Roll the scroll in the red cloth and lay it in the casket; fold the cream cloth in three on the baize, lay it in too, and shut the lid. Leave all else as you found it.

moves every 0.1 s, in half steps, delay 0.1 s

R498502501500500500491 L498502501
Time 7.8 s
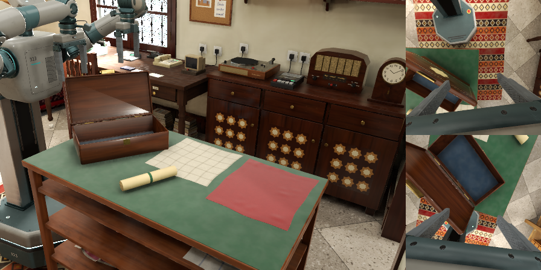C525 R372605600500600500464500407128e332551527 L416600666500600500536500593128e412548749

R501498497501510497500
R506492490502524495492
R514484479504542491500
R518478470506558490500
R522474464507568487500e452486482
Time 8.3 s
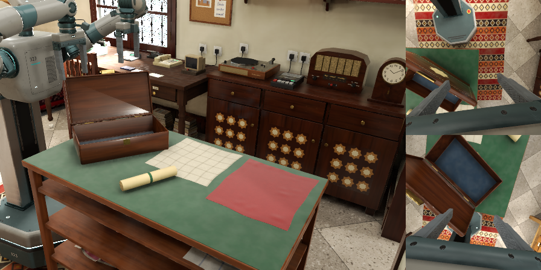C525 R374603597504600502448503415111e328550525 L416600666500600500536500593128e412548749

R524474460507574487500e451482485
R528474458506574486500
R530474457508574485500
R531476455508574485500
R531476452508574485500
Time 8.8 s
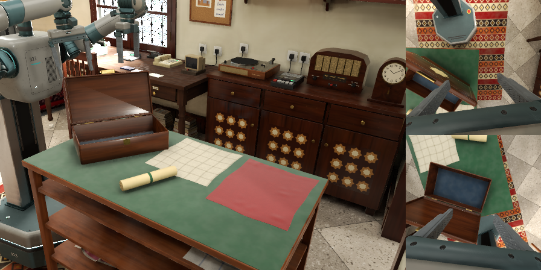C525 R380597589514599502413513452111e319548522 L416600666500600500536500593128e412548749

R533478451506574486500e469486496
R534478448506574486500e470482500
R536478448506576486500
R535478446506576486500
R537480445506574486500
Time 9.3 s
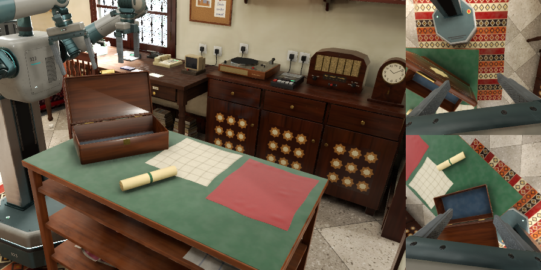C525 R387593579523597497403523503111e313545521 L416600666500600500536500593128e412548749

R538482444506572486500
R534486448507564487500e492488506
R530488457505554488500
R518492470503538492500
hold
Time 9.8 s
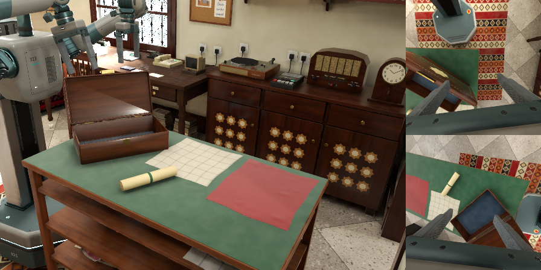C525 R394589569528595490415530544111e311543522 L416600666500600500536500593128e412548749

R503498494
hold
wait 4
R496502502
R495502503
hold
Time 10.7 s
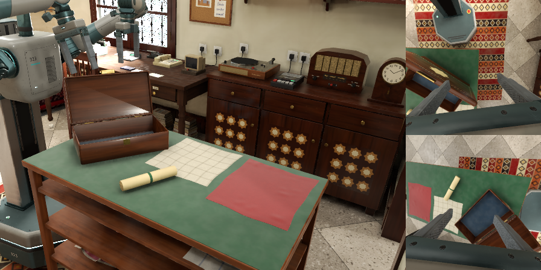C525 R395589568529595489417530547111e311543522 L416600666500600500536500593128e412548749

hold
hold
hold
B500502498
B498506493
B497512487
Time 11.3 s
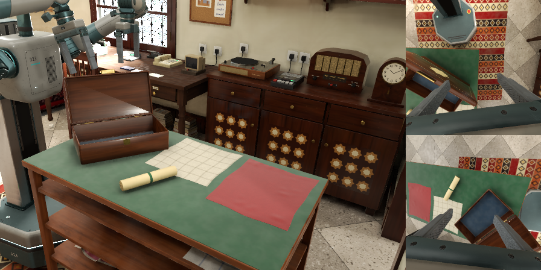C525 R394589568529595489417530547111e310543523 L417600665500600500536500593128e413548749

L497500504 B495518480
B494524473
B493530466
B492536460
B491541454
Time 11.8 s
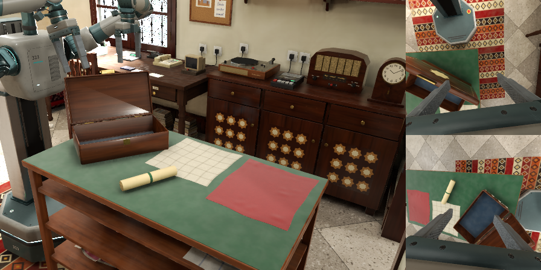C525 R384589571527595486423530556111e297543535 L417600665500600500546500589128e422548749

B489546448
B489551442
B488555437
B488559433
B487563429
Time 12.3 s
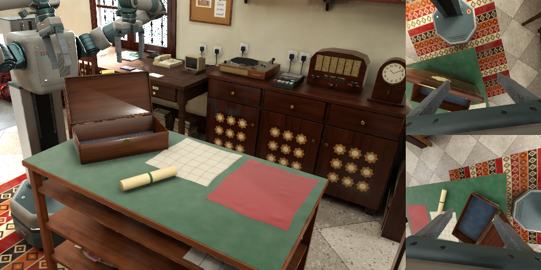C525 R367589579524595480436530571111e273543562 L419600665500600500564500577128e442548745

L499502503 B486567425
B486570422
B486572420
B486573418
B485574416
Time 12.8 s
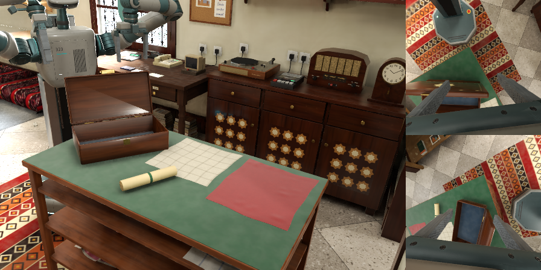C525 R347589596517595474459531586111e253543606 L422600664500600500583500556128e466548734

B485575415
B486576415
B486576416
B486575416
B486573418
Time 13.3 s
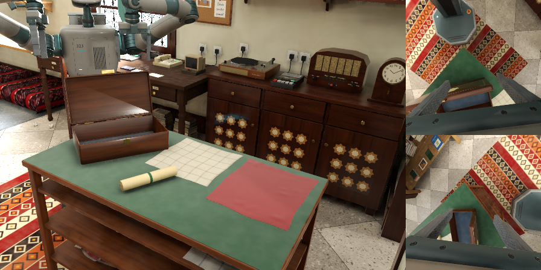C525 R333589619509595470487530594111e245543658 L424600661500600500596500528128e487548715

B486571420
B486569422
B486566425
B487563429
B488559434
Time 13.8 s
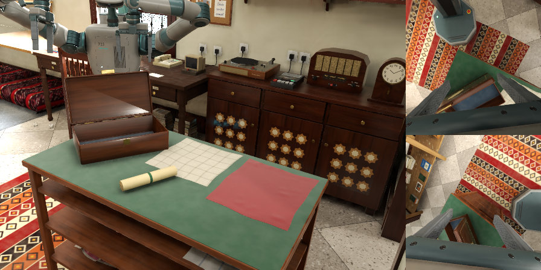C525 R326588645500595469513531594111e252543704 L426600660500600500600500501128e500548693

B488555438
B489550443
B490546448
B491541454
B492535460
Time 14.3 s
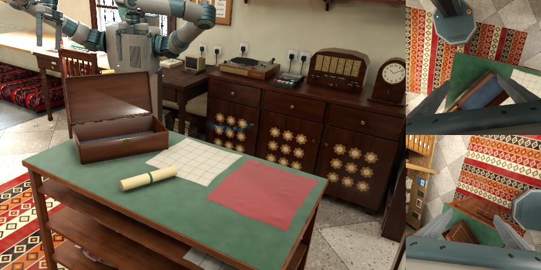C525 R325589662494595470532531590111e265543736 L425600657500600500598500481128e505548675

B493529467
B494524473
B496518480
B498511487
B499505495
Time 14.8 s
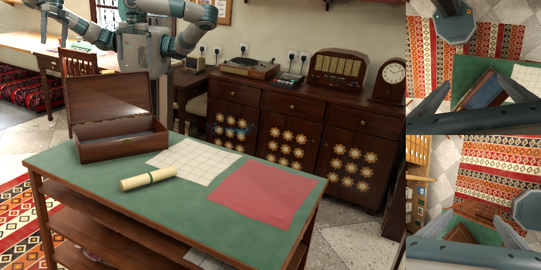C525 R326589671491595470540531586111e273543749 L425600657500600500596500472128e506549666

B500503499
B501506500
B502511499
B503516499
B504521499
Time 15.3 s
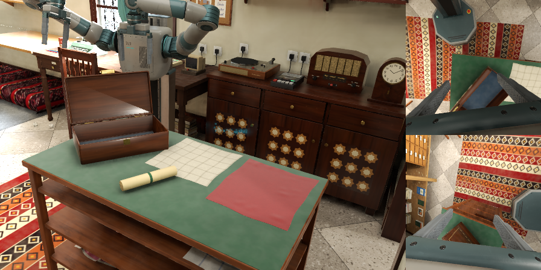C525 R329589669491595470540531586111e277543747 L428600655500600500596500472128e510549664

B506527499
B507532499
B507536499
B508540498
B509545498
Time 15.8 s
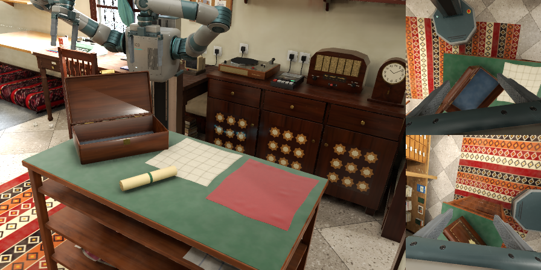C525 R344589661491595470541531586111e292543739 L443600646500600500596500471128e525549655

B510550498
B510553498
B511557497
B512560497
B513563497
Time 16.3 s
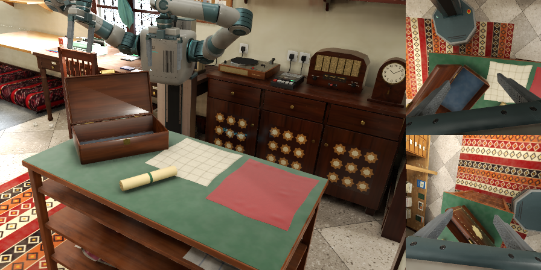C525 R368589649491595470541531586111e317543727 L467600633500600500595500470128e549549641

B513566497
B513569497
B514571496
B514573496
B515574497
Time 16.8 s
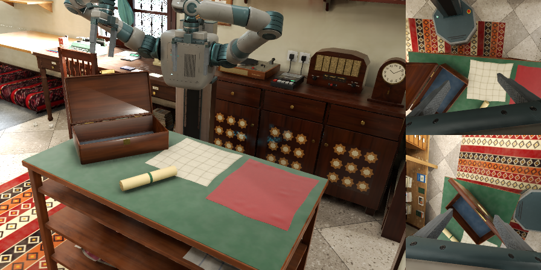C525 R399589632490595471542531585111e349543711 L498600615500600500595500469128e580549622

B515575497
B515576497
B515577496
B516577496
B516576496
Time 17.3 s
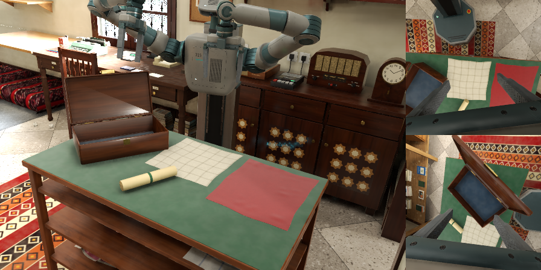C525 R433589613490595471543531585111e384543693 L532600595500600500595500468128e614549601

B515575497
B515575497
B514574497
B514572497
B514569497
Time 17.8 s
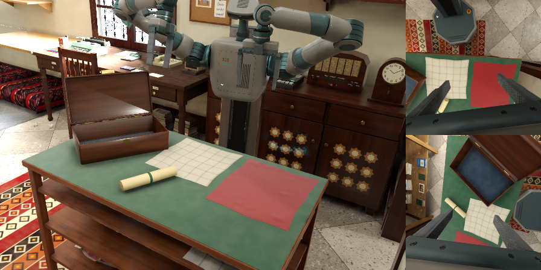C525 R466589594490595471544531584111e418543675 L564600575500600500594500467128e646549580

B514567497
B513564497
B512561497
B512558497
B511555498
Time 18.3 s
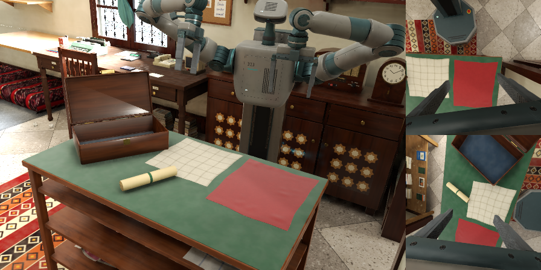C525 R494589578489595471545531584111e446543659 L592600557500600500594500466128e674549562

B510551498
B509547498
B509543498
B508538498
B507533498
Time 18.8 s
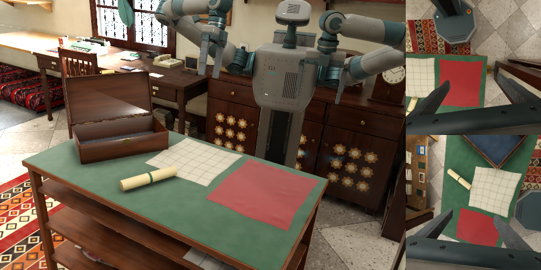C525 R514589565489595471546531583111e467543648 L612601544500600500594501465128e694549549

B506528499
B504523499
B503518499
B502513499
B502509500
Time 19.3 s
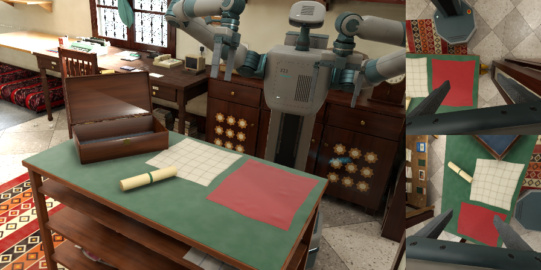C525 R523589561489595471546531583111e476544644 L621600539500600500593500465128e702548543

hold
hold
hold
hold
hold
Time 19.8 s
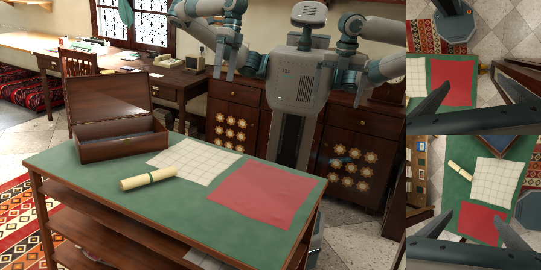C525 R524589560489595471546531583111e477543643 L622600538500600500594500465128e703548542

hold
hold
hold
R492504497500498500488 L494502501501500502500
R469506484502492499500 L479504516508498507500
R440510471503484501474 L458506533517494516495
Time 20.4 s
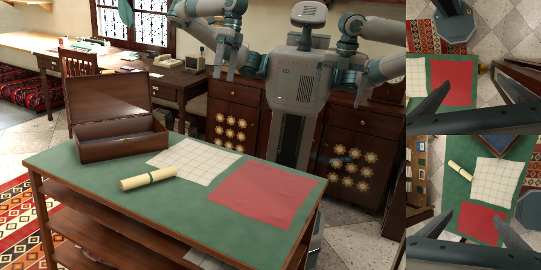C525 R524589560489595471546531583099e476544643 L622600538499600500594501465128e703548542

R406516454505476502500 L433506557529490525500
R385522443507470501495 L411500576538486534496e511532486
R373528438508466503500 L396488590549480542500e511540483
R370534437508462503500 L387472599557476545496e513544482
R372544436508460503500 L383454599564472546500e514550479
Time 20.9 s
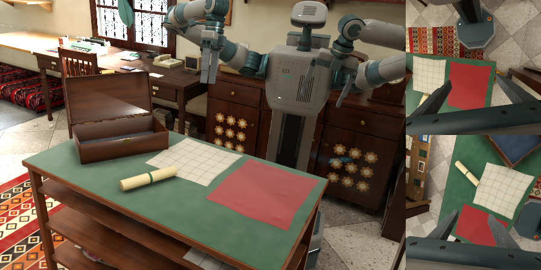C525 R505592550494596474530527592080e472553641 L607600551479595521593526476116e703554539

R375554437508458503500 L384440594569468545496e514552479
R378568439508458503500 L387424581570464543500
R385580443507456505500 L393410567572462539497
R394592447507454505500 L399400548573460536500
R402604450509454504500 L406392531577460535496e514552484
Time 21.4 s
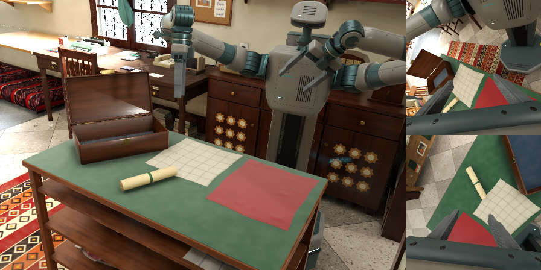C525 R481604538500598479501521598080e470563633 L585586569446567550582554516109e702562535

R413616455509454504500 L411388510577458532500e516548487
R423626461509454504500 L418388491580456528496
R436634468509454504500e508558451 L425390469580454524500
R448640473508456503500e508560455 L432394452583454520497
R460644480508458503500e507562458 L440404432583454517500
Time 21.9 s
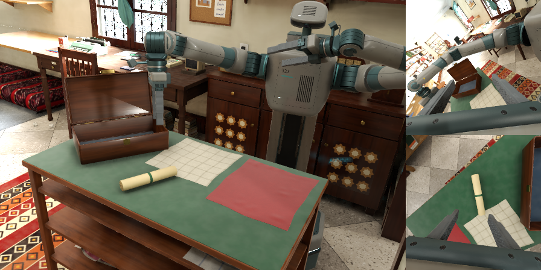C525 R465627530504599486469514594080e471575622 L569564569420526555560546566098e703569532

R469644484508460503500e508564464 L445414416584454515496
R478628489506466503500 L454430398582452511500
R484602490505472502500 L461444385583452509496
R490566494 L469464376584452506500
L476482368585452503497
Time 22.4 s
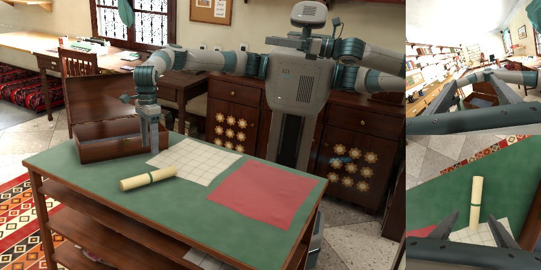C525 R460652528505600493447509584080e472587616 L559549552405493531531502595090e704572532

L484504362583452500500
L492524360584452497496
L501546360583452495500
L508566363584452492496
L518588369582452489500
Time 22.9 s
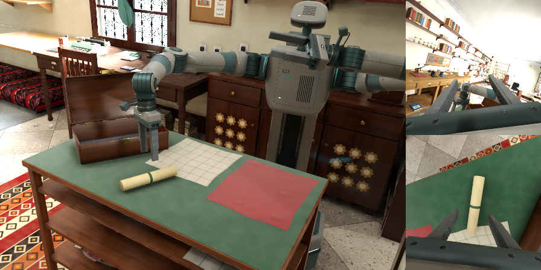C525 R460654528505600493445509583080e472588616 L558551525401487492500447585079e707570533

L525606379582452484497e516464519
L533624390581452483500e515462519
L541638405582452480496e510460520
L552650421578452477500
L561658439578452473496
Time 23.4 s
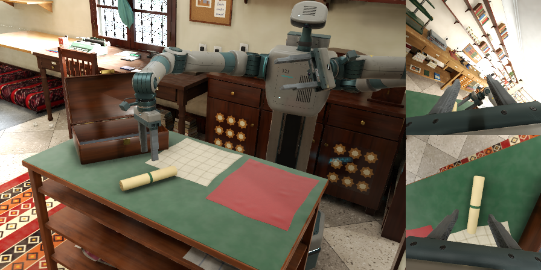C525 R460654528505600493445509583080e472588616 L564573502409511460472412539072e708563536

L569666460576454469500
L578670477576456468497
L587672498572456465500
L594670516571458463496e496462518
L602664535569458460500
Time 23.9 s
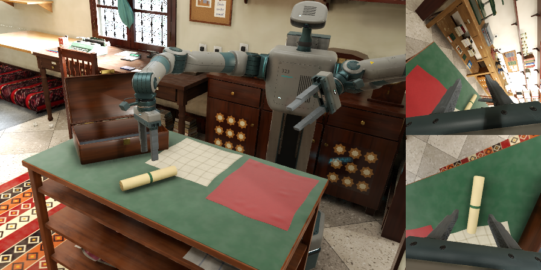C525 R460654528505600493445509583080e472588616 L577603495427548450453413485065e707556539

L608654552569460455496
L615642569565464452500
L622632583565466451497
L629616595563470447500
L630598604560472446497e509522491
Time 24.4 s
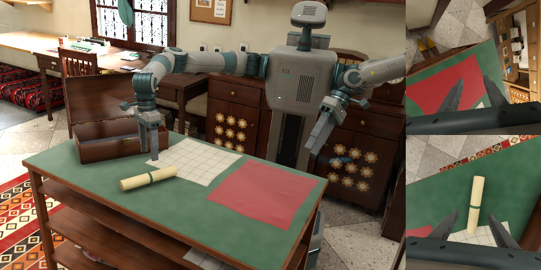C525 R460654528505600493445509583080e472587616 L599633505459584466443447437054e705551541

L621576599552478448500
R497504499 L604554588544482455500
L582536568533488463500
L560522550524492472500
L535512529
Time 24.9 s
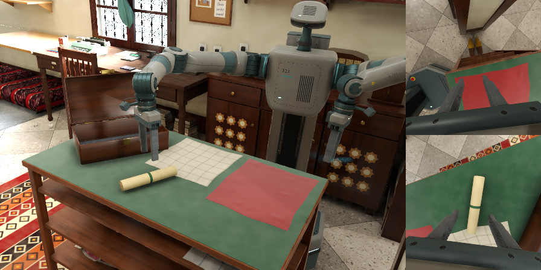C525 R460654528505600493445509583080e472587616 L624648525495600496445493417051e706554539

L516506514507498492500
hold
hold
hold
hold
hold
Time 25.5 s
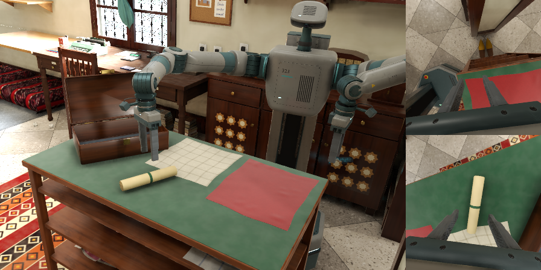C525 R460654528505600493445509583080e472587616 L628649528500600500446500416051e706554539

R496504497 L495502498
R494506497 L495504498
hold
R495504496
L496502497
hold
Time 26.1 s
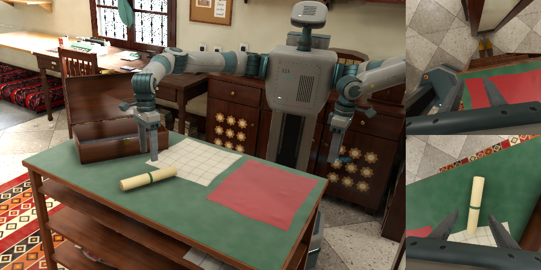C525 R460655527505600493445509583080e473588615 L627649528500600500446500416051e705554539

R497504499
hold
R495518498500498500495
R493540499
R490570498500498500493
R490594498
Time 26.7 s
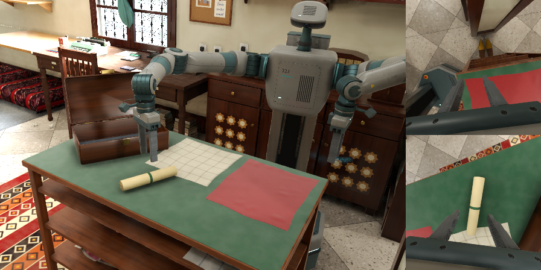C525 R459656527505600493445509583075e473589615 L627649527500600500446500416051e705554539

R491604496499500503493
R495602496
R499590494498500501495
R501574493
R500554496
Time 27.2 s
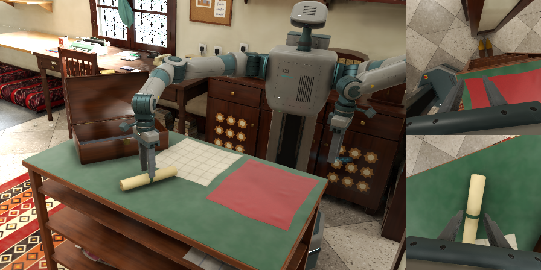C525 R458676527504600493444509583056e473600614 L627649527500600500446500416051e705554539

R498532496
hold
hold
R497504499500500500480
hold
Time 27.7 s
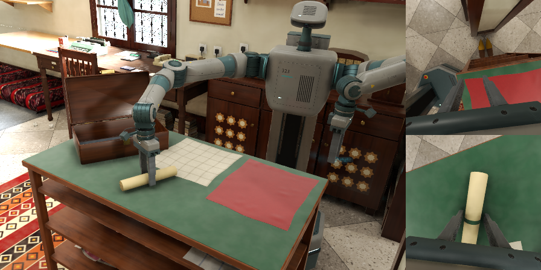C525 R459681526505600492444509583056e473602613 L627649527500600500446500416051e705554539

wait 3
R499504498500500500495
hold
hold
R499474498502500499500
R504444498
R527418500502508499500
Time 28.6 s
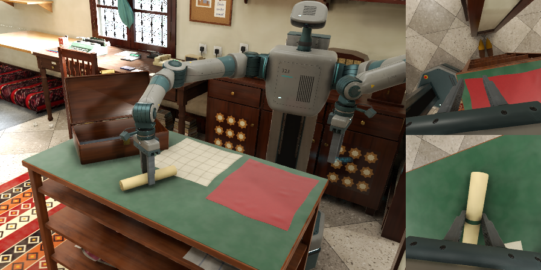C525 R459680526505600493444509583041e473600613 L627649527500600500446500416051e705554539

R557416502504518498500e498438510
R594438503504528498500
R618466506504534498500
R634490507504538498500
R639500507504540498500
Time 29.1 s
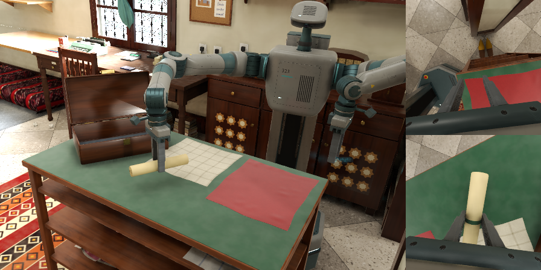C525 R474666527503600493458507590041e472590616 L627649527500600500446500416051e705554539

R641502508504542498500
R643502507505542497500e525476469
R643502507504542498500e532470461
R642502505504542498500
R643502507504542498500
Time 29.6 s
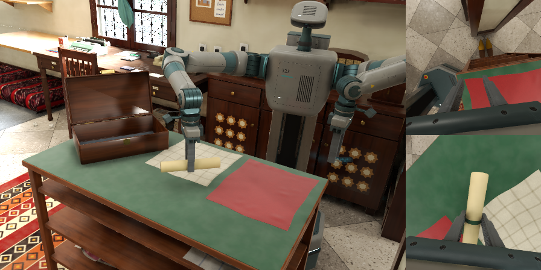C525 R503666528502600495485505599041e476586611 L627649527500600500446500416051e705554539

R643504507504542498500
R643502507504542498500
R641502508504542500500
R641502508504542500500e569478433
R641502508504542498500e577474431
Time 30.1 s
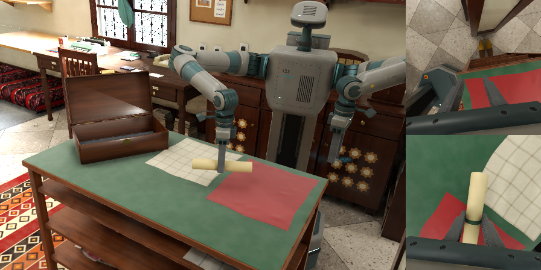C525 R532666529500600497515503599041e486582600 L627649527500600500446500416051e705554539

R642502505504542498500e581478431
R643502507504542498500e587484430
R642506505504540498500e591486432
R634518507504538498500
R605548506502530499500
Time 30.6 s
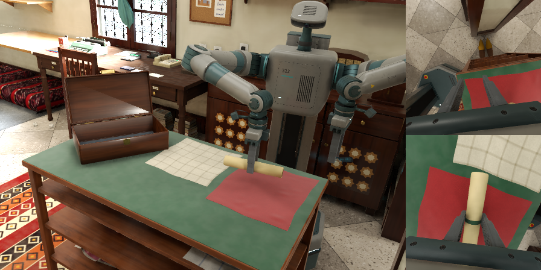C525 R561666531500600499542501591039e502579587 L627649527500600500446500416051e705554539

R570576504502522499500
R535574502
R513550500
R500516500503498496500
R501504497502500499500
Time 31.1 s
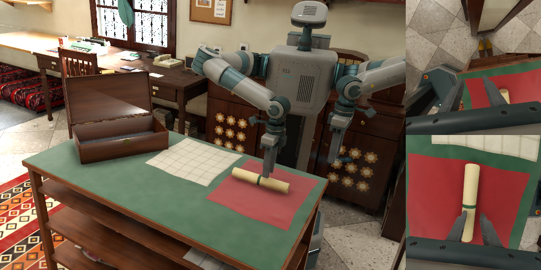C525 R571672531499600500552501586036e507581583 L627649527500600500446500416051e705554539

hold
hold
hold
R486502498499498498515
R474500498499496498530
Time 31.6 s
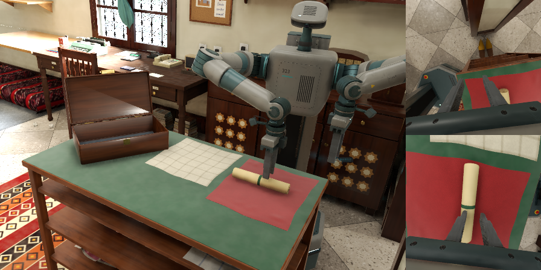C525 R571672531499600500552500585036e507581583 L627649527500600500446500416051e705554539

R462500497501494497500
R460502496502492499496
R467522497
R476544497500496500491
R486558498
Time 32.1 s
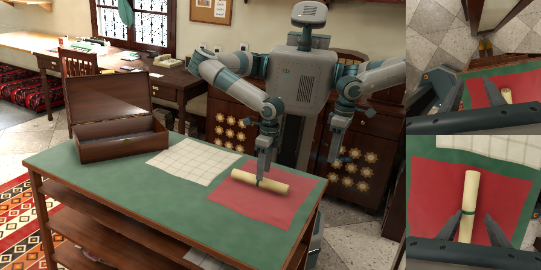C525 R565673531500600500548500587057e503583585 L627649527500600500446500416051e705554539

R492558497
R496542500
hold
R499510498
R499504498500500500479
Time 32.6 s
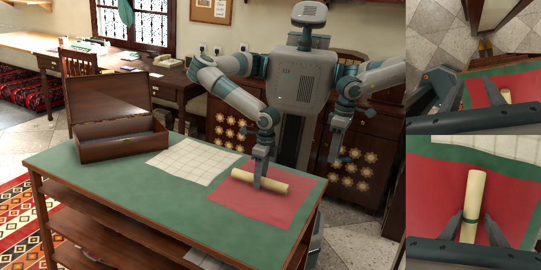C525 R564682531500600500548500588057e503588585 L627649527500600500446500416051e705554539

R497504499
hold
hold
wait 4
R506484499
R518470500499504498500
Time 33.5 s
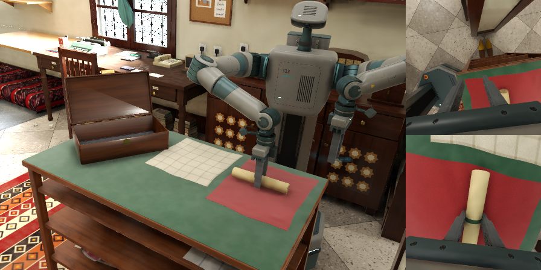C525 R564682531500600500548500588040e503588585 L627649527500600500446500416051e705554539

R541472501499508498500
R556490504500512500500
R547514505
R528528501
R509526500
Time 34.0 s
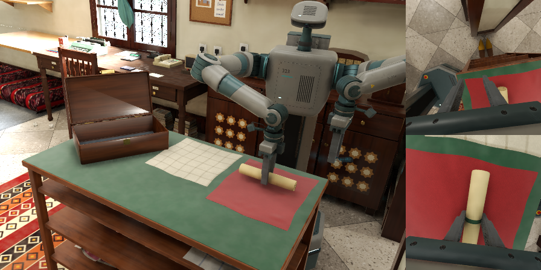C525 R572679531500600500553500585040e508587581 L628649527500600500446500416051e705554539

hold
R499508498499500498500
hold
R497502499
hold
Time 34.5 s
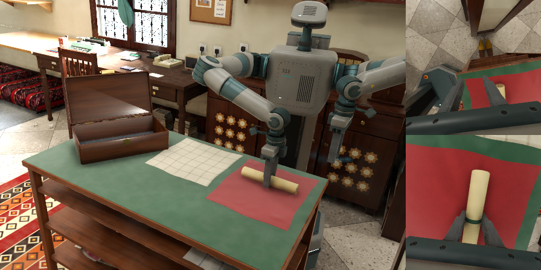C525 R573682531500600500553500585040e508588581 L627649527500600500446500416051e705554539

R497500499500500500520
hold
hold
R498502501
R496488502e510482497
R496462500
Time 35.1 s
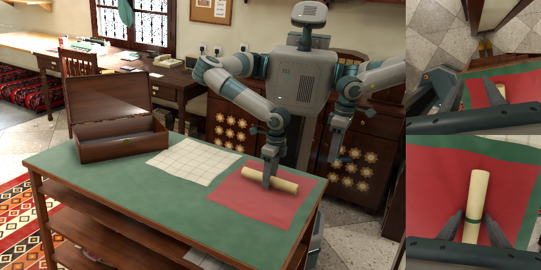C525 R573681531500600500553500585060e508587581 L627649527500600500446500416051e705554539

R492438511
R485422532
R476430562500500500496 L493510504
R464454591 L484526513
R456478611 L475542522
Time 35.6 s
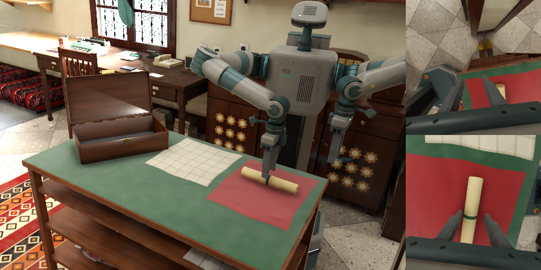C525 R571669537500600499553501585056e502578587 L627650528500600500446500416051e704555539

R453494622 L468554526
R452498624502500499495e438478559 L466556526
R452500624e441482560 L467558528
R454500616e449480558 L467556528
R461500603e456490550 L471554526
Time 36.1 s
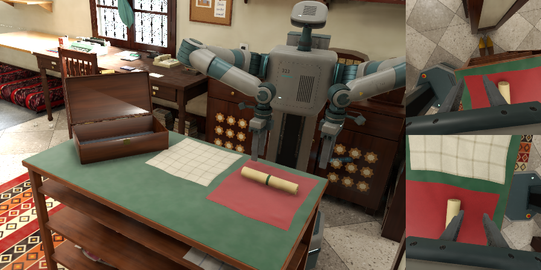C525 R562667561500600499553501585051e487574601 L622660533500600500446500416051e696558535

R470500577e471494535 L474542520
R481502546e489494517 L483526511500498500500
Re501496502
hold
hold
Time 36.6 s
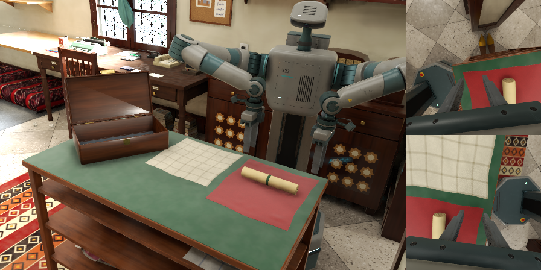C525 R558666573500600499553501585051e482573607 L618666536500600500447500415051e691560533

hold
R499528498503502501500 L500528500e515534490
R499554498 L502552499e516556483
R500576500 L503574501502502499500
R499580498 L502578499
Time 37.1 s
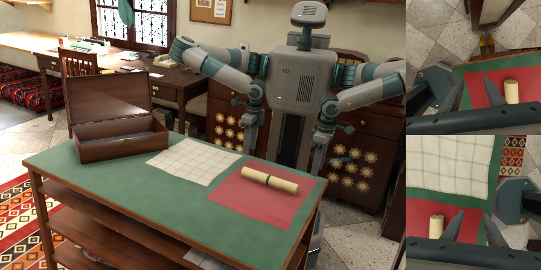C525 R558673573500600501554500584051e483577604 L619672536500600500447500415051e692567531

R498566501 L500566500
R498550501 L498550501500500500500
R500530500 L498530501
hold
hold
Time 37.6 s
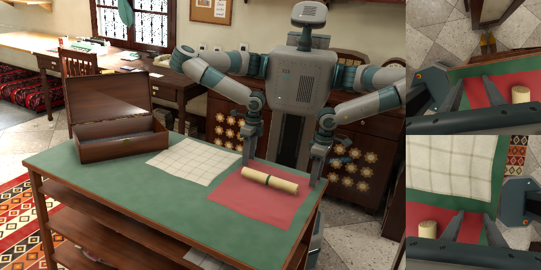C525 R558682573500600500554500584051e484583602 L619682537500600500446500416051e690573528

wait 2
R497504499 L497504499
R497508499499498498500 L497508499
R497512499 L497512499
R497514499499498498497 L497514499500500500497
L497516499500500500496
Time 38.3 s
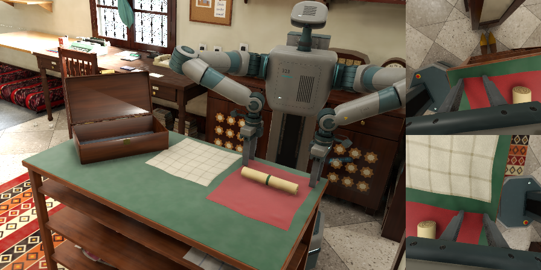C525 R558682573500600500553500585051e483584602 L619682537500600500446500416051e690574528

R497514499502500499500
R496512497502500499490 L498514496500500500490
L495512496500500500490
R494512497502500499490 L496512493500500500490
R493512495 L495510491
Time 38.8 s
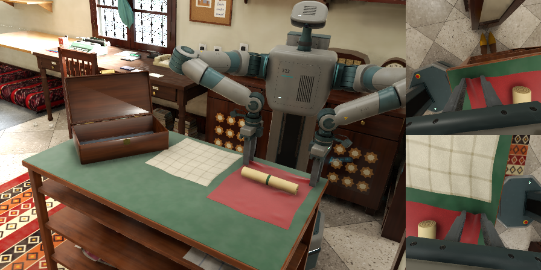C525 R558682573500600500553500585030e483584602 L619682537500600500446500416038e690574528

R493512495502500499490 L494510489500500500490
R492510493501500502490 L495512491500500500490
R493510495501500502490 L494510492500500500490
R492512493500500500490 L494510492500500500490
R492512493502500499494 L494512492499498498492
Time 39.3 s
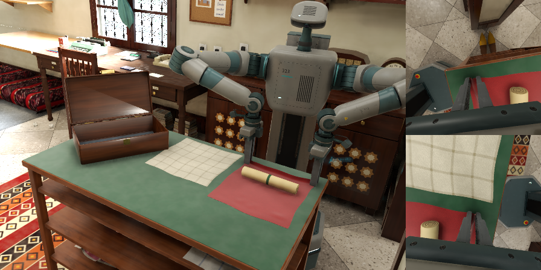C525 R558682572500600500553500585010e483584602 L618682535500600500446500416009e690574528

R492510493502500499495 L494512492499500498495
R491510491 L494510492
L495510491500500500500
hold
hold
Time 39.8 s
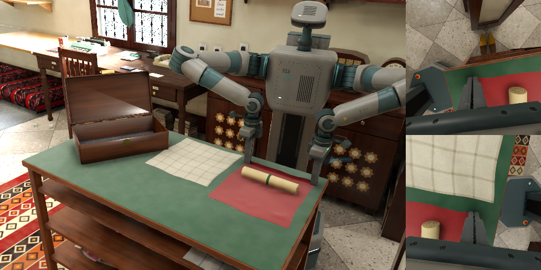C525 R557682572501600501553499585002e483584603 L618682535500600500446500416002e689574528

hold
hold
R496506497500502500497 L498506496
R497504499 L499504498
L499502498
R497502499500500500506
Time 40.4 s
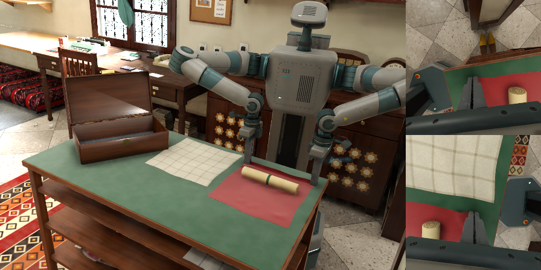C525 R557682572501600500553499585002e483584603 L618682535500600500447500416002e690574528

hold
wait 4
R497504499
R496500497 L495500498
R494484489 L487482489
R491464478 L476462476
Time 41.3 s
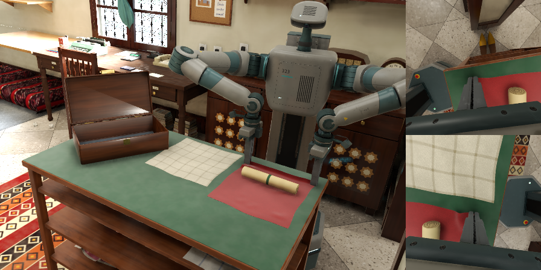C525 R557681571501600500553499585002e483584603 L617682535500600500447500415002e690574528

R482450465 L469448462502500499500
R472448451504500498500 L463448451505500497500
R463452442509500495500 L461454442509500495500
R458460436514500493500 L458460436513500491500e460496496
R456468433517500489500 L455468435517500489500e447504494
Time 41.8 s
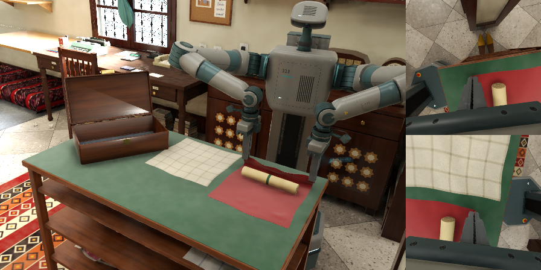C525 R552671562502600504553495585002e482580605 L611672525502600504447505416002e685571528

R456476433519500488500 L454474434519500488500e439514491
R459484438520500487500 L458484436520500487500e432524490
R462494441520500487500 L462494441520500487500
R467504450520500487500 L466502448520500487500
R471510457520500487500 L471510457520500487500
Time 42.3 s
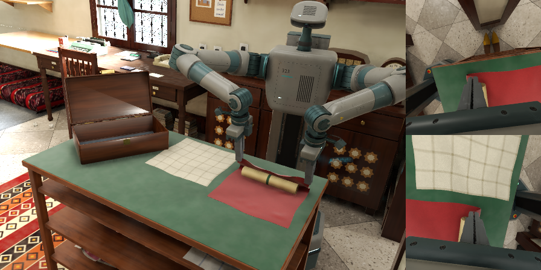C525 R544668550511598518552479583002e483583602 L603668513511598518448521417002e670575526

R475516465520500487500 L475514465519500485500
R481516472517500489500 L480516474516500487500
R486514482512500494500 L486514482512500492500
R493508490
R496504497502500499500
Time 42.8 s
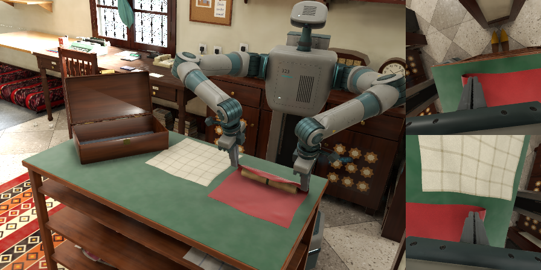C525 R541670545518594529550466580002e487589597 L600670508518594529450534421002e658583526

hold
hold
hold
hold
hold
R500502500500500500512 L498502501500500500512
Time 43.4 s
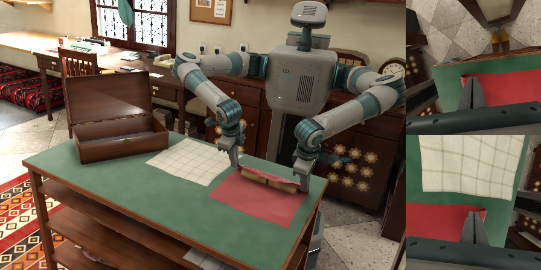C525 R541670545518594529550466580002e487589598 L600670508518594529450534420002e658583526

hold
hold
R497502499
hold
hold
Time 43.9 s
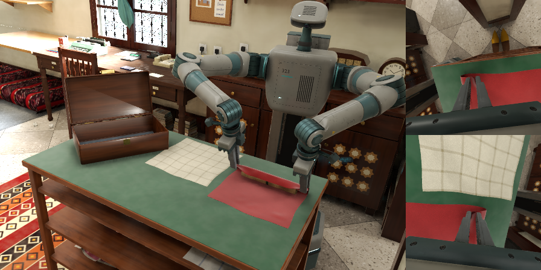C525 R541670545518594529550466580014e487589597 L600670508518594529450534420014e658583526

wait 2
R496500502 L501498497
R482492509 L515490490498502501500
R465478516498500501524e484474522 L529478487496506502509
R448458513488500506500 L530474502489522510500
R437440505478500514540 L522472525482538518509e583448504
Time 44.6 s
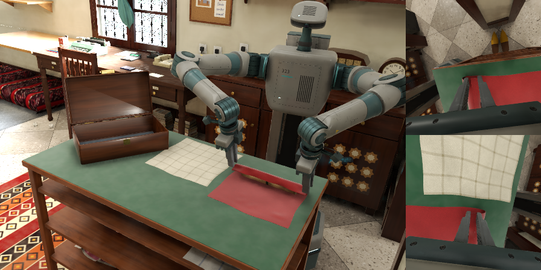C525 R537667546517595527550468580038e484586601 L603668506517595526447532422023e663581526

R430424496467500519527 L511476546477554525500e592442508
R429418489465500523528 L501476558475562529512
R434422487464500521500 L491482565476566528500
R443432487469500518500 L480488567481570524513
R460454489480500513500 L469498566487572518500
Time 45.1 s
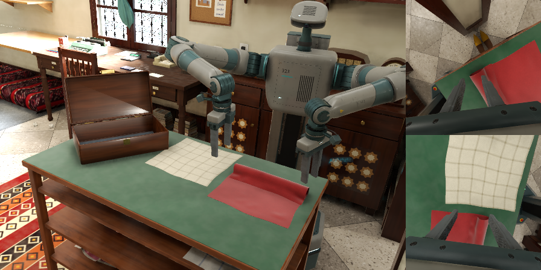C525 R524652545503600505553494584084e477574614 L604663517506600505415508448057e678571528

L457504565491574514514e507498501
L447512563496576509500e483504498
L440518563498576505514e462508497
L435522561501578502500e448516495
L433524562502578499514e444520496
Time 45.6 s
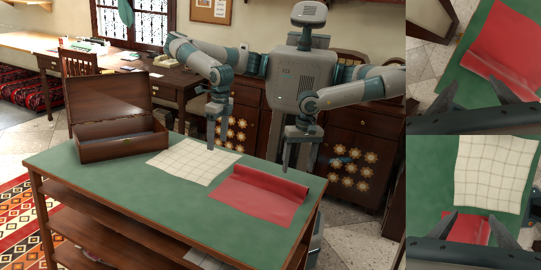C525 R522648544500600500553500585084e476572616 L594665530500600499400500498085e672571527

L435524561502578499500e442522496
L437522560500574500509e443522498
L442520553500566500500e451516501
L452518545501556502500
L466512531503538501500
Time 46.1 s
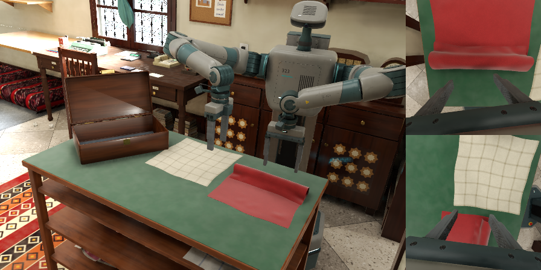C525 R521649544500600500553500585084e476572616 L582669542501600499411501546108e659575527

hold
hold
L496502500500502500500
hold
hold
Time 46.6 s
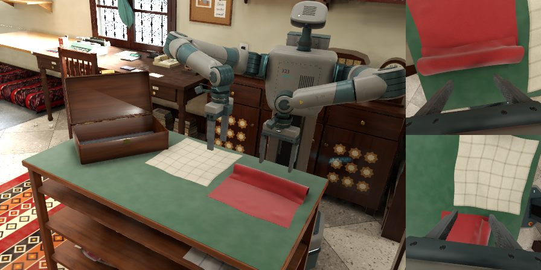C525 R522648544500600500553500585084e476572616 L580669544500600500416500554108e657576528

L495532496
L494560492
L494574492500498500500
L493562490
L486536482e498520496
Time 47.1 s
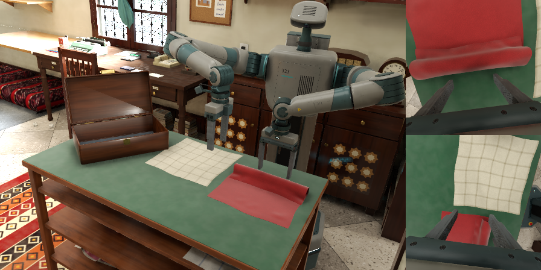C525 R521649544500600500553500585084e476572616 L579678543500600500415500553108e656582526

L481510472e497506499
L474486464e496492502
L473470460
L472464458
L472464458
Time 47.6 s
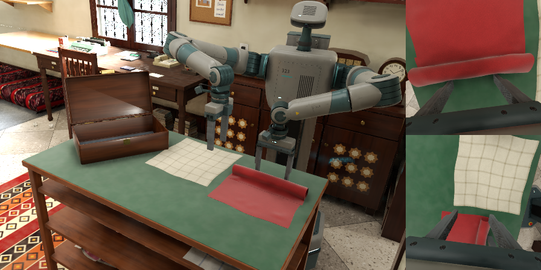C525 R521648544500600500553500585084e476572616 L575676536500600500415500553108e653582527

L473472462
L479482468
L494494492
L507504514
L516522526
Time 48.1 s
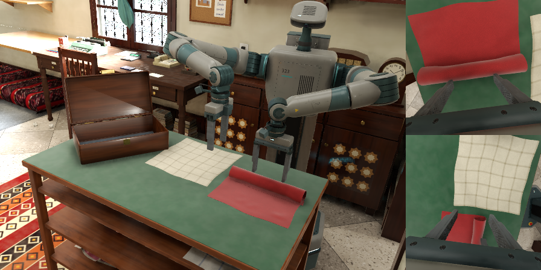C525 R521649544500600500553500585084e476572616 L573673532500600500415500553108e652581527

L513538525e513510495
L507548514
L498546501
L488530486
L481510472
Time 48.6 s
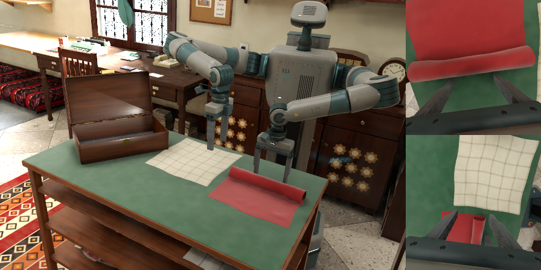C525 R521648544500600500553500585084e476572616 L574680534500600500415500553108e652585527

L476486463
L473468460
L472462458
L472464458e491486505
L475474461e491488505
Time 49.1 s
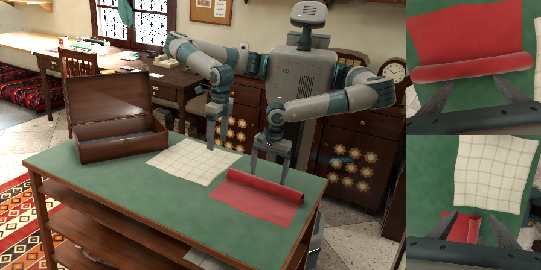C525 R522648544500600500553500585084e476572616 L569675527500600500415500553108e649584528

L480484470
L494494492
L507504514
L515522524
L515538524
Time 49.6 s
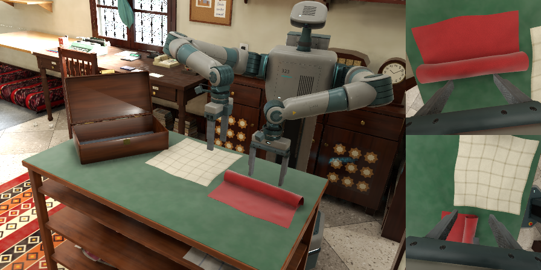C525 R521648544500600500553500585084e476572616 L569673526500600500415500553108e649583528

L507548514
L499546503
L488530486e495518498
L479510473e489508501
L474486464e488494504
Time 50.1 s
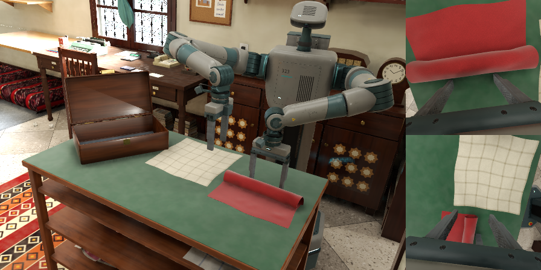C525 R522648544500600500553500585084e476572616 L569680526500600500415500553108e648587527

L473470460
L472462458
L473464460
L475474461
L478482466
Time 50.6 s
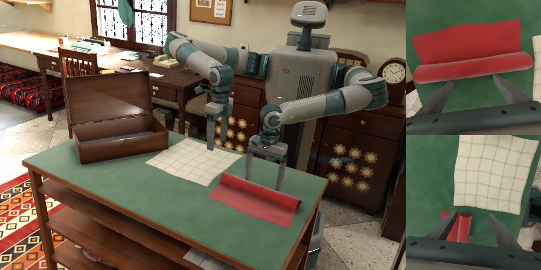C525 R522649544500600500553500585084e476572616 L564673518500600500415500553108e643586529

hold
hold
L495500496
L496502497
hold
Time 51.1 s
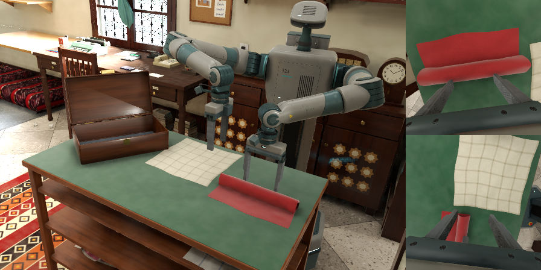C525 R522648544500600500553500585084e476572616 L562672515500600500415500553108e642586529

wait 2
L507504514
L515510528
L519524533500502500500e529498491
L517538527e523506492
L508546516
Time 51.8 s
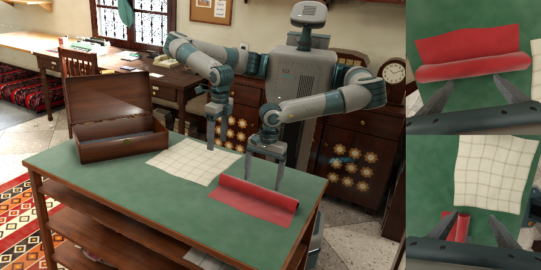C525 R522648544500600500553500585084e476572616 L564674519500600499415500553108e644586528

L499546503
L489530488
L481510472
L476486463
L474470459
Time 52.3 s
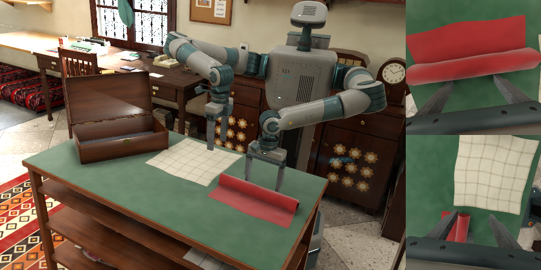C525 R521648544500600500553500585084e476572616 L563680518500600500416500554108e642590529

L473464460
L473466460
L473474462
L480482470
L495494496e504488500
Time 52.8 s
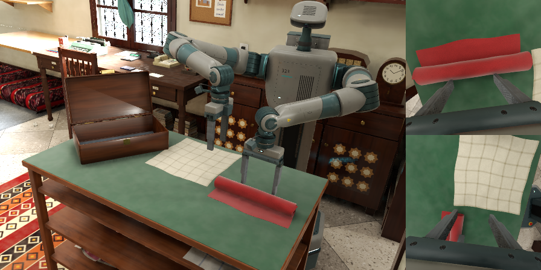C525 R521648544500600500553500585084e476572616 L559673510500600500416500554108e637589530

L512504523
L519522533
L517538529
L508546516
L499546503
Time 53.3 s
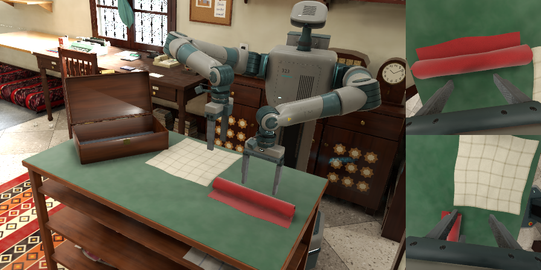C525 R522648544500600500553500585084e476572616 L561675513500600500416500554108e640588530

L491530487
L482510473
L474486464
L473470460e476490510
L472464458
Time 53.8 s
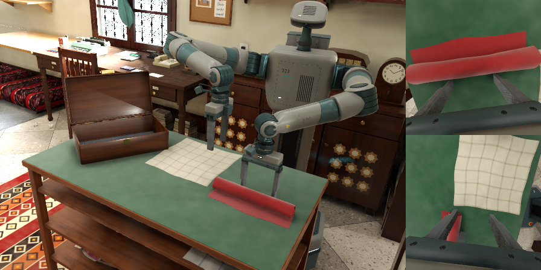C525 R522649544500600500553500585084e476572616 L559679510500600500416500554108e636592530

L472464458
L473472462
L479482468
L495494496
L513504520
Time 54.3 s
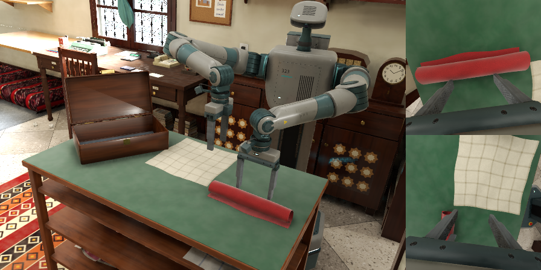C525 R521649544500600500553500585084e476572616 L554673502500600500416500554108e630591533

L520522535
L517538529e536502486
L509548518
L499546503
L489530488
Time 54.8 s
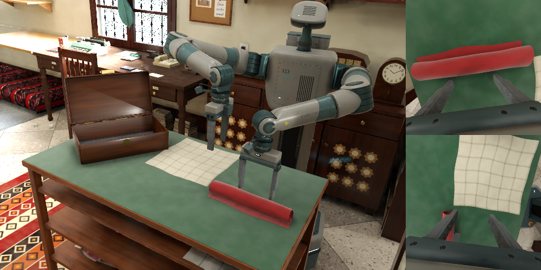C525 R522648544500600500553500585084e476572616 L557678507500600500416500554108e635592531

L482510473
L476486463
L473470460
L470462459
L472466458
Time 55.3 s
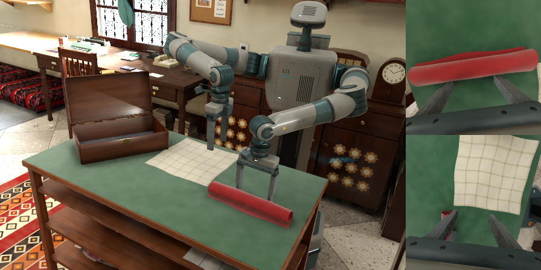C525 R521648544500600500553500585084e476572616 L553677502500600500416500554108e628595534

L473474462
L478482466
L484492477
hold
hold
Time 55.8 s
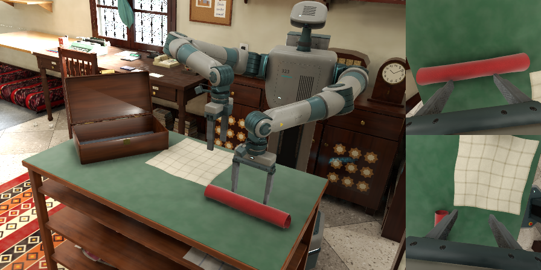C525 R521649544500600500553500585084e476572616 L549672495500600500416500554108e621596538

hold
L497502499
hold
R497498499 L497498499
R498488501e504480495 L497488499e507478496
R498470501e504462495 L497470499e507460496
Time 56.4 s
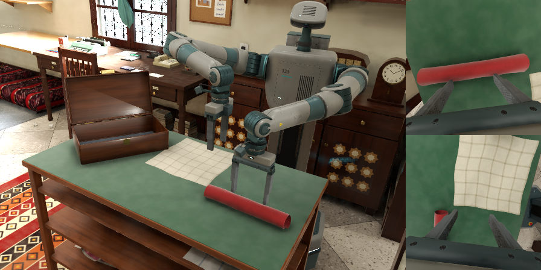C525 R521648544500600500553500585084e476571616 L549672495500600500416500554108e621595538

R498452501e504446495 L497450499e507444496
R498436501e504438495 L498436501e507436496
R497434499e504436495 L497434499e509436495
R497436499e504436495 L497436499e509436495
R497442499e506438495 L497442499e509438495
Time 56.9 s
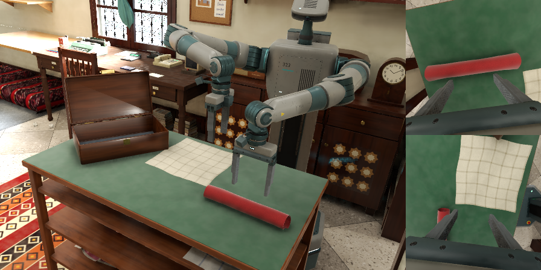C525 R522637544500600500553500585084e476560616 L549661495500600500416500554108e620583538

R497450499e506442495 L497448499e509444495
R497454499e505446493 L497452499e509448495
R498454501e503446494 L497452499e509448495
R498458501e503446492 L497458499e507450496
R498470501e503460494 L497472499e508462494
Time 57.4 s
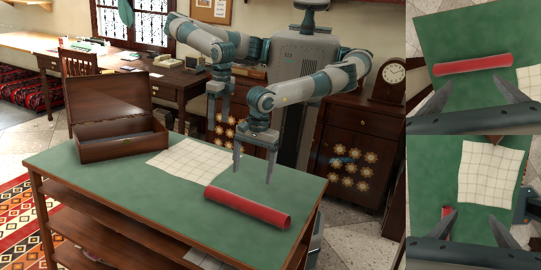C525 R522626544500600500553500585084e476549616 L549650495500600500416500554108e620573538

R497486499e505476493
hold
hold
hold
hold
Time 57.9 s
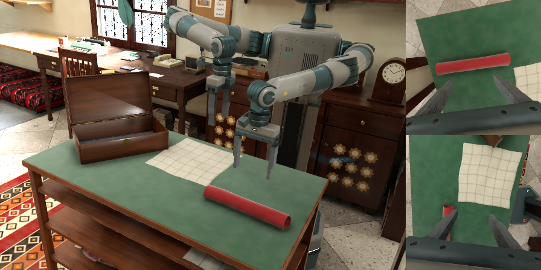C525 R521624544500600500553500585084e476547616 L549647495500600500416500554108e620570538

L497500499
L503498501500498500491
L526492511500496500500
L556484525500494500488
L587476541500490500500
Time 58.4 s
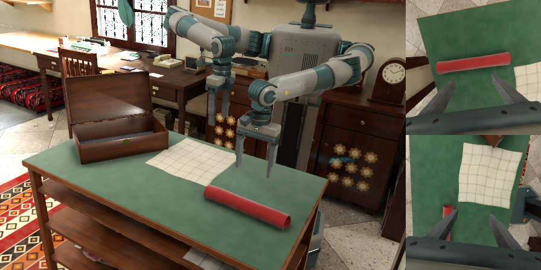C525 R521624544500600500553500585084e476547616 L552646496500600499415500552087e626568535

R502506495 L607470550500488500488e649434449
R512518471498500501500 L618466558502488499500
R524534447 L622466561502488499492
R536548423496500502500 L622470565504488498500
R542554408 L620472566504486498497e640454488
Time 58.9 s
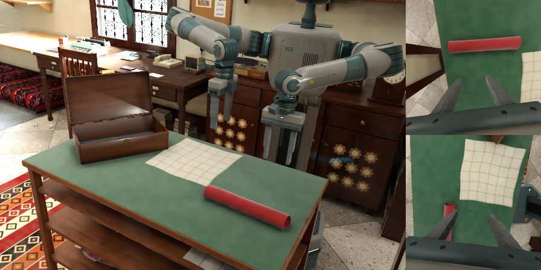C525 R525627537500600500553500585084e480549610 L575640507500600498411500545067e655556527

R546558402496500502500 L617474570504486498500e638456496
R546558402496500502500 L617476574504488498496e632458503
R546558402495500503500 L617478577502488499500e631464509
R546558402 L617478577502488499496e629468514
R545558400495500503500 L616478575502488499500e629472519
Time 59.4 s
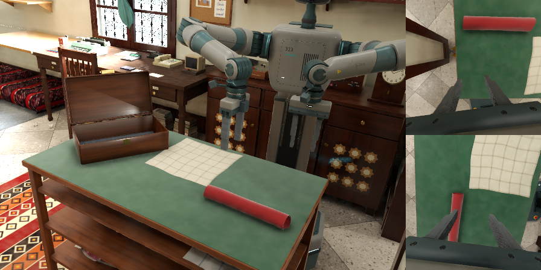C525 R534638518498600498553502584084e494556593 L599634522499600498407500537056e680547527

R545558400495500503500 L616476575504488498496e627476524
R548558401495500503500 L616478575504488498500e627482528
R547558404495500503500 L613478574504488498500e626486534
R542554408494500501500 L602482566504488498500e615490535
R535546421494500501500 L585484555
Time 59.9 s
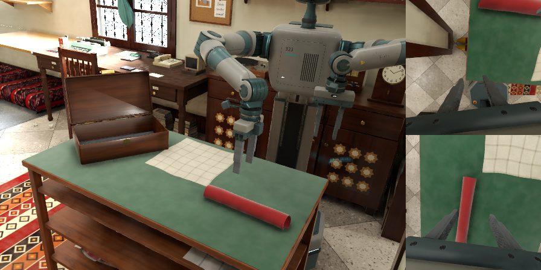C525 R544650498497600496553505584084e512566578 L622630536499600499404499529052e703542533

R523532445 L555490537501494497500
L526496520501496497497
L506500508501498497497
R496504497498500501500
hold
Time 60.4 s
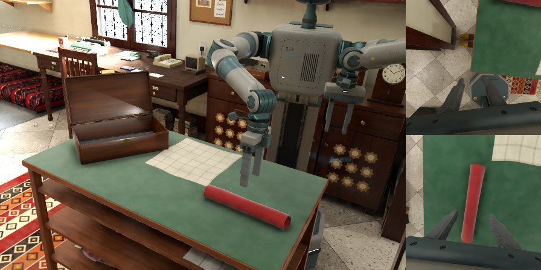C525 R547653492497600494553507584084e520570574 L629628541500600499404500527049e709542535

R497502499
hold
hold
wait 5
R495528498500500500496
R491554496
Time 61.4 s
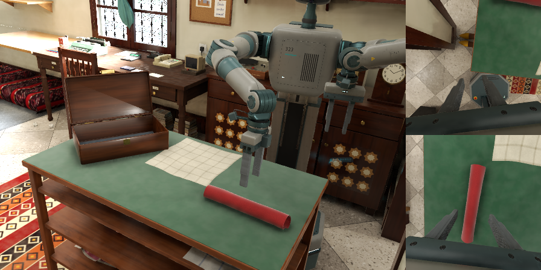C525 R547653492496600494553507584084e520571574 L629628541500600500404500527049e709542535

R490586494500502500496
R489602492
R489606492500502500496
R492600493500500500500
R495582496500500500496
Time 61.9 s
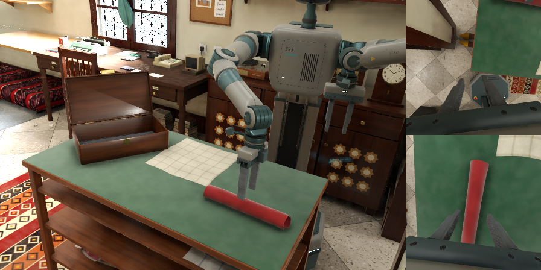C525 R546670490496600494554507584073e524583573 L629628541500600500404500527049e709542535

R496564497
R496540497
hold
hold
R497504499500500500496
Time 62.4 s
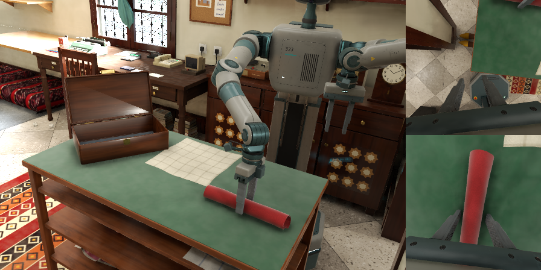C525 R545680490496600494554507584069e526588573 L629628541500600500404500527049e709542535

hold
R498504501500500500496
hold
R498502501500500500496
hold
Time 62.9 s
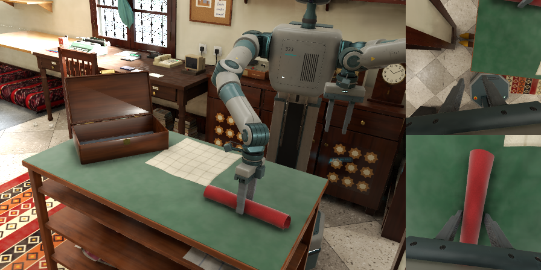C525 R545680490496600494554507584057e526589573 L629628541500600500404500527049e709542535

R497502499500500500496
hold
R497502499500500500496
hold
R498502501500500500496
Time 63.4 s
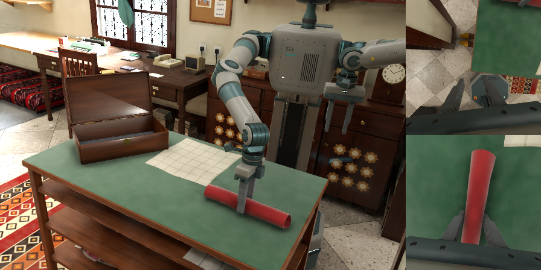C525 R545680490496600494554507584049e526589572 L629628541500600500404500527049e709542535

hold
R498502501500500500496
hold
R498502501500500500496
hold
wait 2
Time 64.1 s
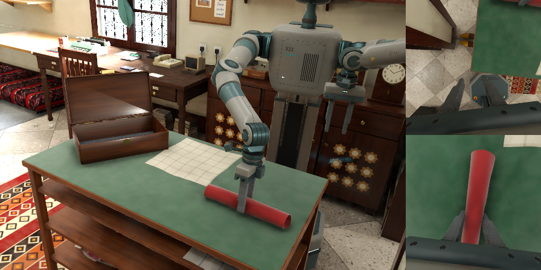C525 R545680490496600494554507584044e526588573 L629628541500600500404500527049e709542535

R499472498
R496442500
R488410506502496499500
R474400520504492498500
R448412543505484497500
R420432567510476497500
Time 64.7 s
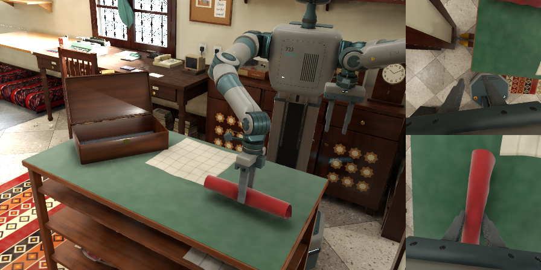C525 R543667491496600495552507585044e519578575 L629628541500600500404500527049e709542535

R398452585512468498500e400450554
R386464593512466498500e398460560
R383472597512466498500e400466568
R383476599512466498500e405472569
R381480600513468500500e413472572
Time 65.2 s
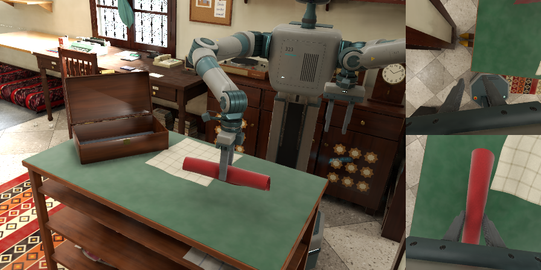C525 R523657508497600500533501594044e496570588 L629628541500600500404500527049e709542535

R380480598513468500500
R380482598513470500500
R380482598512472498500
R380484598511472499500
R381486600511474499500
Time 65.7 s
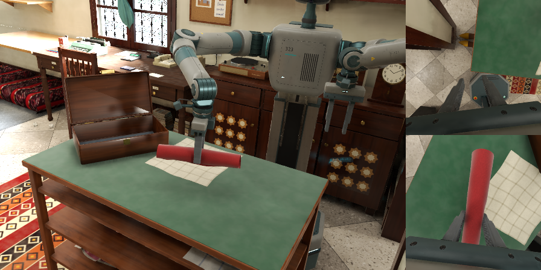C525 R502653526497600507514494599044e483566601 L629628541500600500404500527049e709542535

R381486600511474499500
R380486598511474499500e447486584
R380486598509474500500e451484584
R380488598509476500500
R380490598509476500500
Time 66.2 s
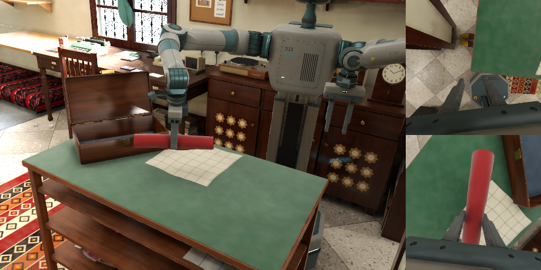C525 R476649548495599513493487599044e467564624 L629628541500600500404500527049e710542535

R380490598509478500500
R380492598509478500500
R380492598509478500500
R380492598509478500500e474496576
R382492598509478500500e479494572
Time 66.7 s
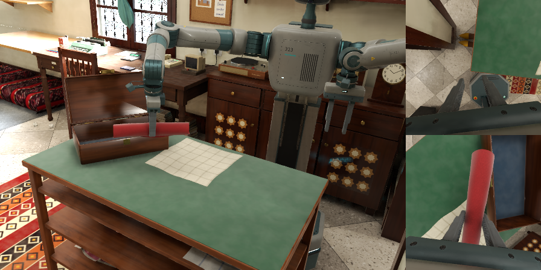C525 R452647568493598517478482596044e460565641 L629628541500600500404500527049e710542535

R380492598509478500500e481496568
R380494598509478500500e484500569
R381494596507480501500e486502564
R383494595507480501500
R396496586507482501500
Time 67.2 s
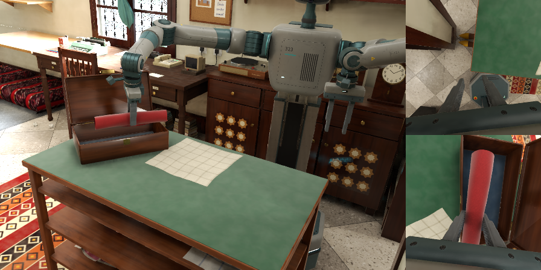C525 R429645588491597521463477590044e457565655 L629628541500600500404500527049e710542535

R413498570506486499500
R443500546504490500500
hold
R488502506501498502500
hold
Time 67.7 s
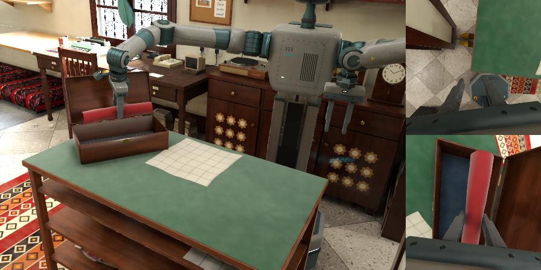C525 R416644599489597523456474586044e456566660 L629628541500600500404500527049e710542535

hold
hold
hold
hold
R496504497
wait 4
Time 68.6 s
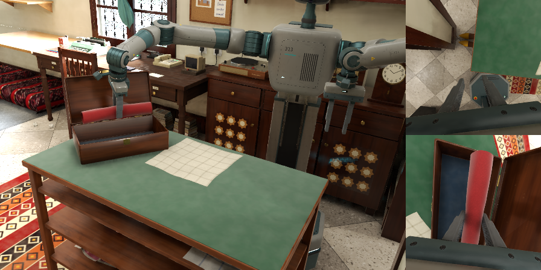C525 R415644599489597523456474586044e456566660 L629628541500600500404500527049e710542535

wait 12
R496534502
R497566506
R495602512
R492618515
R491618518e500532500
R490608519498500501500
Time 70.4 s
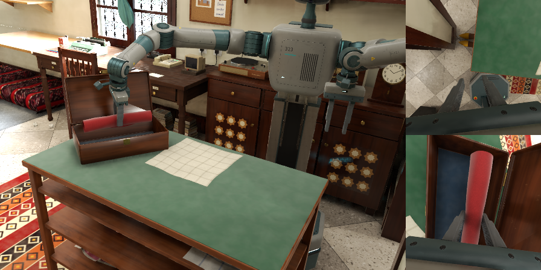C525 R415659601489597524456474586044e456573659 L629628541500600500404500527049e710542535

R490590519
R488572520
R487554518
R487540518
R489532517
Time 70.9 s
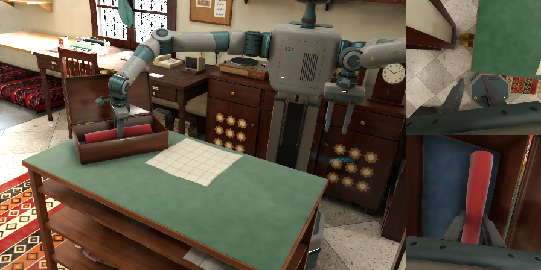C525 R413674605489597523457474586044e456578659 L629628541500600500404500527049e710542535

R489526514
R492520511
hold
hold
hold
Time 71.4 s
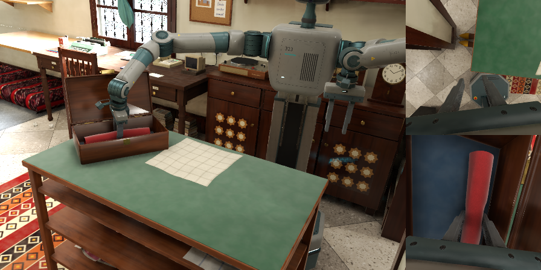C525 R412678608488597523457474586044e455579660 L629628541500600500404500527049e710542535

hold
R496504500500500500517
R496502500
hold
R498498496
R503476489
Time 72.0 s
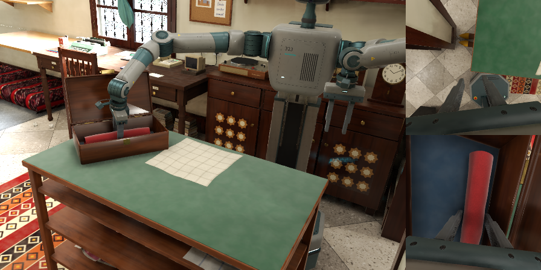C525 R412678608488597523457474586061e455579660 L629628541500600500404500527049e710542535

R506450481
R509424473
R511408469502500499500
R516394467
R524386465502498499496e503450501
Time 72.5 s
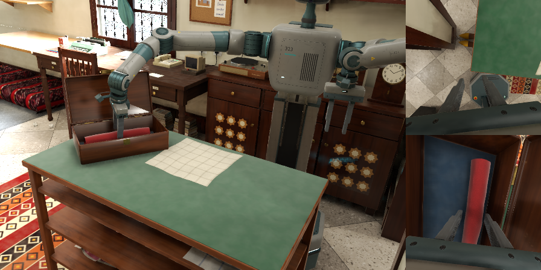C525 R413665604488597523457474586061e455573661 L629628541500600500404500527049e710542535

R555402462501490497500e502454508
R588430461500482496496e502460512
R617462461498474492500
R634486462496470493500
R642498465495468491500
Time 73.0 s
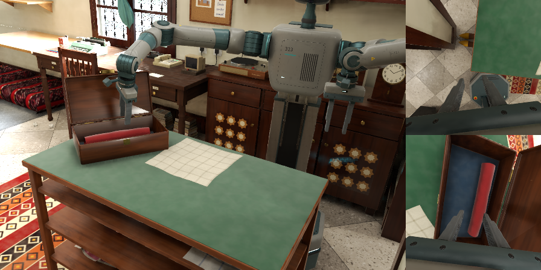C525 R428649596488597521448476582053e455567663 L629628541500600500404500527049e710542535

R644504466495468491500 L493502495
R644506466497468490500e502490483 L472502485498498501500
R644506466497468490497e504488473 L444502470498496501500
R643506464496468488500e506486463 L412502456496494500500
R643508464496468488500e506490456 L389502443494492501500
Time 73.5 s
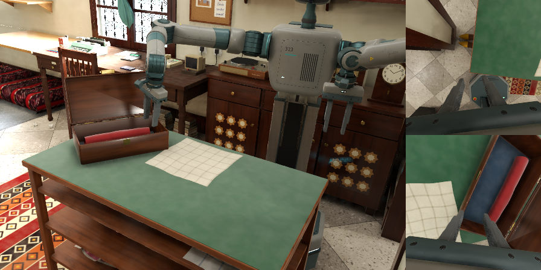C525 R458648589488598515430481568050e456565661 L625628538500600499403500526049e703541533

R645506463494468489500e509488448 L376502436492492502500
R646506465494468489500e512488437 L371502434490490503500
R648506464495468491500e516488426 L371502434490490503500
R646506465497466490500e518490421 L371502434490490503500
R646506465497466490500e524488411 L370502432490490503500
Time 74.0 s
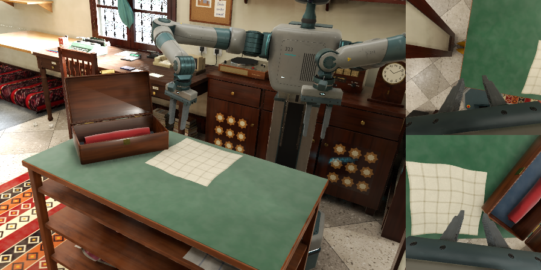C525 R487648582490599509415487552050e458563649 L601628526500600494402501519049e679541529

R646504465494466489500e530490406 L370502432489490501500
R648504464494468489500e534488401 L370502432489490501500
R646504465494468489500e542490395 L370500432490490503500
R645504463494468489500e548490392 L368502433490490503500
R645504463495466491500 L370502432490490503500
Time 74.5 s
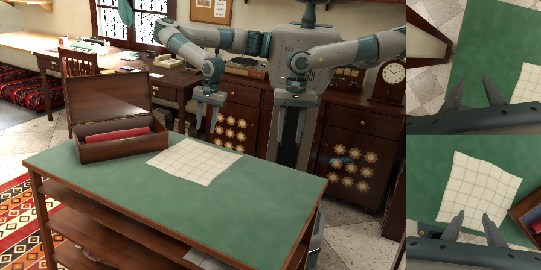C525 R516649575494600505405493531050e464561631 L575628513500599489401501512049e654544530

R643504464495466491500 L370502432490492503500
R640504466497468490500 L376502436490492503500
R622504470497472490500e564500402 L392502444490492503500
R598504476498478492500e552494423 L413504455492494502500
R562502486497486495500e537496449 L446502470
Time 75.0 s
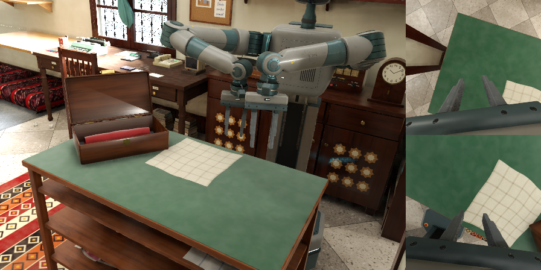C525 R544649568498600501400498509050e476561611 L552628501499599484400500506049e629552536

hold
L489500492
hold
hold
L496502497
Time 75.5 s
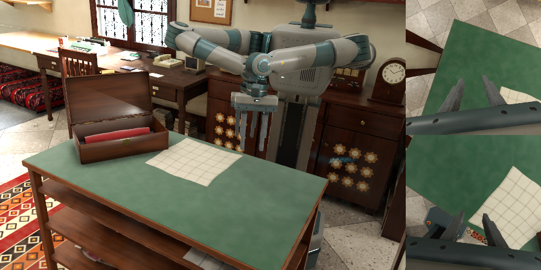C525 R550649567500600500400500505050e478561608 L547628498499598482400500505049e626553538

hold
hold
R497500499
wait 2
B500500496
B501500486
B503500472
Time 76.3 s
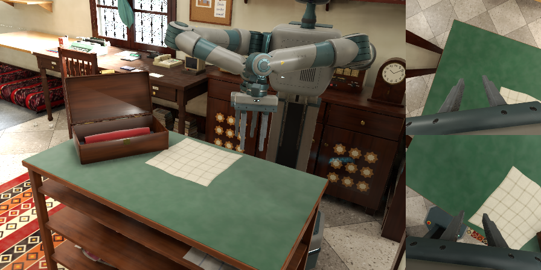C525 R549648568500600500400500506050e477561611 L546628498499598482400500506049e624553537

B504500457
B505500444
B505500434
B506500428
B506500424
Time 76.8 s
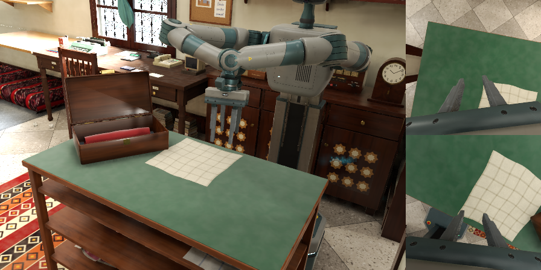C525 R531649581500600500403500524050e467561640 L514628514495598482403500524049e596553538

B506500425
B506500429
B505499436
B505499445
B504499458
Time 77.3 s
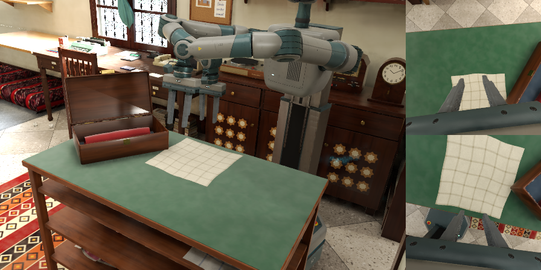C525 R511648605500600500412500548050e464561674 L478628544491598483412500548049e565554545

B503500474
L499506494500500500500
hold
hold
hold
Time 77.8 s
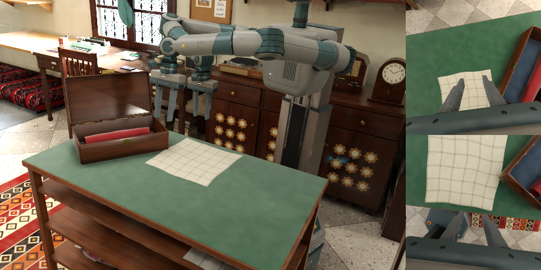C525 R506648611500600500415500553050e464561681 L470628552490598484415500553049e559554548

hold
R499508498 L496510497
R500536496 L500536496504500498500
R502572495 L502570495507500496500
R503610492500498500500 L502606495511498494500
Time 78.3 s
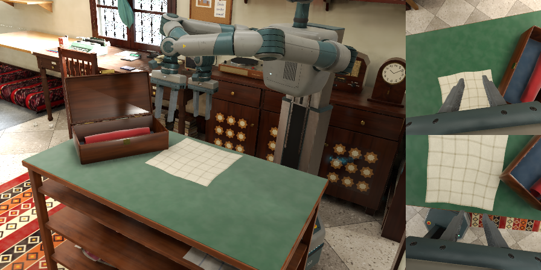C525 R507651611500600500415500553050e464564680 L471630552491598485415500553049e558557547

R503632492e499576476 L501630493512498492500e492572497
R504636491 L502642495513498491500
R503626494 L502644495513500491500
R503598496 L504644495514500493500
R503570496 L502642495512500494500
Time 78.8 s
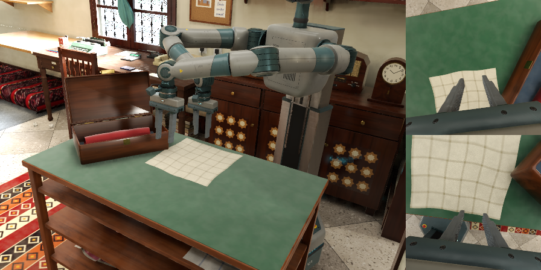C525 R507673610500600500415500552050e464577676 L471653552496600492415500552049e556571548

R501540497 L502632495511498494500e490588523
L500618496509498495500e489574531
R499508498 L499590498
L498564496
L498538496
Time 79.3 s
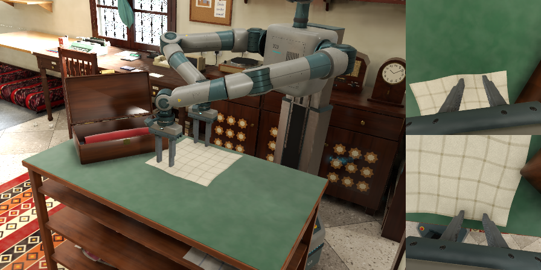C525 R508682610500600500415500552050e464582675 L472679551500600500414500552049e552591556

hold
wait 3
L496504497
hold
R500504496 L495506496
hold
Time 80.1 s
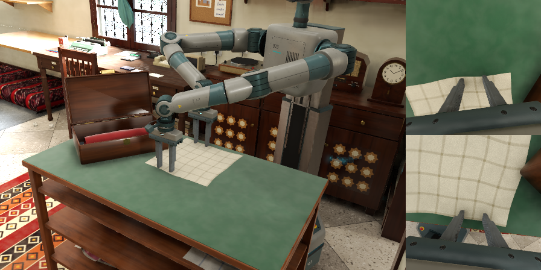C525 R508682610500600500415500552050e464582675 L472682551500600500414500552049e552593556

L495506496
hold
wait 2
R499504498500498500500 L496506497
R499508498 L496512497
R499512498501498502500 L496516497
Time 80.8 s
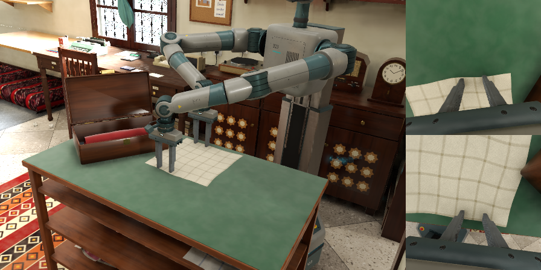C525 R508682610500600500415500552050e464583674 L472682551500600500414500552049e552593557

R499514498 L496520497
R501516497501500502490 L496520497500502500490
R503516496502500499500 L500520496
R503516496502500499490 L499518494502500499490
R503514496502500499490 L501518493
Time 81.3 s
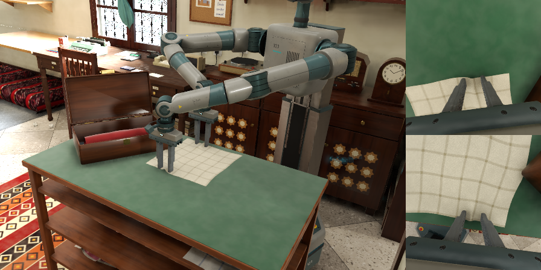C525 R508682609500600500414500552036e465583674 L472682551500600500415500552031e552594557

R504514495500500500490 L503518492502500499490
R504512495500500500490 L504518491500500500490
R506512495500500500490 L504518491500500500490
R506512495502500499490 L504518491499500498490
R506514495502500499492 L504518491499500498494
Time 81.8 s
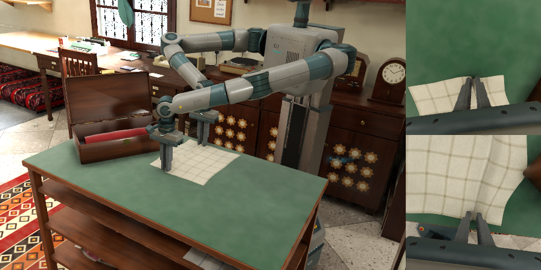C525 R509682609500600499414500552012e465583673 L473682550500600500415500552011e553593555

R506512495502500499494 L504516491499500498495
R504512495 L505516493
R503512496
hold
hold
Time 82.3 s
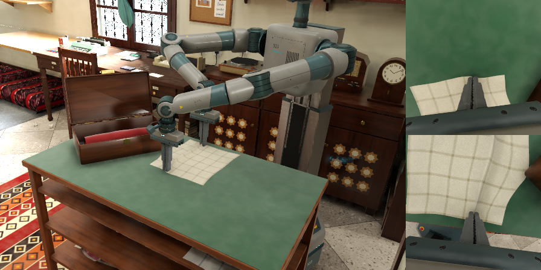C525 R510682608500600500414500552003e465583672 L473682550499600500415500552002e554593553

hold
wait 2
R501508497500500500497 L501512493501500497497
R501504497 L499508494
hold
R501504497500500500506 L500508496500500500506
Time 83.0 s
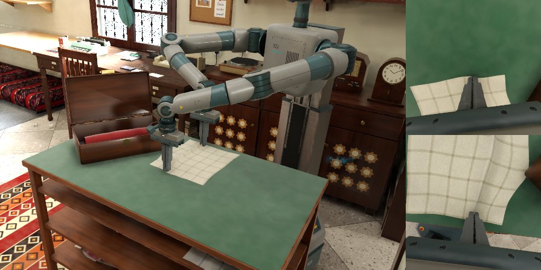C525 R510682608499600500414499552002e465583672 L474682550500600500415500552002e554593554

hold
hold
hold
hold
R499504498
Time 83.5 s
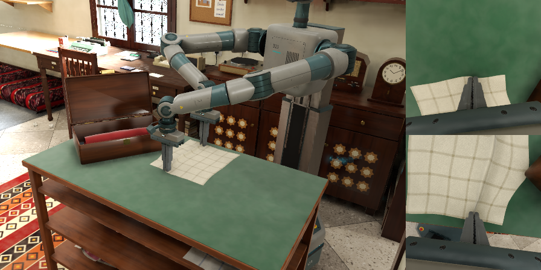C525 R510682608499600500414499552002e465583672 L474682550499600500415499552002e554592553

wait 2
R501502497 L499506494
R501498497 L499502494
R503494496 L501498493
R504492495 L503494492
R506492495 L505492493
R510492493 L507492492
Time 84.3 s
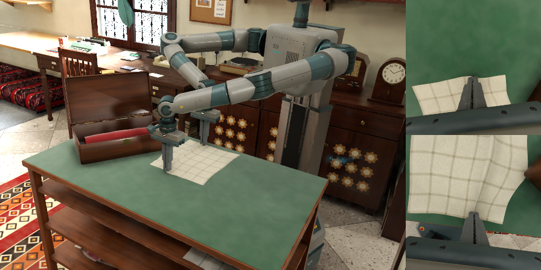C525 R510681608499600500414499552002e465582671 L474681549500600500415500552002e555591551

R509494491 L507494492
R511494490 L508494489
R510494493 L508496489
R512494492 L508494489
R512494492 L509494491
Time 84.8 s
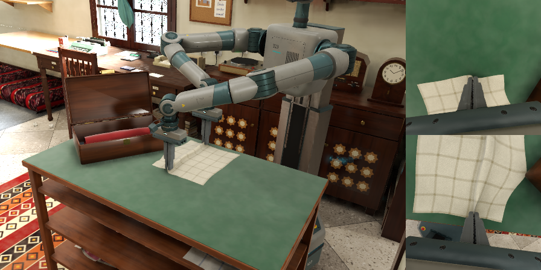C525 R512679607499600500414499552002e465581669 L476679548500600500415500552002e557589548

R512494492 L508494489
R512494492 L509496491
R512494492 L509496491
R507496492 L506496495
R503498494 L503498494
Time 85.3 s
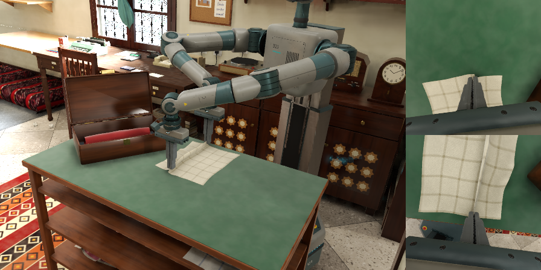C525 R515677605499600500414499552002e466581667 L479677547500600500415500552002e559587544

hold
hold
hold
R507482492505500506500 L508482494504500507500
R516462483512502514500 L519462488510500515500
R534454471517502525500 L539452475516500526500e598448381
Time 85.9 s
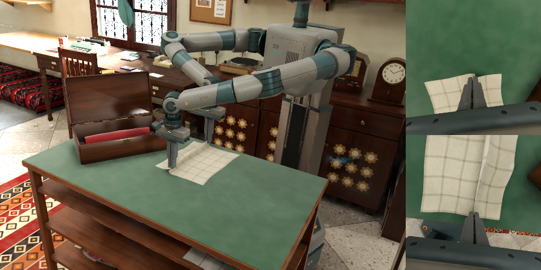C525 R516674605497600502414496552002e467579664 L480674546497600501415497552002e562585539

R553462463520500530500 L556460464520500530500e624460370
R566480457522500534500 L568480458524500533500e638478372
R569498455519500533500 L572498456524500533500
R571518454518500531500 L572518456523500531500
R569532455517500529500 L570534457520500530500
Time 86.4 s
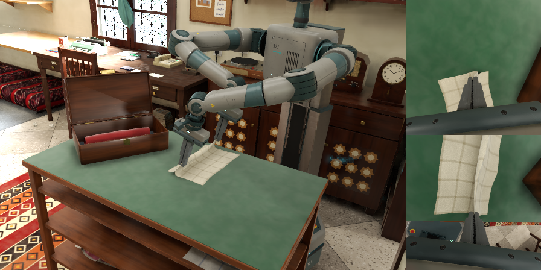C525 R528670597476596516418471550002e482574635 L492670538475596514418472550002e588582516

R568544458517498529500 L566544459519500528500
R565548460517498529500 L565548460519500528500
R559546462512498523500 L558546463515500524500e609544459
R551538469508500516500 L550540467511500517500
R534526478 L532526479
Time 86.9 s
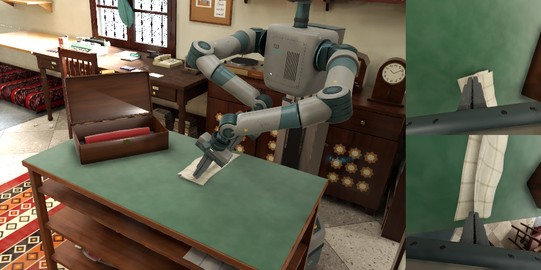C525 R541678589459587526425452545002e504582612 L505678531459588525425452546002e611592506

L517516489
hold
hold
L497504499
hold
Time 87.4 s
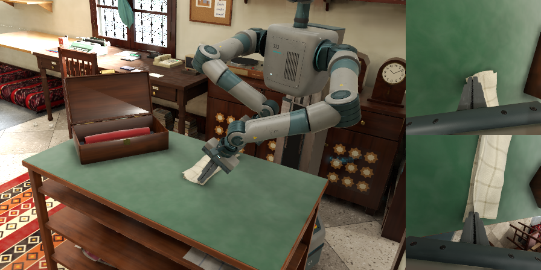C525 R543679587458587526426451545002e507584610 L508680529458587526426450545002e614593505

hold
hold
R496504502
L496502502
hold
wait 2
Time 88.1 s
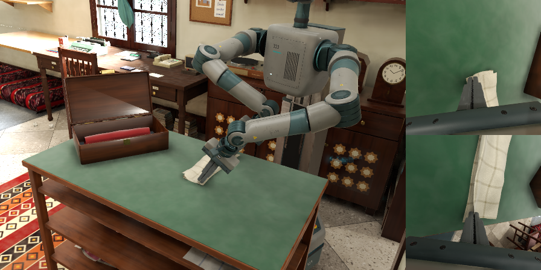C525 R543680588458587526426450545002e507584610 L508679529458587526426450545002e614593505

R497502499500500500512 L497504499500500500512
hold
hold
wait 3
R499502503 L495502496
R505492518 L485492485499500498500
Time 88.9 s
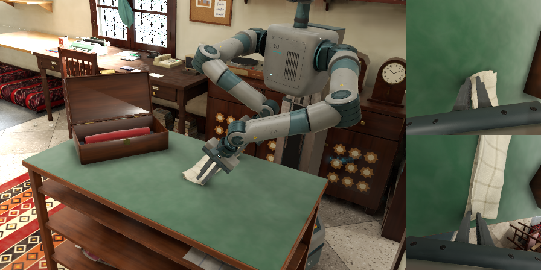C525 R543679587458587526426450545014e507584610 L508679529457587526426450545014e614593505

R509480534497500495508 L472480476497502495508
R491472539492500484500e446462539 L460472489490502485500
R466468531483500473508e408456575 L455468514483500473509
R442468523479500464500e379460610 L452470538476500463500
R431468520476500458508e368470636 L449468549473500457508
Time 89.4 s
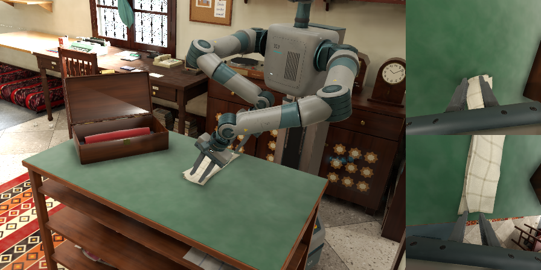C525 R540674593468593520421462548031e495578620 L501674529468593520421462548031e602587509

R429468519475500457500 L452468554472500456500
R430466516473500457506 L453466552473500457505
R437468513476500463500 L460470548475500461500
R446474510479500468500 L465474541479500468500
R465484507487500480500 L476484528484500479500
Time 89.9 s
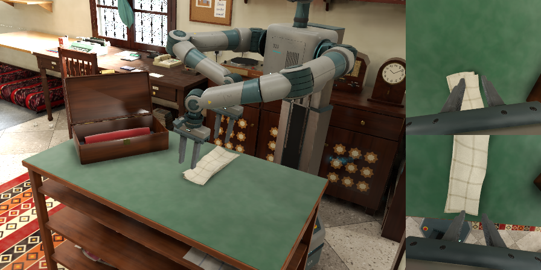C525 R527667597495600503414494551045e472575650 L493667540495600503415494552044e575577525

hold
L495500503
R498502496
hold
hold
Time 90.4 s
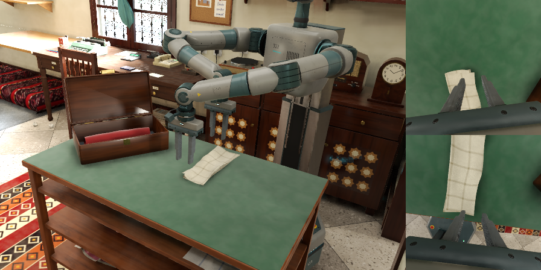C525 R525666597499600500414499552045e470576656 L491666542500600499415500552044e571576529

R504526491 L507526496502500499500e509500491
R511550483501502497500 L518550491
R514574479 L526572489
R512578480 L521578489
R507568487 L514568493
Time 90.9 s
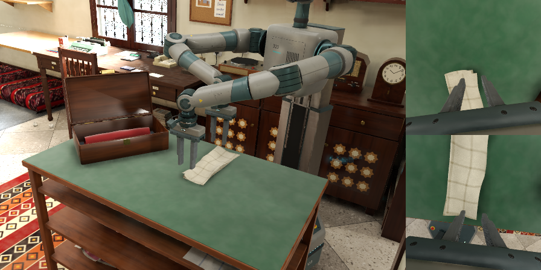C525 R527675595501600501415500552045e471582653 L495675541500600500415500552044e572581528

R503550494 L505552497
R501530497 L501532497
hold
hold
hold
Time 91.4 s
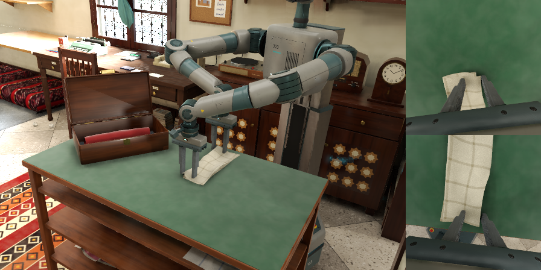C525 R528681594501600500415500552045e472587652 L496681540500600500415500552044e573585528

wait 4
R497506499 L497506499500498500500
R497508499498498501500 L497510499
R497512499 L499512498
R499512498500500500491 L499514498500500500491
R501508497500500500500 L501510497
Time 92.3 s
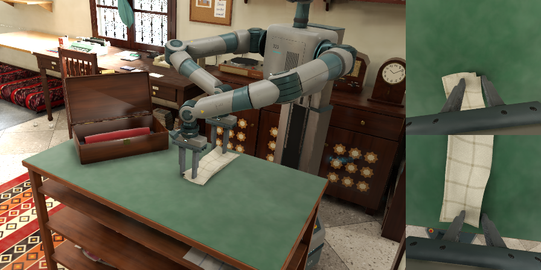C525 R528682594500600500414500552036e472587652 L496682540500600500414500552035e573585528

R503506494501500502491 L503508496500500500490
R505508493 L504510495
R505508493500500500490 L506510495500500500490
R506510495500500500500 L507510492
R506510495500500500492 L507512492502500499492
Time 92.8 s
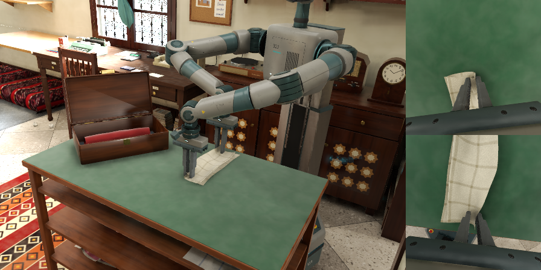C525 R528682593500600500415500552016e473588651 L497682540500600500414500552016e573585527

R508510494500500500492 L507512492502500499492
R508510494 L509512491502500499494
R510508493 L509512491500500500494
R510510493 L511512490499500498494
hold
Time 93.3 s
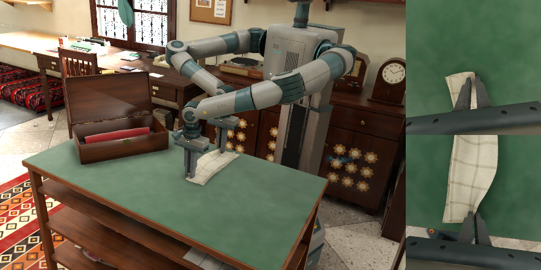C525 R530682593500600500415500552008e474588650 L497682539499600500415499552011e575585526

hold
hold
hold
R501506497500500500497 L502508495502498499506
R501502497 L502506495
hold
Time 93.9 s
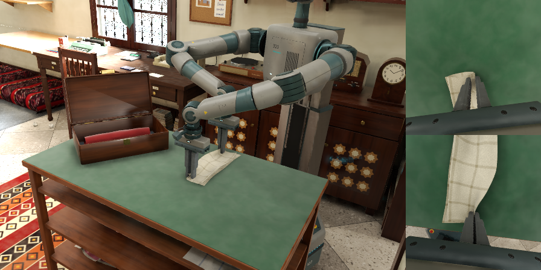C525 R530682592499600500414500552003e474588649 L498682539499600501414499552012e575585526

L501506497499500498500
R499504498500500500497
hold
hold
R499504498500500500506
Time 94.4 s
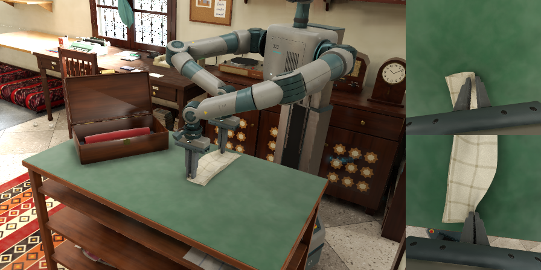C525 R530682592499600500414500552003e474588649 L498682539500600500414500552012e575585526

R501490497 L501492497500500500506
R502466495 L504468495
R506440490 L508440494
R508418489 L511418494e526436475
R508404485e501454493 L510402488e526426477
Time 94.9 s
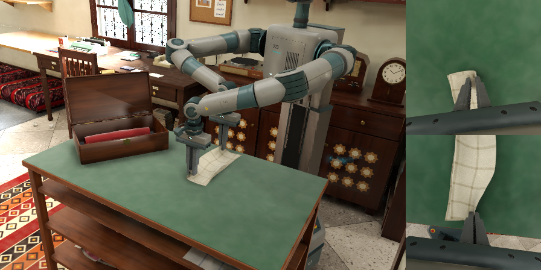C525 R531674591499600499415500552003e474583648 L500674538500600500414500552013e577580523

R504392478498502501500e503420492 L501392481498502501500e527420482
R497384463496502502500 L493384470497502504500e527420483
R491378448494504505500 L485378454492504506500
R489382431490506507500 L481380438489506510500
R489388413487506509500 L476386423486508512500
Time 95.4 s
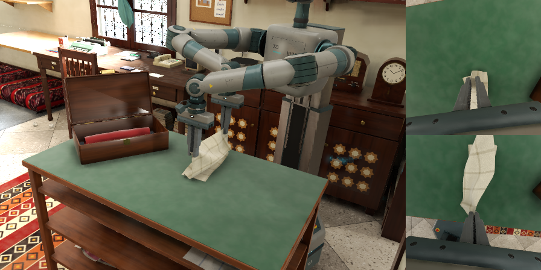C525 R531650584497600496416499554003e475567646 L499651532496600496415499553013e582565521

R487398396483508511500 L470398407483508515500
R484410382481508515500 L464410392481510516500e530450489
R481424368477510516500 L461424381479510520500e528460488
R480438357475510517500 L456436372476512524500e529466487
R476450350473512518500 L457450365474512525500e530478484
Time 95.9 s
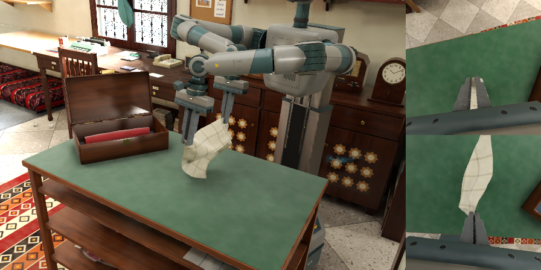C525 R528632561487598484419499559003e483556636 L492632511484597485420496559013e586557519

R477462347473512518500 L456462363474512525500
R478472358475510517500 L459472373475512522500
R480482380478508514500 L464482392479510520500
R484490413483506511500 L473490422485508515500
R489496452 L483496455
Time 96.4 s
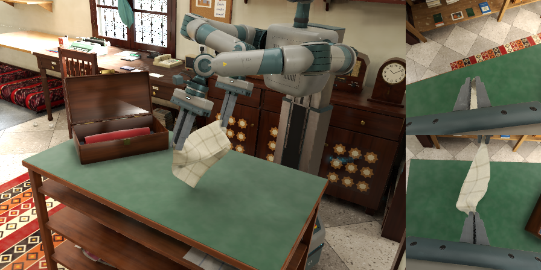C525 R524626534476593471423500564003e494554624 L485626487468591473425494566013e589558517

R493500479
hold
hold
R497504499
hold
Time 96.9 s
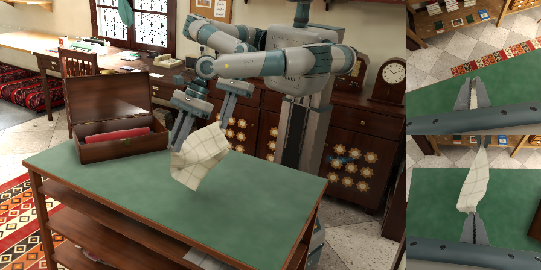C525 R524625532474592469424500565003e495554623 L485625485466590471426494567013e589559516

hold
L496504500
hold
L496504500
hold
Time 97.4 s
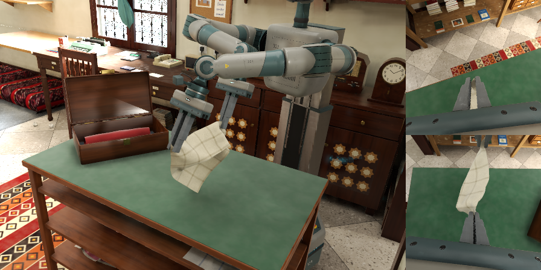C525 R524625532474592469424500565003e495554623 L484625485466590472426494567013e589559517

hold
hold
hold
hold
hold
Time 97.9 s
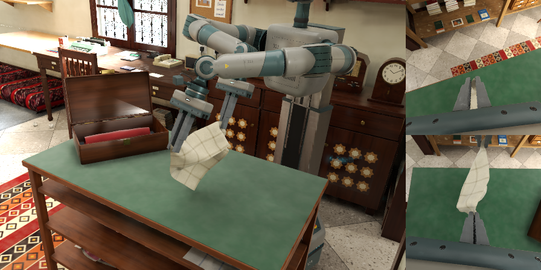C525 R524625532474592469424500565003e495554623 L484625485466590472426494567013e589559517

hold
hold
hold
B501498496
B505492484
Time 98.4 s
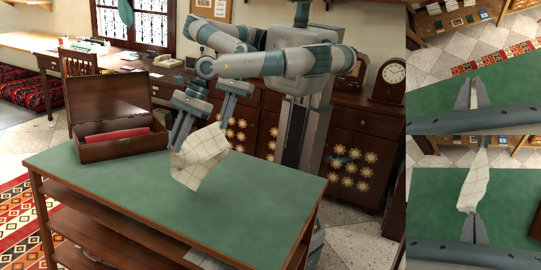C525 R524625532474592469424500565003e495554623 L484625485466590472426494567013e589559517

B509483468
B514474453
B517467441
B519463432
B519461429
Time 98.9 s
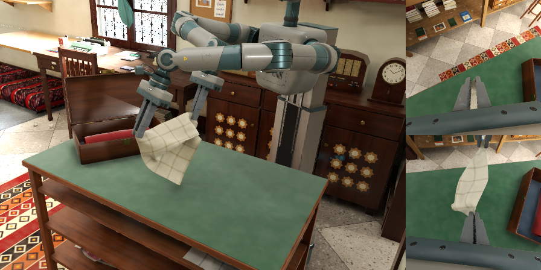C525 R487626558469592475437500577003e476554653 L440626519462590478439494579013e548559532

L504500498498500501500 B519462431
B517466437
B515472447
B511479461
B507488478
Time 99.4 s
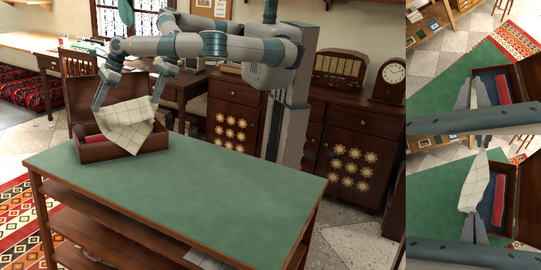C525 R451626596465592481454501589003e460554690 L397626568459590485457495590013e508558555

hold
hold
hold
hold
hold
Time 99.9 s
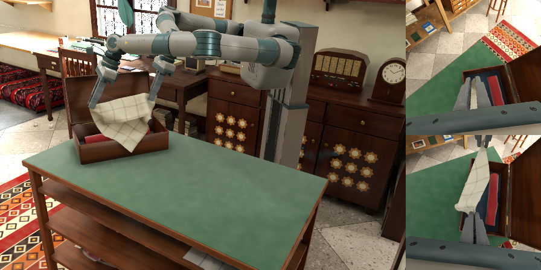C525 R451625598464592482455500589003e460554692 L396626570458590487458494591013e506558557

L496502502
hold
hold
hold
hold
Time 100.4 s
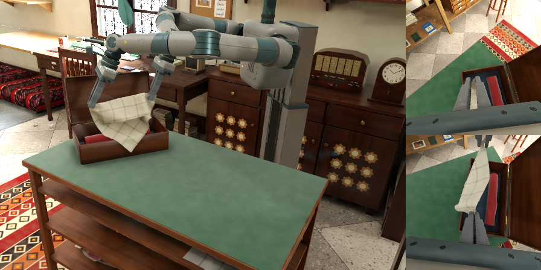C525 R451625598464592482455500589003e460554692 L396625570458590486458494591013e506558557

hold
hold
hold
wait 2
B499501503
B497503512
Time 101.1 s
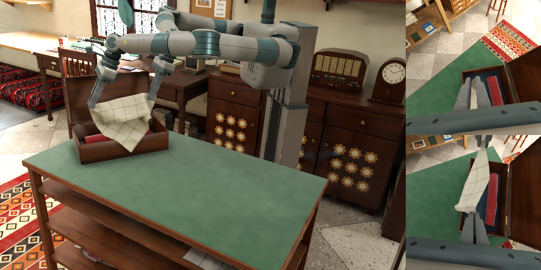C525 R451625598464592482455500589003e460554692 L396625570458590486458494591013e506558557

B494506525
B490509538
B487511550
B484514559
B482515567
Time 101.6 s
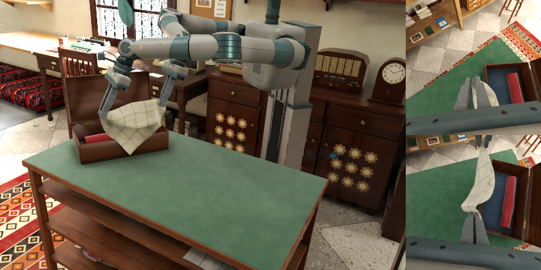C525 R471625575468592477442500582003e467554669 L421626540460590480445494583013e532558543

B480516574
B479517579
B479518580
B479517579
B479517577
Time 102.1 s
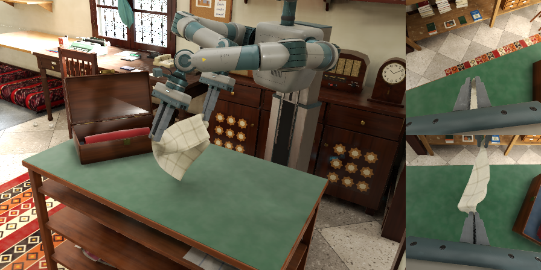C525 R519625542475592469422500563003e487554632 L480625494467590470424494565013e584559528

B480517573
B482515566
B485513558
B488511547
L493504499 B491508535
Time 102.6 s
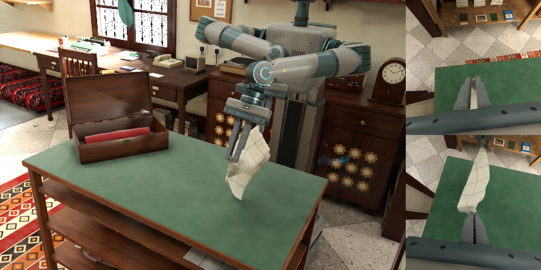C525 R563625524482592464410500543003e512554605 L537626469474590464412493546013e630559527

B494505522
hold
hold
hold
hold
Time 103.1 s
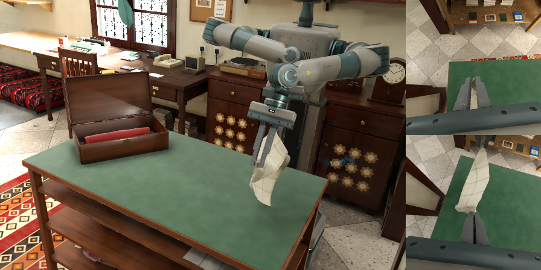C525 R570625523484592463408500540003e515553603 L546625467476590462410494543013e637558528

hold
hold
hold
hold
hold
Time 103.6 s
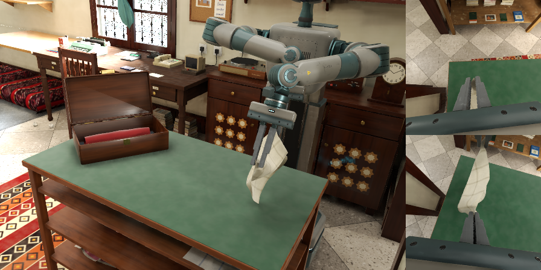C525 R571625523484592463408500540003e515553602 L546625467476590463410494543013e637558528

L497502499
hold
hold
hold
hold
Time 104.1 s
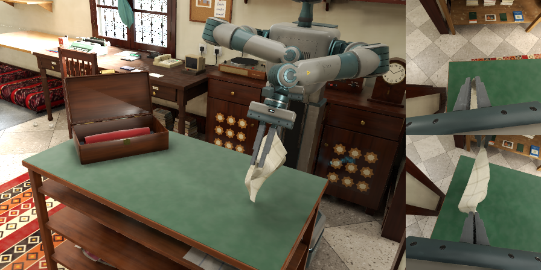C525 R571625523484592463408500540003e515553602 L546625467476590463410494543013e637558527

hold
hold
hold
hold
hold
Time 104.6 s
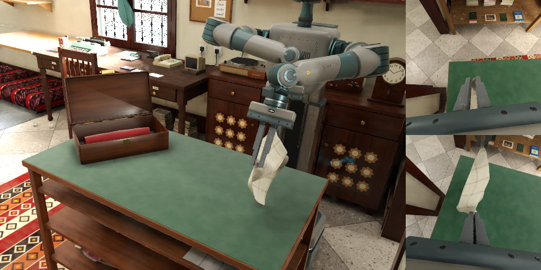C525 R571625523484592463408500540003e515553602 L546625467476590463410494543013e637558528

hold
hold
R481488528505498497500 L484488526504498495500
R462472556509496495500 L470474554510494493500
R440456588515492494500 L452456586516490487500
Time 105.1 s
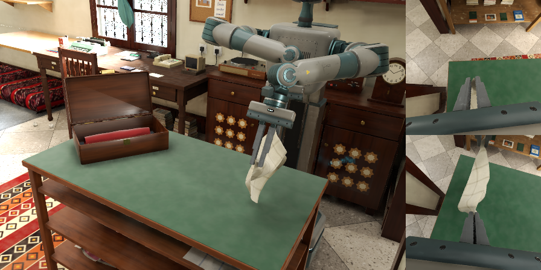C525 R569624526485592465408500539003e512552604 L545624470478591464409494542013e636557528

R426446609519492493500 L442444605520488483500
R420442618520490492500 L436440615522488482500e411454546
R419442621522490491500 L436440619524488481500
R412454622523490492500 L428452621521488484500
R408470622523492492500 L420470623522490486500
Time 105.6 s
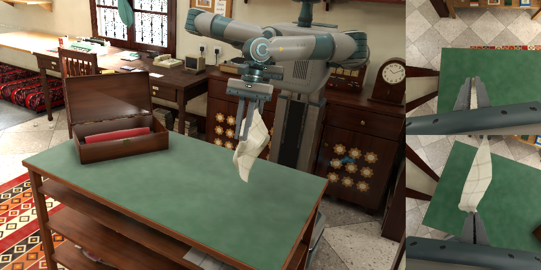C525 R556613546491596474406501533003e497547617 L534613490489596475406499534013e621550535

R399488622521494493500 L410490621520492490500
R396498621521494493500e419502601 L404502620519494493500
R395506622521494493500 L403510620520494494500
R403516616524492494500 L413518615520492494500
R442554589521492496500 L458552580518492495500e459526526
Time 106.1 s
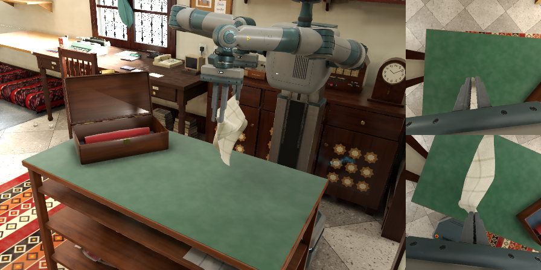C525 R534611573497599488404501528003e476548642 L515611517497599490404500529013e595552552

R489594553516492496500 L512586536513492495500
R532616515512494498500 L560614494510494497500
R559618487511494499500e525554435 L583622473511494499500
R567610477e537550424 L584616467509496500500
R567606477505496497500e542552424 L580610472508496498500
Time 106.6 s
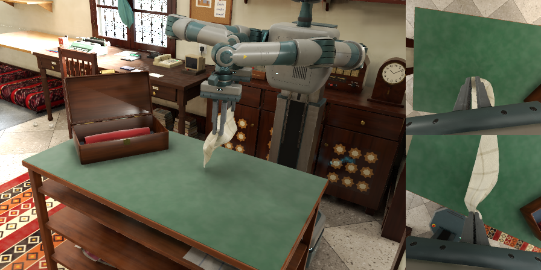C525 R538629578499600497403500524003e475556640 L522628519499600496403500524013e601558546

R566600475504496498500 L577600471505496497500
R567594472503494496500 L579596470504496498500
R571588468502494499500 L583590464504494498500e583536452
R575584466500494500500 L584584463e588530457
R575580463500494500500 L584580463502494499500e583528461
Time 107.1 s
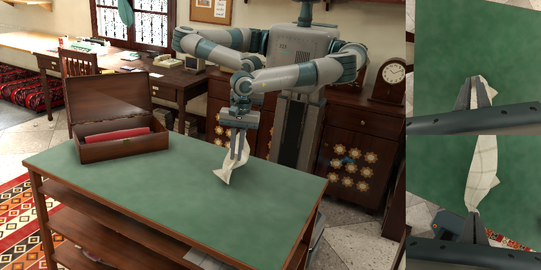C525 R551648573500600500402500521003e483567626 L539648513500600499402500521013e617567534

R574578464499494498500 L584578463500494500500
R574576464499494498500 L584576463500494500500
R574576464497494499500 L585578460500494500500
R575578463497494499500 L588580461
R575578463 L589578458502494499500e579532479
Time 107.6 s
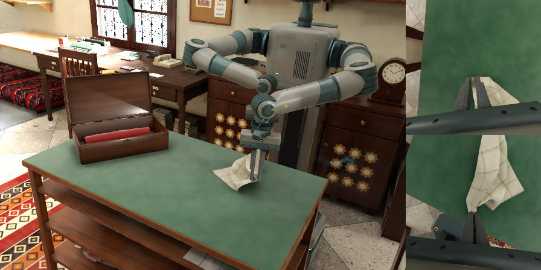C525 R568664565500600500401500517003e498580611 L558664504500600499401500517013e636575526

R572568465499496498500 L583568464
R565556469499496498500 L573554467500494500500
R558546472500494500500 L566546470
R556542473 L564542471499496498500
R554538474500494500500 L562540472500496500500
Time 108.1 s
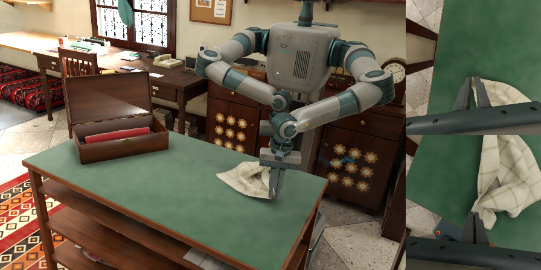C525 R582676558500600501401500514003e512588603 L574675498500600500401500514013e648580524

R548536475 L557538475500496500500
R533526481 L540526481
L520514490
hold
R498508501
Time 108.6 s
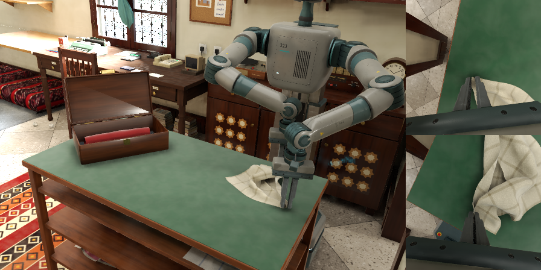C525 R589680555500600500401500512003e519591599 L582680494500600500401500512013e654583523

hold
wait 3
L500500500
L502500499
hold
hold
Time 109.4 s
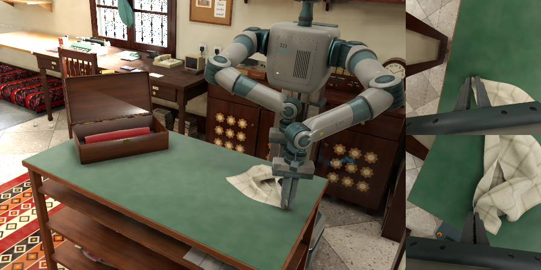C525 R589680555500600500401500512003e519591599 L582680494500600500401500512013e655583523

hold
hold
R496504500500500500513
R496502500
R496500500
R495494503
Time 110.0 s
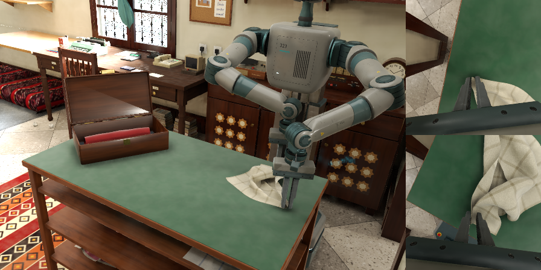C525 R589680555500600500401500512016e519591599 L582680494500600500401500512013e655583523

R496484518499502498500
R497468533499506498510
R487438540500522500500
R475416533500542500505
R459416517500560500500
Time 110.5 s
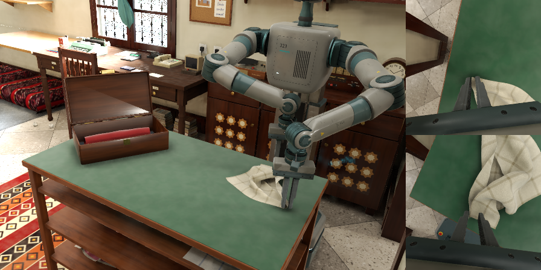C525 R588673560500600500402500518031e514586601 L582680494500600500401500512013e655583523

R450434503502572499503
R442458487502578499500
R440478479502580499500
R439490473500580500500
R438496471500580500504e480490513
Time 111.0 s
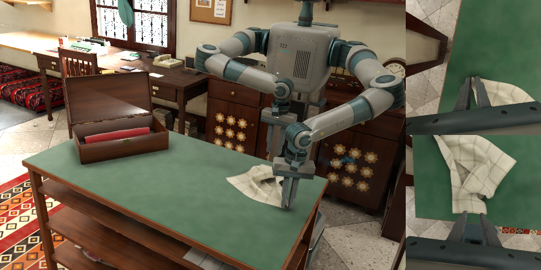C525 R578662559500600500423500563034e506581605 L582680494500600500401500512013e655583523

R438498471500578500500 Le504498498
R437498470500578500500
R437500470500578500500
R437500470500580500504
R440500471500580500500
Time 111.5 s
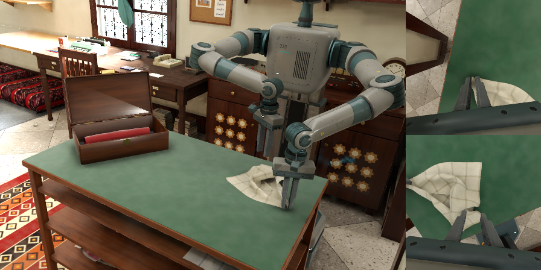C525 R566661553500600500468500595042e501580609 L582680494500600500401500512013e655582523

R438500471500580500500
R438500471499580498500
R438498471499578498504
R439498469500578500500
R439498469500578500500
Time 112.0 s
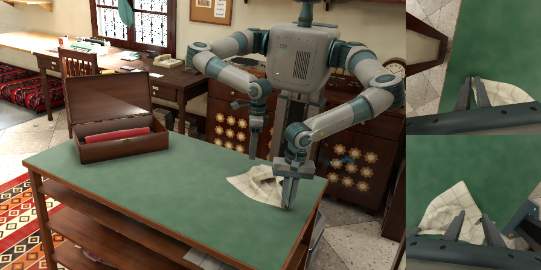C525 R554660547501600500523500597046e498580612 L582680494500600500401500512013e655582523

R439500469500580500500
R438500471500580500504
R441500472498574501500
R447500476498566501500
R464500483498544501500
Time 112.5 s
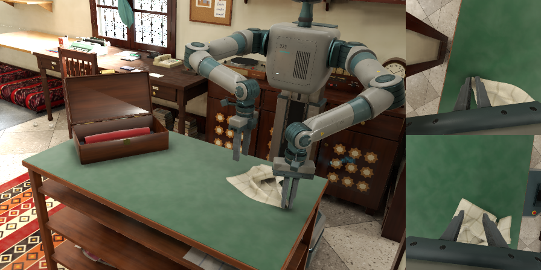C525 R543660542500600500570500572050e496581613 L582680494500600500401500512013e655582523

R479502490500524500500
hold
hold
hold
R498524501500504500500
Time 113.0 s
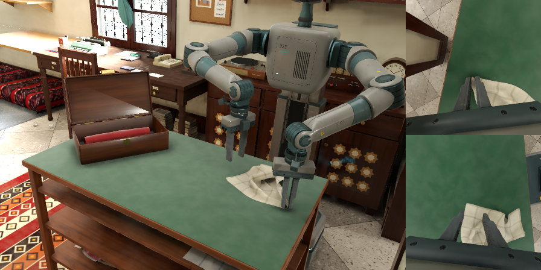C525 R540660540500600500580500560050e496581613 L582680494500600500401500512013e655582523

R500548500500508500500
R501578502500514500500
R503592501500516500500
R504592503500514500500
R503580501
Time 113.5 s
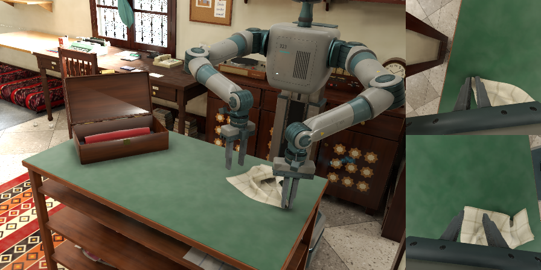C525 R540673540500600500584500554050e497589613 L582680494500600500401500512013e655582523

R501562502
R498544501
R498526501
hold
hold
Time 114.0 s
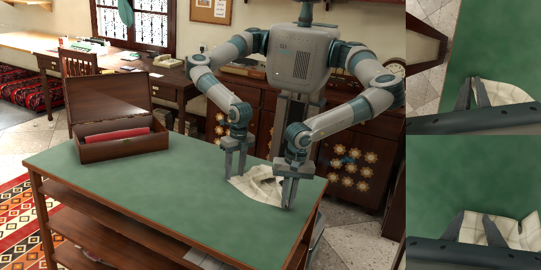C525 R540681540500600500585500552050e499594612 L582680494500600500401500512013e655582523

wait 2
R497506499
R497510499500502500500
R497514499
R497516499
R497518499
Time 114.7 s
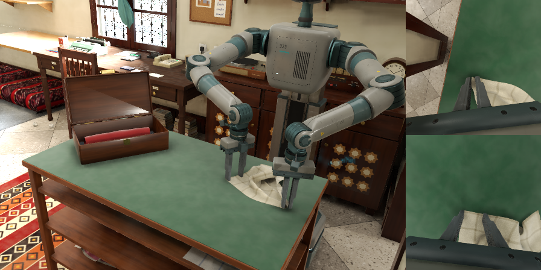C525 R541682540500600500586500552050e499594612 L582680494500600500401500512013e655582523

hold
R498516501502500499490
R499514503
R499514503500500500490
R502514504
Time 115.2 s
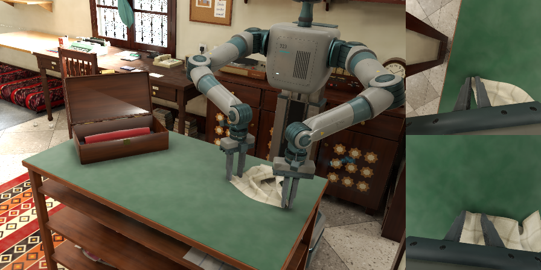C525 R541682540500600500586500552032e499594612 L582680495500600500401500512013e654582523

R505514504500500500490
R505514506502500499490
R503512505502500499490
R505512506502500499490
R503514505500500500494
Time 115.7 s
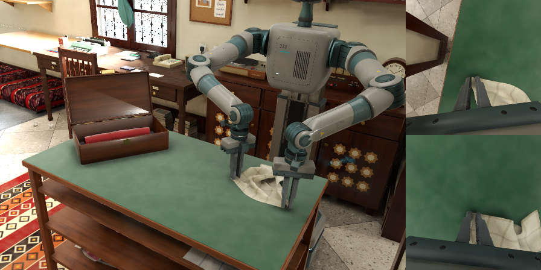C525 R542682541500600500586500552012e499594612 L582680494500600500401500512013e654582523

R505514506500500500494
hold
hold
hold
hold
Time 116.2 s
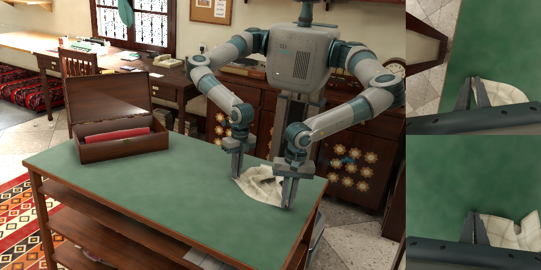C525 R542682541500600499586501551004e499594612 L582680494500600500401500512013e655582523

R498504501502500499497
R499504503
hold
hold
hold
R498504501502500499506
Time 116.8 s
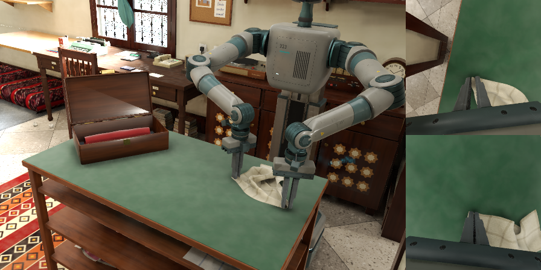C525 R542682541500600500586500551002e499594612 L582680494500600500401500512013e655582523

hold
hold
hold
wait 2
R497474508 L495470507
R495444516 L492434515
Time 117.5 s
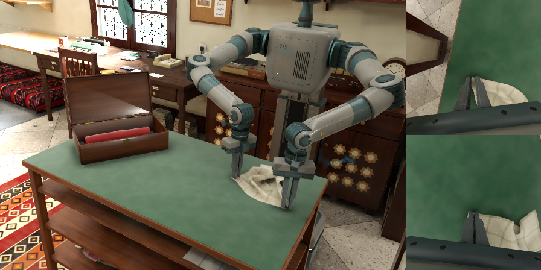C525 R542682542500600501586500551002e499594612 L582679495500600500401500512013e655582523

R491406525 L490394523
R489386531 L492374531e521426498
R488376533 L491364534e521418501
R486374534500498500500 L487360536e518414504
R477374539500490500500 L486362546502508499500
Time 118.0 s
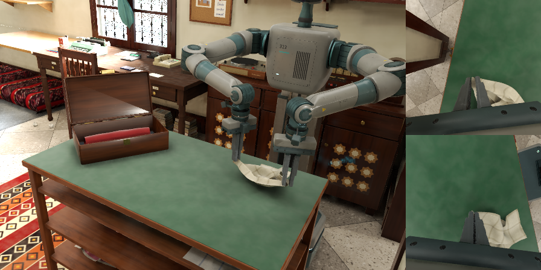C525 R541660547500600500586500551002e491581617 L580655500499600499401500512013e658567523

R466378547502480499500 L482368561502516499500
R451384553502468499500 L479376576501524497500
R442388557502462499500 L475382587501530497500
R437390560502456499500 L473386591501534497500e496434513
R435390561502454499500 L472388593502536499500e490432516
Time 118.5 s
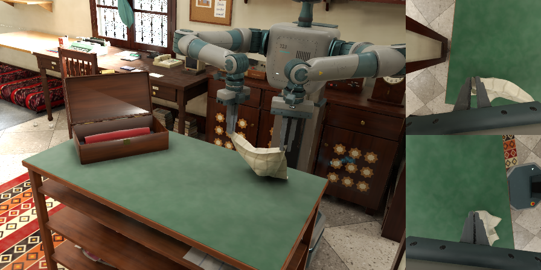C525 R533638556500600499576501565002e484570625 L577631513500600499403500525013e659556524

R433388562503452501500 L470386594502538499500e490432519
R438390566503452501500 L476390598504536498500e490438519
R469410575500464500500 L502406607502528499500e511442517
R505438588 L531430617e534450514
R536460596 L555450623e554456513
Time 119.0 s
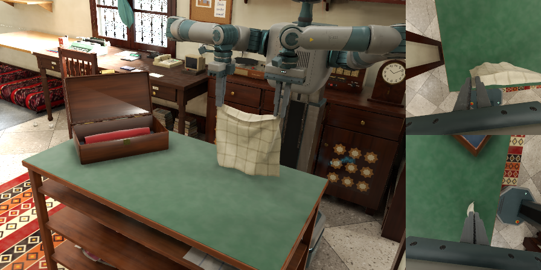C525 R523615572500600499552501586002e474557642 L575608535500600499412500548013e657540529

R552472599 L567462621e558462513
R550478587 L563470607e551468512
R541484574 L551476589e541474510
R524492546 L531486556
L515494528
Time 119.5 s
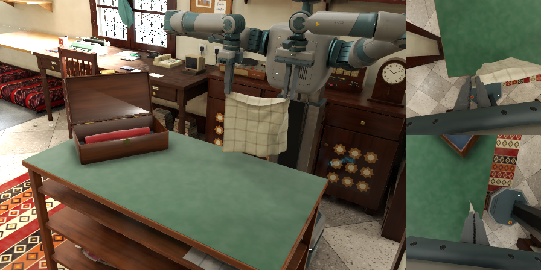C525 R533610589500600499551501586002e471553649 L586601556500600499413500548013e665533531

hold
R498502501502500499500
hold
hold
hold
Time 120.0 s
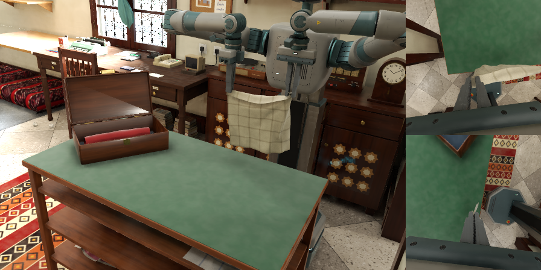C525 R533610590500600500551500586002e471553649 L587601557500600500412500548013e666533531

hold
R497504499 L495502498
hold
hold
hold
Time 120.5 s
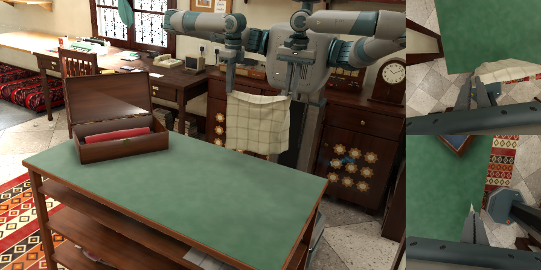C525 R533610590500600500551500586002e471553649 L587601557500600500412500548013e666533531

hold
hold
hold
hold
hold
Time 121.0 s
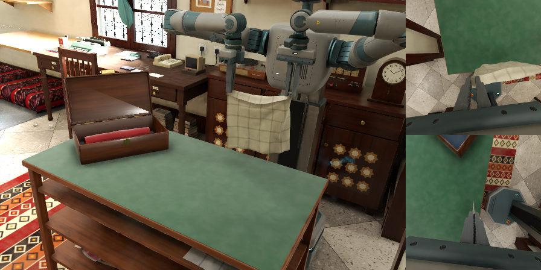C525 R533610590500600500551500586002e471553649 L587601557500600500412500548013e665533531

hold
hold
hold
hold
hold
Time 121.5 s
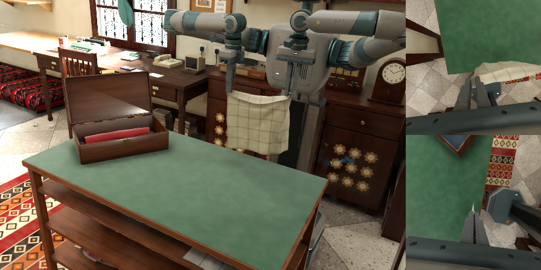C525 R533610590500600500551500586002e471553649 L587601557500600500412500548013e665533531

hold
hold
hold
hold
hold
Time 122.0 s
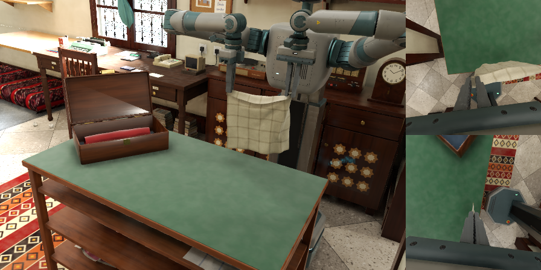C525 R533610590500600500551500586002e471553649 L587601557500600500412500548013e665533531

hold
hold
hold
hold
hold
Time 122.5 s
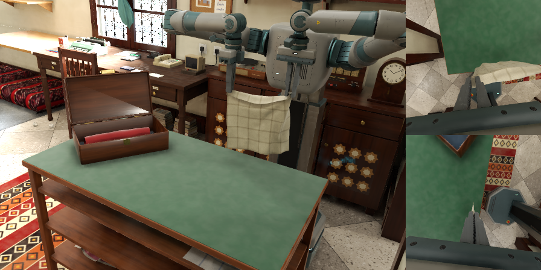C525 R533610590500600500551500586002e471553649 L587601557500600500412500548013e666533531

hold
hold
hold
hold
hold
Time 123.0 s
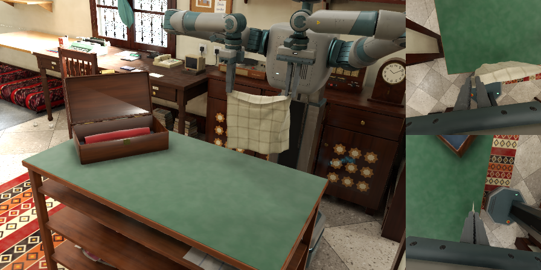C525 R533610590500600500551500586002e471553649 L587601557500600500412500548013e666533531

hold
hold
hold
hold
R494530492 L495532494
R489560483 L490562485
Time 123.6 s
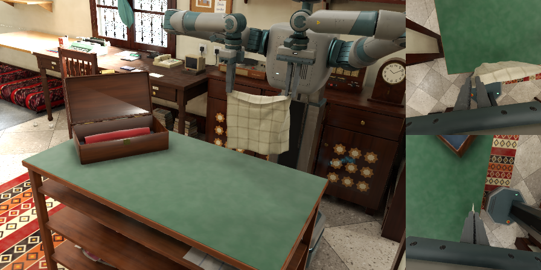C525 R533610590500600500551500586002e471553649 L587601557500600500412500548013e665533531

R479584464 L480588465502500499500e497550481
R468590447 L467592445
R460588435e510544468 L457590430
R455586431 L453588423
R454584429 L452588421
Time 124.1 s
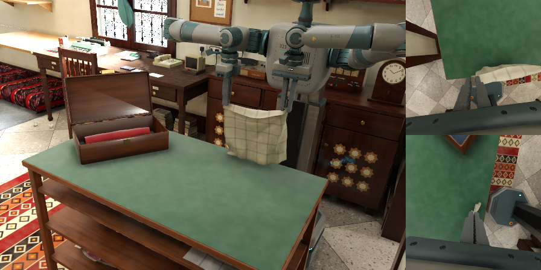C525 R529625581501600501551499586002e472563644 L582617549501600501412500548013e661544527

R454584429 L451588419
R455584431 L450588420e471554488
R455584431 L450588420e470552491
R455584431 L450586420e467552492
R456584433 L450588422e468556494
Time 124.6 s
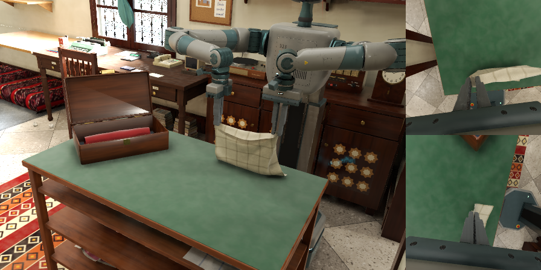C525 R520642567501600501551499586002e474573638 L573634533501600501412500548013e653556525

R456582433 L452588421e460558496
R456580433 L452590421e459558499
R456580433 L450590422
R459578434 L451590424
R459578434 L451590424
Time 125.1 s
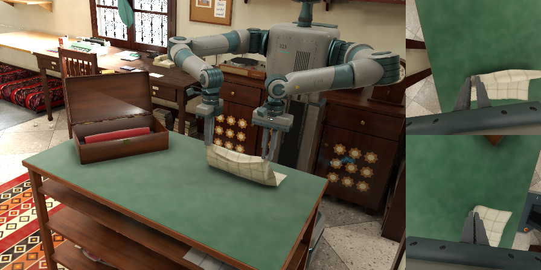C525 R512658554501600501551499586002e479582631 L564652517501600501412500548013e643568525

R459576434 L451588424
R461572439 L457584430
R464566444 L461580437
R468560451499500503500 L464574444e451554519
R470554455 L466570448e448548522
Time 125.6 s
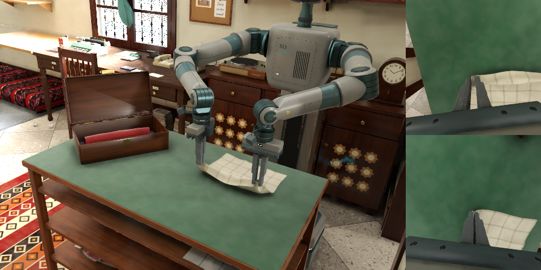C525 R505672542501600500551499586002e487590623 L556669504501600501412500548013e631581528

R473552457 L468566451
R475546461 L471560457
R481534472 L480544470
L486524482
hold
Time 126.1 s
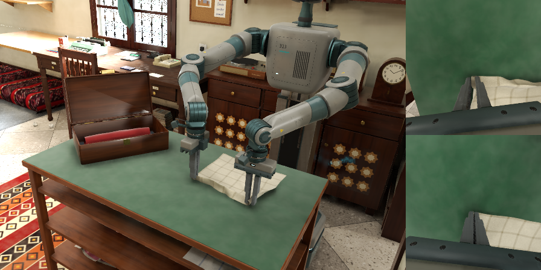C525 R500680534500600500551500586002e494595617 L551680495500600501412500548013e621589533

hold
hold
hold
hold
R495504496500500500528 L501502497500500500523
R494504492 L504502495
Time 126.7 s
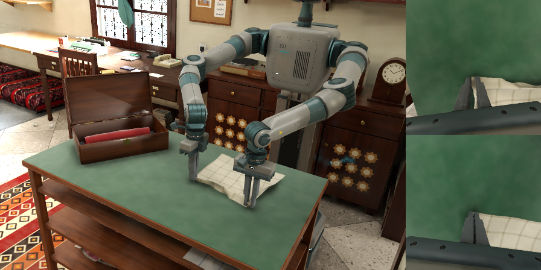C525 R500681534500600500551500586002e494595617 L550681495500600500412500548021e621590533

R494504492
R495500494500500500534 L503498496500500500504
R495482494 L501480497
R494462492499500498527 L504458498500498500503
R495444496 L508440503500486500500
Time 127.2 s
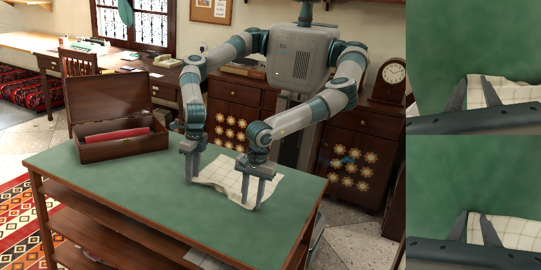C525 R499678533500600500551500586041e495594616 L551678494500600500412500548043e623588532

R500438504 L515436508500472500500
R507442517 L520442517502454499500e545452479
R512446528500502500504 L521452523502440499500e546454480
R517450532 L524460528502430499500e546458480
R518450535502500499500 L523466531501426497503e548462484
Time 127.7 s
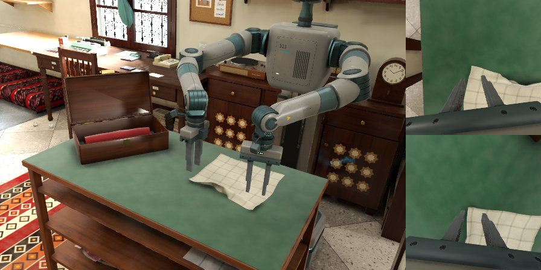C525 R501666536500600499552501586045e490587620 L555666497500600500402500519043e630578528

R518450535 L525466530502424499500
R518452535502500499503 L524468533502424499500
R519452537 L525468530500424500500e545464488
R519452537 L524468533500424500500e542462490
R518454535501500497500 L523466531502424499500
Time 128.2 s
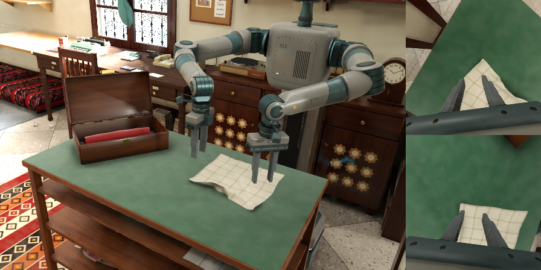C525 R506656543499600500552501586048e484581625 L561659503500600499406499467046e639571526

R515456533 L524466533502424499504
R512470523 L523466531502424499500
R505484513502500499503 L523468531502426499500
L521470527502432499500e537466497
R498502501 L519476524502440499500
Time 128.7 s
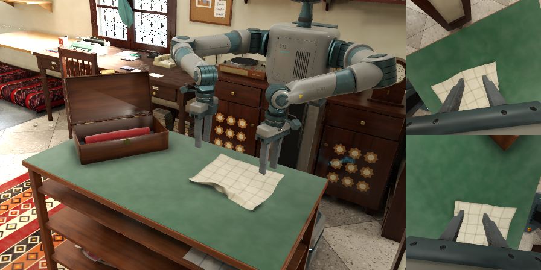C525 R508650547500600500552500586051e481578628 L565652509500600500431499428050e644566525

L513484516501460497500
hold
hold
L496502502500498500500
hold
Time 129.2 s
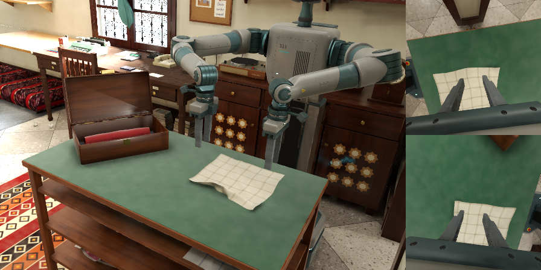C525 R508650548500600500552500586051e481577628 L568650512500600500449500414050e647562525

hold
hold
hold
R495534496 L495534494
R495568491 L493570490
R493608486 L490610485502502499500e483560498
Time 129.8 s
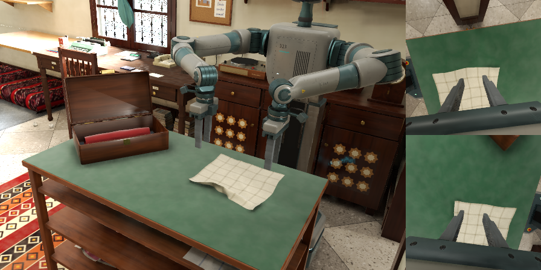C525 R508653547500600500552500586051e482579628 L567653512500600500449500414050e647564524

R491630482 L486630482
R492632484498502501500 L488632481
R494622488 L489622488
R496596493 L493594490
R496568497 L495566496
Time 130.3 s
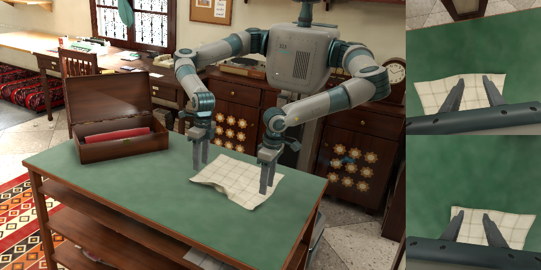C525 R507677544500600500552500585051e486593625 L566677509501600501448501414050e641579525

R497538499 L496538497
R497520499
hold
L498504501
hold
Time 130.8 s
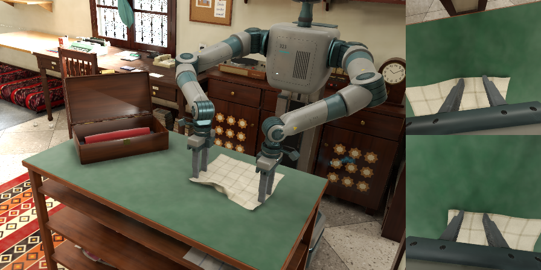C525 R507682544500600500552500585051e486595625 L566682508500600500448500415050e640582525

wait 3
R497506499 L497508499
R499512498501500497500 L497512499498502501500
R499516498 L497516499
R500518500501498497490 L497518499498500501490
R501520502 L498518501500500500500
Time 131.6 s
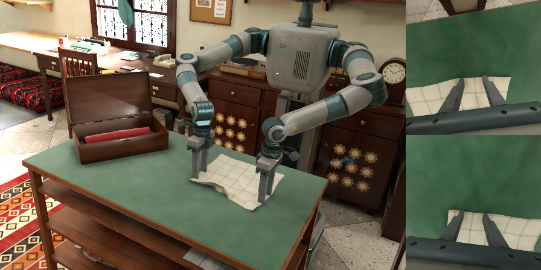C525 R507682544500600500552500585041e487596625 L566682508500600500448500415048e641582525

R500518504500500500490 L499516503500500500490
R501518506 L499514503500500500490
R501516506502500499490 L501514502500500500490
R502516508502500499490 L502514504500500500490
R501516506502500499490 L502514504499500498490
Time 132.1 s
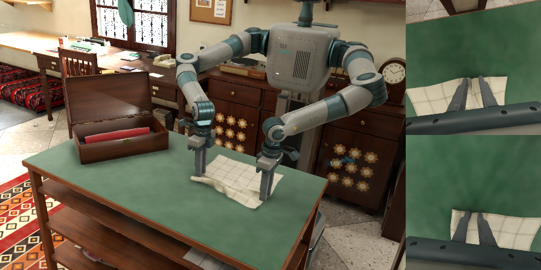C525 R507682545500600500552500586022e486596625 L566682509500600500448500415021e641583525

R502516508500500500490 L502514504499500498490
R502516508500500500493 L503514505499500498490
R503516510502500499494 L503514505500500500494
R503516510 L503514505
L502514504
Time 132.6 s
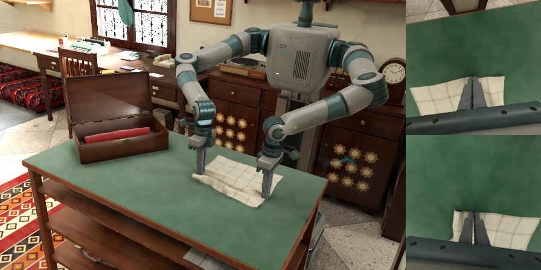C525 R508682546500600499552501585005e486596626 L567682510500600500448499415002e642582525

hold
L502514504500500500495
hold
hold
hold
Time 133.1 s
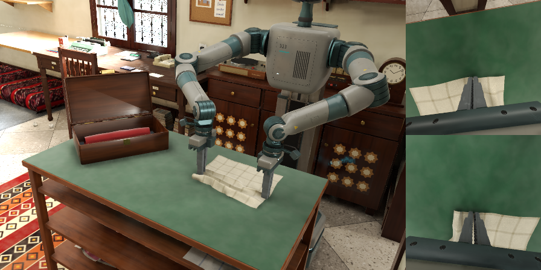C525 R508682546500600499552500585005e485596626 L567682510499600499448498415002e642582525

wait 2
R497512504502500499497 L501510502501500497506
R497508504 L501508502
R496506502 L500506500
hold
L500506500502500499500
R498506501500500500506
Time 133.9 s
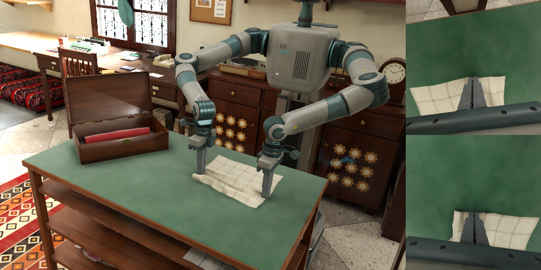C525 R508682546500600500552500586002e485596626 L567682510500600499448499415002e642582525

hold
hold
hold
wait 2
R504480507 L502480508
R510454515 L507454517
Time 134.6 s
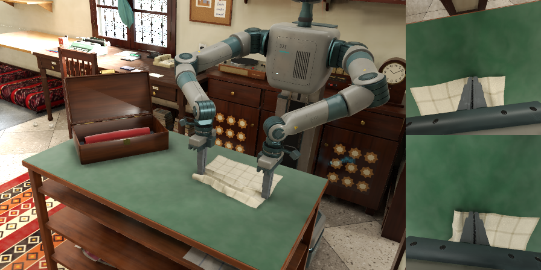C525 R508682546500600500552500586002e485595626 L567682511500600500448500415002e642582525

R517434529493502504500 L514434531493500504500
R526432545484502508500 L524430546484500508500e560434489
R535446558476500515500 L533444559475500513500
R540462569473500517500 L540462567473500517500
R543484574471500517500 L543484574471500517500
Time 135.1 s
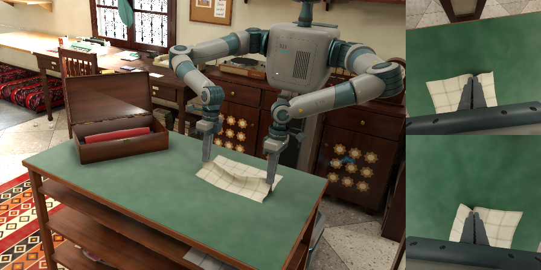C525 R514669555493599488552514584002e477588636 L572670520494599488448486416002e653570523

R544504576471500517500 L544502576472500519500
R545522574471500517500 L542522577472502519500
R544536572471500517500 L541536574471502517500
R540548569471500517500 L540548572471500517500
R539550566472500515500 L538550568473500517500
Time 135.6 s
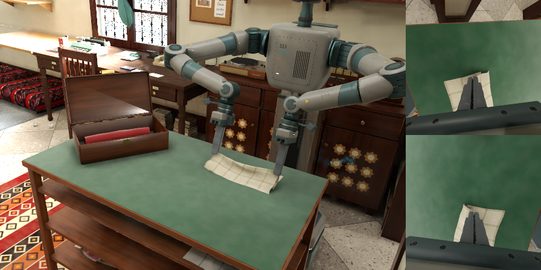C525 R523673570480593468548538579002e472593645 L581673534481593467451462421002e661574522

R537546562477500512500 L533546564479500516500e510570502
R535538554484500508500 L529538555483500511500e507560501
R524526537491500505500 L519526537e503536501
hold
hold
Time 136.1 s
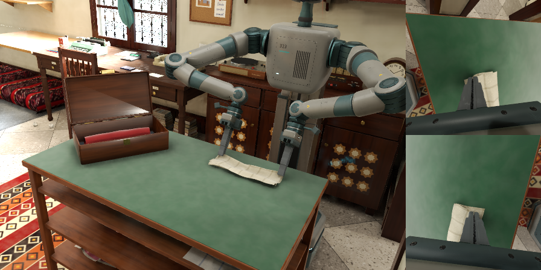C525 R530679580475587458546549574002e473602648 L587680544474587457454450426002e660585523

hold
hold
L498502501500500500500
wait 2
R497504499500500500512 L497502499500500500512
hold
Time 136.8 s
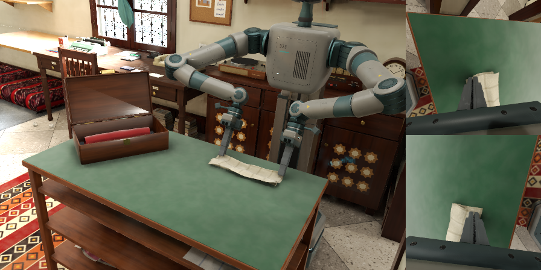C525 R530680580475587458546549574002e473603648 L587680545474587457454450426002e660585523

hold
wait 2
R497502499
R488496504 L505496493502500499500
R472484510502500499500 L520484483
R462474504509500495509 L517474471510500493510
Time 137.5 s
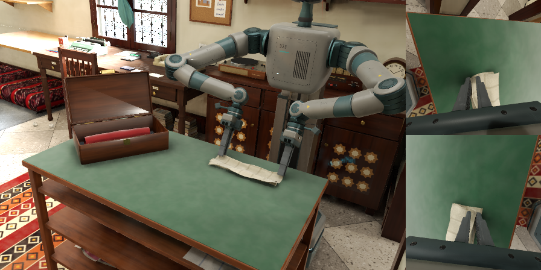C525 R529679580474587458546549574014e472602649 L588679544474587458454451426014e662584522

R465468480520500487500e486438498 L492468463520500487500
R474468455531500482509e500428469 L463466459532500479510
R481464433539500475500 L442464458540500477500
R487464428543500473510 L431460459543500475510
R490458424543500473500 L431458462543498475500
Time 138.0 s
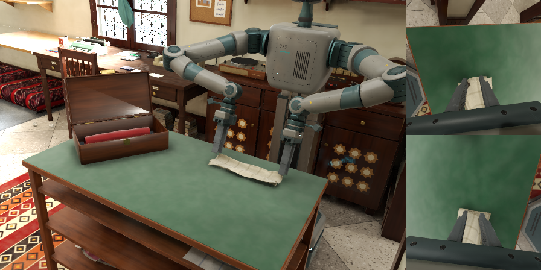C525 R523673574483595474550531581043e471589645 L585673537485595473450469419043e661570522

R493460429539500475506 L432458465542498476505
R493464438535500477500 L440464471537498481500
R495474455527500482500 L455472478528500485500
R497486472 L474484489
R498494488
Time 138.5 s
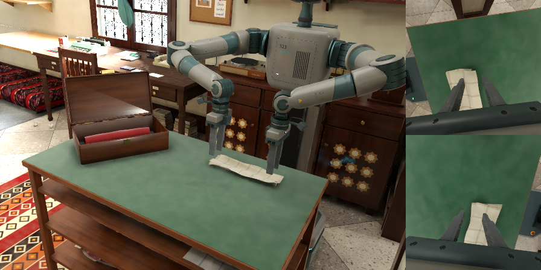C525 R522666562499600499552502585049e478584633 L573666530499600498448498415048e650566524

L496500500502500499500
hold
hold
hold
hold
R504528512 L498528510
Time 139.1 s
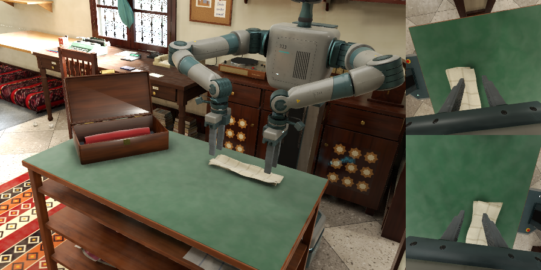C525 R522665561500600500552500585049e478584633 L572665530500600500448500415048e649567524

R508552523499500498500 L499552521e499524498
R510578528 L500576527e488538499
R509582527 L499582523e487538500
R507572517e504530500 L498572517e493538499
R505554509e507526496 L497554508
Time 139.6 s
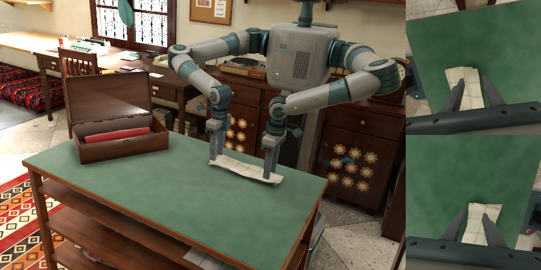C525 R524676565500600500552500585049e477591635 L573676534500600500448500415048e646573524

R501532502 L499532503
R500518500
L497506499
hold
hold
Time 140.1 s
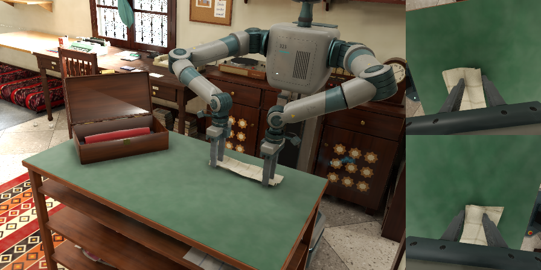C525 R524681566500600499552500585049e478593635 L573681535500600500448500415048e646575524

R497502499500500500497
R497502499500500500496
hold
R497504499502500499503 L497506499
R498508501 L497508499
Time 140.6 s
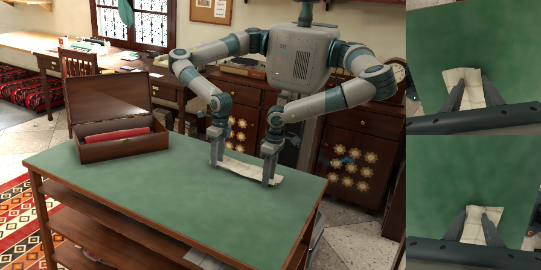C525 R524681566500600499552500585047e478593635 L573681535500600500448500415048e646575524

R498510501 L497512499
R498512501500500500490 L498512501500500500490
R498512501 L499510503
R500514504500500500490 L500508504499500498490
R501512506500500500490 L503510505
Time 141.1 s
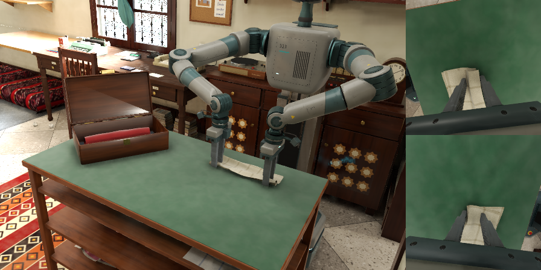C525 R524682566500600500552500585038e478594635 L573682535500600500448500415028e646576524

R502512508502500499490 L503510505500500500490
R502510508500500500490 L504510507
R503510510500500500490 L503510505500500500491
R502510508500500500491 L504510507502500499491
R503510510502500499491 L505510509501500497495
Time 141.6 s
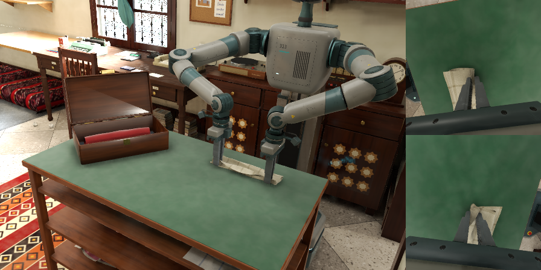C525 R525682567500600500552500585009e478594635 L573682536500600500448500415009e646576524

R503510510502500499495 L506510511
R503510510 L507510510
hold
R499510507
hold
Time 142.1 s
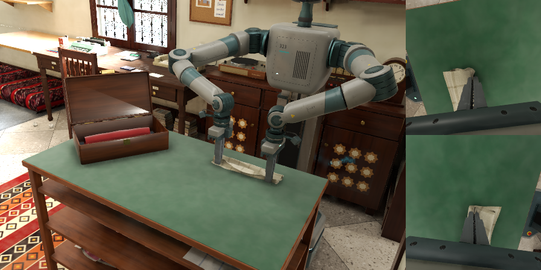C525 R526682568500600500552500585003e478594635 L574682537500600500448500415003e646576524

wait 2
R501482506 L503482505
R505454509 L503452510
R507422510 L501420511
R511402508500502500500 L502400508500502500500e529436499
R513392500499508498500 L502392490498508501500e534428500
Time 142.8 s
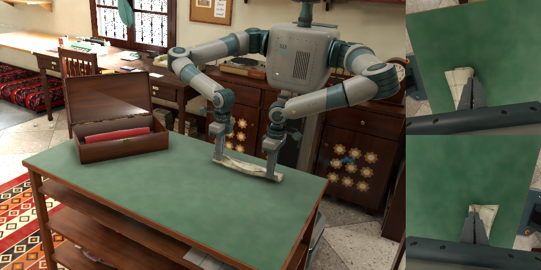C525 R527674569500600500552500585003e476588636 L575674539500600500448500415003e649570524

R520386490496516497500 L500386466496516502500e539428502
R528386476495526496500 L497386438496526500500e542434503
R537390467495534496500 L498390418494534501500e540442504
R548402457493540495500 L494402402491542500500
R554414452493544495500 L493412391489546501500
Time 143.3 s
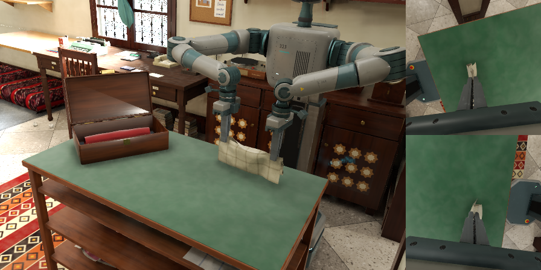C525 R532651566501600497564501577003e477576633 L575651529499600497436497423003e655557524

R559426449490546494500 L489428388489548501500
R560438446490548494500 L488436389489548501500
R563448443490548494500 L487448392488548502500e514488502
R564456442492548493500 L488456394488548502500e512492501
R566462436492546493500 L485464397488548504500e509498500
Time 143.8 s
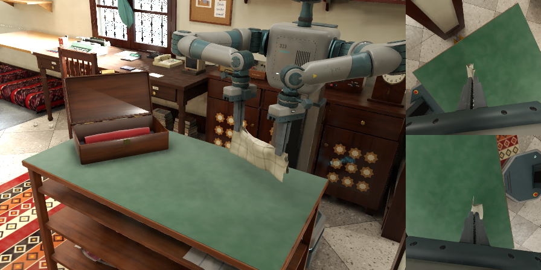C525 R545637556503599490585503552003e485570624 L573637508496599491415492449003e657553525

R566468436490546494500 L483468398488548504500e506504499
R568474431490548494500 L481474402488548504500e499508498
R569476428490548494500 L482478404488548502500
R570478426490548494500 L482480408488548502500
R570480426488546495500 L481482411488548502500
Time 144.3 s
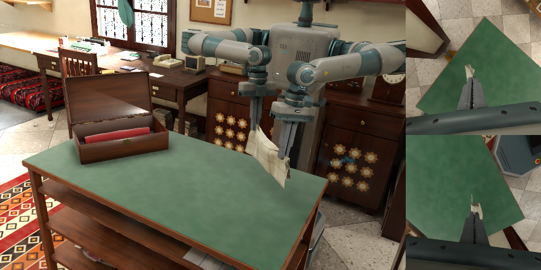C525 R559630542503599483598501521003e497566613 L571631488490599487403487480003e655555525

R569484421488546495500 L478486414486548503500
R571488416488548495500 L480488418487550505500
R570490414490548494500e603488438 L479492421487550505500
R568492415490546494500e602486445 L481492424488548504500
R561492426490540494500e596490450 L481494433489540501500
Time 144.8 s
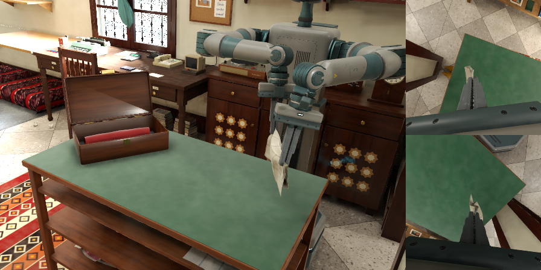C525 R574627526500597477599498488003e514564601 L567627471482597484402484515003e650559525

R546494440491532496500 L484496447491532500500
R528496463494520497500 L487498466494520501500
R512500480 L492500484
R503502492497504499500 L496502493498504501500
hold
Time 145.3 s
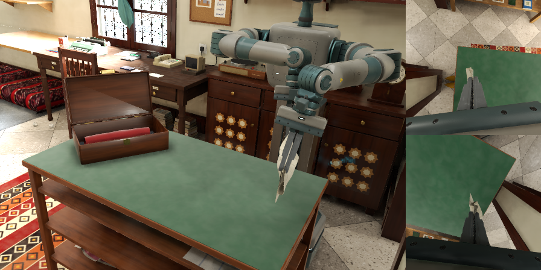C525 R582626517497596473596494471003e523564597 L565626463478596483407485533003e646561525

hold
hold
hold
hold
hold
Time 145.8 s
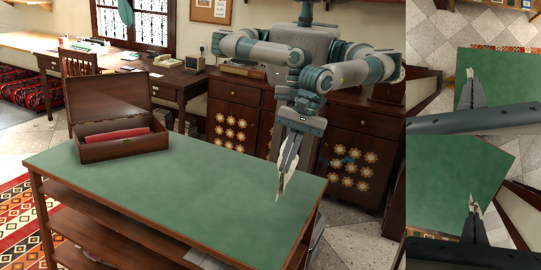C525 R582626516497596472596494471003e523564597 L565626463478596483407485533003e646561525

hold
hold
hold
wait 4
B501499497
B503498489
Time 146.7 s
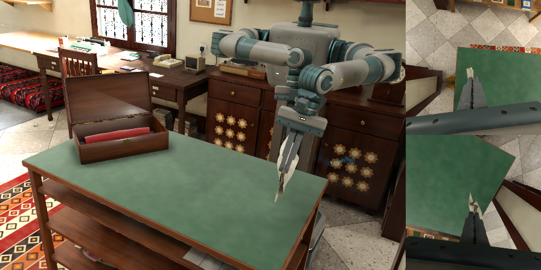C525 R582626516497596472596494471003e523564597 L565626463478596483407485533003e646561525

R496502500 B505496477
B507494465
L493506499 B509491455
B512489445
B514487436
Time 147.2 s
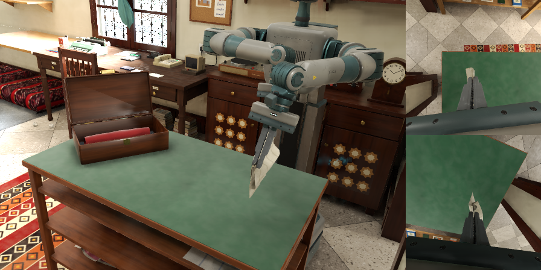C525 R559625522494596473592494460003e509564609 L537626470476596485411484544003e620562522

B515487429
B515486425
B516486421
B516485419
B516485418
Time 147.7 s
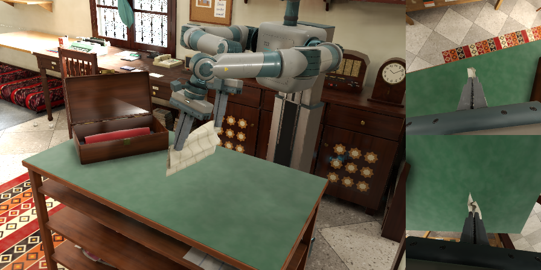C525 R510626542487596475578494438003e484564641 L474626499473596493426484566003e567562527

B516485420
B516486423
B515486428
B514487434
B512489443
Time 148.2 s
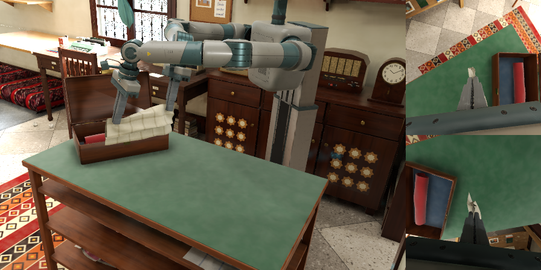C525 R466626577481596480558494419003e470564678 L420627545472596500447485583003e519562546

B510491452
B508492463
B506495474
B503497486
hold
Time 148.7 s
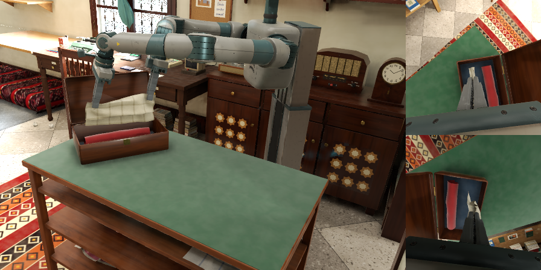C525 R448626600478596482546494411003e466564696 L398626575473596503459485590003e500562558

hold
hold
hold
hold
L499504498
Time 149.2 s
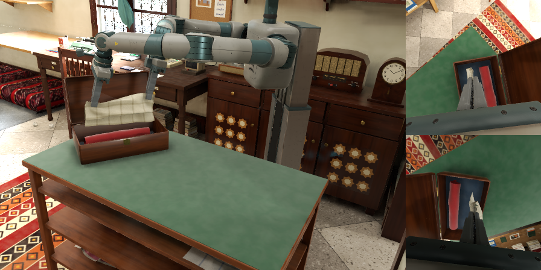C525 R448626600478596483545494411003e466564696 L398626575472596504460485590003e500562558

hold
hold
hold
hold
hold
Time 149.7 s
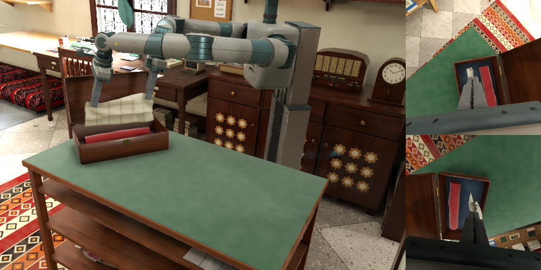C525 R448626600478596483545494411003e466564696 L398626575472596504460485590003e500562558

hold
hold
hold
hold
R504536491 L503534492
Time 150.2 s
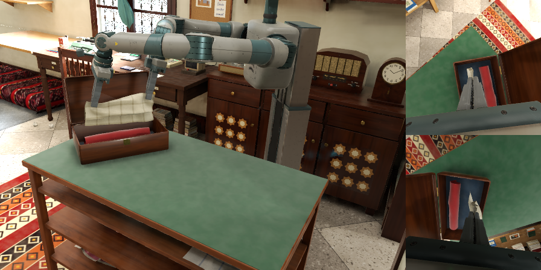C525 R448626600478596483545494411003e466564696 L398626575472596504460485590003e500562558

R508570485 L506568486
R511608478501498502500 L511604478500498500500
R511628474 L513624473e513552477
R512634471 L512632471499498503500
R514632475 L512630476
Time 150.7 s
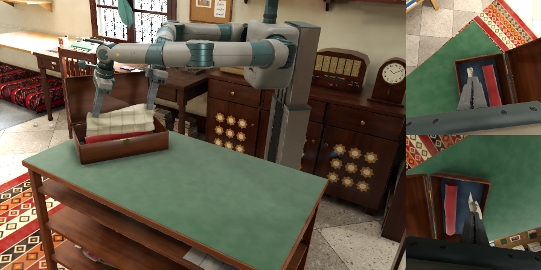C525 R450642597478596483546495411003e467575692 L399642572472596503459485590003e501571554

R509624482 L509622482
R504614491 L504614491
R497602506500500500500 L497604506
R488590520 L490592519
R483576532 L483578532e477538539
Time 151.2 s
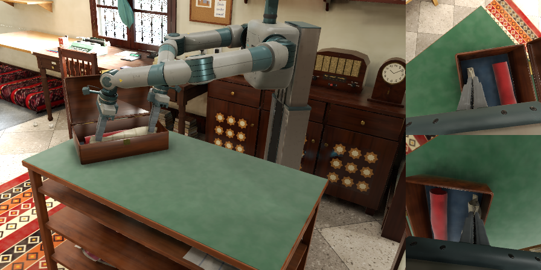C525 R451665595478596483546495411003e469588690 L401665570472596503459485590003e501583555

R479566538 L479564538
R482550539 L479550538500500500500
R481538537 L481538537
R482528534 L483530532
R484526531 L483524532
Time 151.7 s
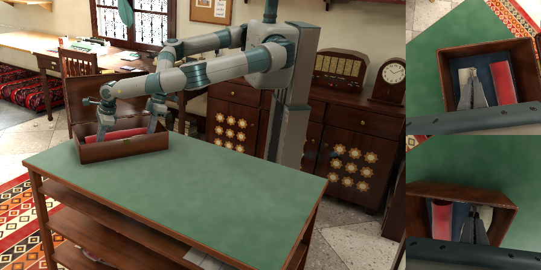C525 R447676603478596483546495411003e467593697 L397676578472596503459485590003e496589564

R489518522 L489518522
L493512513
hold
hold
hold
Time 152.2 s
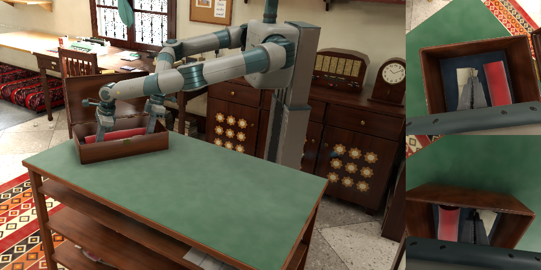C525 R445678607478596483546495412003e466594700 L395678581472596503459485590003e495591567

hold
hold
hold
R498504496 L500504496
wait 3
R499504498500500500523 L499504498500500500523
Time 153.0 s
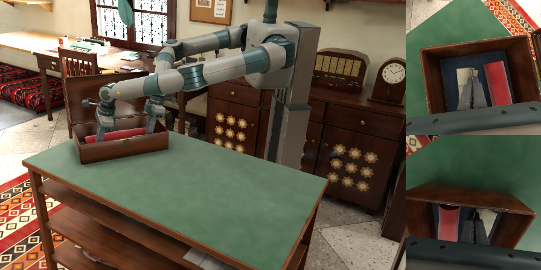C525 R445678606478596483546495411003e466594699 L395678581472596503459485590003e495591566

hold
hold
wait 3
R500500500 L499500498
R505484506500500500503 L491484500500500500503
R511462512 L485460501500500500503
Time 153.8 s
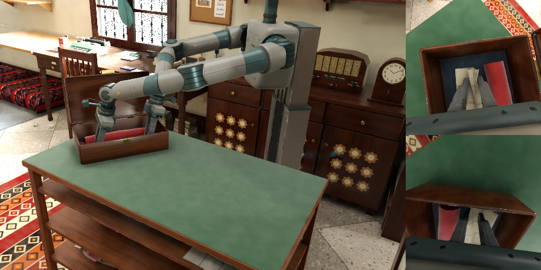C525 R445678607478596483546495411026e466594700 L395678581472596503459485590026e495591566

R516430510 L490428498
R523406501 L503404492e507438474
R527386491 L519386484e517422455
R529376483e496450500 L526378480e524414451
R528372481e498414488 L527374479502500499500e526418455
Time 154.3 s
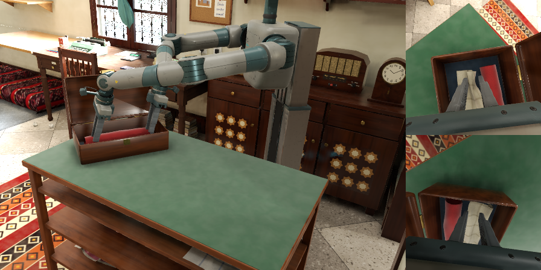C525 R449661608477596482546495411029e464584702 L395661580471596503459485590029e497579561

R527376482e503408485 L526376480e527422461
R523388484 L523390484e525434469
R522408486 L522408486e519446476
R515440490 L515442490e511464487
L506472495
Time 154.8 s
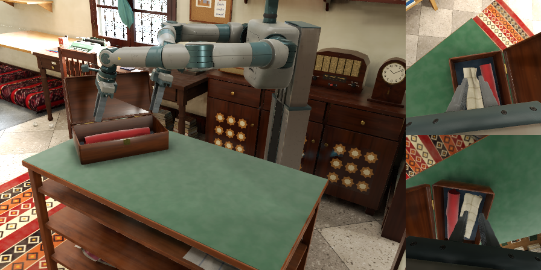C525 R454638605477596482546495411029e464569700 L400638577471596503459485590029e502566554

hold
hold
hold
hold
hold
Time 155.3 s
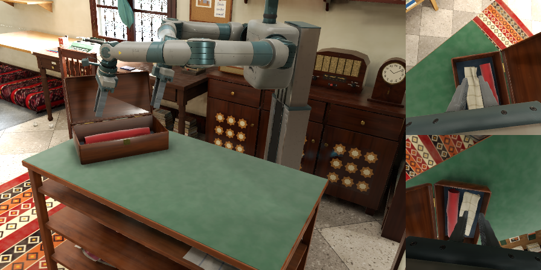C525 R455636604478596483546495411029e465568700 L401636577472596503459485590029e502565554

R519502515 L495532498496500497500
R542500532 L488562499494498497497
R567498555 L483588502490498494500
R582498570502498499500 L482598505488496495500
R589500584504496495500 L482602505488496495500e466546552
R587502594507494492500 L483602502487496496500e465544554
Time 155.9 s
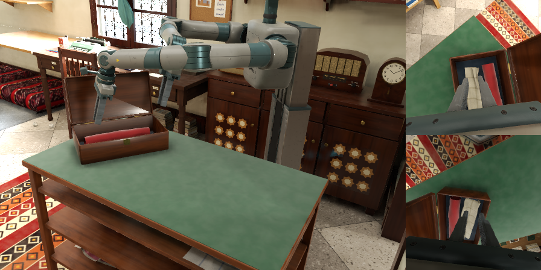C525 R465635613477596482547495412029e462566708 L398648577475597498457491590026e497573561

R581504604511490490500 L483602502487498496500
R570504613515486485500 L483600502488498495500
R559506623519482484500 L487596500491498496500
R552506626519480481500 L491588500
R548508626521478480500 L495576498
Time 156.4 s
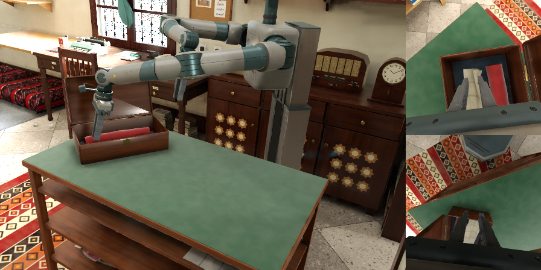C525 R480635635485598488554497416029e459565723 L395668578479597490455499589026e491584572

R546506623520478478500e495496586 L496560497
R540506608519480481500 L499546498
R533504589516484483500 L499536498
R521506557 L499524498
R510504528
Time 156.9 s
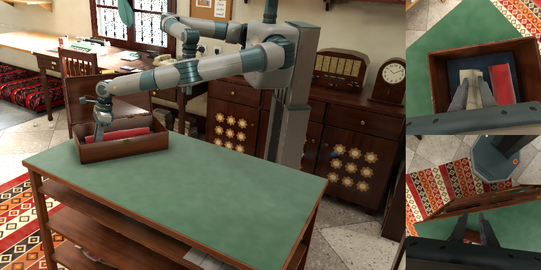C525 R488635657498600498564500423029e459565737 L395678578479597489455500589026e490590575

L499508498500500500497
L499506498500500500509
hold
L499504498
hold
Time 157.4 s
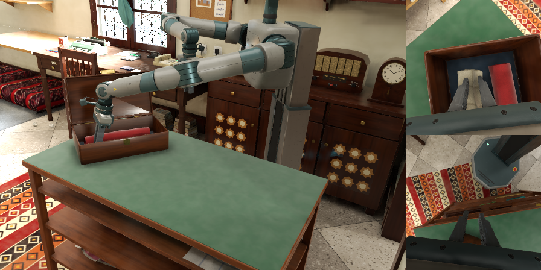C525 R489636660500600500565500424029e459565738 L395679578478597489455500589025e490591575

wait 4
R498504496
hold
hold
L499506498
L498508496
L496510497
L496512497
L496512497
L496512497
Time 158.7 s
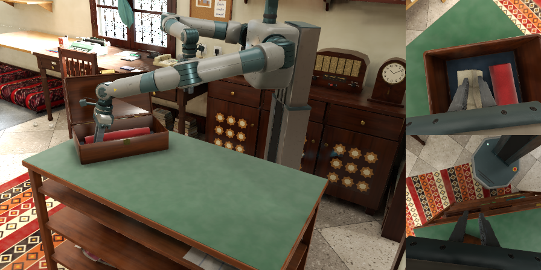C525 R489636660500600500565500424029e459565737 L395680578478597489455500589025e490591576

L498514496500500500506
R498502496 L500512496
L499512494500500500506
L501512493
L501512493499500498507
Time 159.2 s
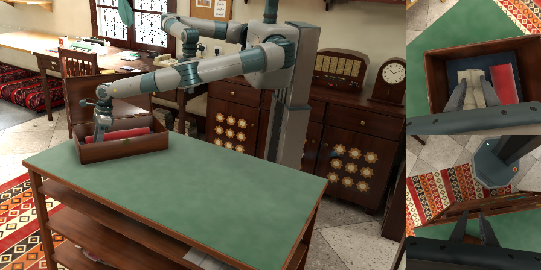C525 R489636659500600500565500424029e459565737 L395680578478597490455500589037e490592576

hold
L501510493499500498506
hold
L503512492500500500507
hold
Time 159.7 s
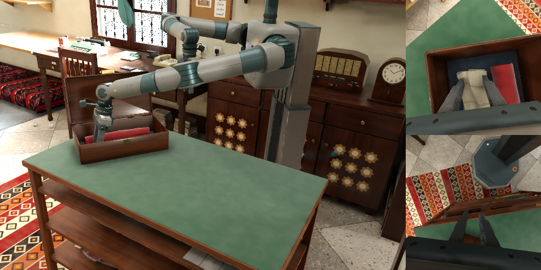C525 R489636660500600500565500424029e459565737 L395680577478597489455500589056e490592576

hold
L501510493499500498497
hold
hold
hold
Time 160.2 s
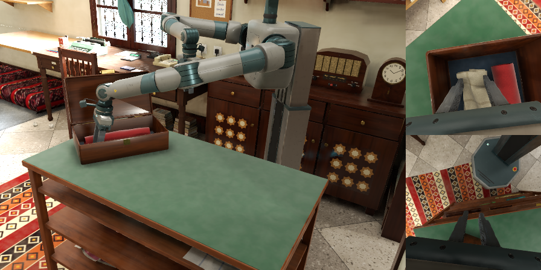C525 R489636660500600500565500424029e459565737 L395680577478597490455499589054e491592575

hold
hold
L499482498500500500503
L501456497
L506418499500500500497
L516390501
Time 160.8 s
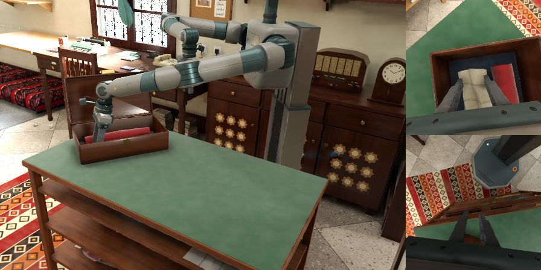C525 R489636659500600500565500424029e459565737 L396674576478597490455500589054e491588572

Re501498506 L522370502e518406452
L526362502e520398456
L525358505499500498500e521400467
L522358509499500498487e519408476
L518358518498500501500e515416485
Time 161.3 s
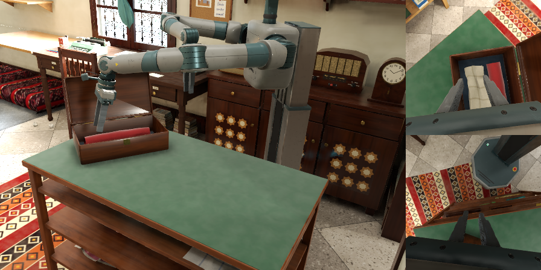C525 R489636659500600500565500424029e459565737 L400646578478597489455500589041e496569563

L510360528499500503497e511416499
L505366545499500503500e506418515
L503374562497500504500
L502384582497500504500
L501396597497500504500
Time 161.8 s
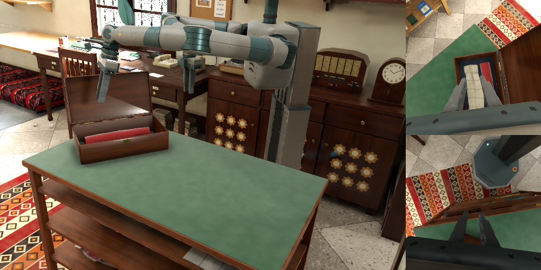C525 R489636659500600500565500424029e459565737 L402619587475596487455500589038e497553564

L499410611497500504500
L501426619497498504500e480446574
L501440628497498504500e477450582
L499450633498500505500e475456587
L501462637498500505500e475464592
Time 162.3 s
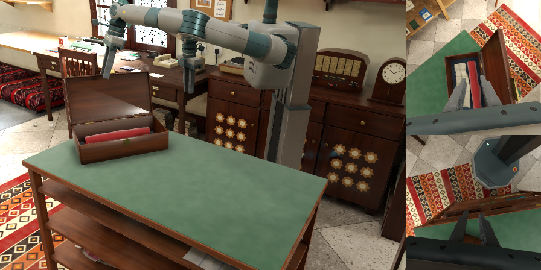C525 R489635659500600500565500424029e459565737 L402604609473595485455501589038e495545575

L500472635
L501482619497500504500
L500488595
L499496559
hold
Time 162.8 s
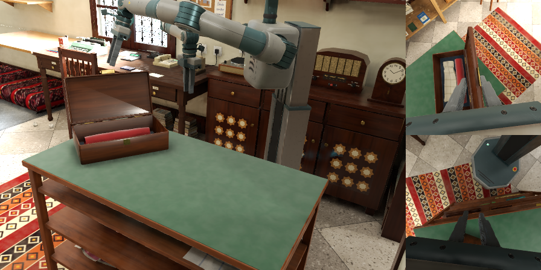C525 R489636660500600500565500424029e459565737 L403598635470594483455501589038e490540593

hold
hold
hold
hold
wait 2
L500504496
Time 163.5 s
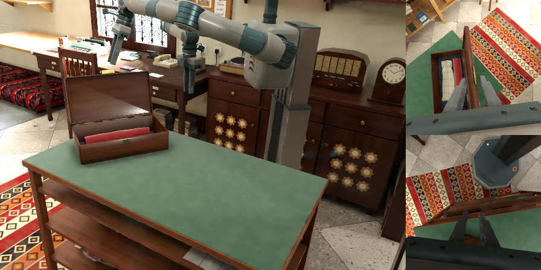C525 R489636659500600500565500424029e459565737 L403598636470594484455501589038e490540594

hold
hold
hold
L490524494500500500496
L483546489503500501492
L477564485
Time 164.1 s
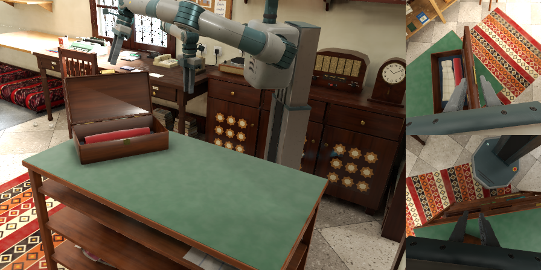C525 R489635659500600500565500424029e459565737 L402599636470594484455501589030e489541594

L477562482503500501490e490530498
L491540473506500503500e502512474
L508514460510500506497
L524494442516500510500
L532488427522500511512
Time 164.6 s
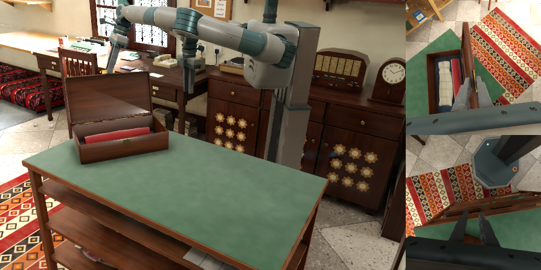C525 R489636660500600500565500424029e459565737 L400607631468594487455497589017e491544585

L539490414529500512500
L545494404532500515519e579514344
L549502398536500517500e591528338
L552512396537500519510e600540342
L550526397536500517500e602552357
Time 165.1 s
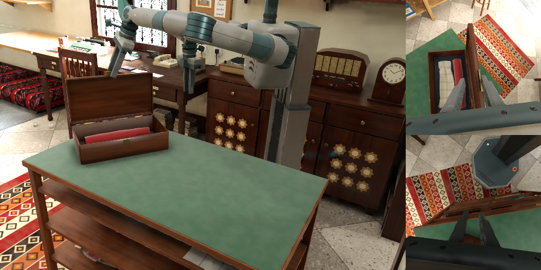C525 R489636659500600500565500424029e459565737 L409605614458590506456474586055e506548554

L549540400535500516506
L547554404532500513500
L545564409530500514500
L542572413530502514500
L539580419530502514500
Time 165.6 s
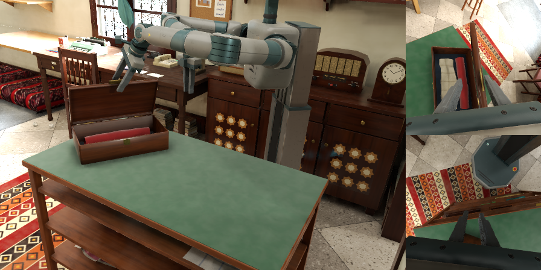C525 R489636659500600500565500424029e459565738 L419614595448582525460451578060e527563530

L536588423529500512500
L532594432527500513503e584574449
L528596441527500513500e576568460
L523596450525500514500e566566470
L517588459522500511500e552562480
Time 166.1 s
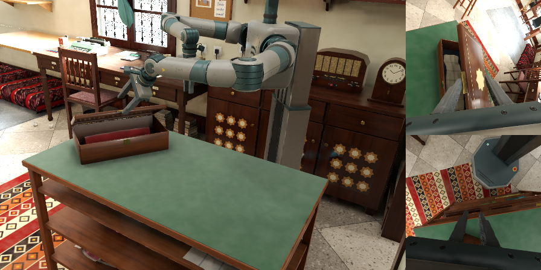C525 R489635659500600500565500424029e459565738 L426631581441570541466433567064e544578520

L513578468519500510500e538554487
L508566476515500508500
L506556481513500507500
L504546487512500505500
L503540489509498504500
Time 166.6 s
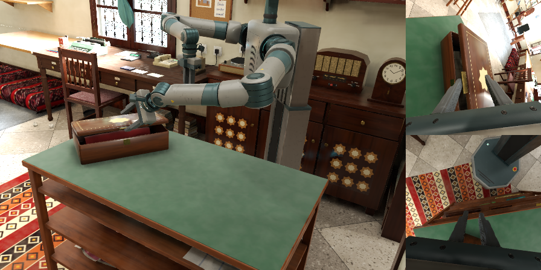C525 R489636659500600500565500424029e459565738 L428644576437561548471424558064e550588518

L500532491506498503500
L499526494505500502500
L498522496
L498518496503500501500
L498518496503500501500
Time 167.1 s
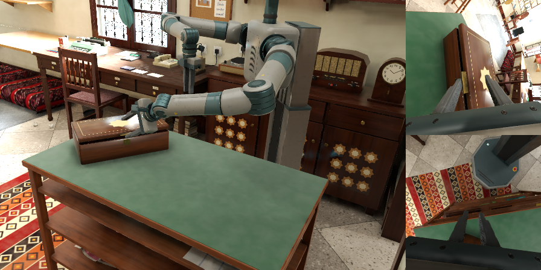C525 R489636659500600500565500424029e459565738 L429649575436558551472421555064e551592518

L498516496
L499516498
L499514498
L499512498
L499512498
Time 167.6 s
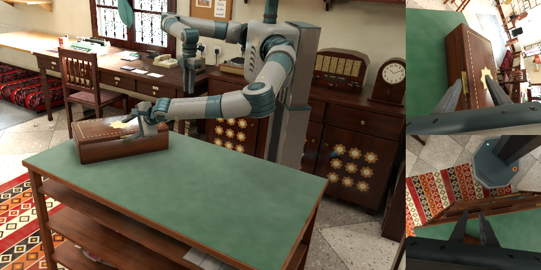C525 R489636659500600500565500424029e459565738 L429652574436557551472420554064e551594518

L497514499
L499514498
L498512496
hold
L498506496
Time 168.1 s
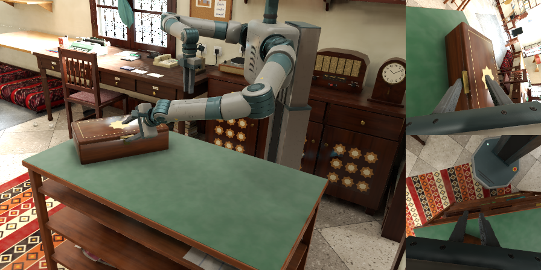C525 R489636659500600500565500424029e459565738 L429654575436557551473420554064e551595518

hold
hold
L511496483
L528486467
L546472449e558474477
L555456442e568464474
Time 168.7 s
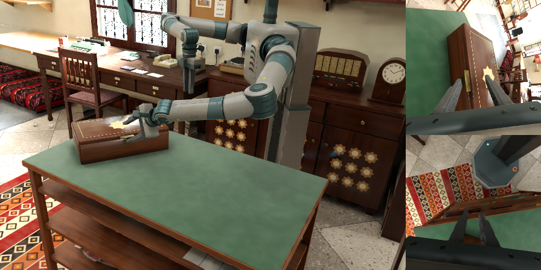C525 R489636659500600500565500424029e459565738 L432652571436557551472420554064e556594517

L549434447
L540412459
L524396476
L511390487
L503402494
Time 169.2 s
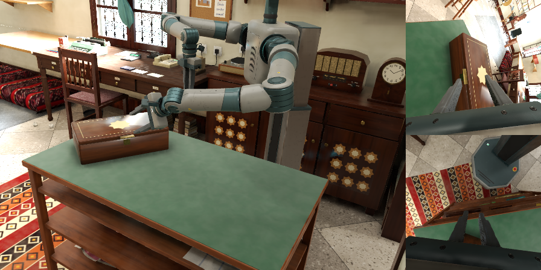C525 R489636659500600500565500424029e459565738 L440634564435557551472420554064e566586513

L498420496
L498452496e505476497
hold
hold
L499502498
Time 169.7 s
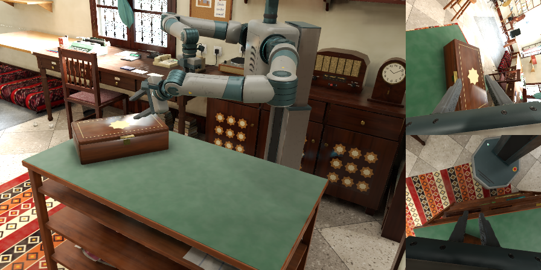C525 R489636659500600500565500424029e459565738 L440623563436557551472420554064e566582512

hold
hold
hold
hold
hold
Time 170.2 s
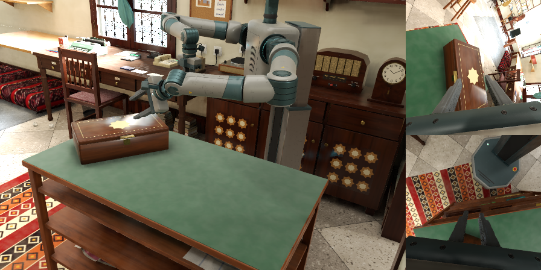C525 R489636659500600500565500424029e459565738 L440623563436557551472420554064e566582512

hold
hold
hold
hold
hold
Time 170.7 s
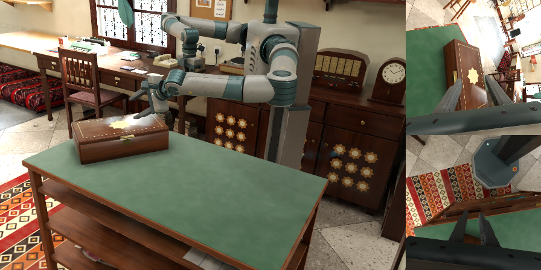C525 R489636659500600500565500424029e459565738 L440623563436557551472420554064e566582512

done
